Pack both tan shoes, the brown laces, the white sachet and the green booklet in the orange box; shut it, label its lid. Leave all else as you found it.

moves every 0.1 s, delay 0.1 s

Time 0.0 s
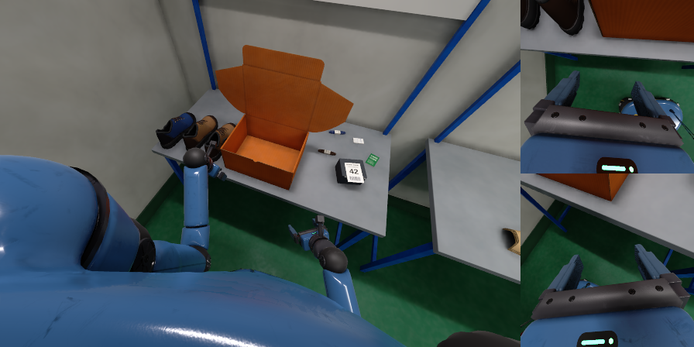C556 R541695317482570569597500525094e555649197 L447682373504592538587516454094e449655275

hold
R511495503501499500500 L505497499504500499500
R527488508502499501500 L512494499509501497500
R539483512503498501500 L519490497512502496500
R545481515503497500500 L524487496513502495500
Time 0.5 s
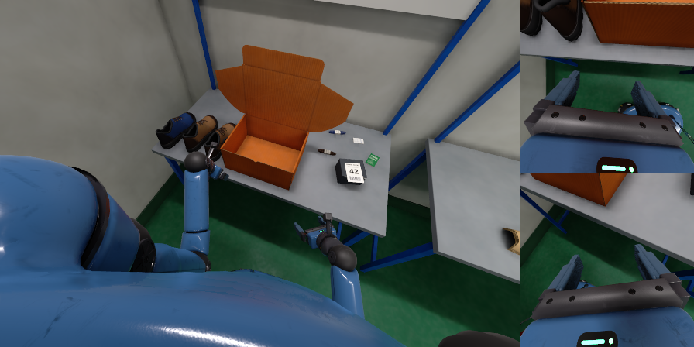C556 R549691319480569570596500527094e550649198 L451680372507588546587517454094e450655271

R549480514502498500500 L529485495513503493500
R550480511501498500500 L534483493512505492500
R551481504501499500500 L539481491511506491500
R551481496502501501500 L541480490509507491500
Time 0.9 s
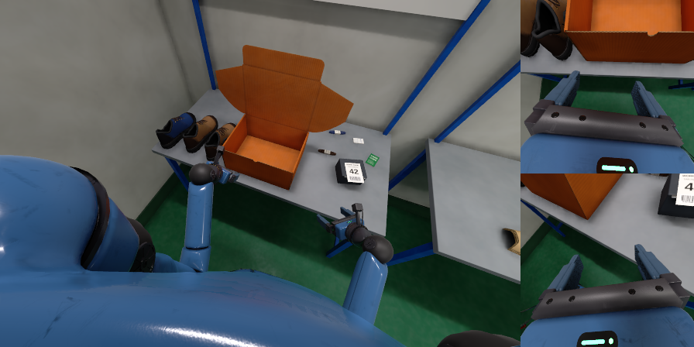C556 R571682325477566571595500530094e543653213 L465673369519577561586517452094e450656260

R550482488502502501500 L542479489506508491500
R548483480502503500500 L542479488504508491500
R545484474503505500500 L541481488503507491500
R543485470503506501500 L540481489503507490500
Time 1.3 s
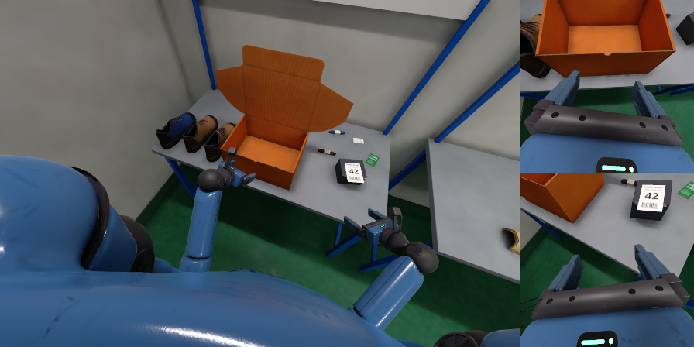C556 R593674318479563575596500527094e544655224 L484664364536567565582510444094e448655254

R541486467503506501500 L535483490502506490500
R540487465503506500500 L527486492501505492500
R536488468503506500500 L516492495500503495500
R531490473502505501500 L506497498
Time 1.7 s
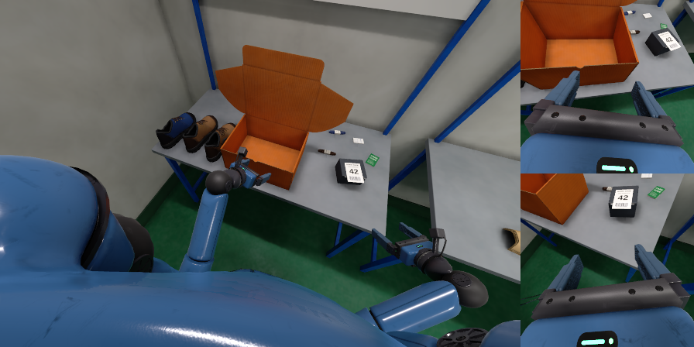C556 R611668303485559580598499519094e547655229 L498657360549560563578501438094e447655254

R520494483501503501500
R507498494
hold
hold
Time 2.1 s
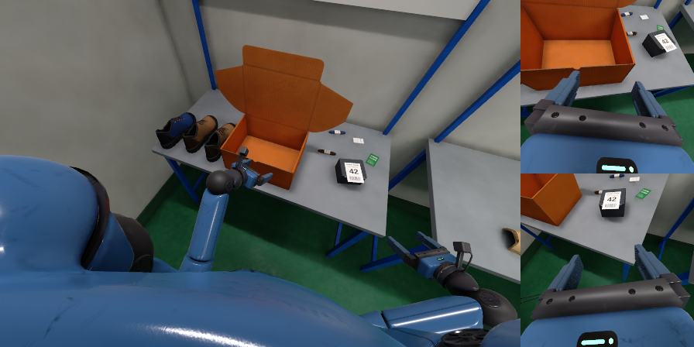C556 R618665297487557581599500515094e551656231 L498657360550560562578500438094e447655254

R500500500
hold
hold
B503502501
B508504504
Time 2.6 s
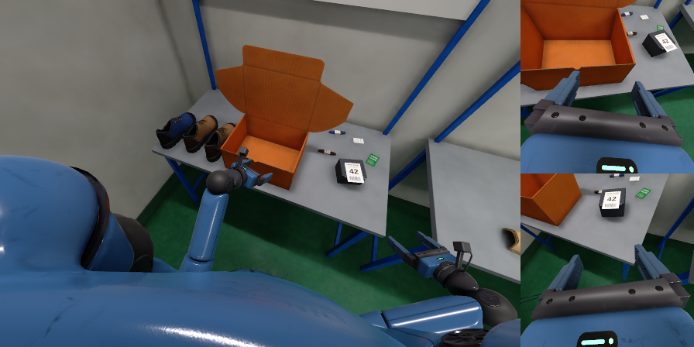C556 R618665297488557581599500515094e551656231 L498657360550560562578500438094e447655254

B513508506
B518511508
B523513510
B527515512
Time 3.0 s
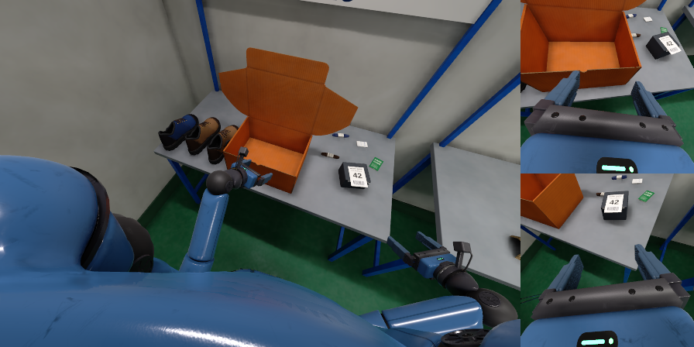C556 R618665297487557581599500515094e551656232 L498657360550560563578500438094e447655255

B530518514
B533520515
B536521516
R499500501 B538522517
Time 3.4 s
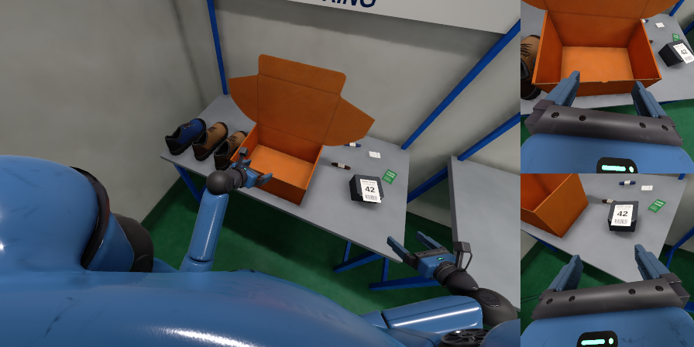C556 R618665297487557581599500515094e551656232 L498657360550560563578500438094e447655255

B539523518
B540524519
B540524519
B540524518
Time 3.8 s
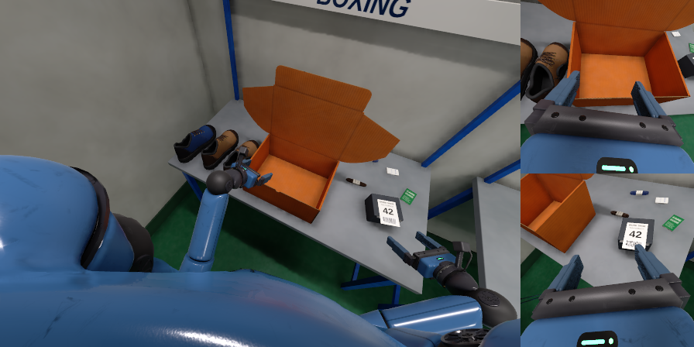C556 R618666297487557581599500515094e551656231 L498657360550560562578500438094e447655254

B539523517
B537522517
B535520516
B532519515
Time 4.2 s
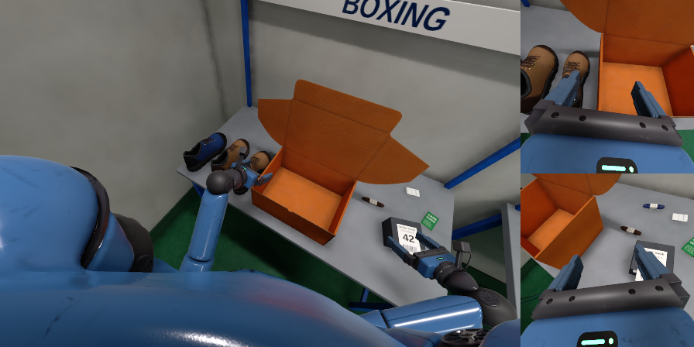C556 R618666297488557581599500515094e551656231 L498657360550560562578500438094e447655254

B528517513
B524515511
B520512509
B516509507
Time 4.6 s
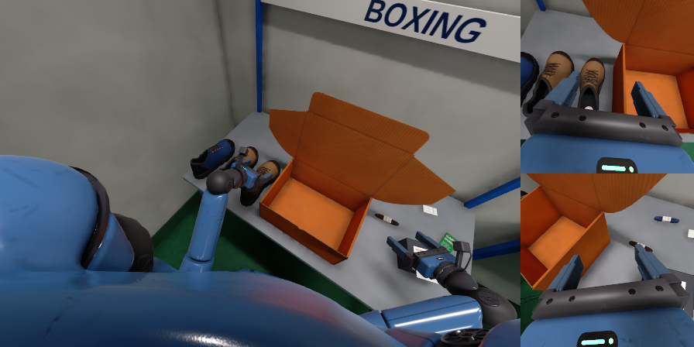C556 R618666296488557581599500515094e551656231 L498657360550560562578500438094e447655254

B511506505
B506503503
hold
hold
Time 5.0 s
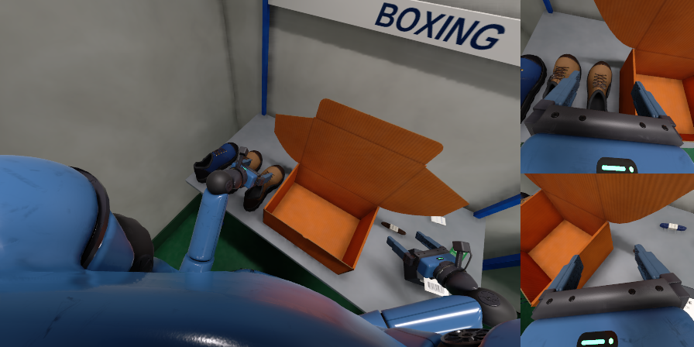C556 R618666296488557581599500515094e551655230 L498657360550560562578500438094e447655253

hold
hold
hold
hold
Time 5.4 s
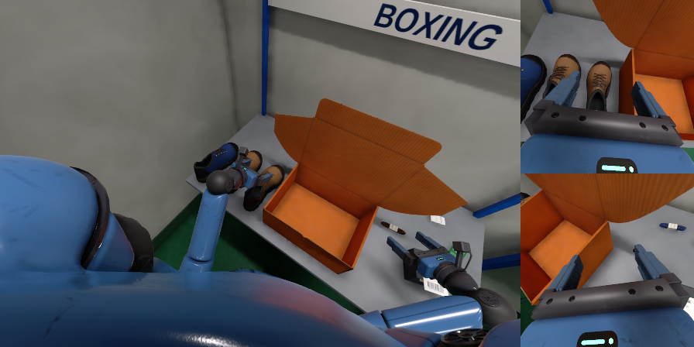C556 R618665297488557581599500515094e551656232 L498657360550560563578500438094e447655255

hold
hold
hold
L502515506498499501500
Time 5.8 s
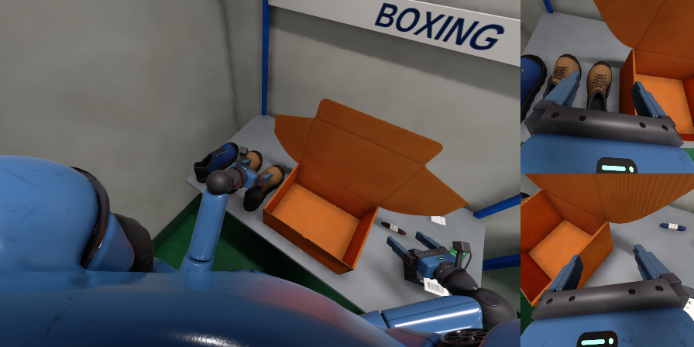C556 R618666297488557581599500515094e551656231 L498657360550560562578500438094e447655254

L504532513496498503500
L506541517496497504500
L507545517495497504500
L506548514495497504500
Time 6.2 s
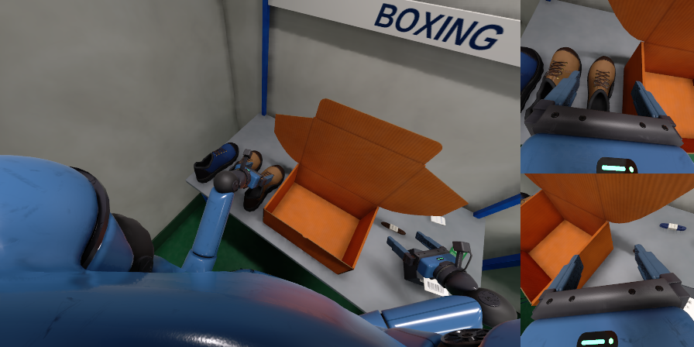C556 R618665297488557581599500515094e551656231 L500669365546565561580500440094e448655257

L505549510494497504500
L504543507495498503500
L503536505496500503460
L502530503497500502460
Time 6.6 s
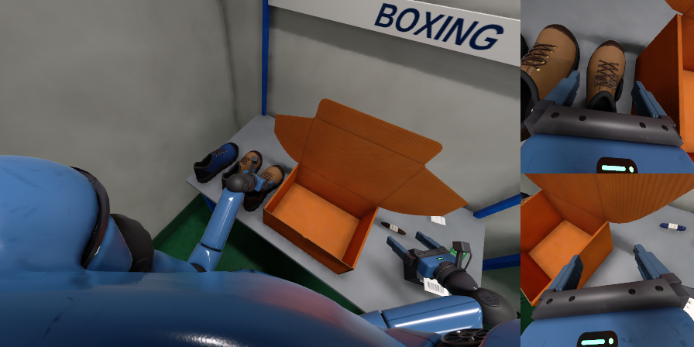C556 R618665297488557581599500515094e551656231 L502690370540572557582500443094e450656263

L501524502499500501460
L501512501500500500460
L499506501500500501460
L499506501499500501490
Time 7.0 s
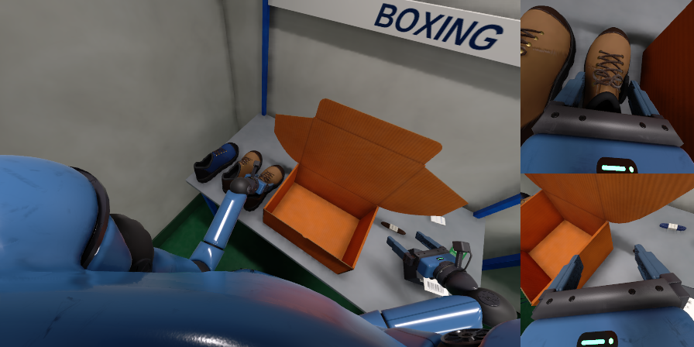C556 R618665297488557581599500515094e551656232 L503699372539574555582500443075e451656265

L499506501499500501490
L499506501499500501490
L499506501499500501490
L499505501499500501490
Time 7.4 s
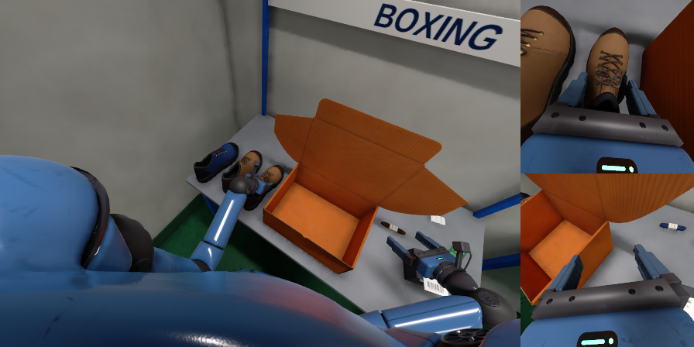C556 R618666297488557581599500515094e551656232 L503699372539574555582500442070e451656265

hold
hold
L498496499
L496486497
L495476494
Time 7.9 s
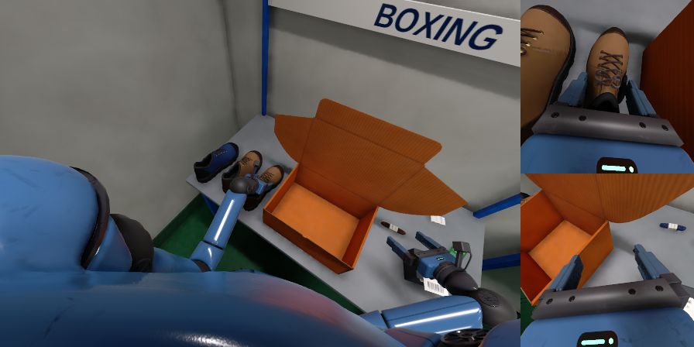C556 R618666297488557581599500515094e551656231 L503699371539575554582500442069e451656265

L493473489
L491475486
L492480488
L496489494
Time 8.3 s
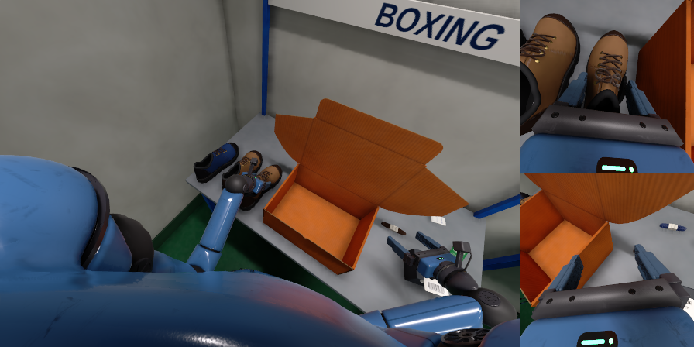C556 R618665297488557581599500515094e551656231 L500689367538575554582500442069e449656261

hold
hold
hold
L494481493501501499500
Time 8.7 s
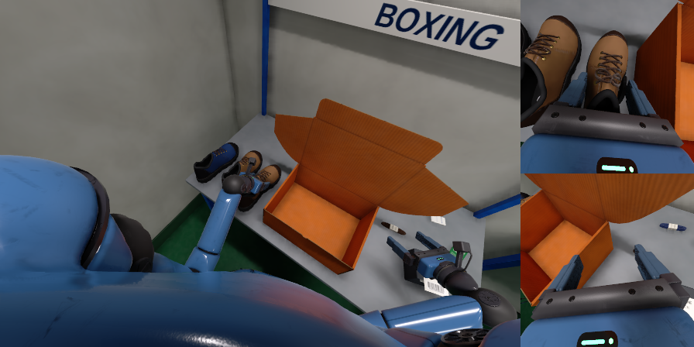C556 R618665297488557581599500515094e551656231 L499687365538575554582500442069e449656259

L487464487502504499500
L485456484502507499500
L485453484501510499500
L488452483501513498500
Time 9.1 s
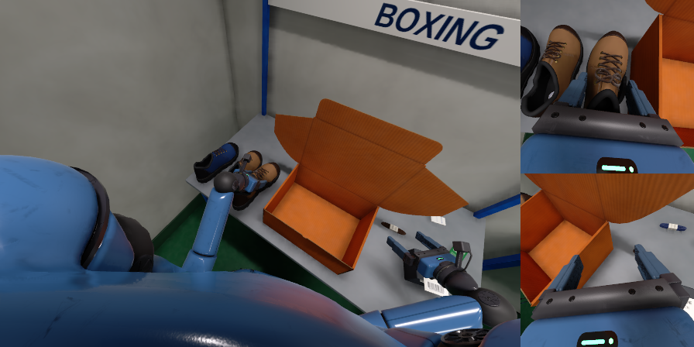C556 R618665297488557581599500515094e551656231 L495674361542574553578500438069e448655257

L493454482502515498500
L501462480502517499500
L509470478502518499500
L516479477501518499500
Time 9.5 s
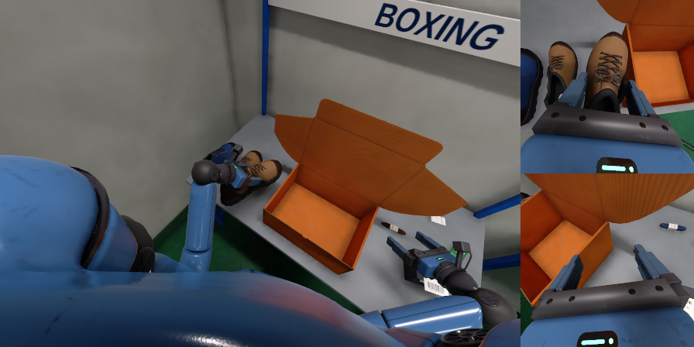C556 R618665297488557581599500515094e551656231 L492655353555572543562499421069e450656260

L520486477501518499500
L524491478501519499500
L527494479500519499500
L529496480500518499500
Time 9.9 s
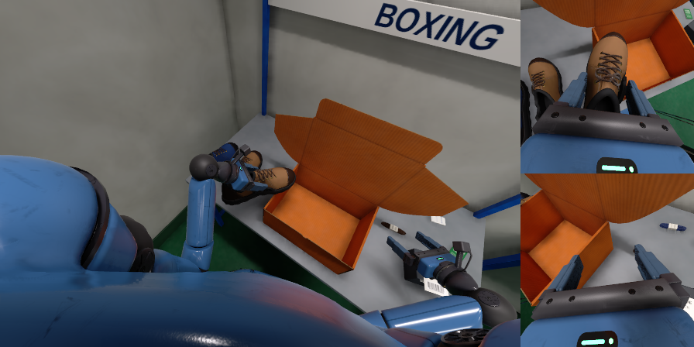C556 R618665297488557581599500515094e551656231 L500649343566571526537500407069e450656265

L530498481501518499500
L532499483501518499500
L534500484500518499500
L536501485500518498500
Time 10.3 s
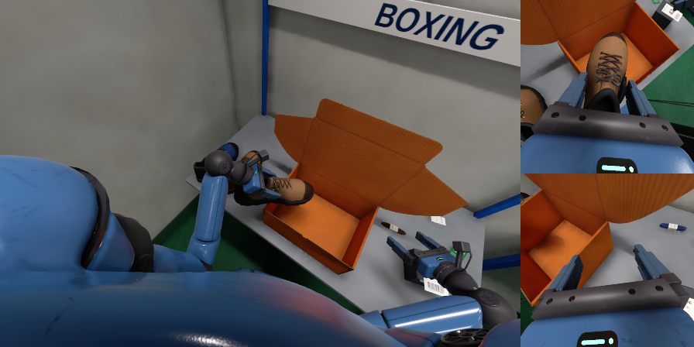C556 R618665297488557581599500515094e551656231 L514648334571570507510500400069e452655270

L539501486500518498500
L543503487500518499500
L547505489500517499500
L549506494500517498500
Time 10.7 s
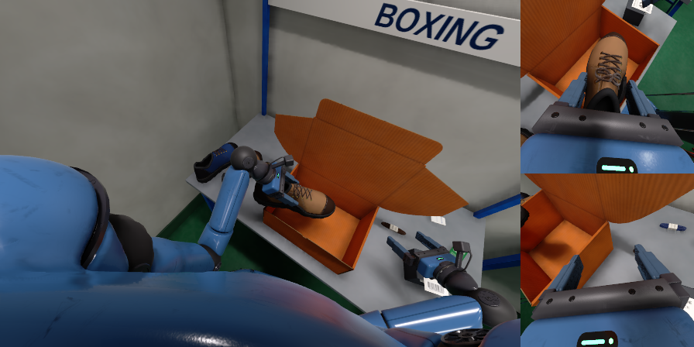C556 R618665297488557581599500515094e551656231 L531650328571569487482500402069e458654278

L550507499500517498500
L547511508499515498500
L543514517499514498500
L535521525500512499500
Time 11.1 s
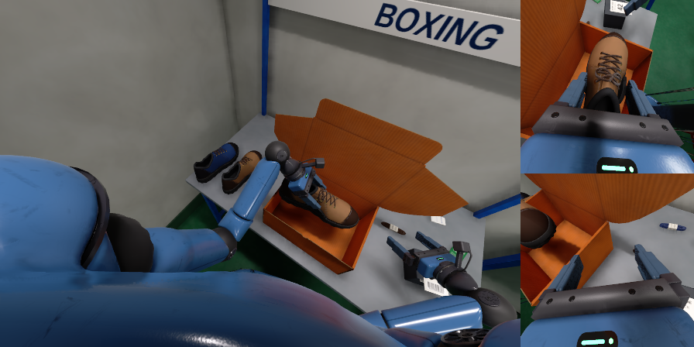C556 R618666297488557581599500515094e551656231 L553654328567567468457500410069e470649289

L527527528500509500500
L518537524501506501500
L511545517502504501500
L505549510501502501500
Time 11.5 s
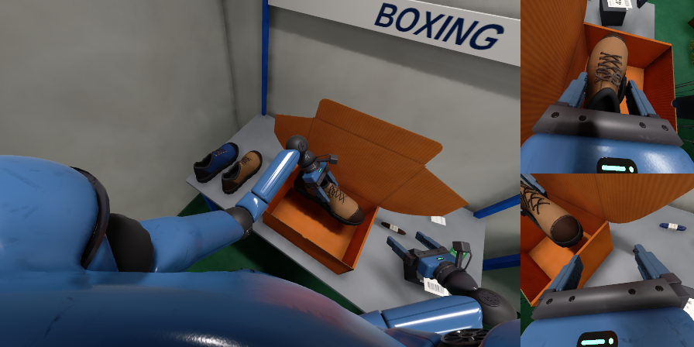C556 R618666296488557581599500515094e551656231 L566667338561567458443500418069e481641301

L501549506501501501500
L499544503501500501500
L499536502
L499528501
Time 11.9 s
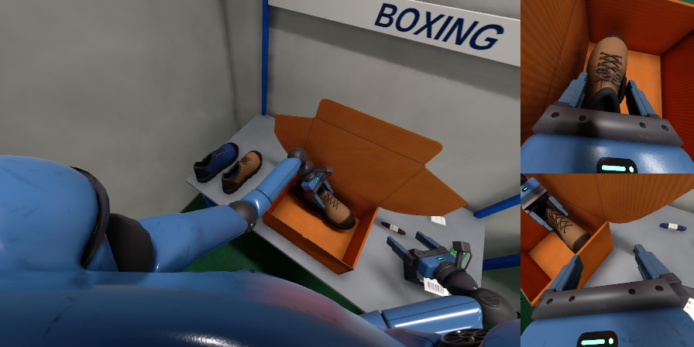C556 R618666297488557581599500515094e551656231 L568689341559569457441500419069e484638304

L499523500500500501521
L499512500
hold
hold
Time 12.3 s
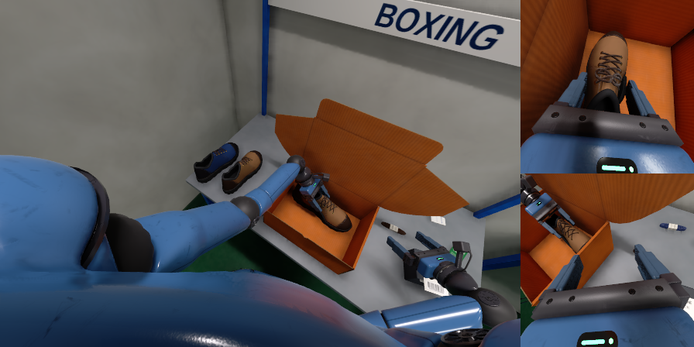C556 R618665297488557581599500515094e551656231 L568698341558569457441500419069e486636307

hold
hold
hold
L499500499
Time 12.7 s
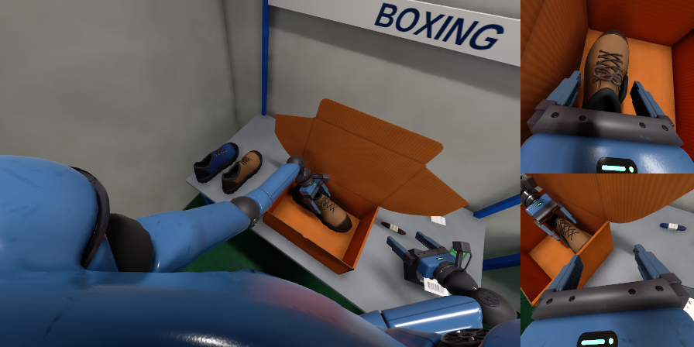C556 R618666297488557581599500515094e551656231 L568699341558569457441500419090e485636306

hold
hold
hold
L499482501
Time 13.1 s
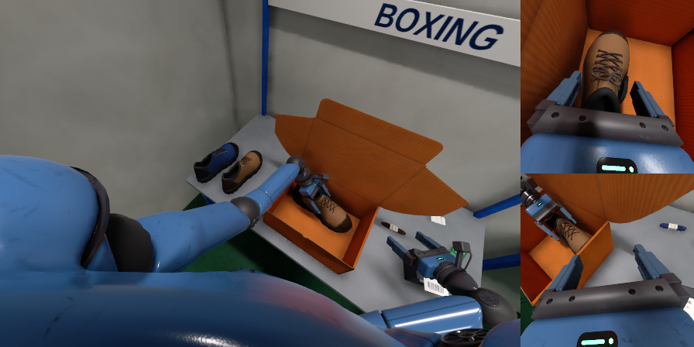C556 R618666297488557581599500515094e551656231 L568699341558569458441500419090e485636306

L496463502499499499504
L489454503499498498500
L482454503498497497500
L473459501497494496500
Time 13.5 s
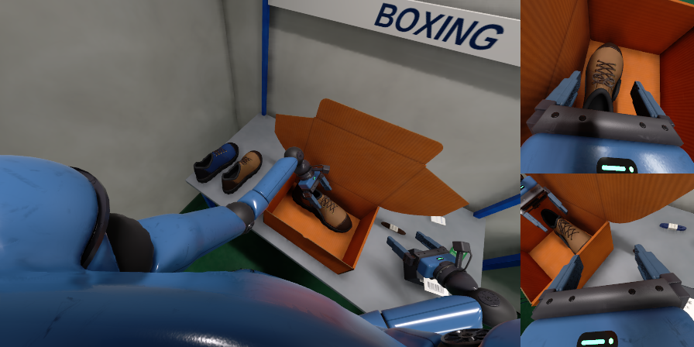C556 R618666297487557581599500515094e551656231 L565683342560568458443500418094e482639304

L463468498497491496500
L457479493498487496500
L454488490498485497500
L454495490499483498500
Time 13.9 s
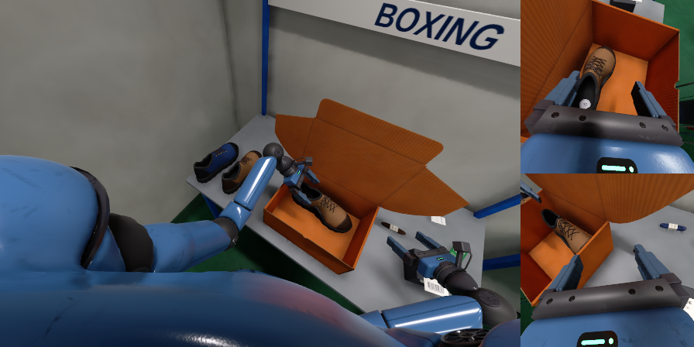C556 R618666297487557581599500515094e551656231 L548671341570563467457501409094e469648294

L456499493499482499500
L459500499499482499500
L462500507500483499500
L465500515500483499500
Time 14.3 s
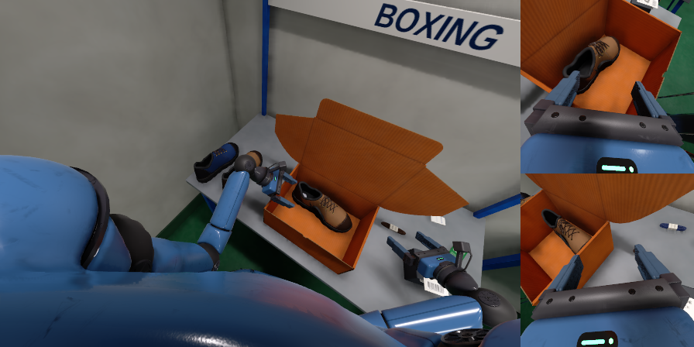C556 R618665297487557581599500515094e551656232 L529670340578561487483501401094e456654277

L468499522499482499500
L470499527499482500500
L471499530500482500500
L471500529501482500500
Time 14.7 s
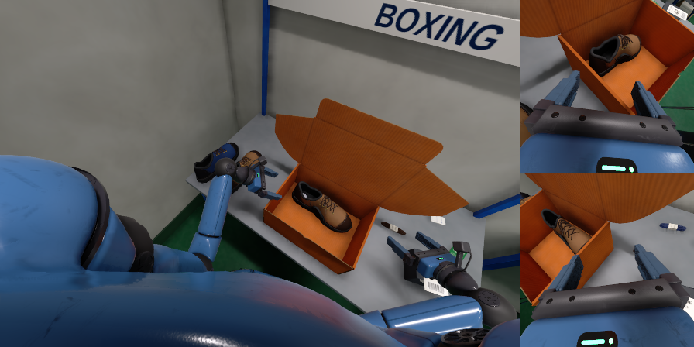C556 R618665297488557581599500515094e551656231 L515670350579561509511500401094e452655270

L471501528500483500500
L470502527500483500500
L469502525501482500500
L468503524500482500500
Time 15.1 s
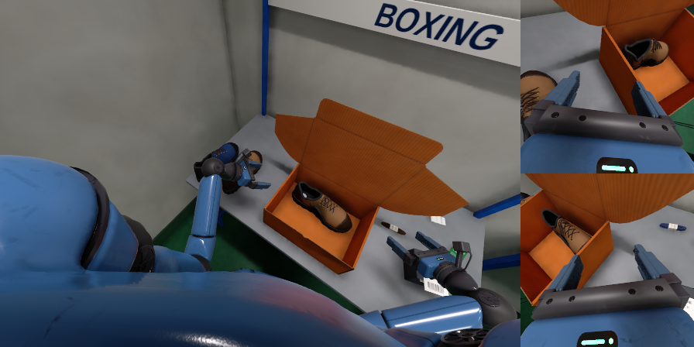C556 R618666297488557581599500515094e551656231 L501670362574560530537500407094e451655268

L468503524500482500500
L468503525500482500500
L468503525500482500500
L468503526501482500500
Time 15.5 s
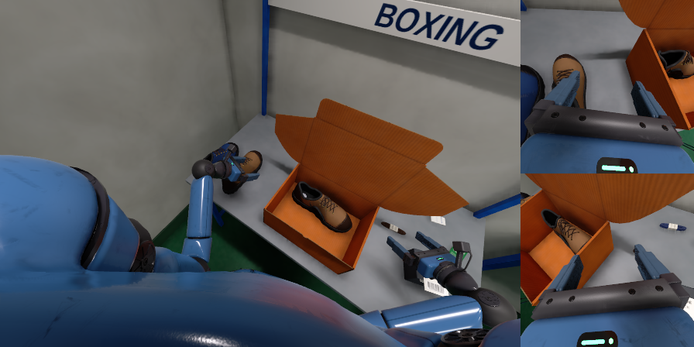C556 R618665297488557581599500515094e551656231 L487672373563560549561499421094e450655267

L468503525501482500500
L472502522500484500500
L477501518500488501500
L487501510500493501500
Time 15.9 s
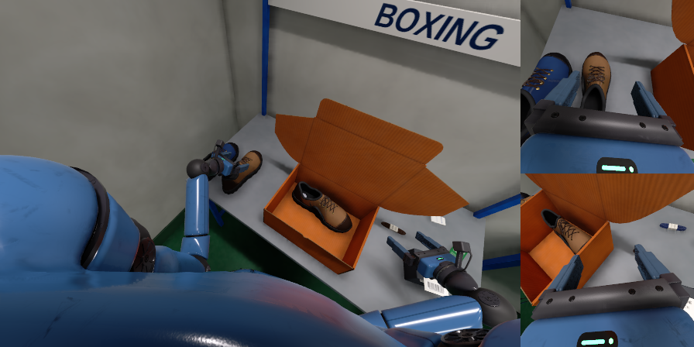C556 R618665297488557581599500515094e551656231 L474673384549560563579500439094e450655269

hold
hold
hold
L503512507497500502500
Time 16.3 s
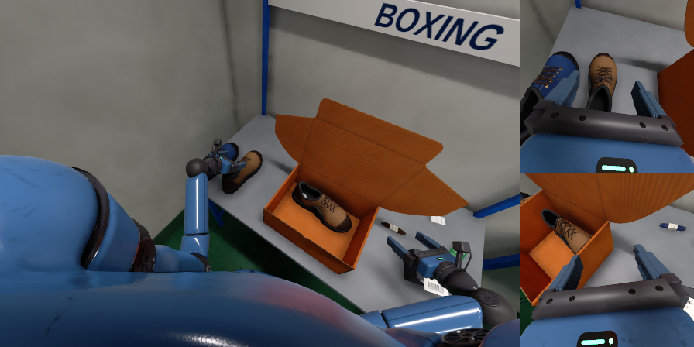C556 R618665297488557581599500515094e551656231 L471673385546560565581500442094e449655269

L506525514494500504500
L507534517492500505500
L507539515491499506500
L506536511493499505500
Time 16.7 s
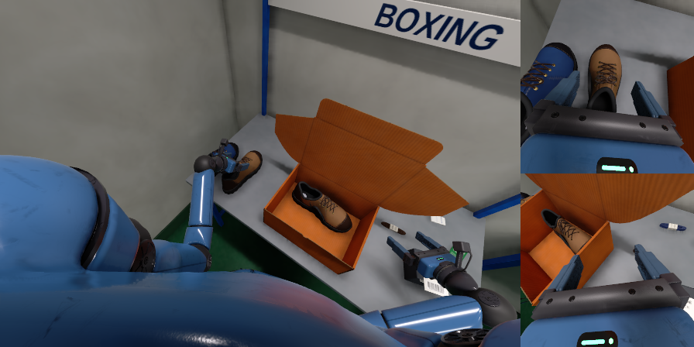C556 R618665297488557581599500515094e551656231 L474685391542569559582500442094e450655276

L504530506496500503460
L502524503498500502460
L502519502499500501460
L501511501
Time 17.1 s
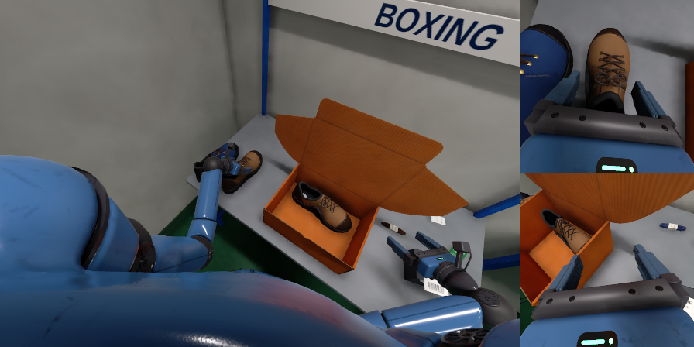C556 R618665297488557581599500515094e551656231 L476698394539574555582500442091e450654282

L500503500500500500460
L499501500500500500490
L499501500500500501490
L499502500500500501490
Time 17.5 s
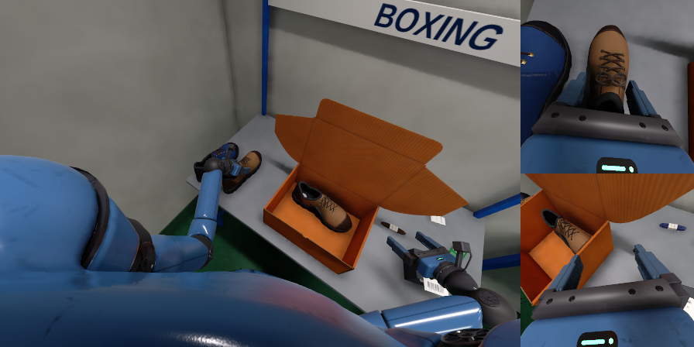C556 R618666297488557581599500515094e551656232 L476700395539574555582499442072e450653283

L500502500500500501490
L500502500500500501490
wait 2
L498492499
L497482496
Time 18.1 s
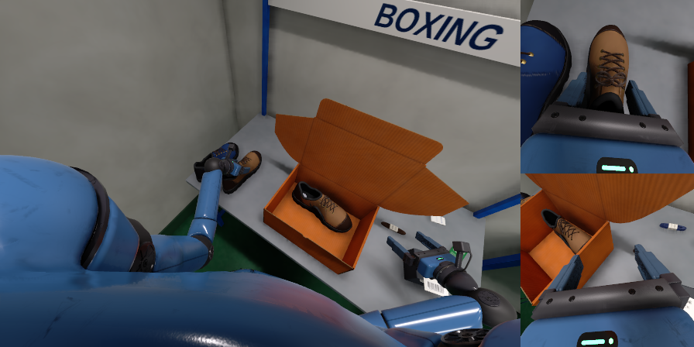C556 R618666297488557581599500515094e551656231 L476700394539574554582499442071e451653283

L495473493
L492472489
L491476487
L492482489
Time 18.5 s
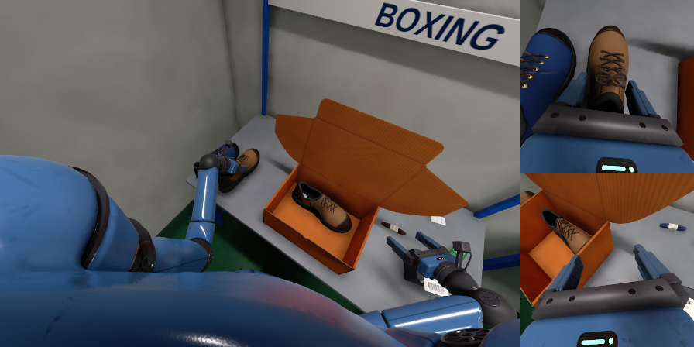C556 R618665297488557581599500515094e551656231 L473690390538575554582500442071e450654279

L496490494
hold
L500498500
L500498500
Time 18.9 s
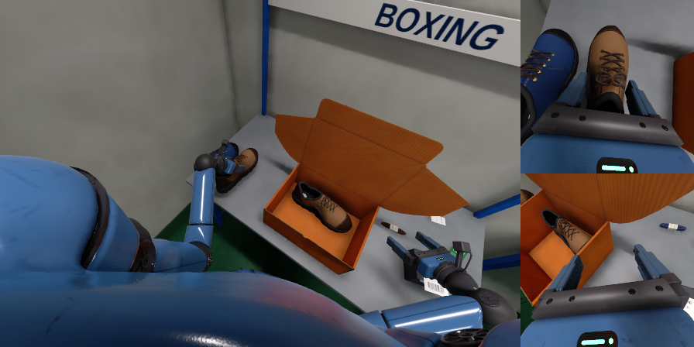C556 R618665297488557581599500515094e551656231 L472687388538575554582500442071e450654277

hold
hold
hold
L500498499
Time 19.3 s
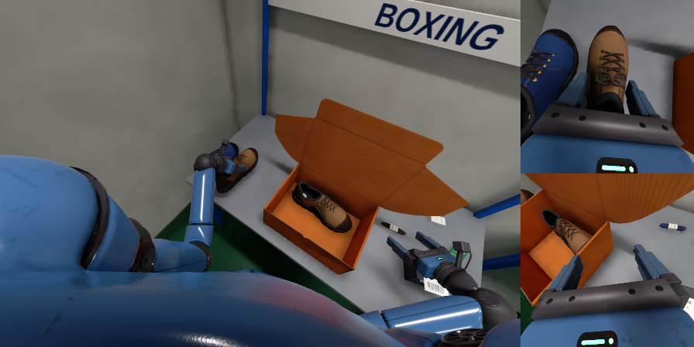C556 R618665297488557581599500515094e551656231 L472686388538575554582500442071e450654277

L500498499501500499500
hold
hold
hold
L501483490500502500500
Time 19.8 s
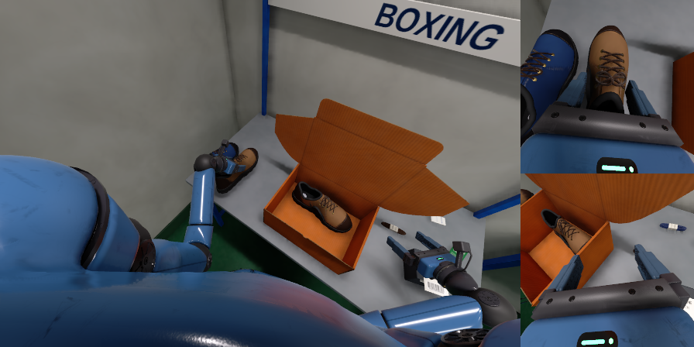C556 R618665297488557581599500515094e551656231 L472686388539574555582500442071e450654277

L505468480501506500500
L514462474502510499500
L524463471502513498500
L531464470502515498500
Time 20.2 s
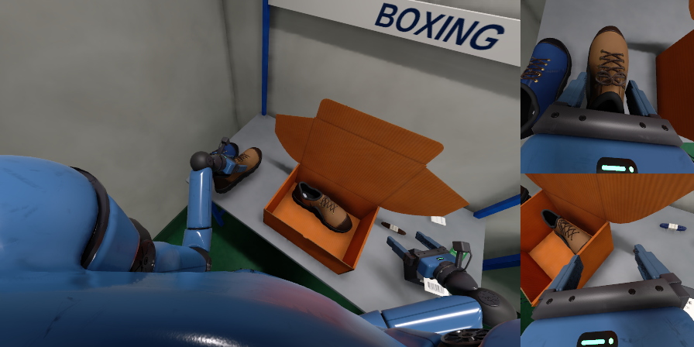C556 R618665297488557581599500515094e551656231 L476674379545573551575500434071e450655274

L534465470501516499500
L535467470501516498500
L535469470502517498500
L537474468502518498500
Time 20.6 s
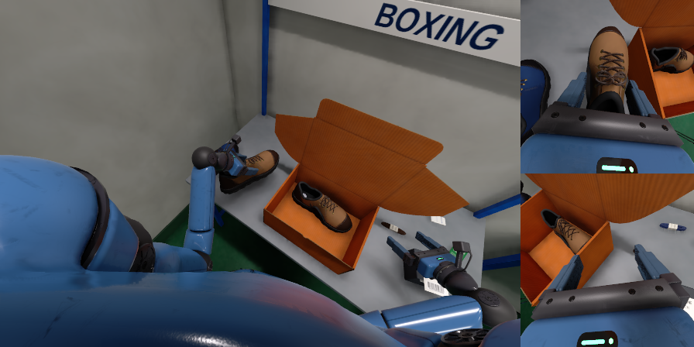C556 R618666297488557581599500515094e551656231 L490659366558572540557500418071e451655272

L539480467501518498500
L540487467501518498500
L540493467501518498500
L541497465500518498500
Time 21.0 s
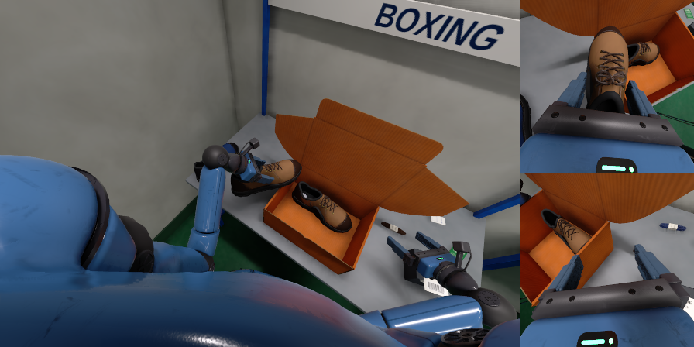C556 R618665297488557581599500515094e551656231 L507653352568570524533501405071e452655273

L542498464500518498500
L542498465500517498500
L542496465500516499500
L542495465500517499500
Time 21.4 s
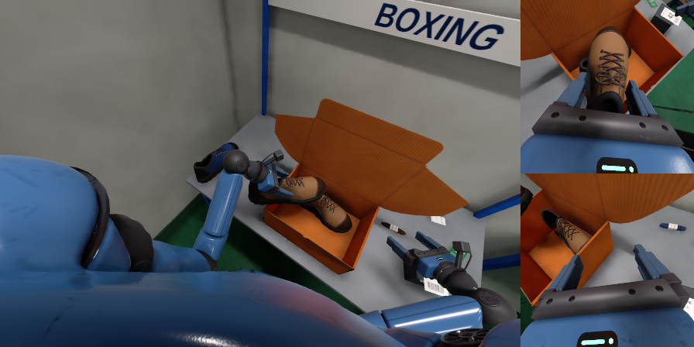C556 R618666297488557581599500515094e551656231 L526652337573569505507500400071e454655273

L540496466500517499500
L535499471500517499500
L529503476500518498500
L522508481499519498500
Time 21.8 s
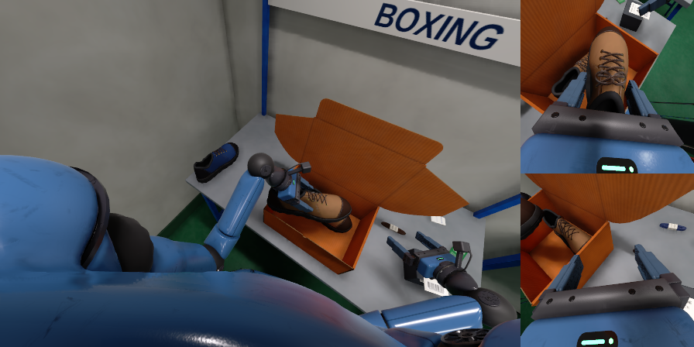C556 R618666297488557581599500515094e551656231 L542652323572568486481500402071e459654276

L516513486499518499500
L512520490500518499500
L509528492500517500500
L506538494501514500500
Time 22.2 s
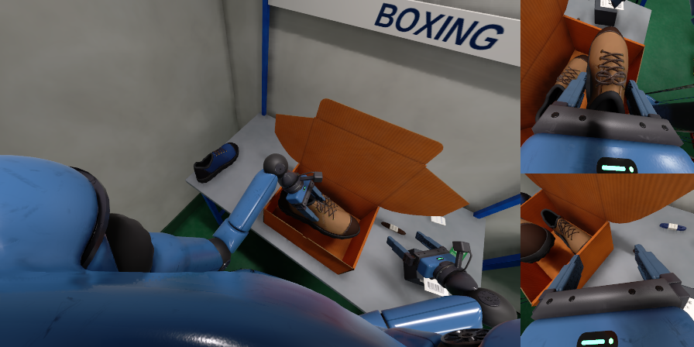C556 R618666297488557581599500515094e551656231 L550660317566567466454500411071e464653280

L504547496501510501500
L501550498501506502500
L499549500501503501500
L499542500501501501500
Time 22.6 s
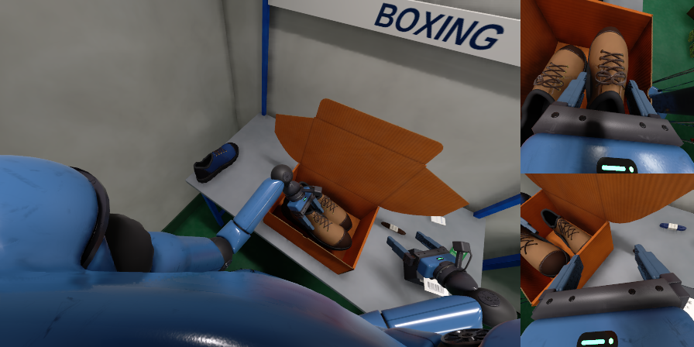C556 R618666297488557581599500515094e551656231 L551682316559569458442500419071e465652281

L499534500
L499527500
L499522500500500500519
L499512500
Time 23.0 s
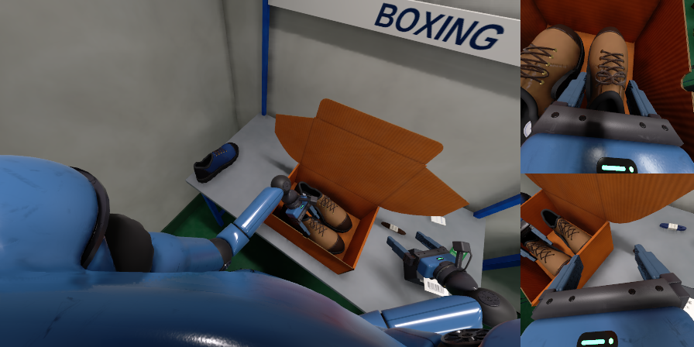C556 R618666297488557581599500515094e551656231 L551697316558570458441500419071e465653280

hold
hold
hold
hold
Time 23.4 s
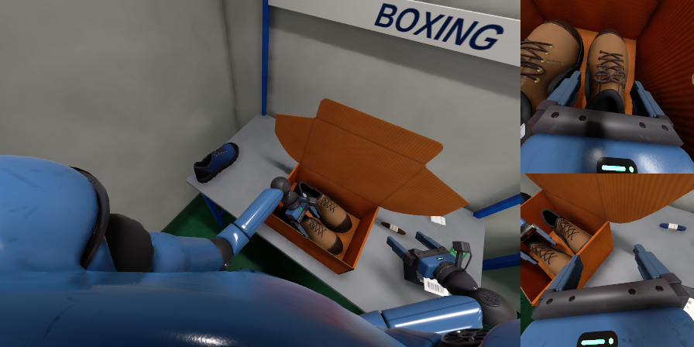C556 R618666297488557581599500515094e551656231 L551699316558570458441500419090e465653280

hold
hold
L499481501499500500500
L497461503499500499500
L493452509499499498500
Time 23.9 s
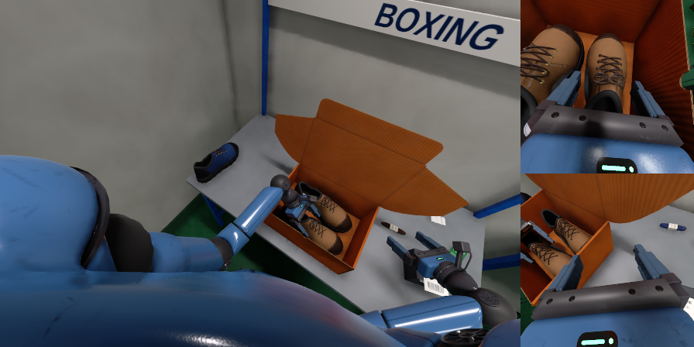C556 R618666297488557581599500515094e551656231 L551693316558569457441500419090e465653280

L488452515497498497500
L486458526497496496500
L485467537497494496500
L485479546498491497500
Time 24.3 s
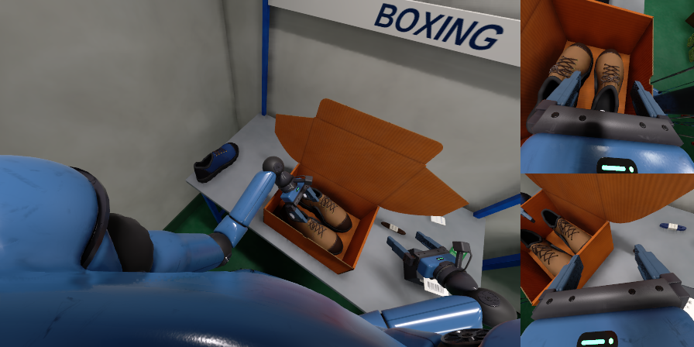C556 R618665297488557581599500515094e551656231 L546673326564565459445500416090e465652284

L485490551498488497500
L480496550499486498500
L472498546500485499500
L464497539500484498500
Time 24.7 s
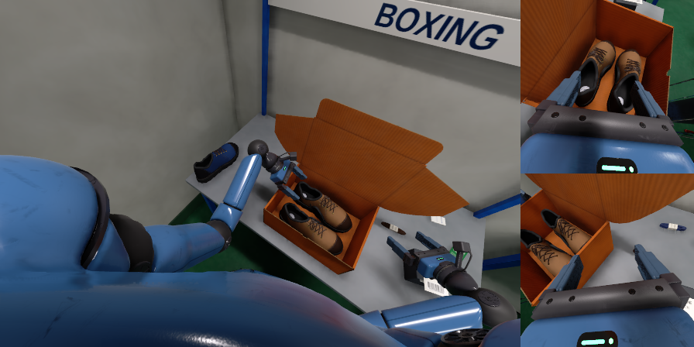C556 R618666297488557581599500515094e551656231 L537669348573561470462500407090e464649293

L458496532500484498500
L455497530500484499500
L455497531500484499500
L456498532500484499500
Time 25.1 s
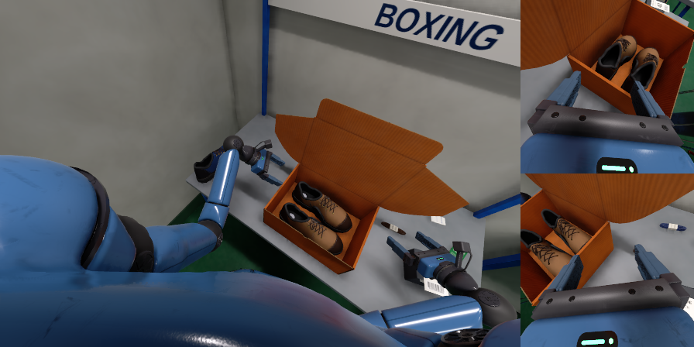C556 R618665297488557581599500515094e551656231 L518668363580559489486500401090e457650293

L457499533500484499500
L456499533500484499500
L457498532500484499500
L463499527500487500500
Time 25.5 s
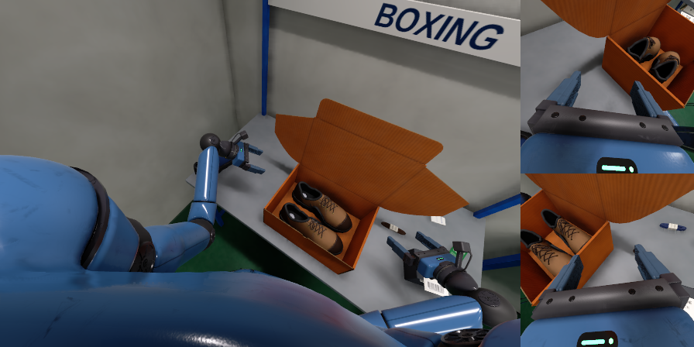C556 R618666297487557581599500515094e551656231 L498667378581558509511500401090e451650294

L472499520500490500500
L485499511500494500500
hold
hold
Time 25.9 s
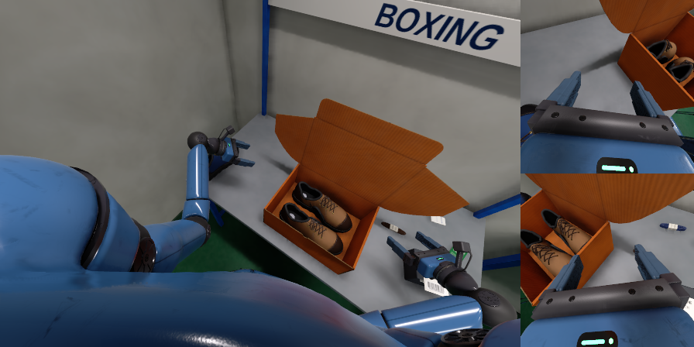C556 R618665297488557581599500515094e551656231 L488667385580557519524499403090e448649296

hold
hold
B499496502
B496488506
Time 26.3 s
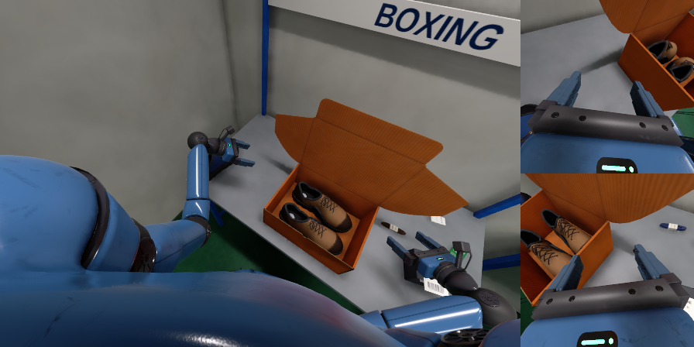C556 R618665297488557581599500515094e551656231 L488667385580557519524500403090e447649296

B493479510
B491471513
B490465516
B488460519
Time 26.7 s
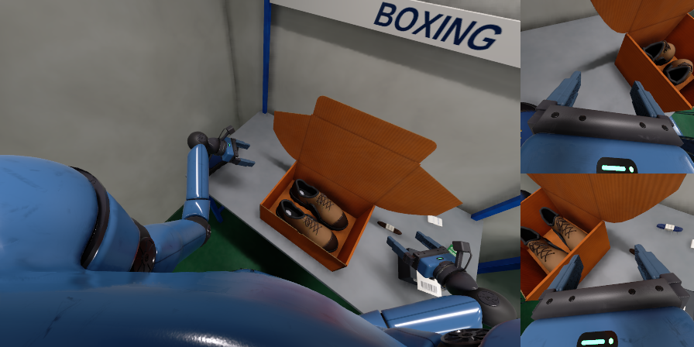C556 R618665297488557581599500515094e550656232 L489667385580557519523499403090e447649297

B487456520
B486454521
B486454522
B487455522
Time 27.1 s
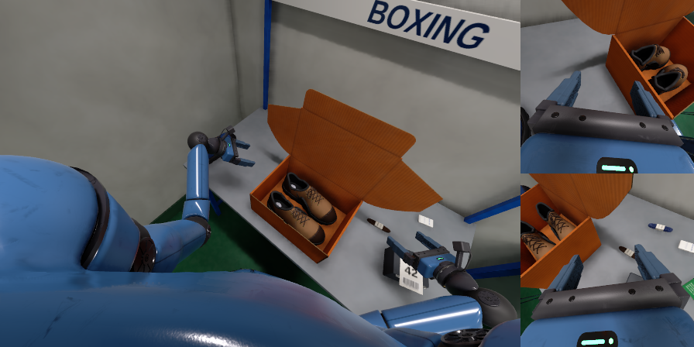C556 R618665297488557581599500515094e549656232 L489667385580557519523500403090e446649298

B487457520
B488461518
B490466516
B492473513
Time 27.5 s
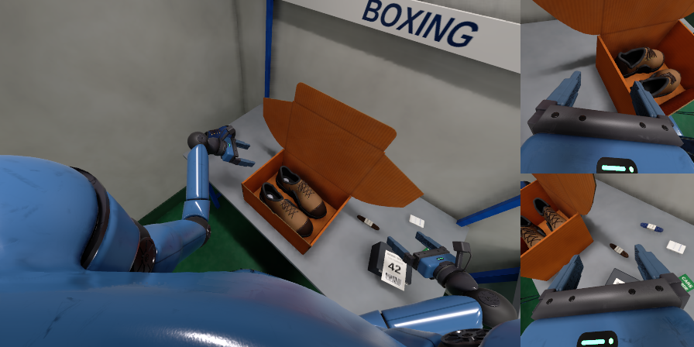C556 R618666297487557581599500515094e549656233 L488666385580558519524500403090e446649298

B494481509
B497489506
hold
hold
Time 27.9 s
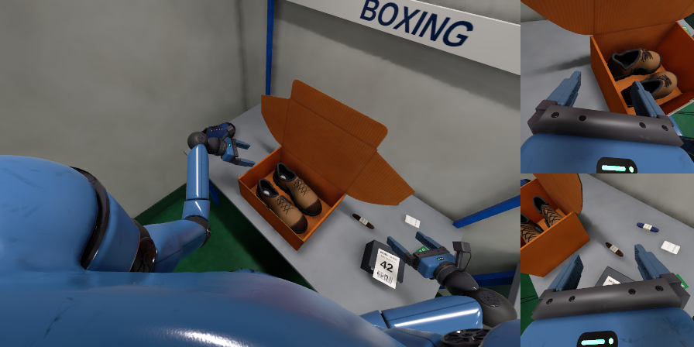C556 R618666297487557581599500515094e550656232 L488666385580558519524500403090e447649297

hold
L499500500
hold
hold
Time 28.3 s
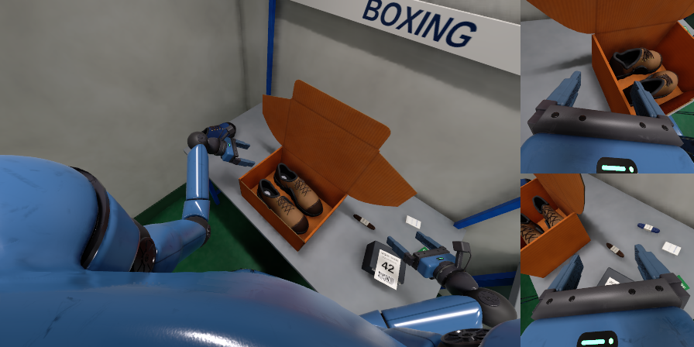C556 R618665297488557581599500515094e551656231 L489667385580557519524499403090e448649296

hold
hold
hold
R513507495495498499500
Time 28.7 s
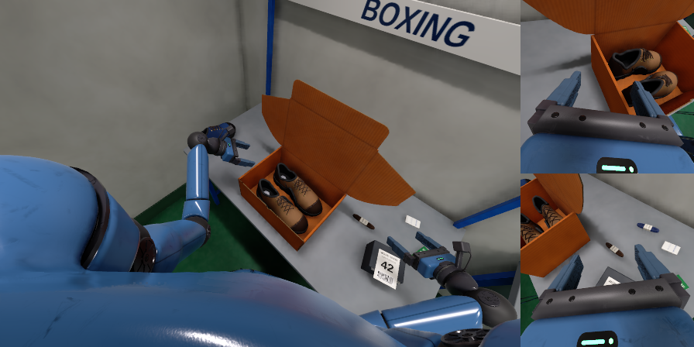C556 R618666297488557581599500515094e551656231 L488667385580557519523500403090e447649296

R529516490491495498500
R541521487489493498500
R546524485488493497500
R547525485488492497500
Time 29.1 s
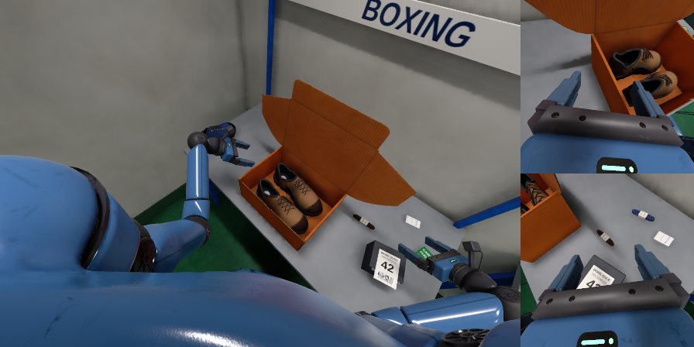C556 R632673292483568571597500523094e563655234 L488667385580557519523500403090e447649296

R545524485488492497500
R545523484489493496500
R546523484489493495500
R547524484488492495500
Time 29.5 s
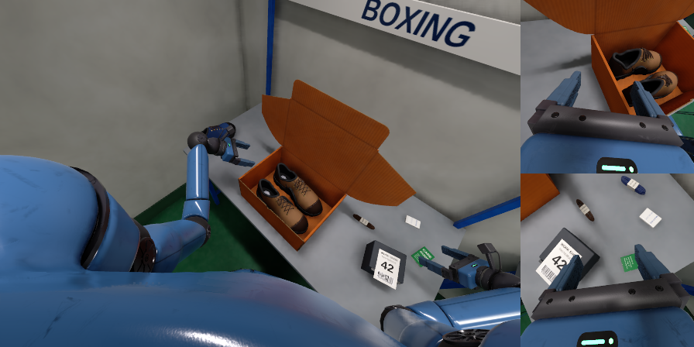C556 R652684285479580557594500535094e585650237 L488667385580557519524500403090e447649296

R546523484488492494500
R539519487490494494500
R529514491492496495500
R515507495495498497500
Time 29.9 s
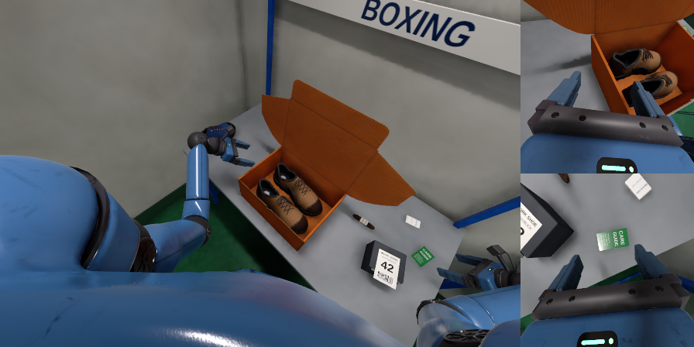C556 R670693279479589541589500545094e602641241 L488667385580557519523500403090e447649296

hold
hold
hold
R496510510
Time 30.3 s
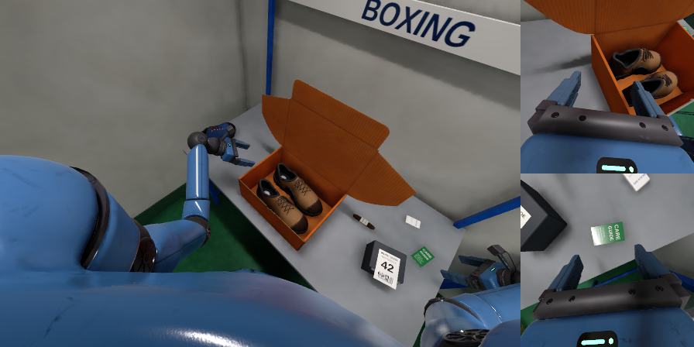C556 R673694278480590538589500546094e606638241 L488667385580557519524500403090e448649296

R492521521
R489527525
R489530524
R492528518
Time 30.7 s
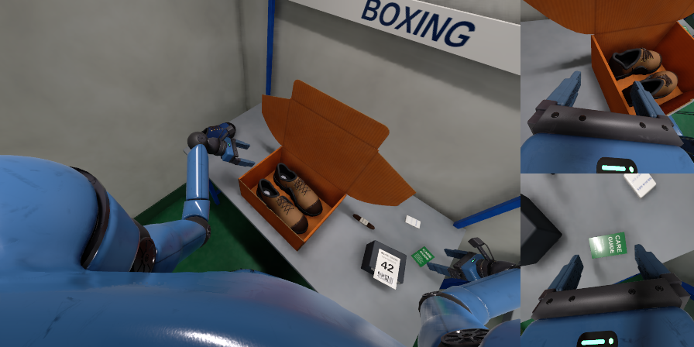C556 R669704287480590538589500546094e604639244 L488667385580557519524500403090e447649296

R495522511500500499488
R498518506
R498517503
R499510501
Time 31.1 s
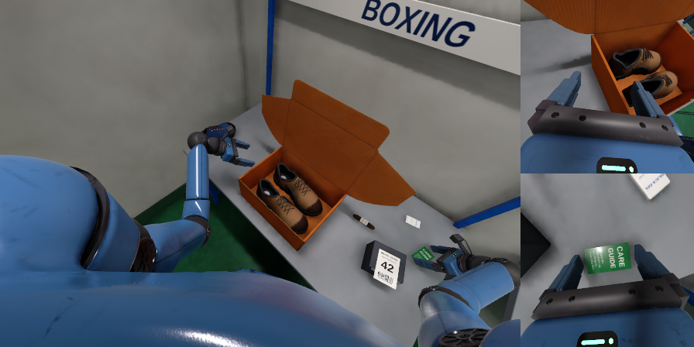C556 R667714292481591538589500546086e605638247 L488667385580557519524500403090e447649296

hold
hold
hold
hold
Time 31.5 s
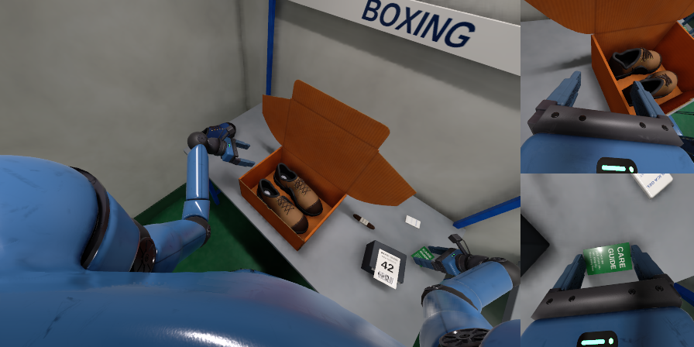C556 R668715292480591537589501546083e607637248 L489667385580557519524500403090e448649296

hold
R500496500501500499497
R501486499
R502477497500500499497
R502473495
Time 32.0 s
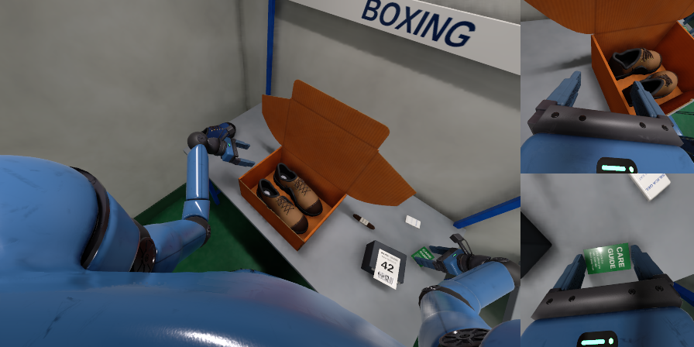C556 R667712291480591538589500546082e605638247 L488667385580557519524500403090e447649296

R502475494500500500497
R502481495
R501490498500500501497
R501497500
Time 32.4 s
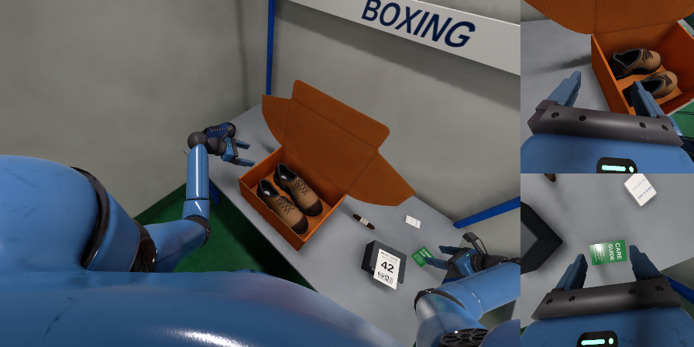C556 R668702289481591537589500546077e603640246 L488666385580557519523500403090e448649296

R501500500500500500497
hold
R499500500500500500497
hold
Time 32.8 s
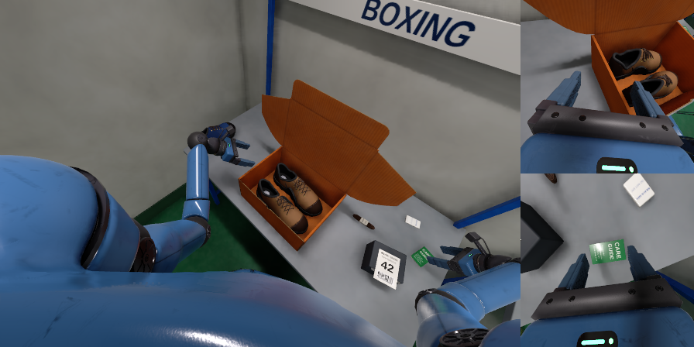C556 R668701289481591537589500546071e603639246 L488667385580557519523500403090e447649296

R500500500500500500497
hold
R500500500500500500497
hold
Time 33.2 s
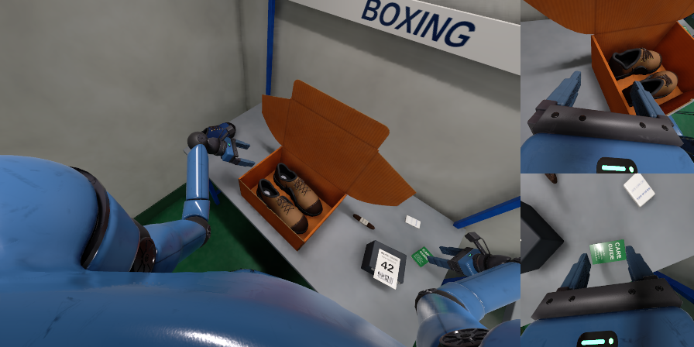C556 R668701289481591537589500546065e603639246 L488667385580557519524500403090e447649296

R500499499500500500497
hold
R500500500500500500497
hold
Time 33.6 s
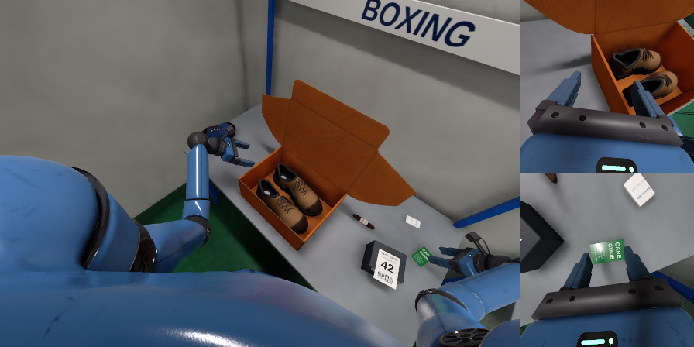C556 R668701289481591537589500546059e603639246 L488667385580557519523500403090e447649296

R500500500500500500497
R500499500
R500499500500500500497
hold
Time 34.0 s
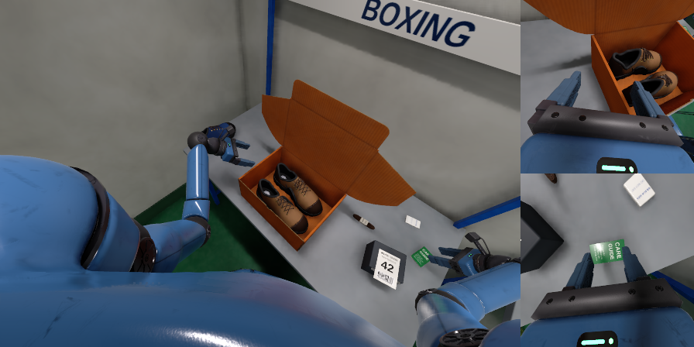C556 R668701289480591537589500546053e603639246 L488667385580557519523500403090e447649296

R500500500501500500497
hold
R500500499500500500497
R502496495500500500540
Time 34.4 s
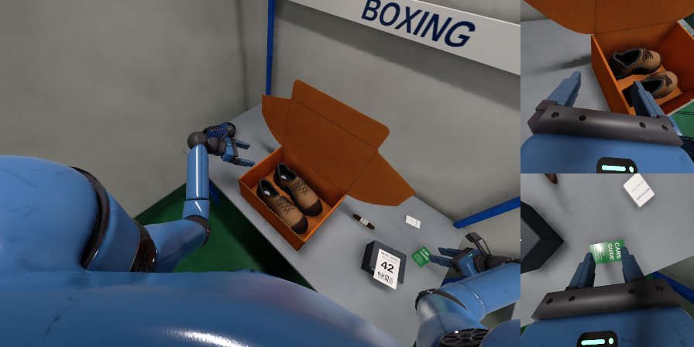C556 R669701289480590538589500546047e603639246 L488667385580557519524500403090e447649296

R506490487500500500540
R509486482500500500540
R510486481500500500540
R507489486500500500540
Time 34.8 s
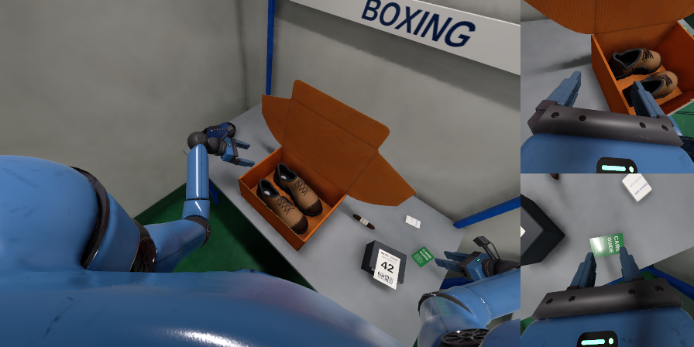C556 R671697284481590538589500546044e605639244 L488667385580557519523500403090e447649296

R503495494500500500539
hold
R500500500
hold
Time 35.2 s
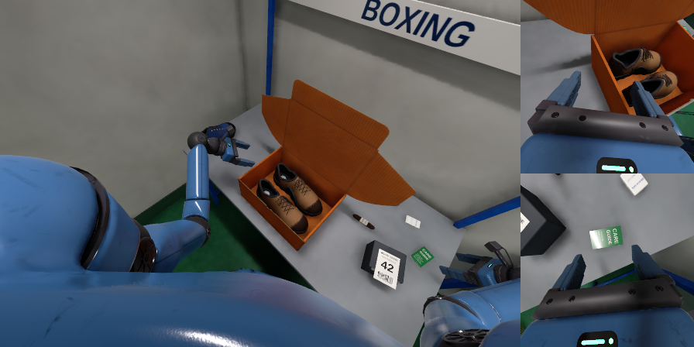C556 R673695281481590538589500546091e606638243 L488667385580557519523500403090e447649296

hold
hold
R495510509
R490521517
R488528521
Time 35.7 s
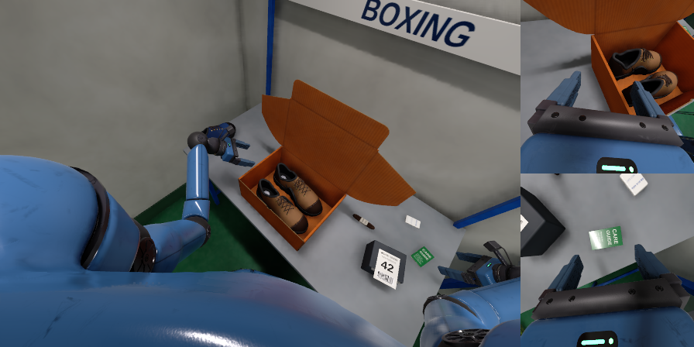C556 R672696282480590538589500546094e605638243 L488666385580557519523500403090e447649296

R489530520
R491527515
R495522509500500499488
R498518505
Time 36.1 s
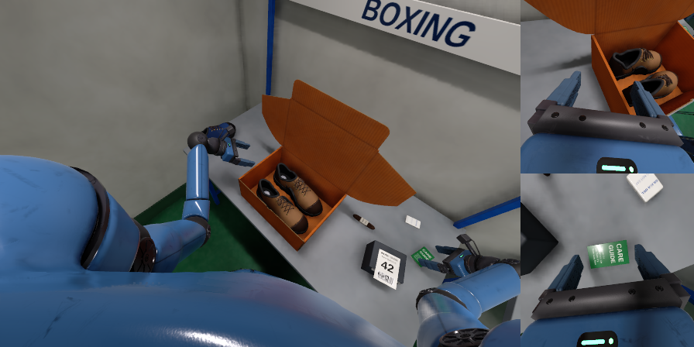C556 R667709290480590538589500546094e604639246 L488667385580557519524500403090e447649296

R499515502500500500500
R499509501
hold
hold
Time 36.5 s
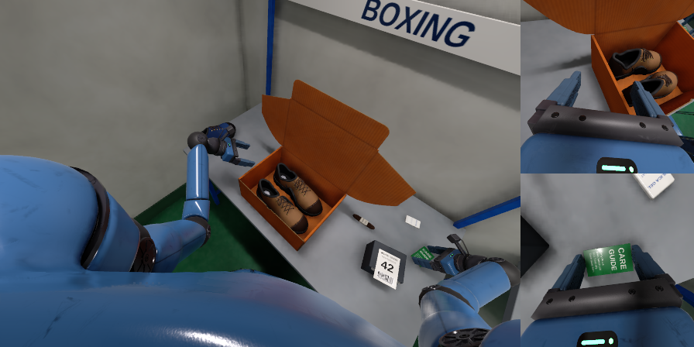C556 R667715292480591538589500546084e605638248 L488667385580557519523500403090e448649296

hold
R499502500500500500497
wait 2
R500493500
R500483499
R502476497
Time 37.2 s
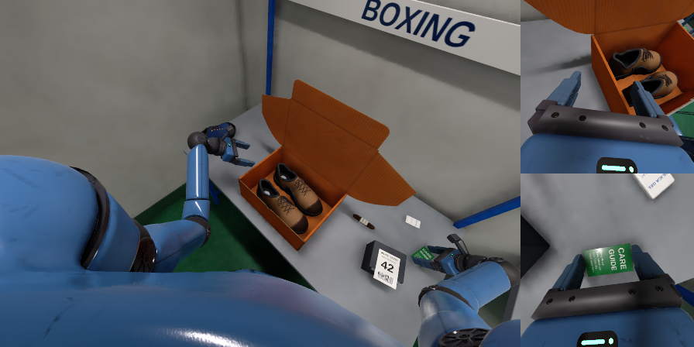C556 R667714292480591538589500546084e605638248 L488667385580557519524500403090e447649296

R502474495
R502476494
R502481494
R502489497
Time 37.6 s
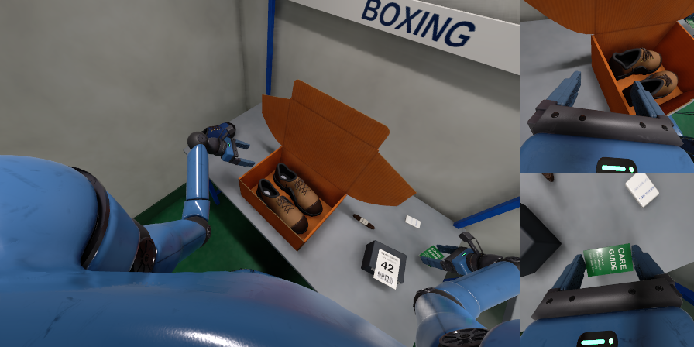C556 R668703290481591538589500546084e603640246 L488667385580557519523500403090e448649296

hold
hold
hold
R487488502500502500500
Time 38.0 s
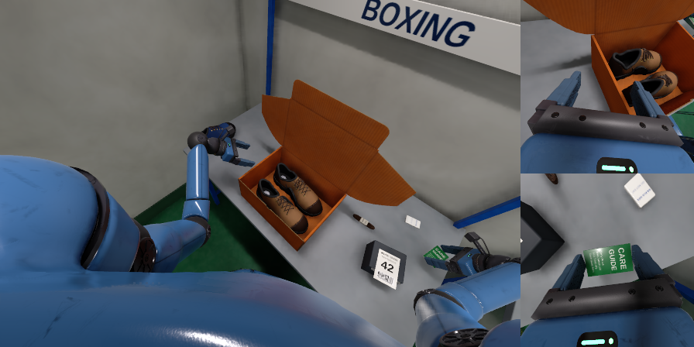C556 R668701289481591538589500546084e603640246 L488667385580557519523500403090e447649296

R472476504500504500500
R460474505501505500500
R452477506501506501500
R449479507501507501500
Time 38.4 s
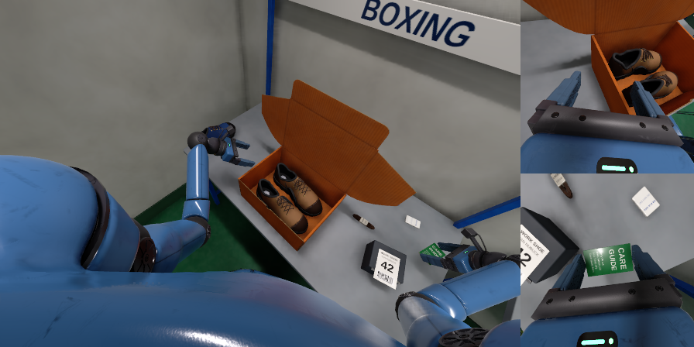C556 R657693291483591539591499541084e591646244 L488667385580557519523500403090e447649296

R449480507502507501500
R449482507502506501500
R449482508502505501500
R449481511501504501500
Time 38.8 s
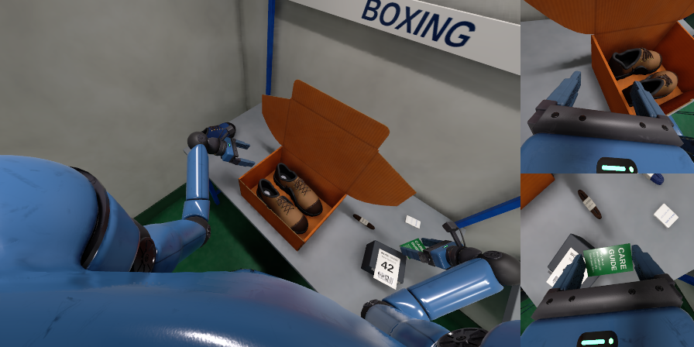C556 R635684294487590542595499531084e572653240 L488667385580557519523500403090e447649296

R449481513501503501500
R450481515501503501500
R452481518
R453482521
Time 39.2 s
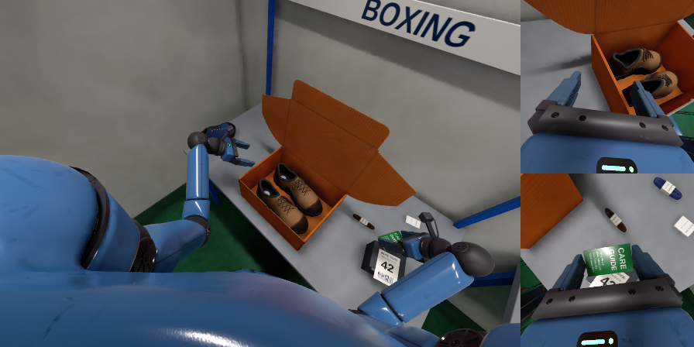C556 R613676300489589544597499526084e558655234 L488667385580557519524500403090e448649296

R454482524
R455483527
R455486529500498501500
R456489532499497501500
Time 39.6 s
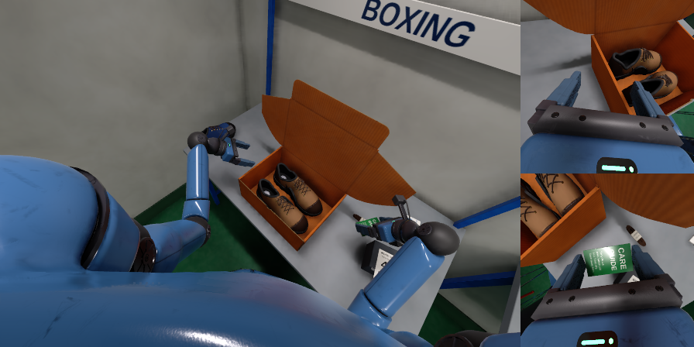C556 R592668310489589544597499525084e553656232 L488667385580557519524500403090e447649296

R457492534499497500500
R458495536500496500500
R459498537500495501500
R460501539499495500500
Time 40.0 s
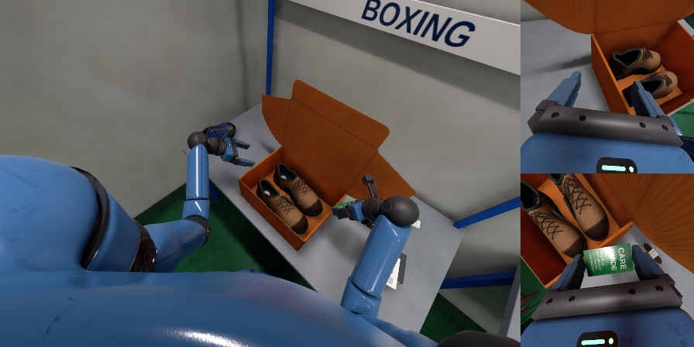C556 R573664325487590542595499530084e556655238 L488667385580557519524500403090e447649296

R461503540499494500500
R462504541500493500500
R463504541500493500500
R464505542500492501500
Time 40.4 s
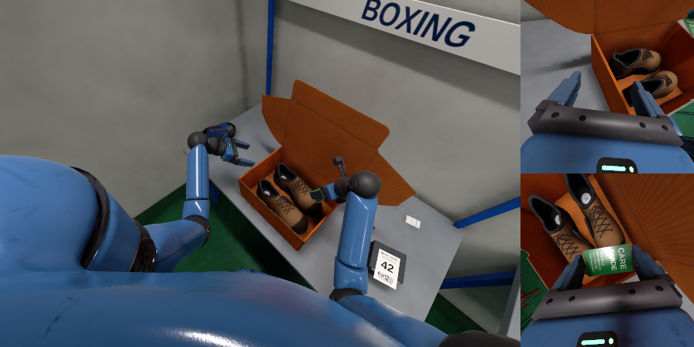C556 R556665342484590540592500538084e556653251 L488667385580557519524500403090e447649296

R465506543500492501500
R466508543500492500500
R466511543500491500500
R469518541501492500500
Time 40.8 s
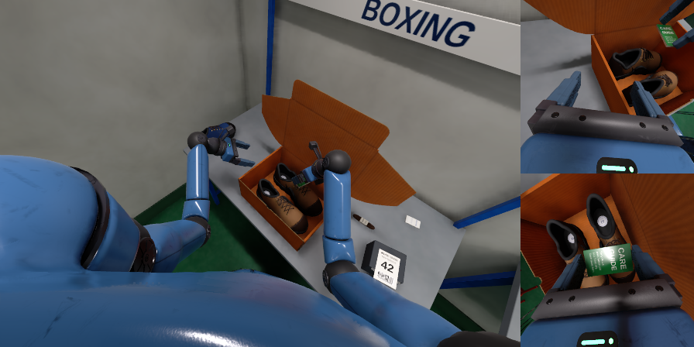C556 R541669361479591537587500549084e553649267 L488667385580557519524500403090e447649296

R472525536501494500500
R480528526501496500500
R489527515501498500500
R495525507
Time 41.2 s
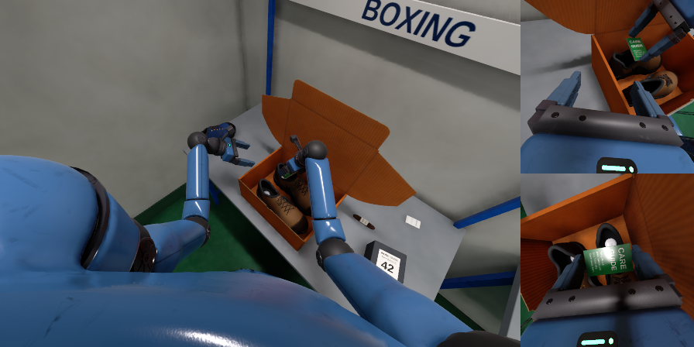C556 R529679376476591534582500557084e550643278 L488667385580557519524500403090e448649296

R499521503500500500510
R500512501500500500500
R500504500
hold
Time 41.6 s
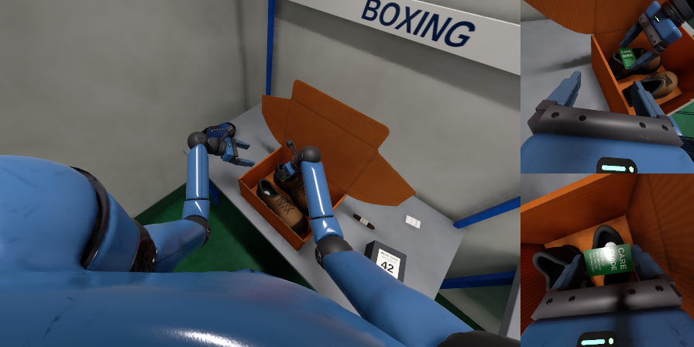C556 R528688378476591534582500558088e549642279 L488667385580557519524500403090e447649296

hold
hold
R502481497 L495493512500498499500
R505463493500500500488 L491486525501495498500
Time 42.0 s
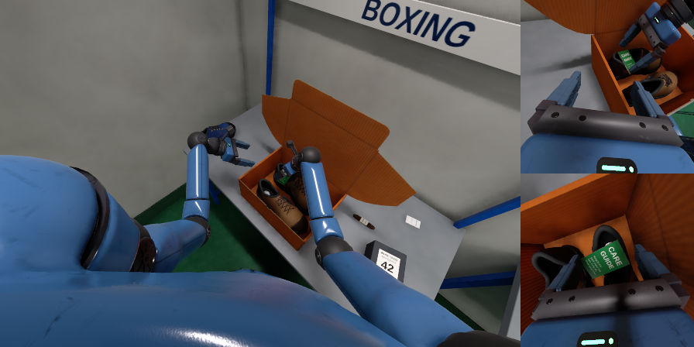C556 R528688378476591535582500558094e549643278 L488667385580557519523500403090e447649296

R510459484501502501500 L487482532501494498500
R515463474502503502500 L485481536500493498500
R520471466503505502500 L485479538501493498500
R524481460504507503500 L485479538501493498500
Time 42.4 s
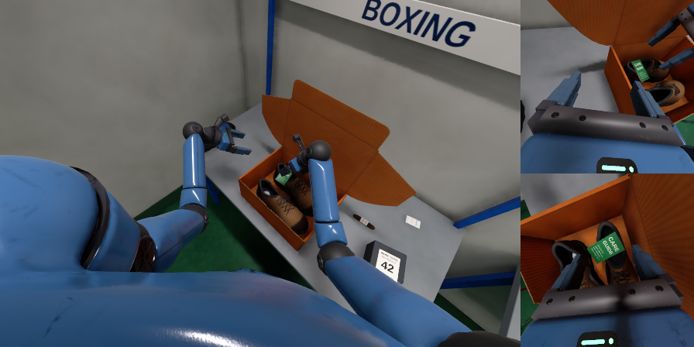C556 R532671371475590537583500556082e551645274 L483659399580555526532499405090e445644306

R526489456505508503500 L485479538501492498500
R527495456505509503500 L485480537502492498500
R528499457505509503500 L485479538502493497500
R531501459506510503500 L485479539502493496500
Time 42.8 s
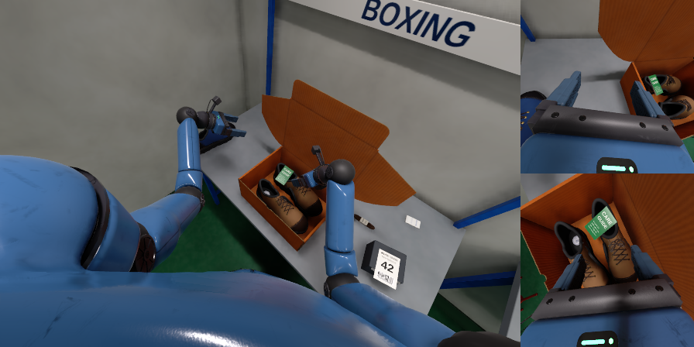C556 R543666353477585547589500545082e554653255 L476650416578551536542500409090e442637317

R534502462505510502500 L485479538503492496500
R537502463505510502500 L486480536503493496500
R540502466505510502500 L488483530503494496500
R543503470504510501500 L491487522503495496500
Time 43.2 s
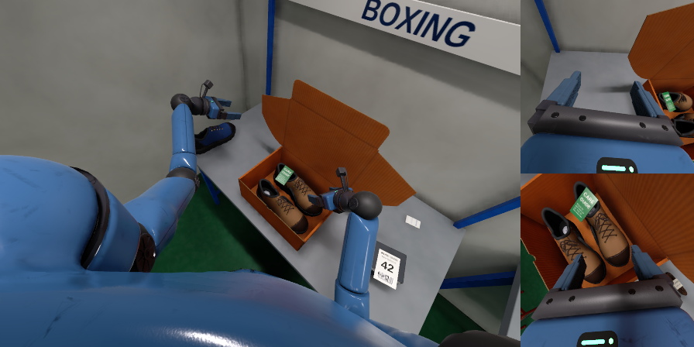C556 R558666335481580557595500531082e553656232 L470641433577545545551499414090e438626328

R545504474503510501500 L495493511
R547505477503510501500 L499498503501499499500
R550506481504511500500
R551508483503511500500
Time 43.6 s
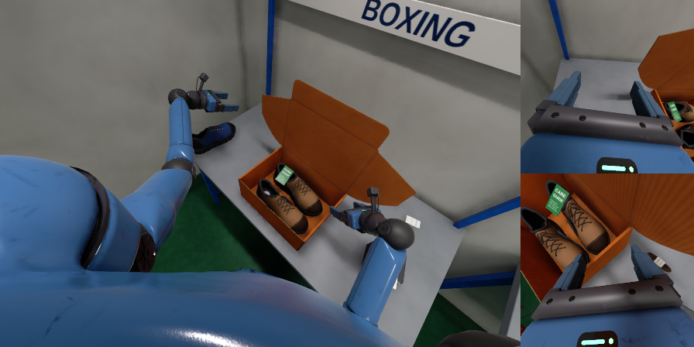C556 R578667323488576564599501516082e548655222 L467638439577540550555500416090e437622332

R552509486503511500500
R553510489504512499500
R554512492504512499500 L500500500
R553513494504512499500
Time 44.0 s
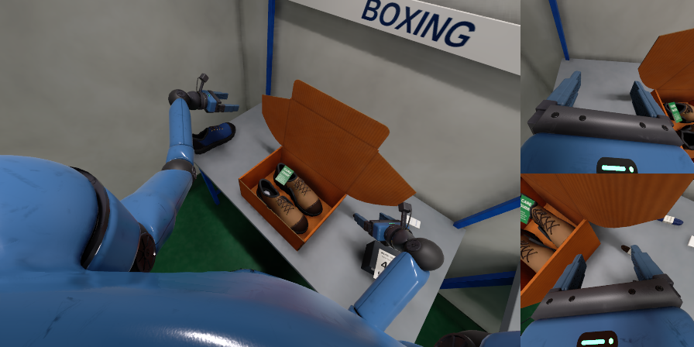C556 R600671316500572570600501499082e545655224 L468638439576540550555500417090e437623331

R553514496504513499500
R554515498503513499500
R554516499503513498500
R553517500504512498500
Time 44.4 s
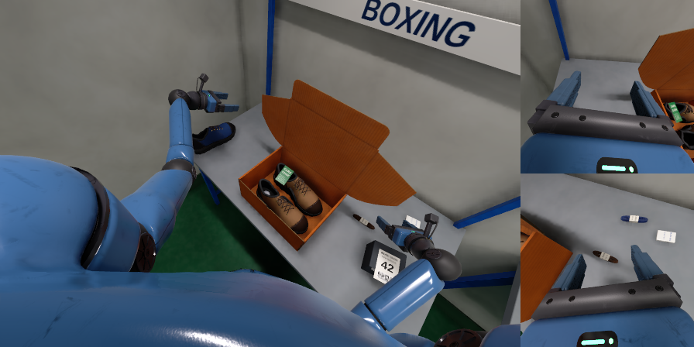C556 R624677314514568572598501481082e550656230 L468638439576540550555500417090e437623331

R552518501504512498500
R552517502504513498500
R552518502504513498500
R551518502504513498500
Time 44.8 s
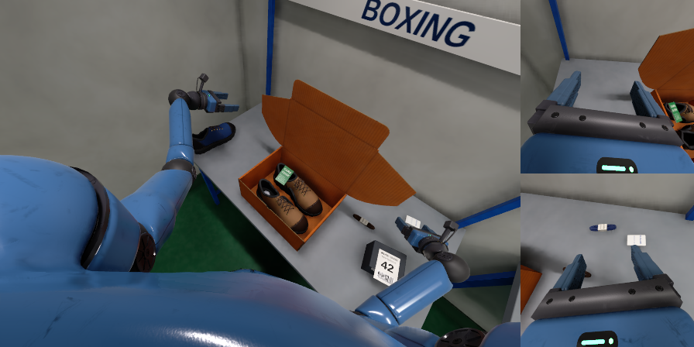C556 R647685314529562573593500463082e559655235 L468638439576540550555500417090e437623331

R545516502503512498500
R536513502502509498500
R520507501501505498500
R506501500
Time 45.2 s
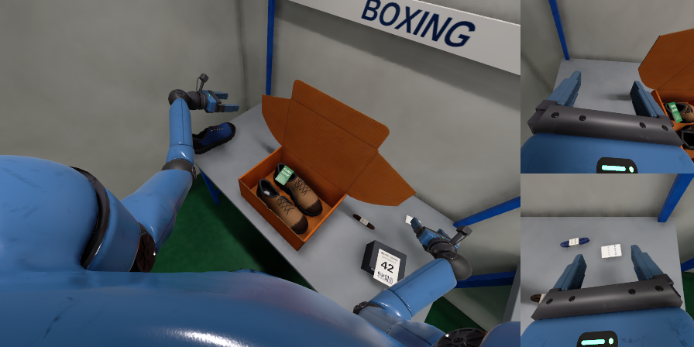C556 R666692315542558570585500448082e569654239 L467638439576540550555500417090e437623331

hold
R500499501
R501501503
R505510511
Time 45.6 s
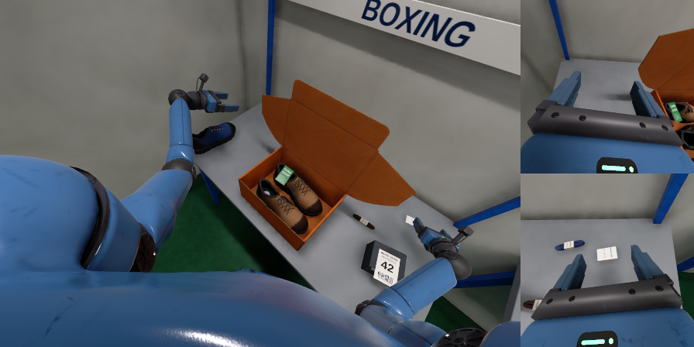C556 R668693315544557569585500447082e570654240 L468638439576540550555500417090e437623331

R508519519
R510526523500501500500
R510530523
R508528518
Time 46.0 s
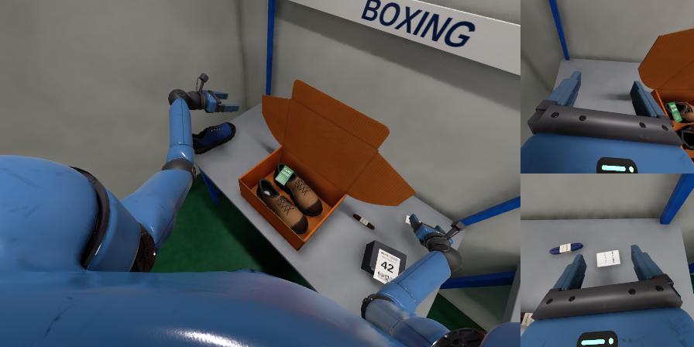C556 R671700322544557569584500446082e576652244 L468638439576540550555500417090e437623331

R505523510500500500473
R503519505
R502516503
R500510501
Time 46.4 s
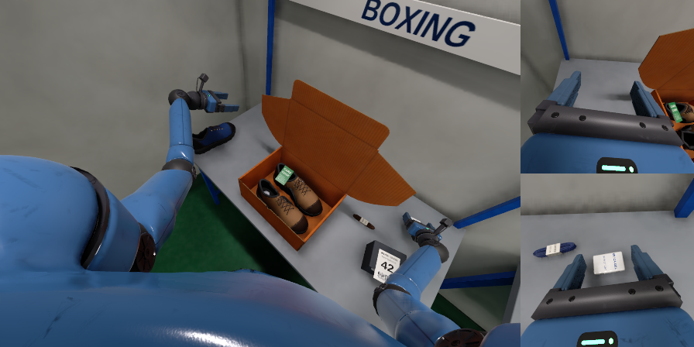C556 R674711328544557569584500446078e584648250 L467638439576540550555500417090e437623331

hold
hold
hold
hold
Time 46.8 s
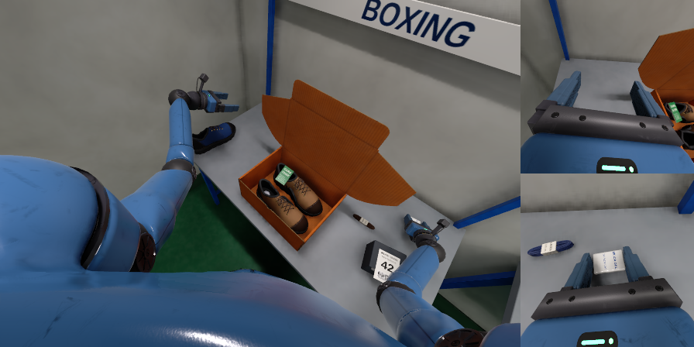C556 R675714328545557569584500446056e585648251 L468638439576540550555500417090e437623331

hold
R499492499500500501497
R499482498
R498475497
R497473496
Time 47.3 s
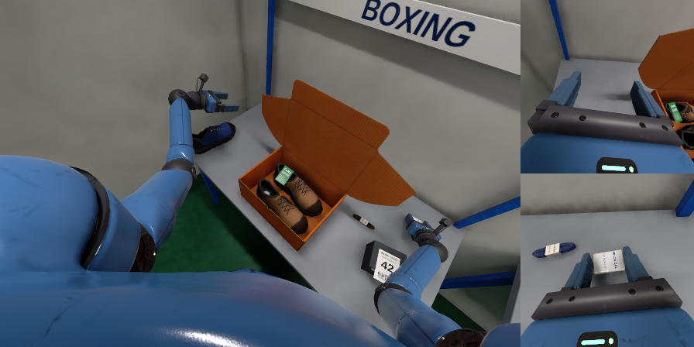C556 R674710328544557569584500446056e583649249 L467638439576540550555500417090e437623331

R496476494
R497481495
R499490497500500500497
hold
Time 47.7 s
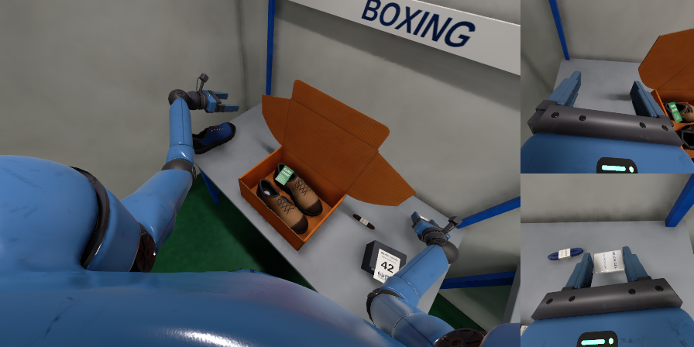C556 R673700326544557569584500446054e579651246 L468638439576540550555500417090e437623331

R500500500
hold
R497499500
R482494499501500499497
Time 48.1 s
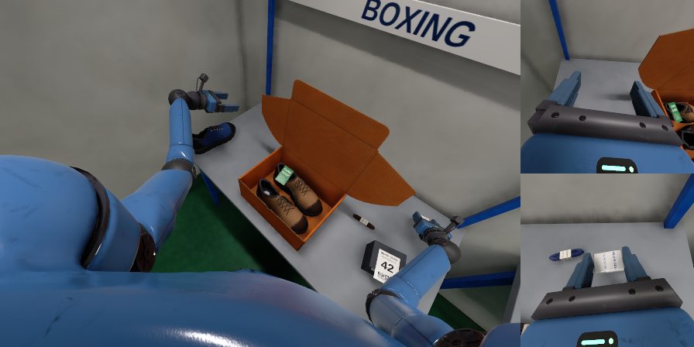C556 R673699326544557569584500446053e578651246 L467638439576540550555500417090e437623331

R465490498502499499500
R453492498502499499500
R447496499503499499500
R445499501503498499500
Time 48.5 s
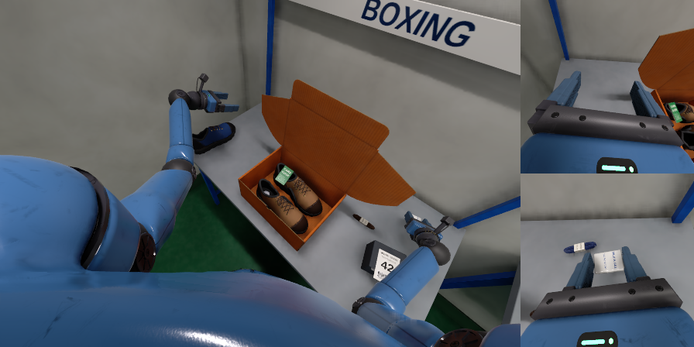C556 R659696325544556570584500446052e566654240 L467638439576540550555500417090e437623331

R445499502502497499500
R446498504502497499500
R445497506502496499500
R445494506502495500500
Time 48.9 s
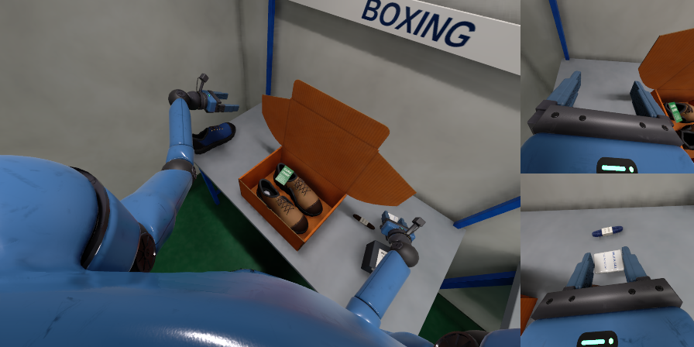C556 R635695326543553573586501449052e551656229 L468638439576540550555500417090e437623331

R446490505502495500500
R446484504501493500500
R448479502501491500500
R453472498500489501500
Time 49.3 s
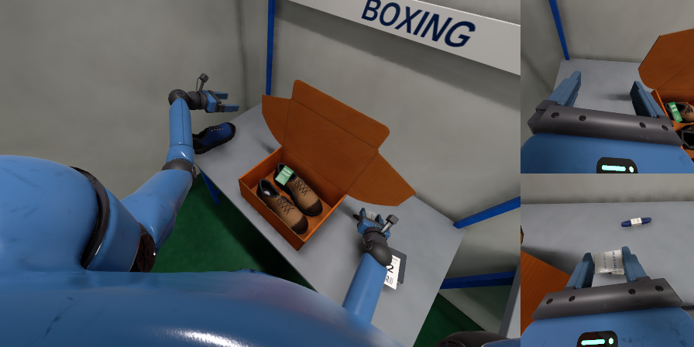C556 R610691328537551578590501456052e543654217 L468638439576540550555500417090e437623331

R457465495498487501500
R459461497497485501500
R459462502497484501500
R457470514498483500500
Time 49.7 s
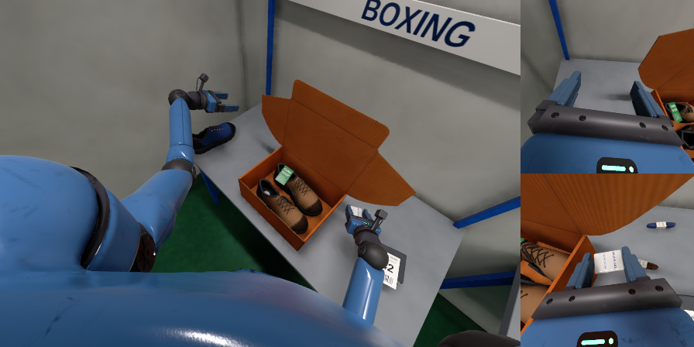C556 R590676327522553582596501474052e541651208 L468638439576540550555500417090e437623331

R456480526498483500500
R456488534498484500500
R457493538499485500500
R458497541499486500500
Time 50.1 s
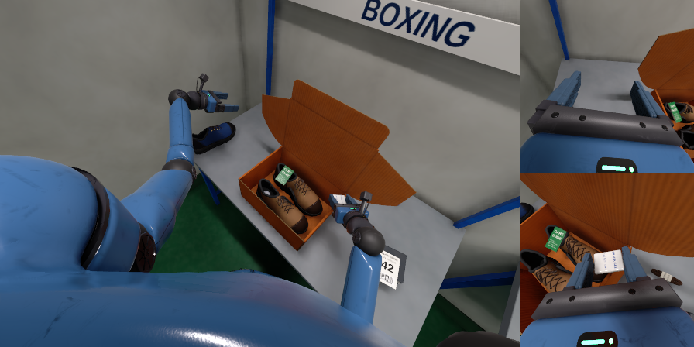C556 R571666336502556583600500498052e548654213 L468638439576540550555500417090e437623331

R459499541500487500500
R460500541500487500500
R460502541499487500500
R461504542499488500500
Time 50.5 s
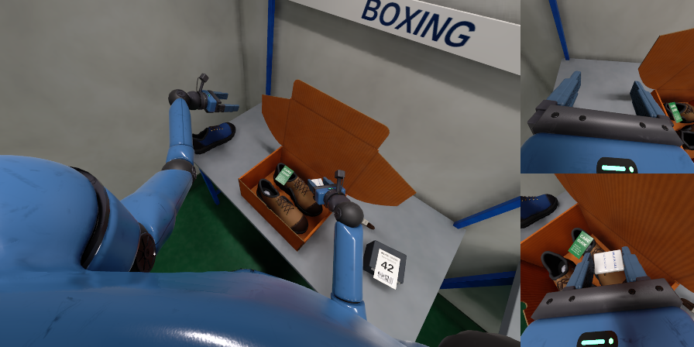C556 R552666354486557581599500517052e553656230 L468638439576540550555500417090e437623331

R463507541500488500500
R465514540500489500500
R469522537500491500500
R479526527500494500500
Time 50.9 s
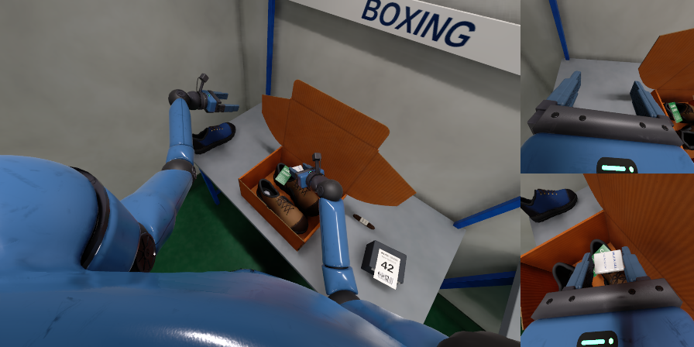C556 R536670372472557577594500534052e553654248 L468638439576540550555500417090e437623331

R489527516500497500500
R496525508
R499521503500499500520
R500512501
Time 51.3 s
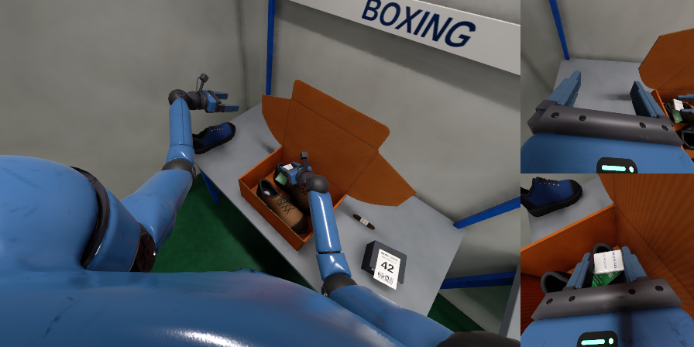C556 R529682380468558575592500539052e552652256 L468638439576540550555500417090e437623331

hold
hold
hold
hold
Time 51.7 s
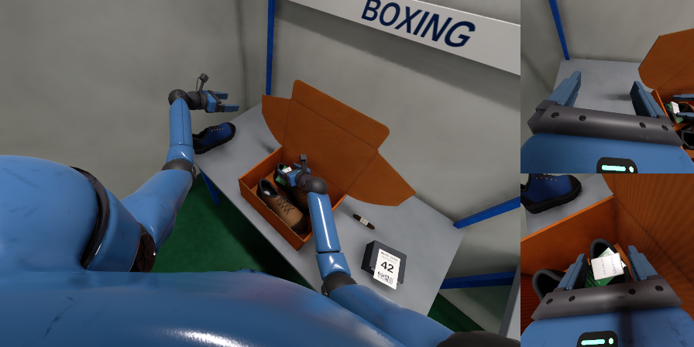C556 R529685380468557575592500540072e552652256 L468638439576540550555500417090e437623331

hold
hold
hold
hold
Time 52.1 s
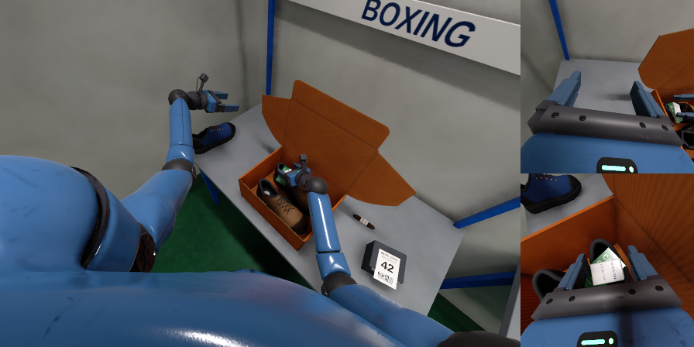C556 R529685380468558575592500540072e552652256 L468638439576540550555500417090e437623331

R502481497 L500500500498500503500
R505462492500500500473 L500501500497500505500
R512457483500501500500 L500499500500500501500
R520462473 L500499499502500496500
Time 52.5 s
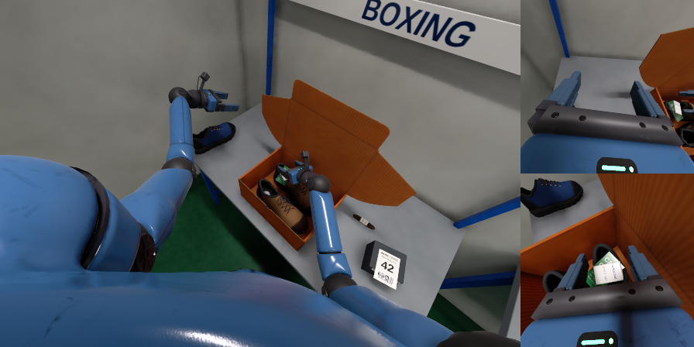C556 R530677379468557575592500540072e552652255 L468638439575544549555500417090e438622332

R529474467500501500500 L500499499
R535486463 L500499500501500499500
R539495462500501500500
R540502462
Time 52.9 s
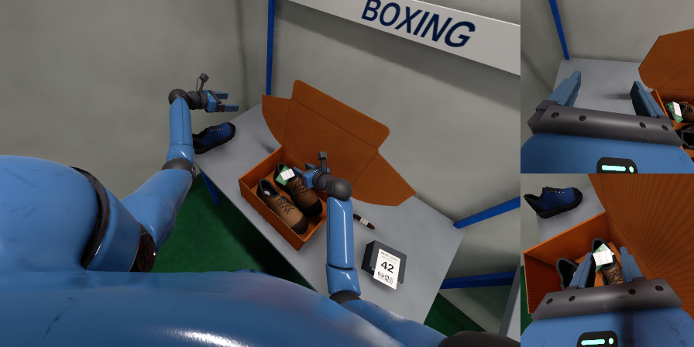C556 R542664365469557576592500538045e554655245 L468638439576541550555500416090e437622332

R540505463
R540507462
R539508462
R539508462500499500500
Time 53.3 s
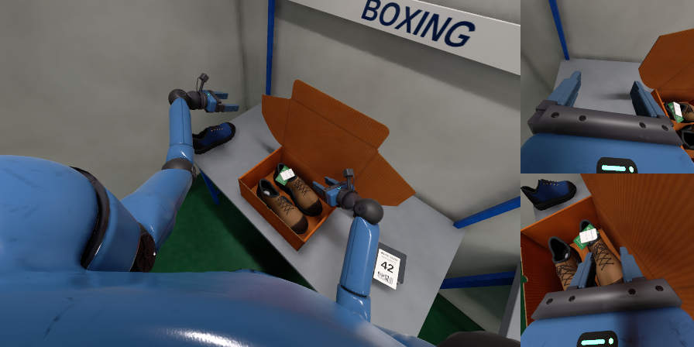C556 R560666348469557576593500538045e553656231 L467638439576541550555500416090e437622332

R540510463500498500500
R540513464500497500500
R540518467500495500500
R540522471500493500500
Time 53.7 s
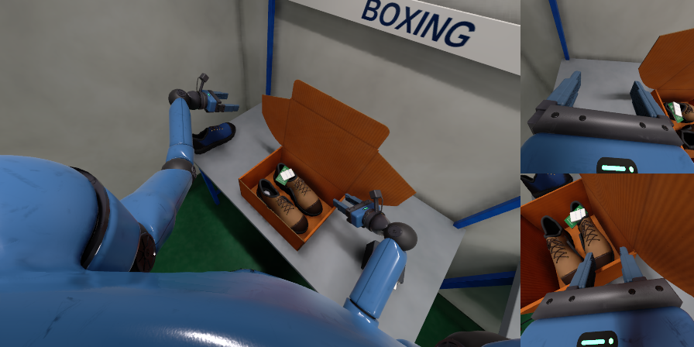C556 R577670331467557575591500541045e549655226 L468638439576541550555500416090e437622332

R542525475500492500500
R544526480500491500500
R547525487500489500500
R548524492500487500500
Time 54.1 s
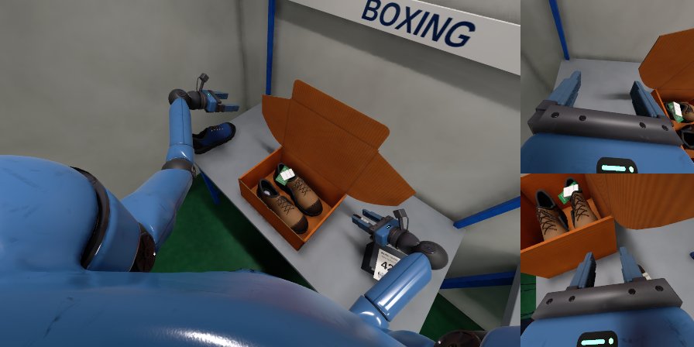C556 R596680320458556571586500551045e555656233 L468638439576541550555500416090e437622332

R549521495499487499500
R548518498499487499500
R542514500499488499500
R532511500499491499500
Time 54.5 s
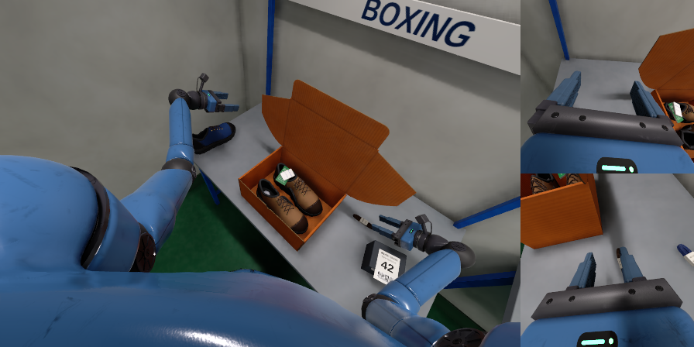C556 R617690318444556561574499568045e579651245 L467638439576541550555500416090e437622332

R517506500499495500500
R505501499
L499499499
R499500500
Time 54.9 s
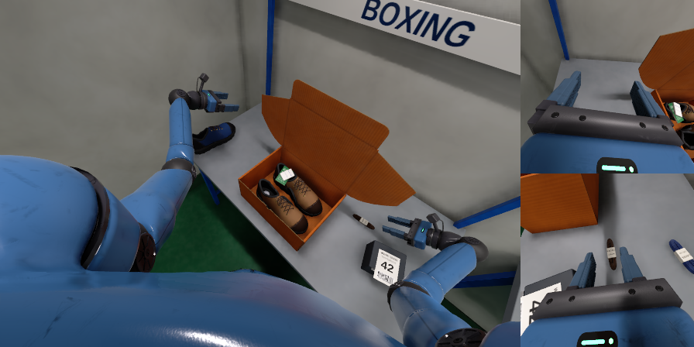C556 R626693318439557555567500574045e591645250 L467638439576541550555500416090e437622332

R498502502
R493510508
R487519515
R484527519
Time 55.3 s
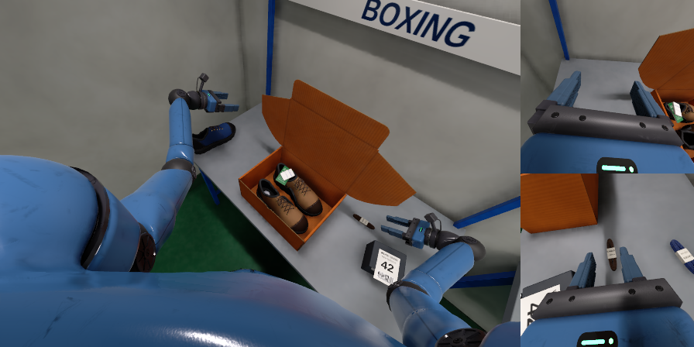C556 R624694319439557555567500574045e591645251 L468638439576541550555500416090e437622332

R483530519
R487527513
R493522508500500499474
R496519504
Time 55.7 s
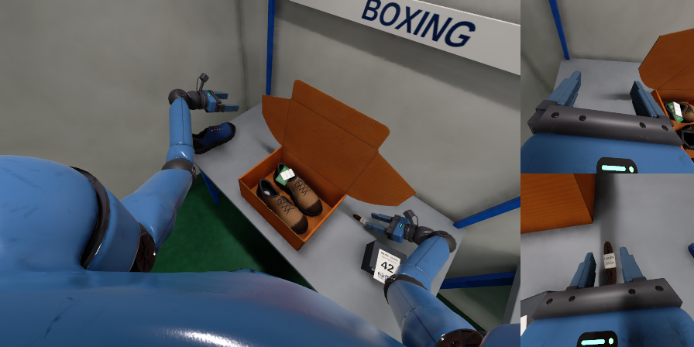C556 R618707327439557555567500574045e590644255 L468638439576541550555500416090e437622331

R497516502
R499509501
hold
hold
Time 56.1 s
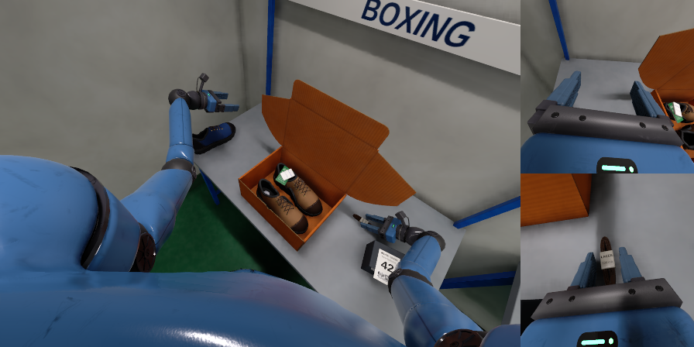C556 R616714328439557555567500574035e593642257 L467638439576541550555500416090e437622332

hold
hold
R500500500500500500497
hold
hold
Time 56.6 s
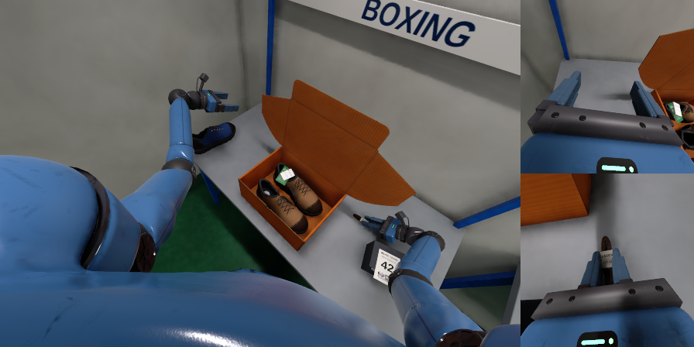C556 R616714328439557555567500574021e593642257 L468638439576541550555500416090e437622332

R501490499500500500497
R501481498
R502476497
R504474496
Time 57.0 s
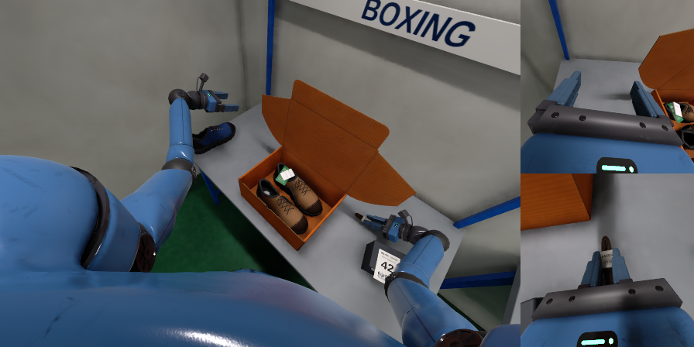C556 R617708328439558555567500574021e590644256 L467638439576541550555500416090e437622331

R505476496
R504481497
R502490498
R500497499
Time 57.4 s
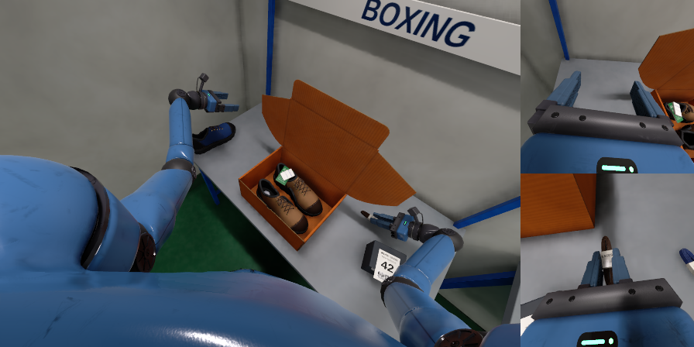C556 R619699326440558555567500574021e588646253 L468638439576541550555500416090e437622332

hold
hold
R494487496500504500500
R487474491500507500500
R478470487501510500500
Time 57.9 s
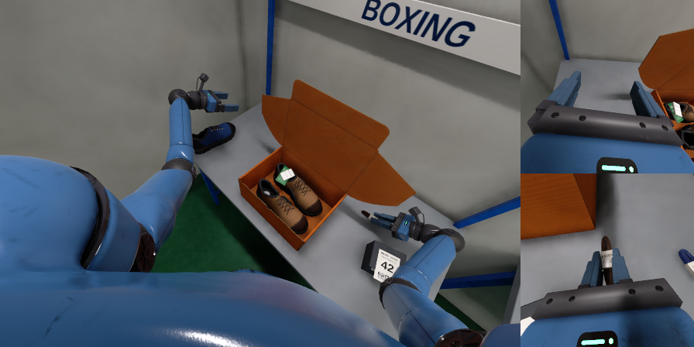C556 R617697325441557556569500573021e585647251 L467638439576541550555500416090e437622331

R471469485501512501500
R465468486501513501500
R462467491501514501500
R460468500500513501500
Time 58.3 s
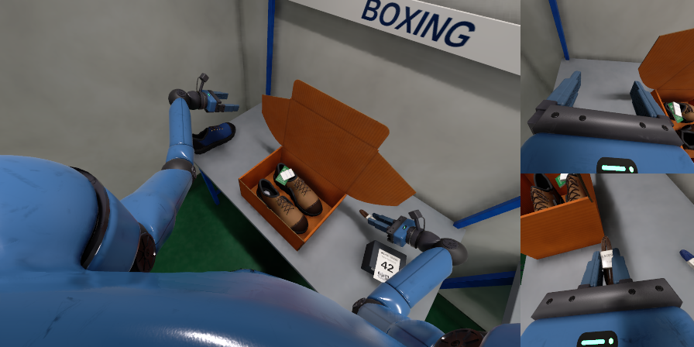C556 R606683320452557566580499559021e566654240 L468638439576541550555500416090e437622332

R458471509500512501500
R458475518500510500500
R459479525500508500500
R459484530501506501500
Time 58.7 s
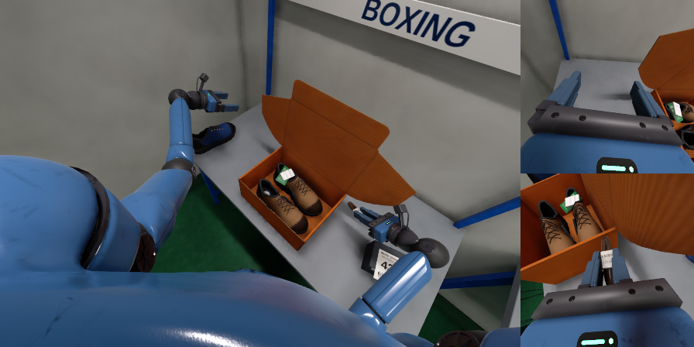C556 R588670323465558574590500543021e550655229 L468638439576541550555500416090e437622332

R460489534501505501500
R461494536500504500500
R461497537
R461498537
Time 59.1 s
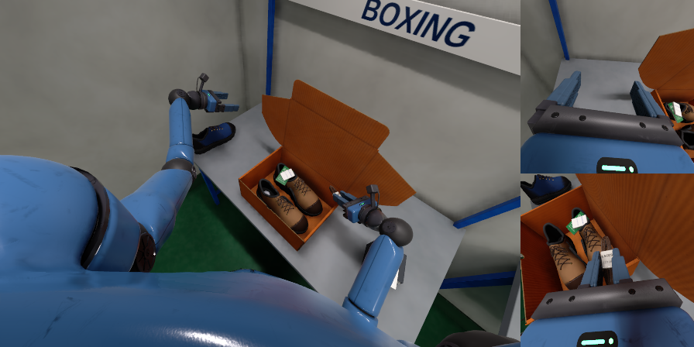C556 R570665338471558576593500536021e550655226 L468638439576541550555500416090e437622332

R461500538
R461500538
R461500539500499500500
R461502539500498500500
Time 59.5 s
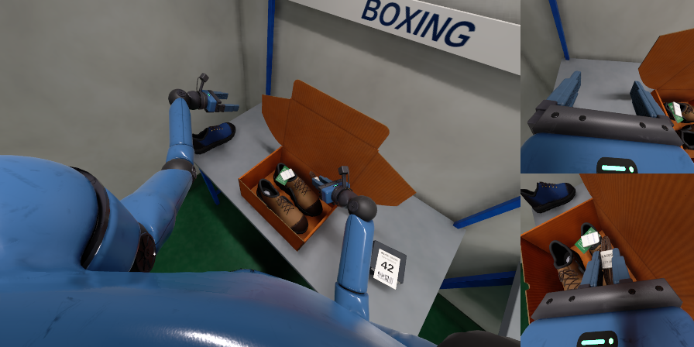C556 R552665355471558577593500536021e554656235 L468638439576541550555500416090e437622332

R462506539500497500500
R465514537
R470521534500498500500
R480526524
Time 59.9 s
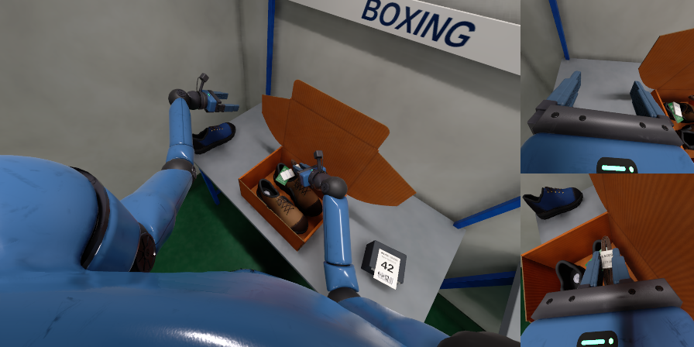C556 R536668372469558576592500538021e553654250 L468638439576541550555500417090e437622331

R490528514
R496526507
R499522503500500500514
R500513500
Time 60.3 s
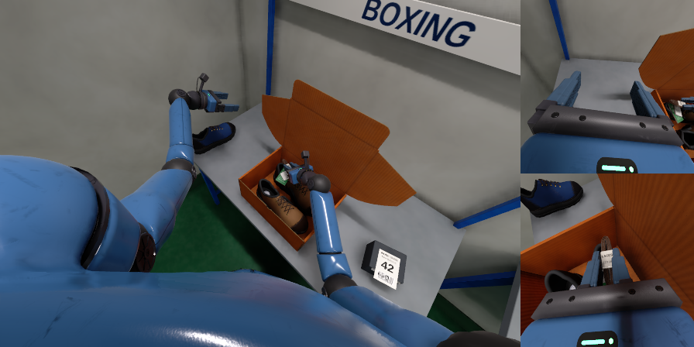C556 R530680379468558575592500539021e552652255 L468638439576541550555500416090e437622331

hold
hold
hold
hold
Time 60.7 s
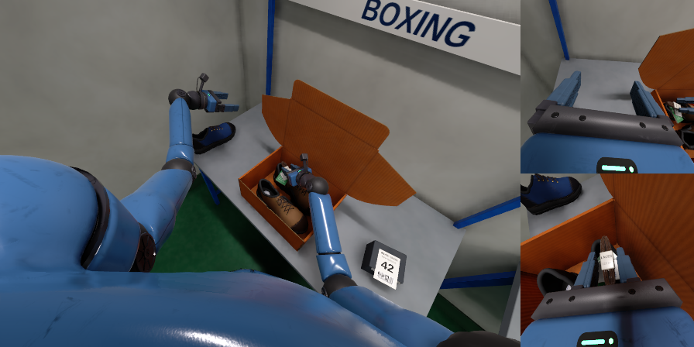C556 R530683379468558575592500540035e552652255 L468638439576541550555500416090e437622332

hold
hold
hold
hold
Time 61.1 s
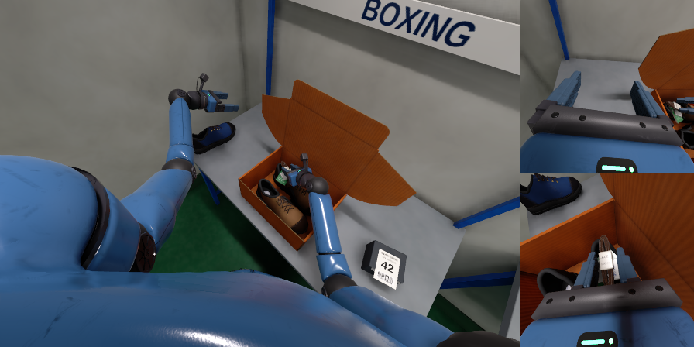C556 R530683379468558575592500539035e552652255 L468638439576541550555500416090e437622332

hold
R501483498 L500500500499500502460
R502465495500500500535 L500501500497500504460
R504458490 L500500499498500502460
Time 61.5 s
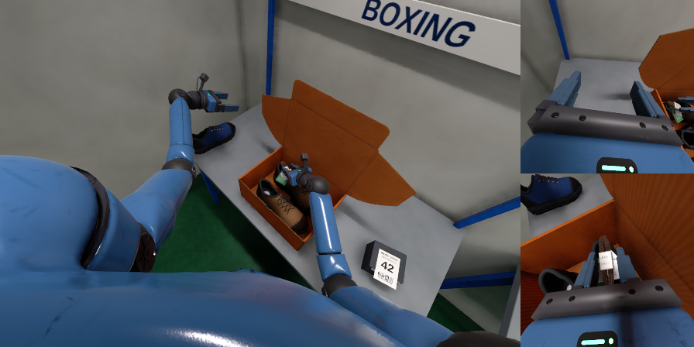C556 R530680379468558575592500539035e552653255 L467638439576542550555500416090e437622332

R506458487 L500499499500500500500
R506465487 L500499500502500498460
R504475489 L500499500503500497460
R502487494 L500500500501500498460
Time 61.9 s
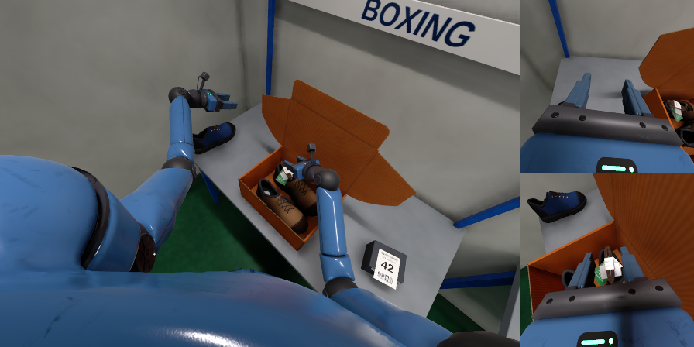C556 R532662374468558575592500539055e553653254 L468638439576543550555500416050e437622332

L500499500500500499460
L500499500500500500460
L500500500500500500463
hold
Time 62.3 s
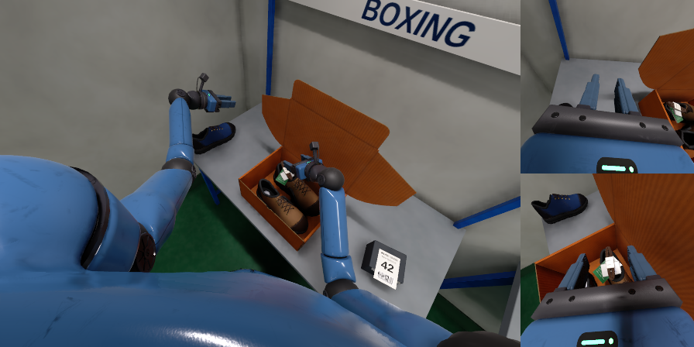C556 R533659372468558575592500539070e553653253 L468638439576541550555500416023e437622332

hold
hold
hold
B499501499
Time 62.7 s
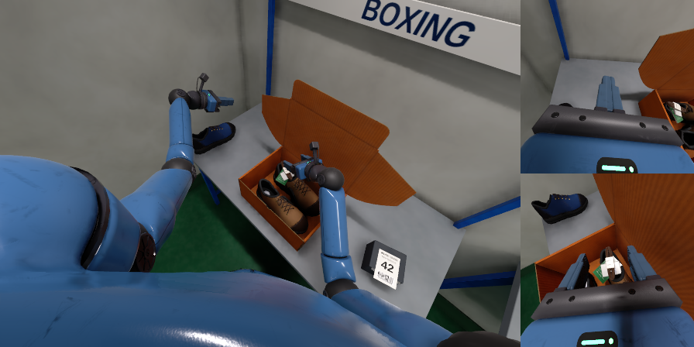C556 R533659373468558575592500539070e553653253 L468638439576541550555500416000e437622332

B498506495
B496512488
B493518482
B491524478
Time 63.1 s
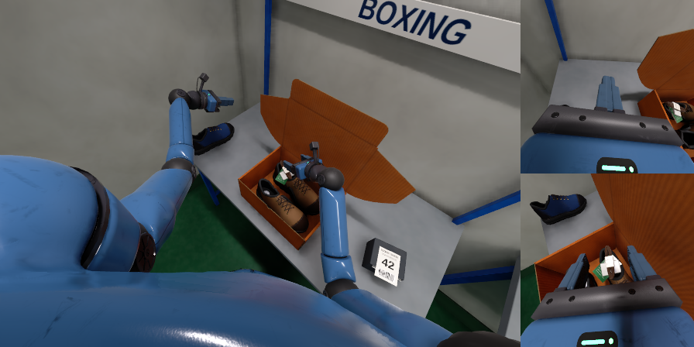C556 R532659372468558575592500539070e553653254 L467638439576541550555500416000e436622331

B489529473
B488534468
B487538464
B486541461
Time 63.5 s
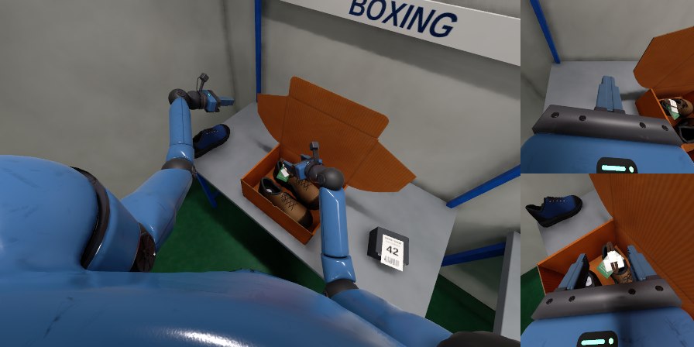C556 R532659373468558575592500540070e555653255 L467638439576541550555500416000e438622331

B485543459
B485545457
B485547455
B484547455
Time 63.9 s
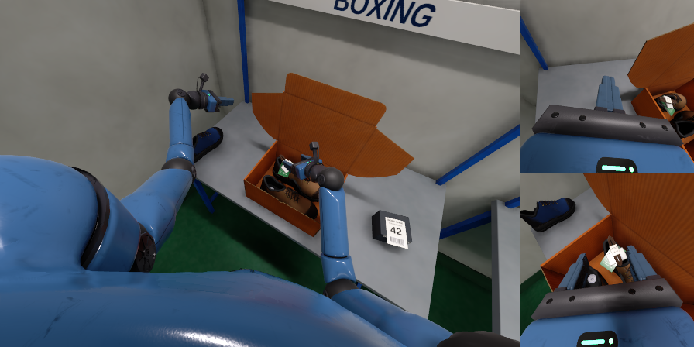C556 R533659373468558575592500540070e555653255 L468638439576541550555500416000e438622331

B484546456
B485544457
B485543459
B486540462
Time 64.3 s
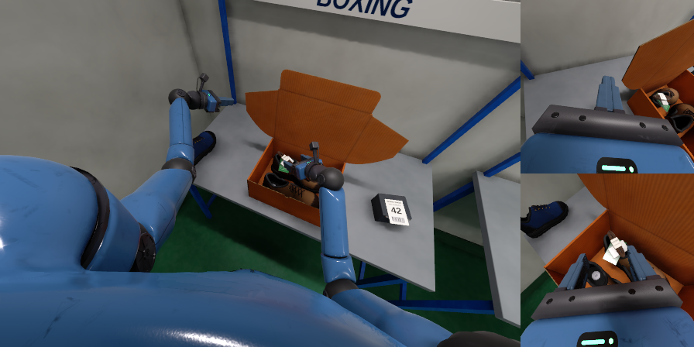C556 R533659373468558575592500540070e555653255 L468638439577541550555500416000e438622331

B488536466
B489531470
B490526475
B492521480
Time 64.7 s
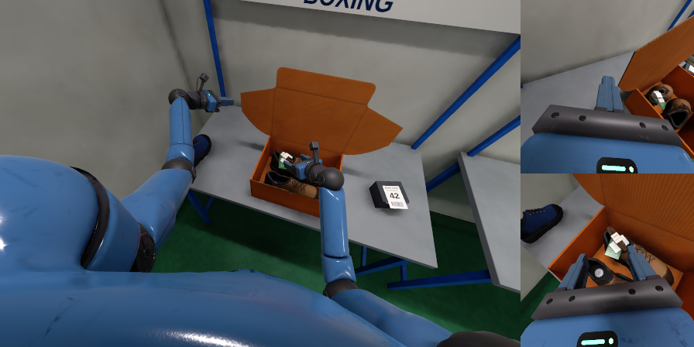C556 R533659372468558575592500539070e555653254 L468638439577541550555500416000e438622331

B495515485
B497509490
hold
hold
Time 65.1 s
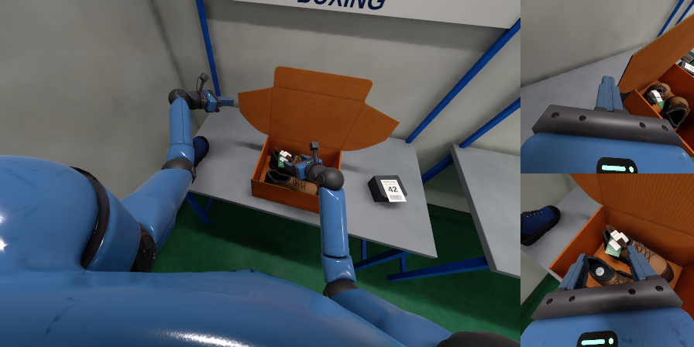C556 R533659373468558575592500539070e554653254 L468638439577541550555500416000e438622332

hold
hold
hold
R499499500
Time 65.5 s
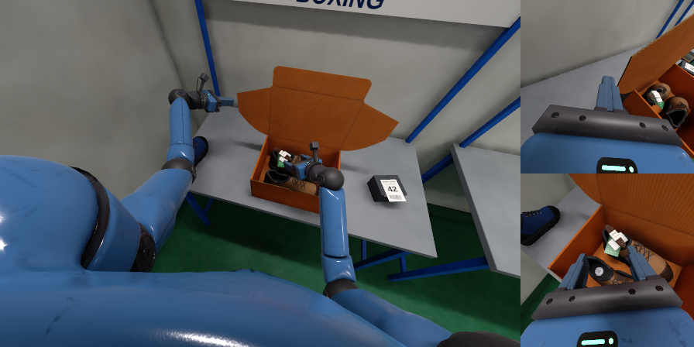C556 R532659372468558575592500539070e553653253 L467638439576541550555500416000e437622332

hold
hold
hold
R514497501505491488500
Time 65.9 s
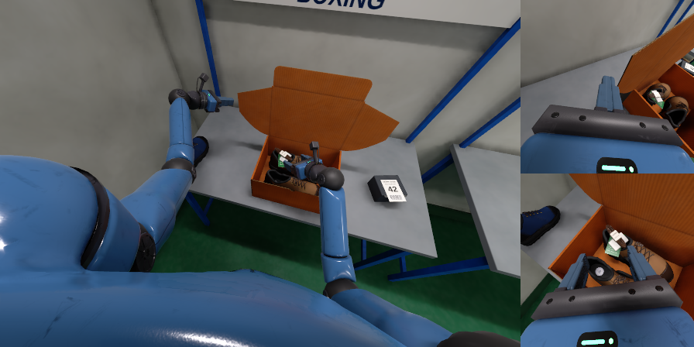C556 R533659373468558575592500539070e553653253 L468638439576541550555500416000e437622332

R529493501511481476500
R537491502513477472500
R539492502514476470500
R542491503514476469500
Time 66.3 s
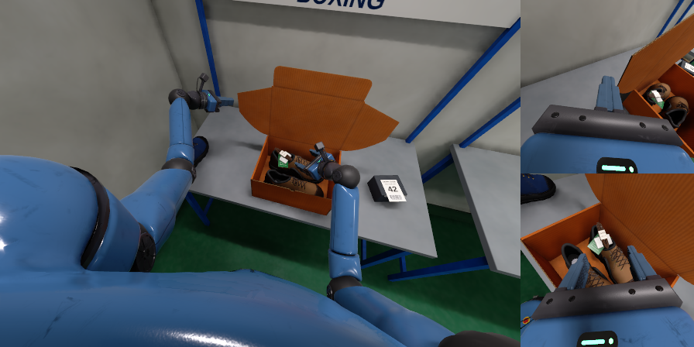C556 R545656373467557575571463560070e556653255 L468638439576541550555500416000e437622332

R544490503514476469500
R546490503515475469500
R548490503515475469500
R550489503515476469500
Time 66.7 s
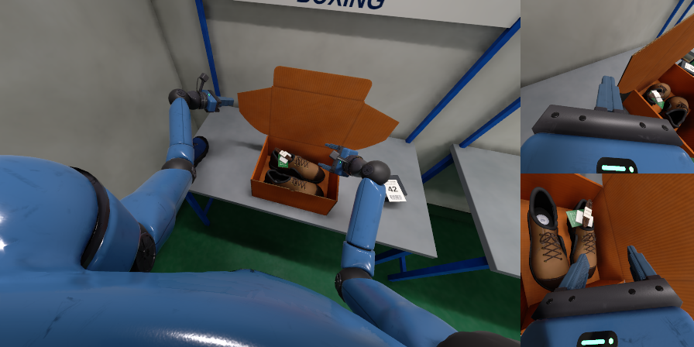C556 R565652375465556575519426564070e562651260 L468638439576541550555500416000e437622332

R551488504515476469500
R552488504515476469500
R553488504515476469500
R552489504516476468500
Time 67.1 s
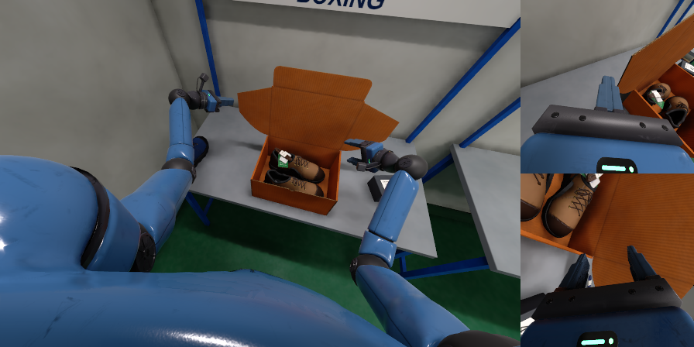C556 R589647376464556575460418542070e572646267 L468638439576541550555500416000e437622332

R550489504516476468500
R547489504516476468500
R543489505517475468500
R538490507517475468500
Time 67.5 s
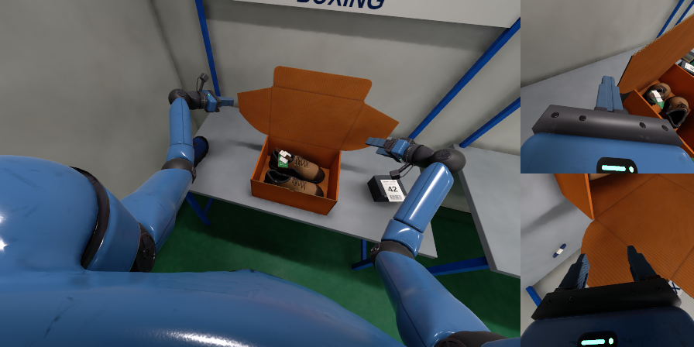C556 R610642378462555575417444500070e585639274 L468638439576541550555500416000e437622332

R534491509517476469500
R527492511517477471500
R520493511515480475500
R511496507508489485500
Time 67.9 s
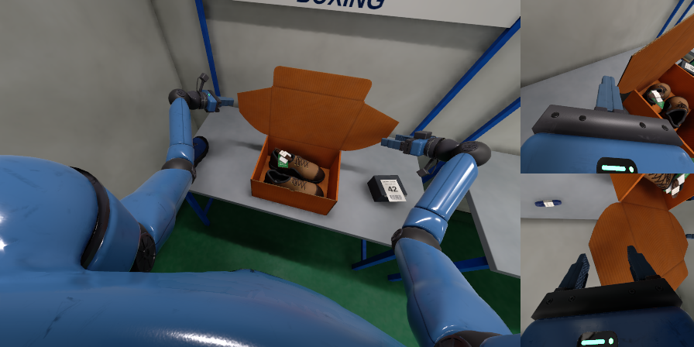C556 R624638383459553574410490458070e596629280 L468638439576541550555500416000e437622332

R503498502
R499499500501500499500
hold
hold
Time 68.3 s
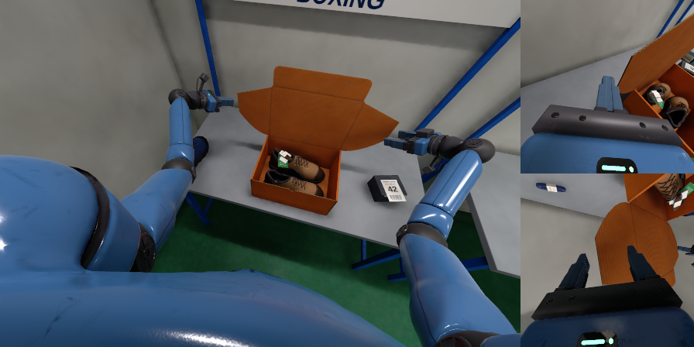C556 R626638384459553575412500452070e598626282 L468638439576541550555500416000e437622332

R491503516 L511501505
R483506528 L521503511
R480506517 L526505515
R480504498499501500484 L527504515
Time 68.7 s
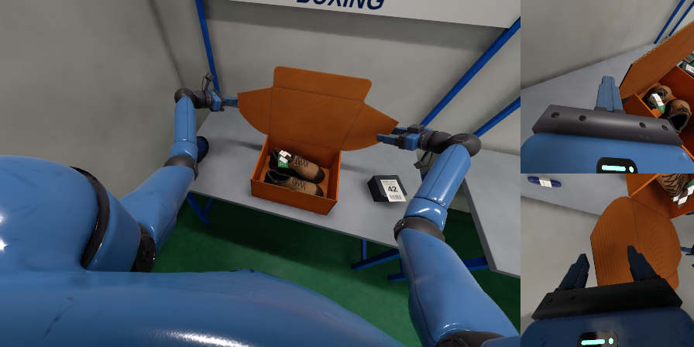C556 R621639391459553575412500452070e597624286 L474639443577541550555500416000e439620334

R480500477496501498500 L523502512
R480496462493501494460 L518500509
R479493461492502491462 L509499504
R477493467493503489463 L501499501
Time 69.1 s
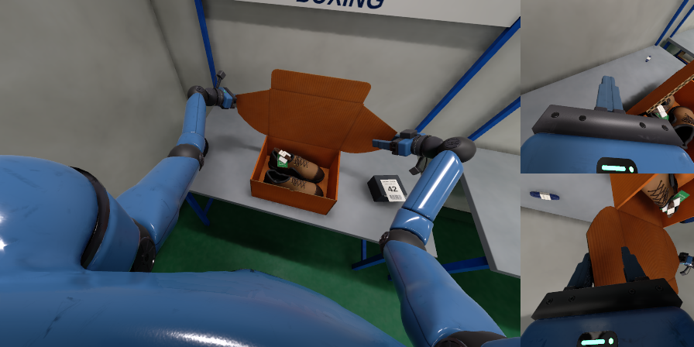C556 R612639380465561571411502454043e589633280 L483640448577541550555500416000e443614339

R477497475495502490500
R480501481498501494500
R489501489
R497500496
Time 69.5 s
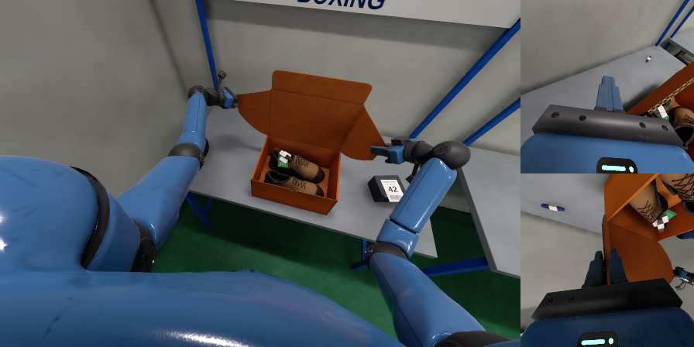C556 R604639370475568569410510457013e582640273 L483640448577541550555500416000e445614339

R500500499
hold
hold
R495500498500505500496 L491501483
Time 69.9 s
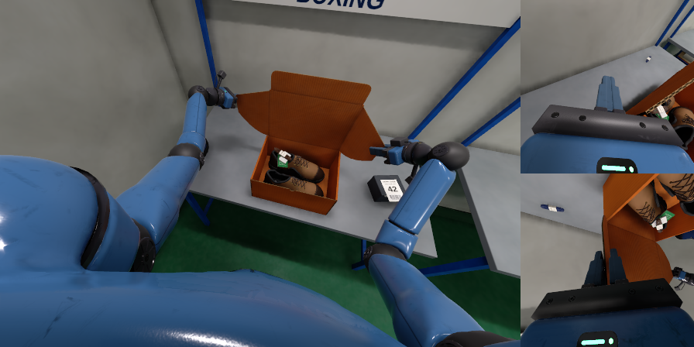C556 R604639370474568569410510457013e581641273 L483640448577541550555500416000e444614339

R490500496500510501500 L482501464
R486499495501512502500 L482500454499501501500
R484498495501514502500 L489496452499504502500
R484500496501515501497 L500494451498507504500
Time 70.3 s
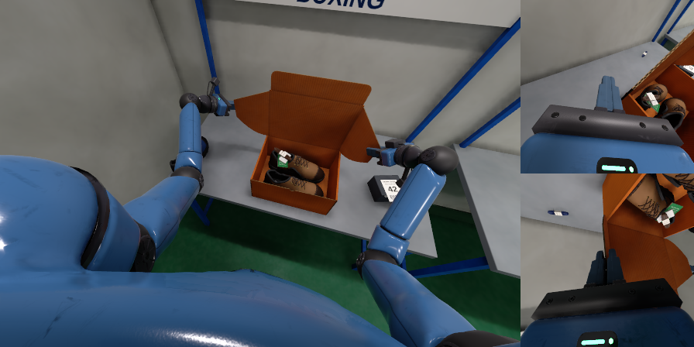C556 R600639368484567572405508471009e577644270 L477640433576542549554500416000e442627328

R485501498501515501500 L510492452496509506500
R484500500501516502500 L519491455496510507500
R483500501501516502500 L523492460497509506500
R485500501501514501500 L521495470498506503500
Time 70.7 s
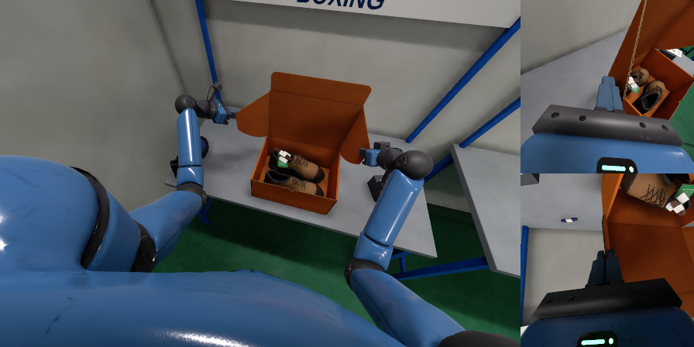C556 R592639367500567575400505495006e568648265 L482636413577551537543501410000e444636318

R487500502501511501500 L517497481499502501500
R489500502501509501500 L516497486
R489500502501510500500 L518497486
R486501502502513501500 L524497484
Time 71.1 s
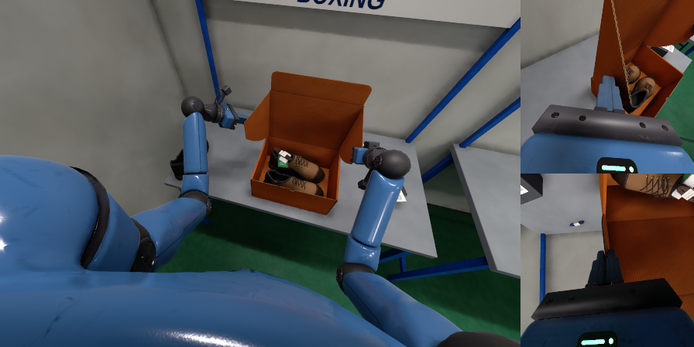C556 R587639367512566574401503513006e563649264 L490635404577553535541500409000e447640313

R483504501504515501500 L528499482
R485513493510511499500 L518507478
R490522484515505497500 L504516475
R493527479517502496500 L496522475
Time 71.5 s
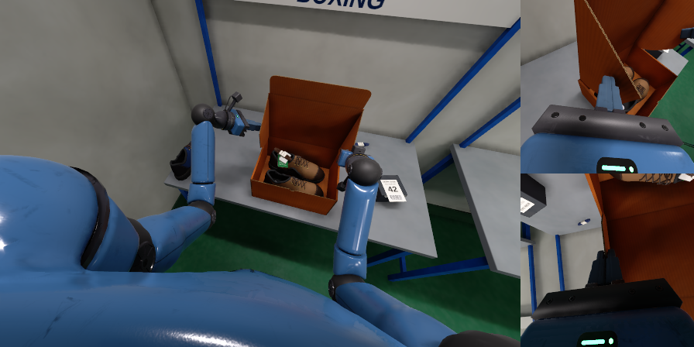C556 R580642366526558577405500532006e557652257 L498637395577553534541500409000e451644306

R495529480518500496500 L494524477
R497532483518500495500 L494527480
R497532486517501495500 L495528483
R497530489514501496500 L497526487
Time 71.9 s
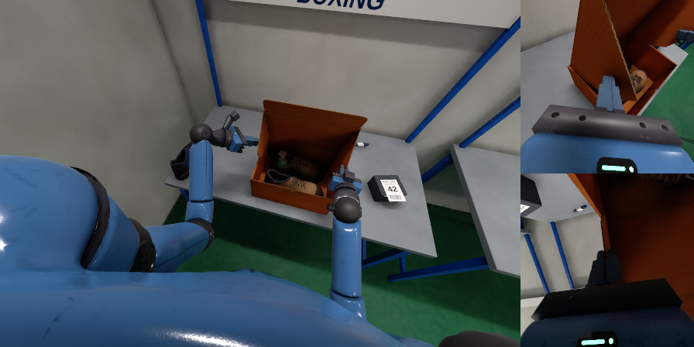C556 R578655358530532590406498533006e553656231 L496648385578553534540500409000e450650294

R499526492512500497500 L498523490
R499521494509500498500 L493511494
R499512497 L484489499500501500500
R500505500500500500500 L482467502500504500540
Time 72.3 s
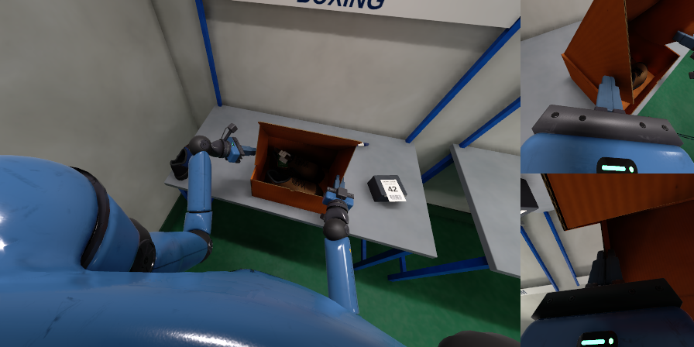C556 R577664354531514594405496532006e552655219 L493655381578553534540500408000e449652286

L490453499501506499540
L498447495501507499540
L502445493501507499540
L504445494501507499540
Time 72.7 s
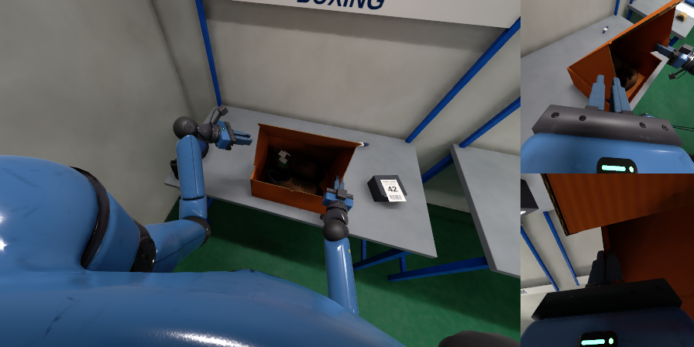C556 R577664354531514594405496532006e553655219 L489634380581551528532501405022e447649296

L507446497501507499538
L512448502501507499500
L520452509501506498500
L530464515501505498500
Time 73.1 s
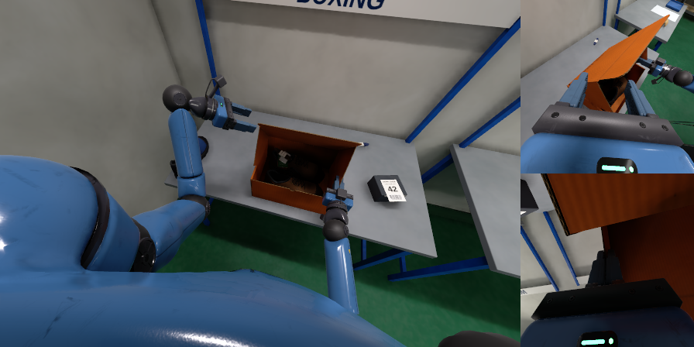C556 R577664354531514594405496532006e552655219 L493610379584550520522503402067e447641312

L541485519502504499500
L544503520503503499500
L538514516502502499500
L526515510502501499500
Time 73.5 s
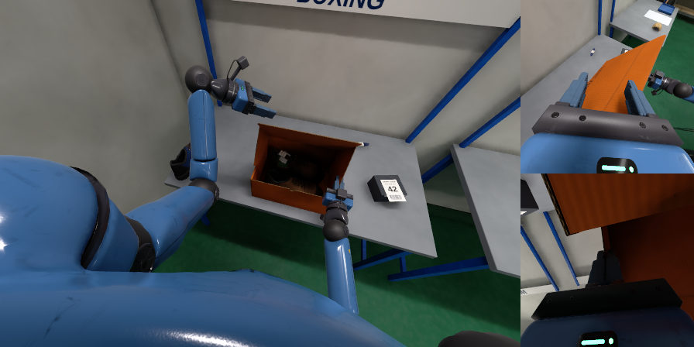C556 R577664354531514594405496532006e552655219 L510605387586548516516505401067e454634322

L511509504
L501503501
hold
hold
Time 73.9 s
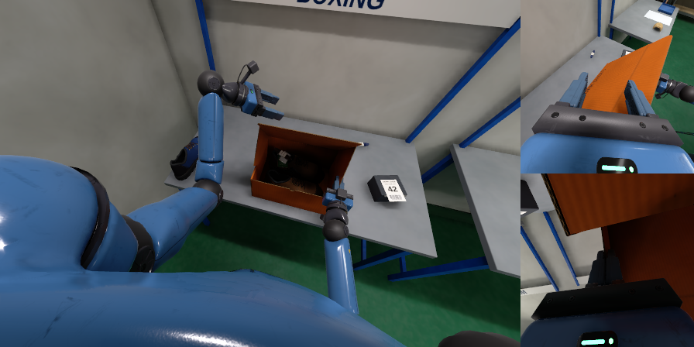C556 R577664354531514594405496532006e552655219 L515608389587547517515506401067e457634321

hold
hold
L501501502
hold
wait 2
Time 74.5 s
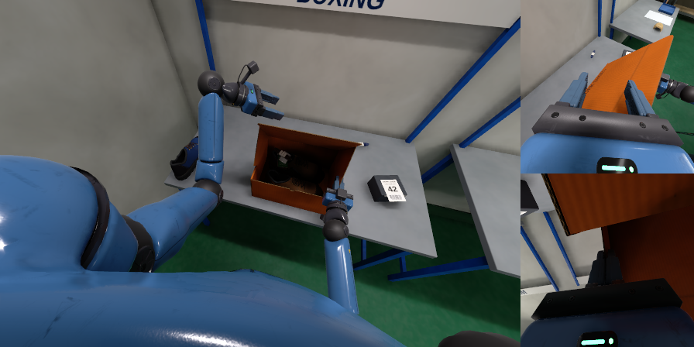C556 R577664354531514594405496532006e552655219 L515608389587547517516506401067e457634321

L497505487500502501500
L494512475500503503500
L494522474500504503500
L496529480499505503500
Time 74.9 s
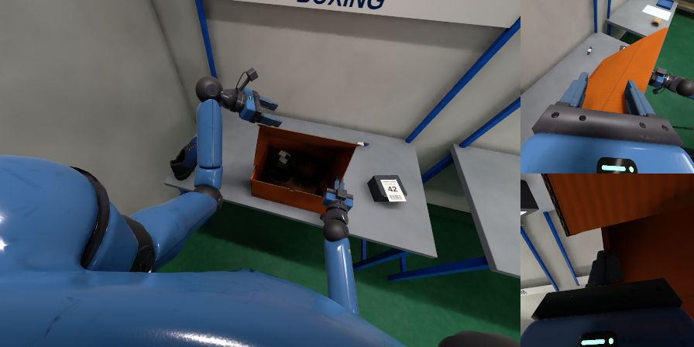C556 R577664354531514594405496532006e552655219 L513612382586549514513507401067e456637317

L500533489499508504500
L503534498500510505500
L505530505501510506500
L506525510501509505500
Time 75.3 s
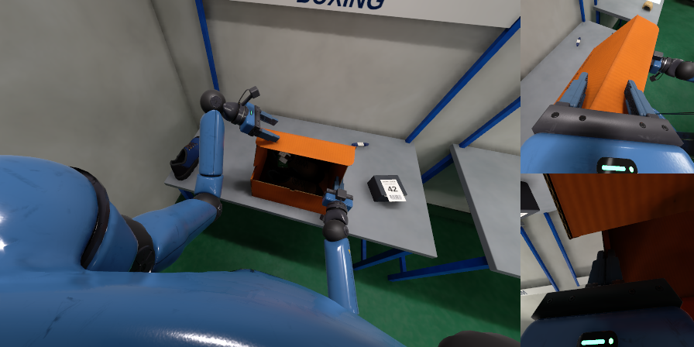C556 R577665354531515594405496532006e552655219 L514625378584554504500507400067e456641312

L506520515501506503500
R500499501500500500520 L505516516
L502508507
L499501498
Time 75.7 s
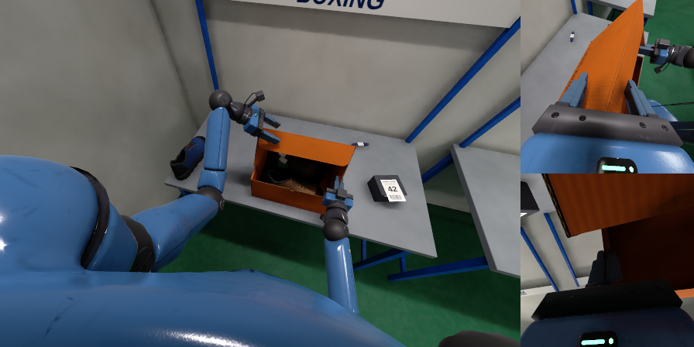C556 R577665354531515594405496532006e552655219 L516632383582557497492507401067e457638316

L498499497
hold
hold
hold
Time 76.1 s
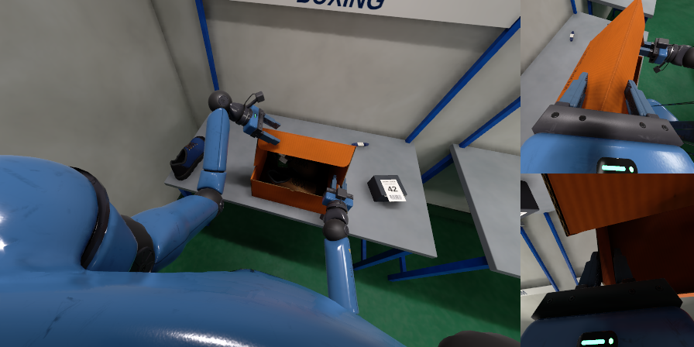C556 R577664354531515594405496532026e552655220 L515631382582557498492507401067e457639315

hold
hold
R495489484
R490478469
R492477468499500500500 L500500501
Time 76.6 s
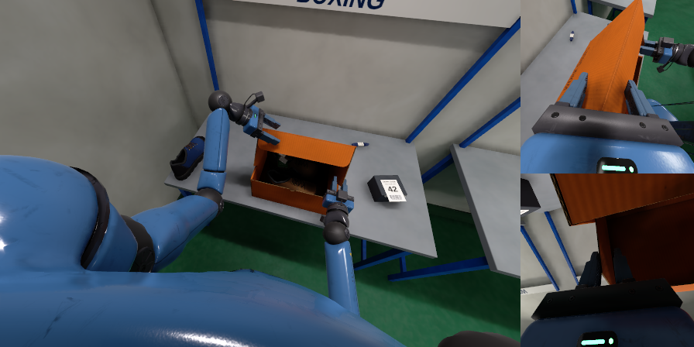C556 R575661349531515594405496532026e552654216 L515631381582557498492507401067e457639315

R498482475499499500500
R506490485498498501500
R514496494496497501500 L500503501
R517498497496496501500 L498511494506500499500
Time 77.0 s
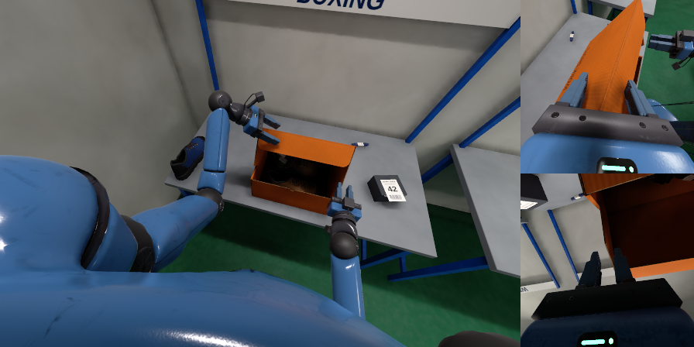C556 R576655340529518594405496530026e551652206 L515631382582557498492507401067e458639315

R518498496496495501500 L496519485512500498500
R520497494495495501500 L495525480516502499500
R524497493494494502528 L496528479517504501500
R532499495493494505500 L497530481517505503500
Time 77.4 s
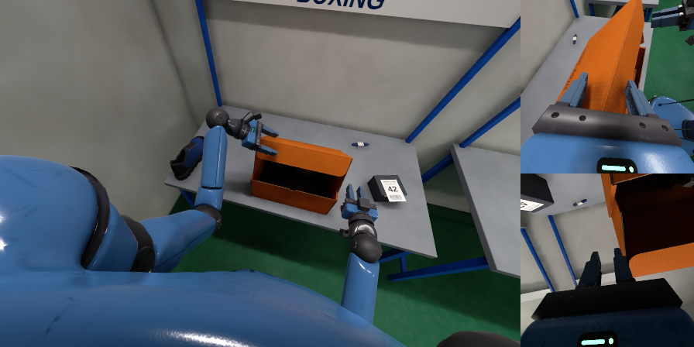C556 R585654337521526594403496523026e545652207 L514640374583555506490525404067e456646304

R538501499493495508500 L499531484518505504500
R536505505494498513500 L500532487518505504500
R532510510496503516500 L500532488517504504500
R529514510498506517500 L500531490516503503500
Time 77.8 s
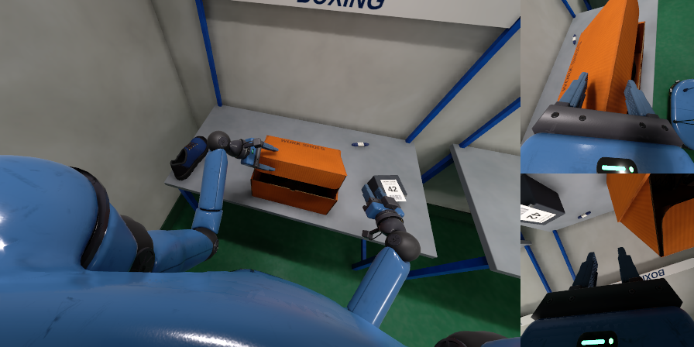C556 R600655337511536592403482519046e545655221 L513653366581557514481548414067e454652288

R527515506499506518500 L500528492515502501500
R528515501500506518500 L499524494513500499500
R530516498500506517500 L499520495509499498503
R531518496499506518500 L500513493499497498500
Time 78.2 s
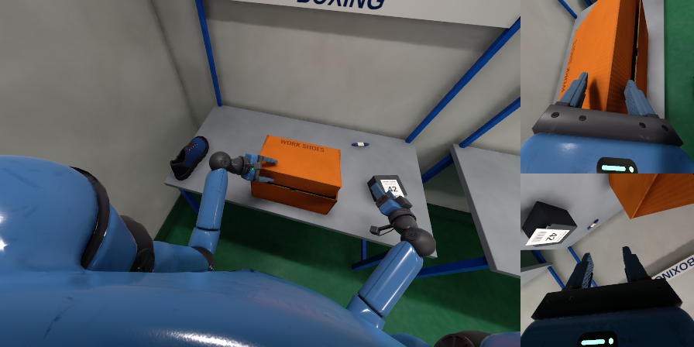C556 R613661339509540591414457527054e552656230 L512665362581554524479564426067e452655274

R532519495499505518500 L502508490490494499500
R531518496499506517500 L503510489486492499500
R530517497499506517500 L502516489486493499500
R528517497499506517500 L502520495490495499500
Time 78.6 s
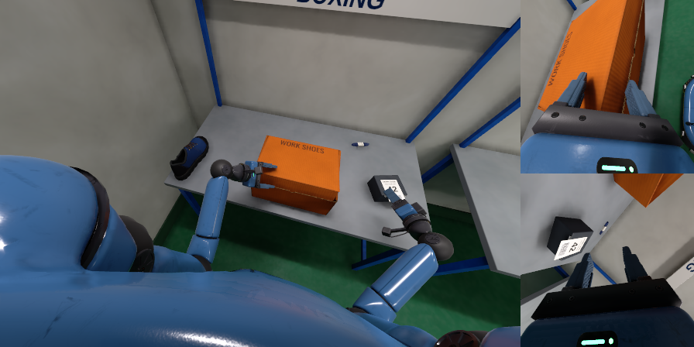C556 R627670337505543590431436535054e559655236 L512670358579556524488553416070e451655268

R527516498499507517500 L503520502495497500500
R525515499498507517500 L503518508498499500500
R524515499498507517500 L503515510
R523514498498508517500 L502508507
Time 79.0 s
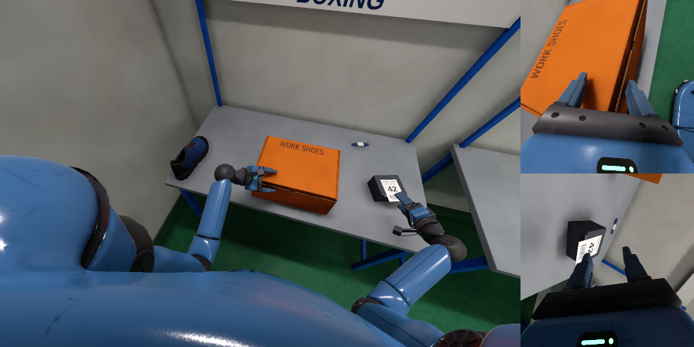C556 R639677337502545589455421541054e568654242 L514678359579557522491547412070e451655268

R522513497498508517500
R521512497498507517500
R520512498498507516500
R519511498498507515500
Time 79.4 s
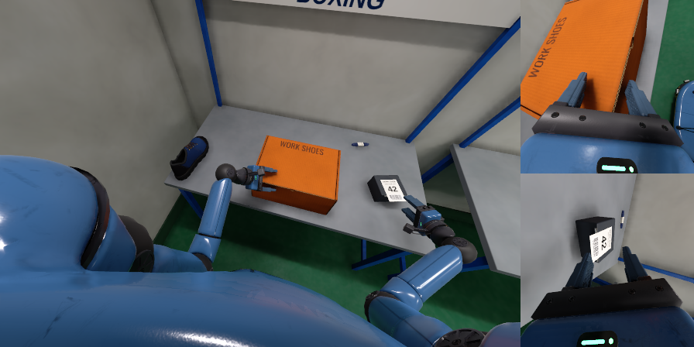C556 R649683335500548588482414547054e577651245 L514679360579557523491547412070e451655270

R515509498498507513500
R508505499498504507500
R502501500499501502500
R500500500
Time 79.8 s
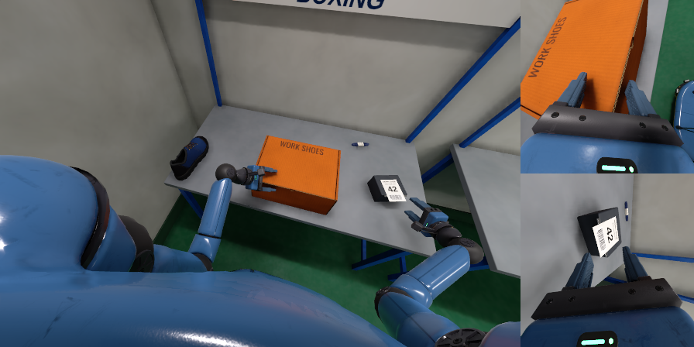C556 R654686335499550587499413550054e584649247 L514679360579557522491547412070e451655270

hold
R500501501 L498499499
R499507509 L492489494
R499512519 L485478488
R499513523 L478472486
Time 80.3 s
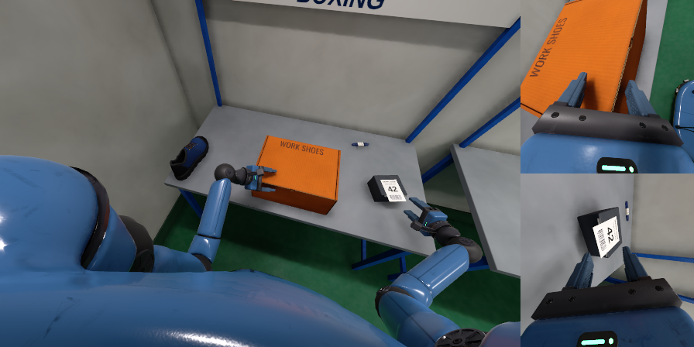C556 R654687336499550586500414550054e584649248 L513677359579557523491547412070e451655268

R499513522 L472471486
R499511518 L470472487
R499509514500500500460 L471473489
R500508513500500500460 L477479492
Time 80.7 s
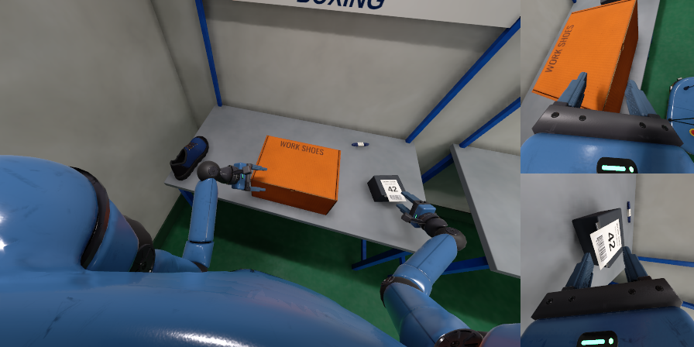C556 R653693346499550587500413550054e588646254 L501665353579557523491547412070e450656264

R500507511500501500460 L483487495
R500503507 L491493498
R499501502500500500460
R500500500500500500470
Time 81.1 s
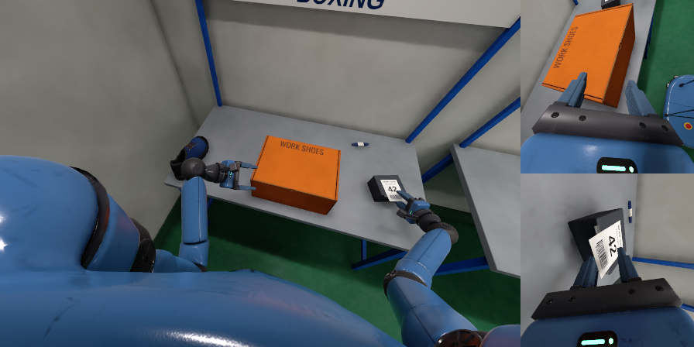C556 R653696351499550587500413550030e590644257 L493658351579557523491547412070e450656264

L500500500
hold
hold
hold
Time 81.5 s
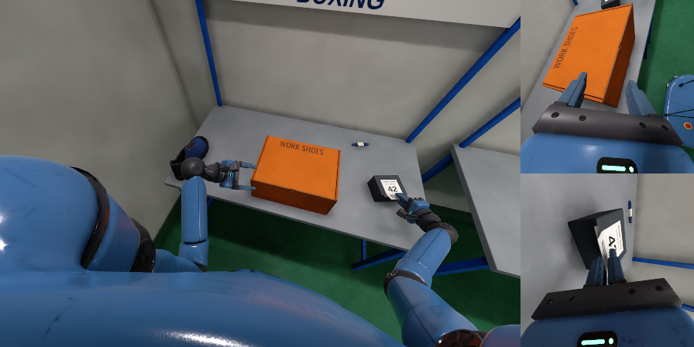C556 R653696351499550587500413550003e590644257 L493658351579557523491547412070e450656264

hold
hold
hold
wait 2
L499499499
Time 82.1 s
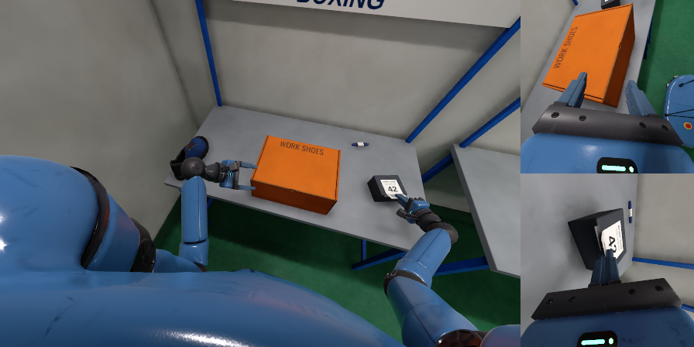C556 R653696351499550587500413550000e590644257 L493658351579557523491547412070e450656264

hold
L500500500
hold
R500498500
R500490499
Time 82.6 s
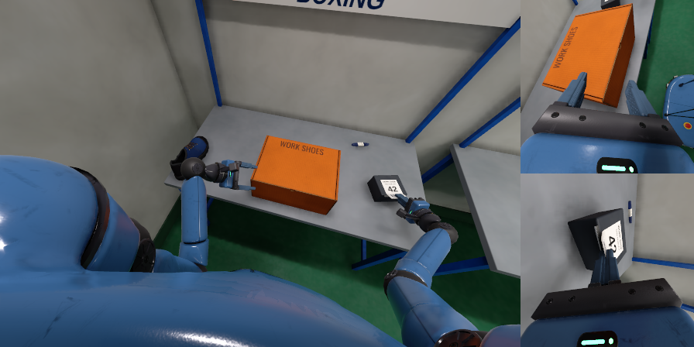C556 R653696351499550587500413550000e590644257 L493658351579557523491547412070e450656264

R500480497
R500472493
R500467490
R500469489
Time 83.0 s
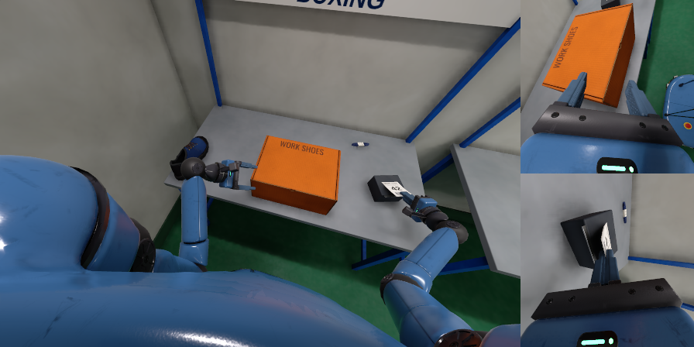C556 R653686349499550587500413550000e588645255 L493658351579557523491547412070e450656264

R500474490
R500485494
hold
R500500500
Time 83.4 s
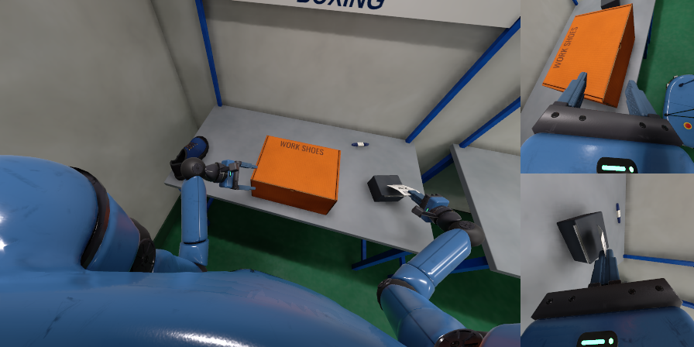C556 R653677345499550587500413550000e586647252 L493658351579557523491547412070e450656264

hold
R498497500
R490487504
R479477508500502500500
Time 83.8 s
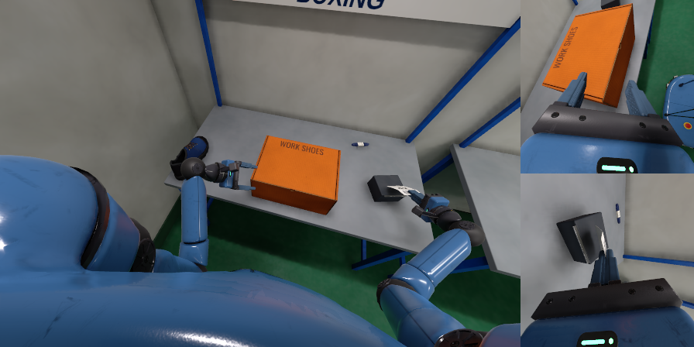C556 R652676345499550587500413550000e586647252 L493658351579557523491547412070e450656264

R467475512500503500500
R458479514500503500500
R455481516501504500500
R455482516501504500500
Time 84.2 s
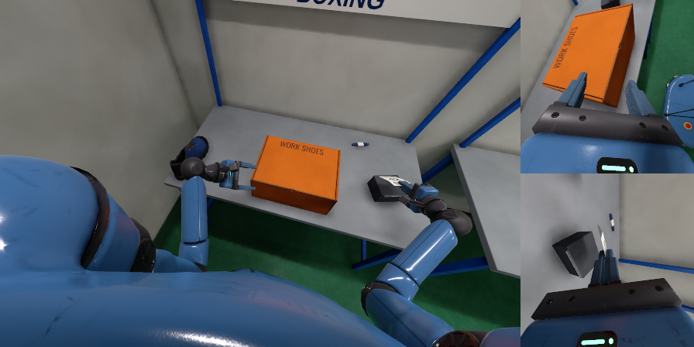C556 R637666351503550586502414550000e576651250 L493658351579557523491547412070e450656264

R455483516501504500500
R454485516501504500500
R454486516500503500500
R453487517500503500500
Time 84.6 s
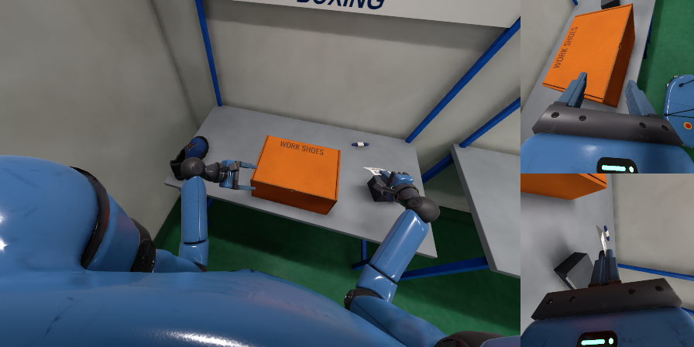C556 R616659358509550586505413549000e566653247 L493658351579557523491547412070e450656264

R453489517501503500500
R452492516500503501500
R453494516500503501500
R452496516500503500500
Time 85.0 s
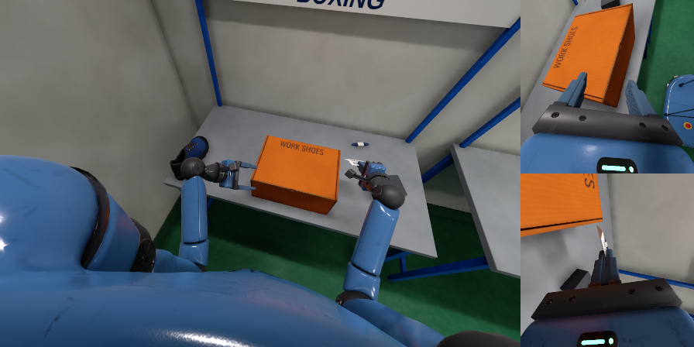C556 R595655366514550586508413549000e560654246 L493658351579557523491547412070e450656264

R452498516499503500500
R452499516499503500500
R452501516500503500500
R451501516500503500500
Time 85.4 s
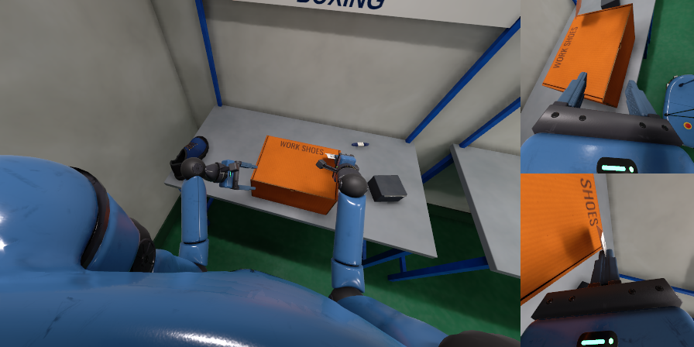C556 R574654373518550585510414549000e556654249 L493658351579557523491547412070e450656264

R451500516499503500500
R452500515500503500500
R453504512500502500500
R457509508500502501500
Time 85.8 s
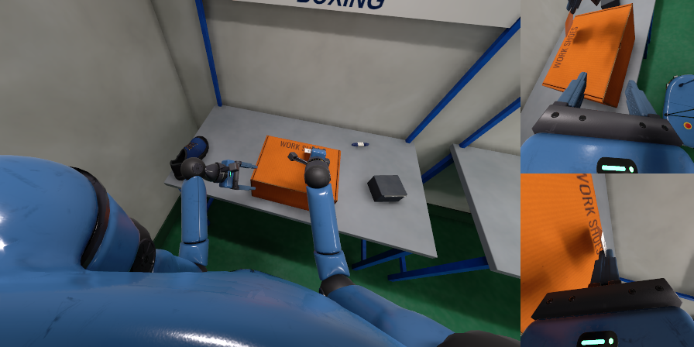C556 R552655380523550583513414549000e550652256 L493658351579557523491547412070e450656264

R471513498501502501500
R486517488
R494519484
R496519484
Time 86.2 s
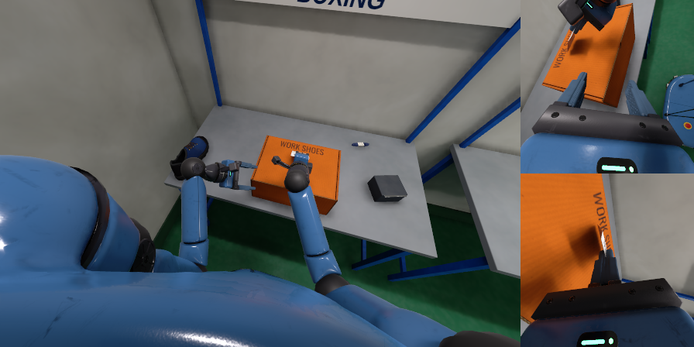C556 R541661378524550583514413548000e547652256 L493658351579557523491547412070e450656264

R496520486
R497522489
R498523493
R499521496500500500514
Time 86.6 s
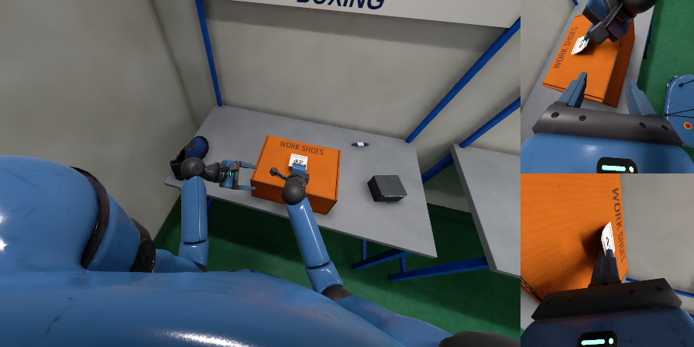C556 R539671373524550583514413548000e548654249 L493658351579557523491547412070e450656264

R500511498
R500500499
hold
hold
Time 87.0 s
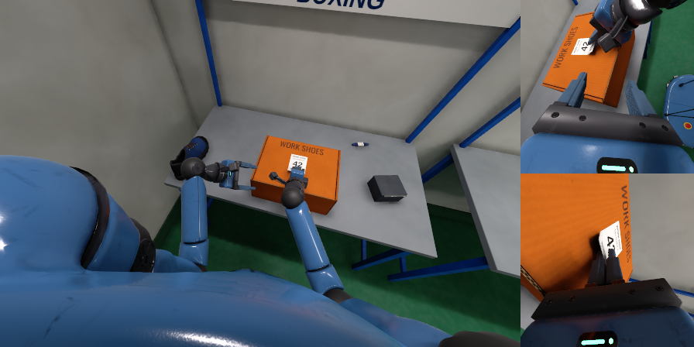C556 R539674372524550583514413548013e549654247 L493658351579557523491547412070e450656264

hold
R499499499
R498496493
R496492487
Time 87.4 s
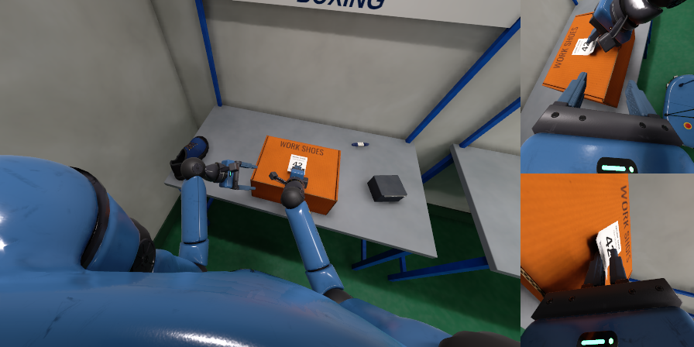C556 R539674371524550583514413548014e549654247 L493658351579557523491547412070e450656264

R496490484
R496491486
R498495492
hold
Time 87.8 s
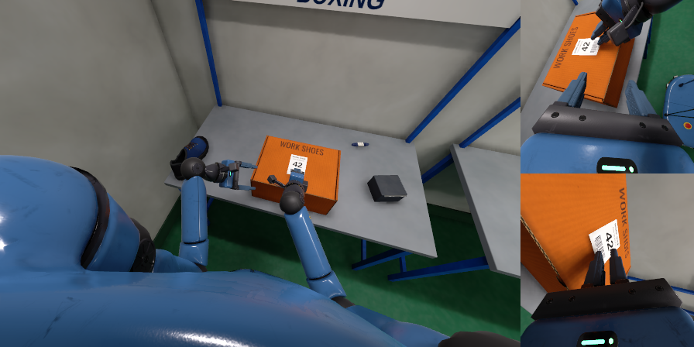C556 R537670365524550583514413548014e550655243 L493658351579557523491547412070e450656264

hold
hold
R504503515495500501500
R508507528491500502500
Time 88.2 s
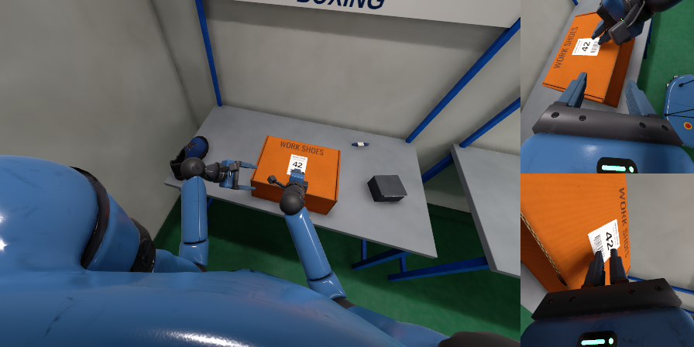C556 R537671366524551583514414549014e550655242 L493658351579557523491547412070e450656264

R507513521494500502500
R502516507
R500511500
R500504498
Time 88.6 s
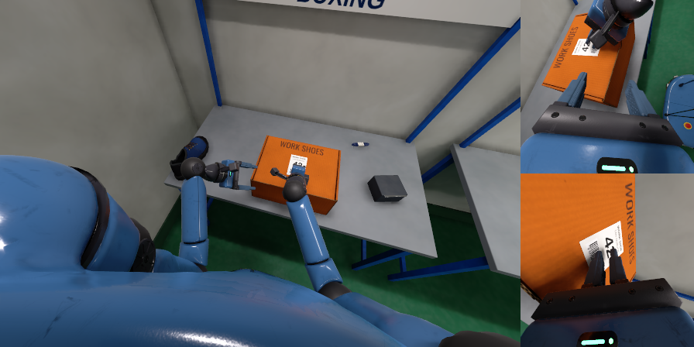C556 R540675373523557579516418554013e548653250 L493658351579557523491547412070e450656264

R500497498
R500491501
R504490517499500500500
R508494529
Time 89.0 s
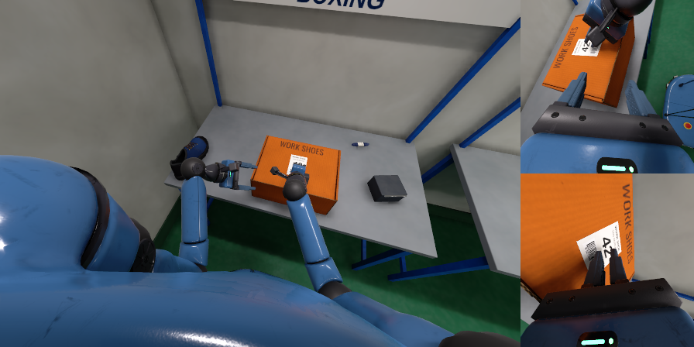C556 R540673374523557579516418555014e548653251 L493658351579557523491547412070e450656264

R506505521
R502514507
R500510500
R500504498
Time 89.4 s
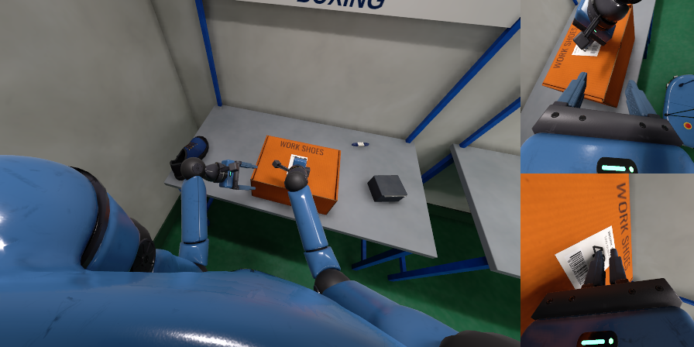C556 R542675382523557579516418555013e547651259 L493658351579557523491547412070e450656264

R500497498
R501491501
R505489516
R508495529
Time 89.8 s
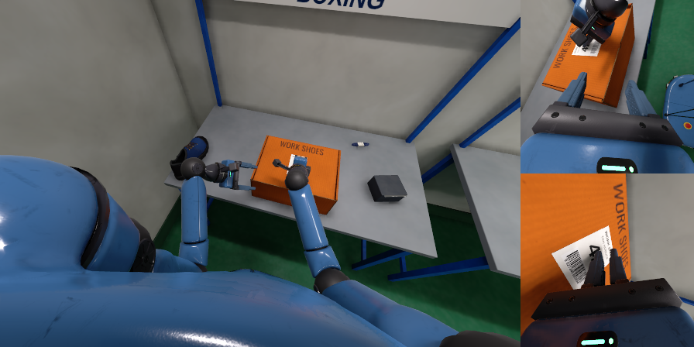C556 R542672383523557579516418555014e547651259 L493658351579557523491547412070e450656264

R506506521
R502513507
R500510500
hold
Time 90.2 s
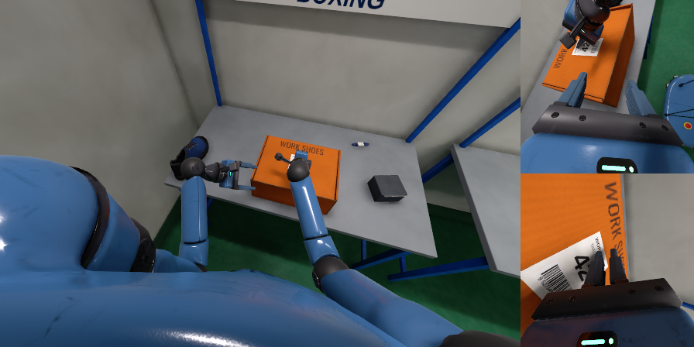C556 R545674391523557579516418555013e547649266 L493658351579557523491547412070e450656264

R500505499
hold
hold
hold
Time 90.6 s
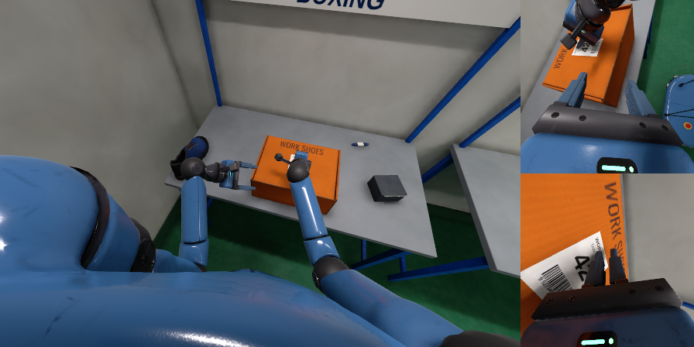C556 R545674391523557579516418554013e547649266 L493658351579557523491547412070e450656264

R502490491 L500500500500500500524
R505474482499500500540
R508466471500500500540 L500499500
R510468461500500500540
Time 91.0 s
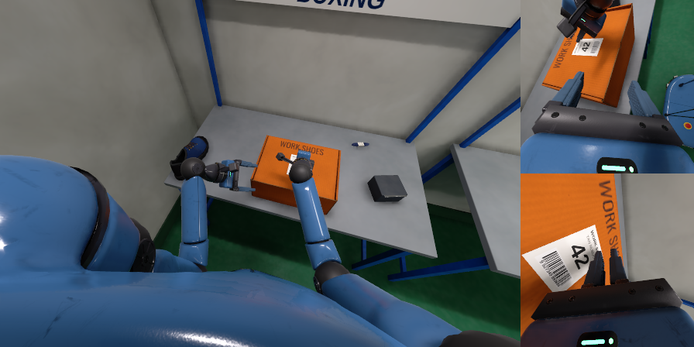C556 R546667385523557579516418555014e547650263 L493658350579557522491547412087e450656263

R512471455500500500540
R513474453500500500540
R513478452500500500540
R513480453500500500535
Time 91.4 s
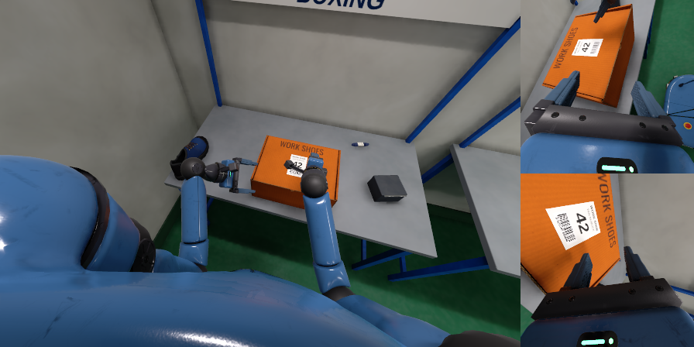C556 R551655366522557579516418555066e550654250 L493658351579557523491547412094e450656264

R512483458
R509486466
R505492480
hold
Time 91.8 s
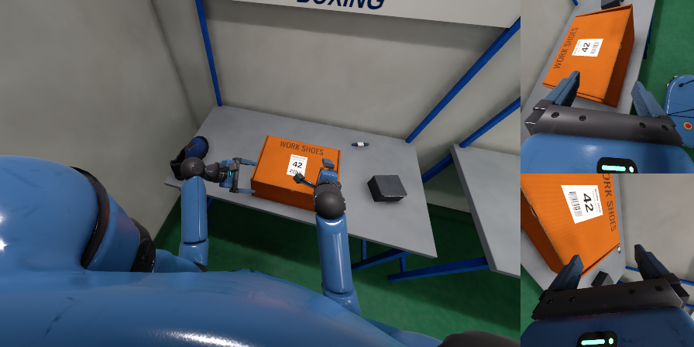C556 R555648349522557579516418555093e553656236 L493658351579557523491547412094e450656264

hold
R500500501
hold
hold
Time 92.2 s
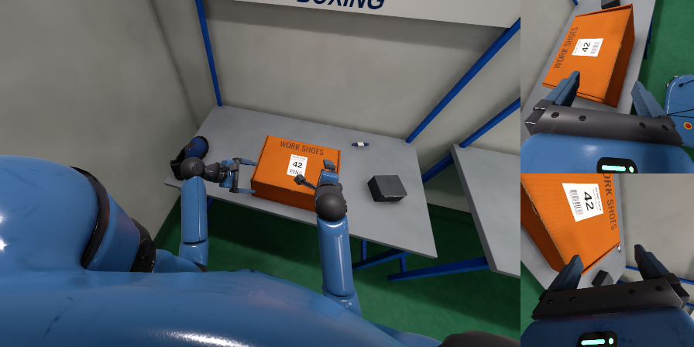C556 R556648348522558579516418555093e553656234 L493658351579557523491547412094e450656264

hold
hold
hold
hold
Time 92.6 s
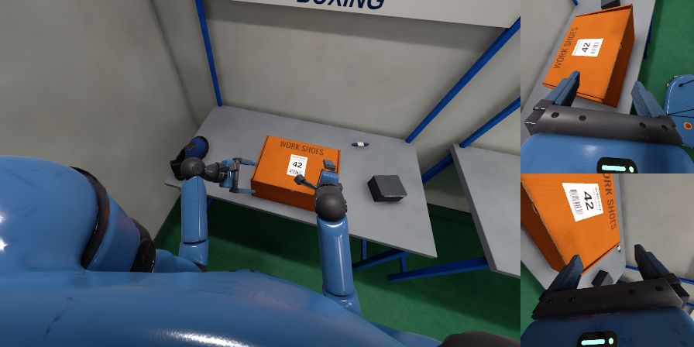C556 R556648348522557579516418555093e553656234 L493658351579557523491547412094e450656264

hold
hold
hold
hold
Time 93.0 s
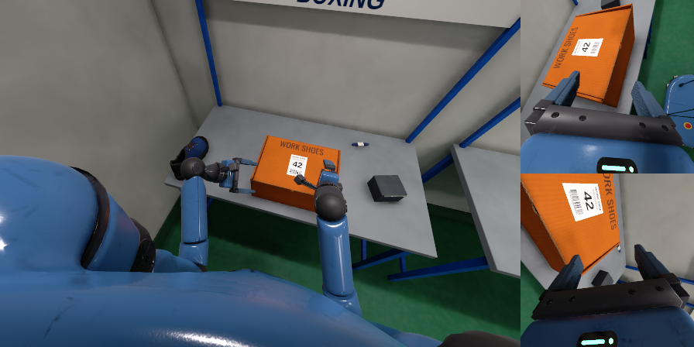C556 R556648348522557579516418555093e553656234 L493658351579557523491547412094e450656264

hold
hold
hold
hold
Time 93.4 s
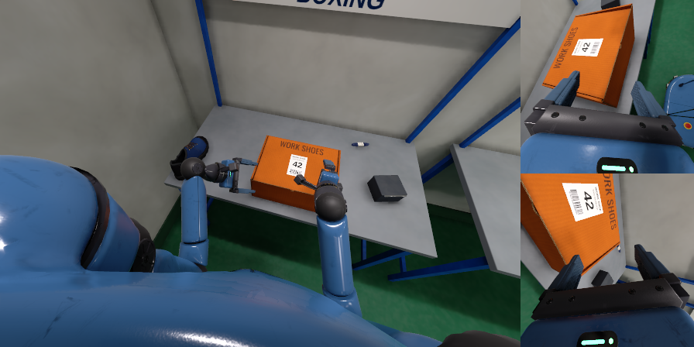C556 R556648348522557579516418555093e553656234 L493658351579557523491547412094e450656264

done
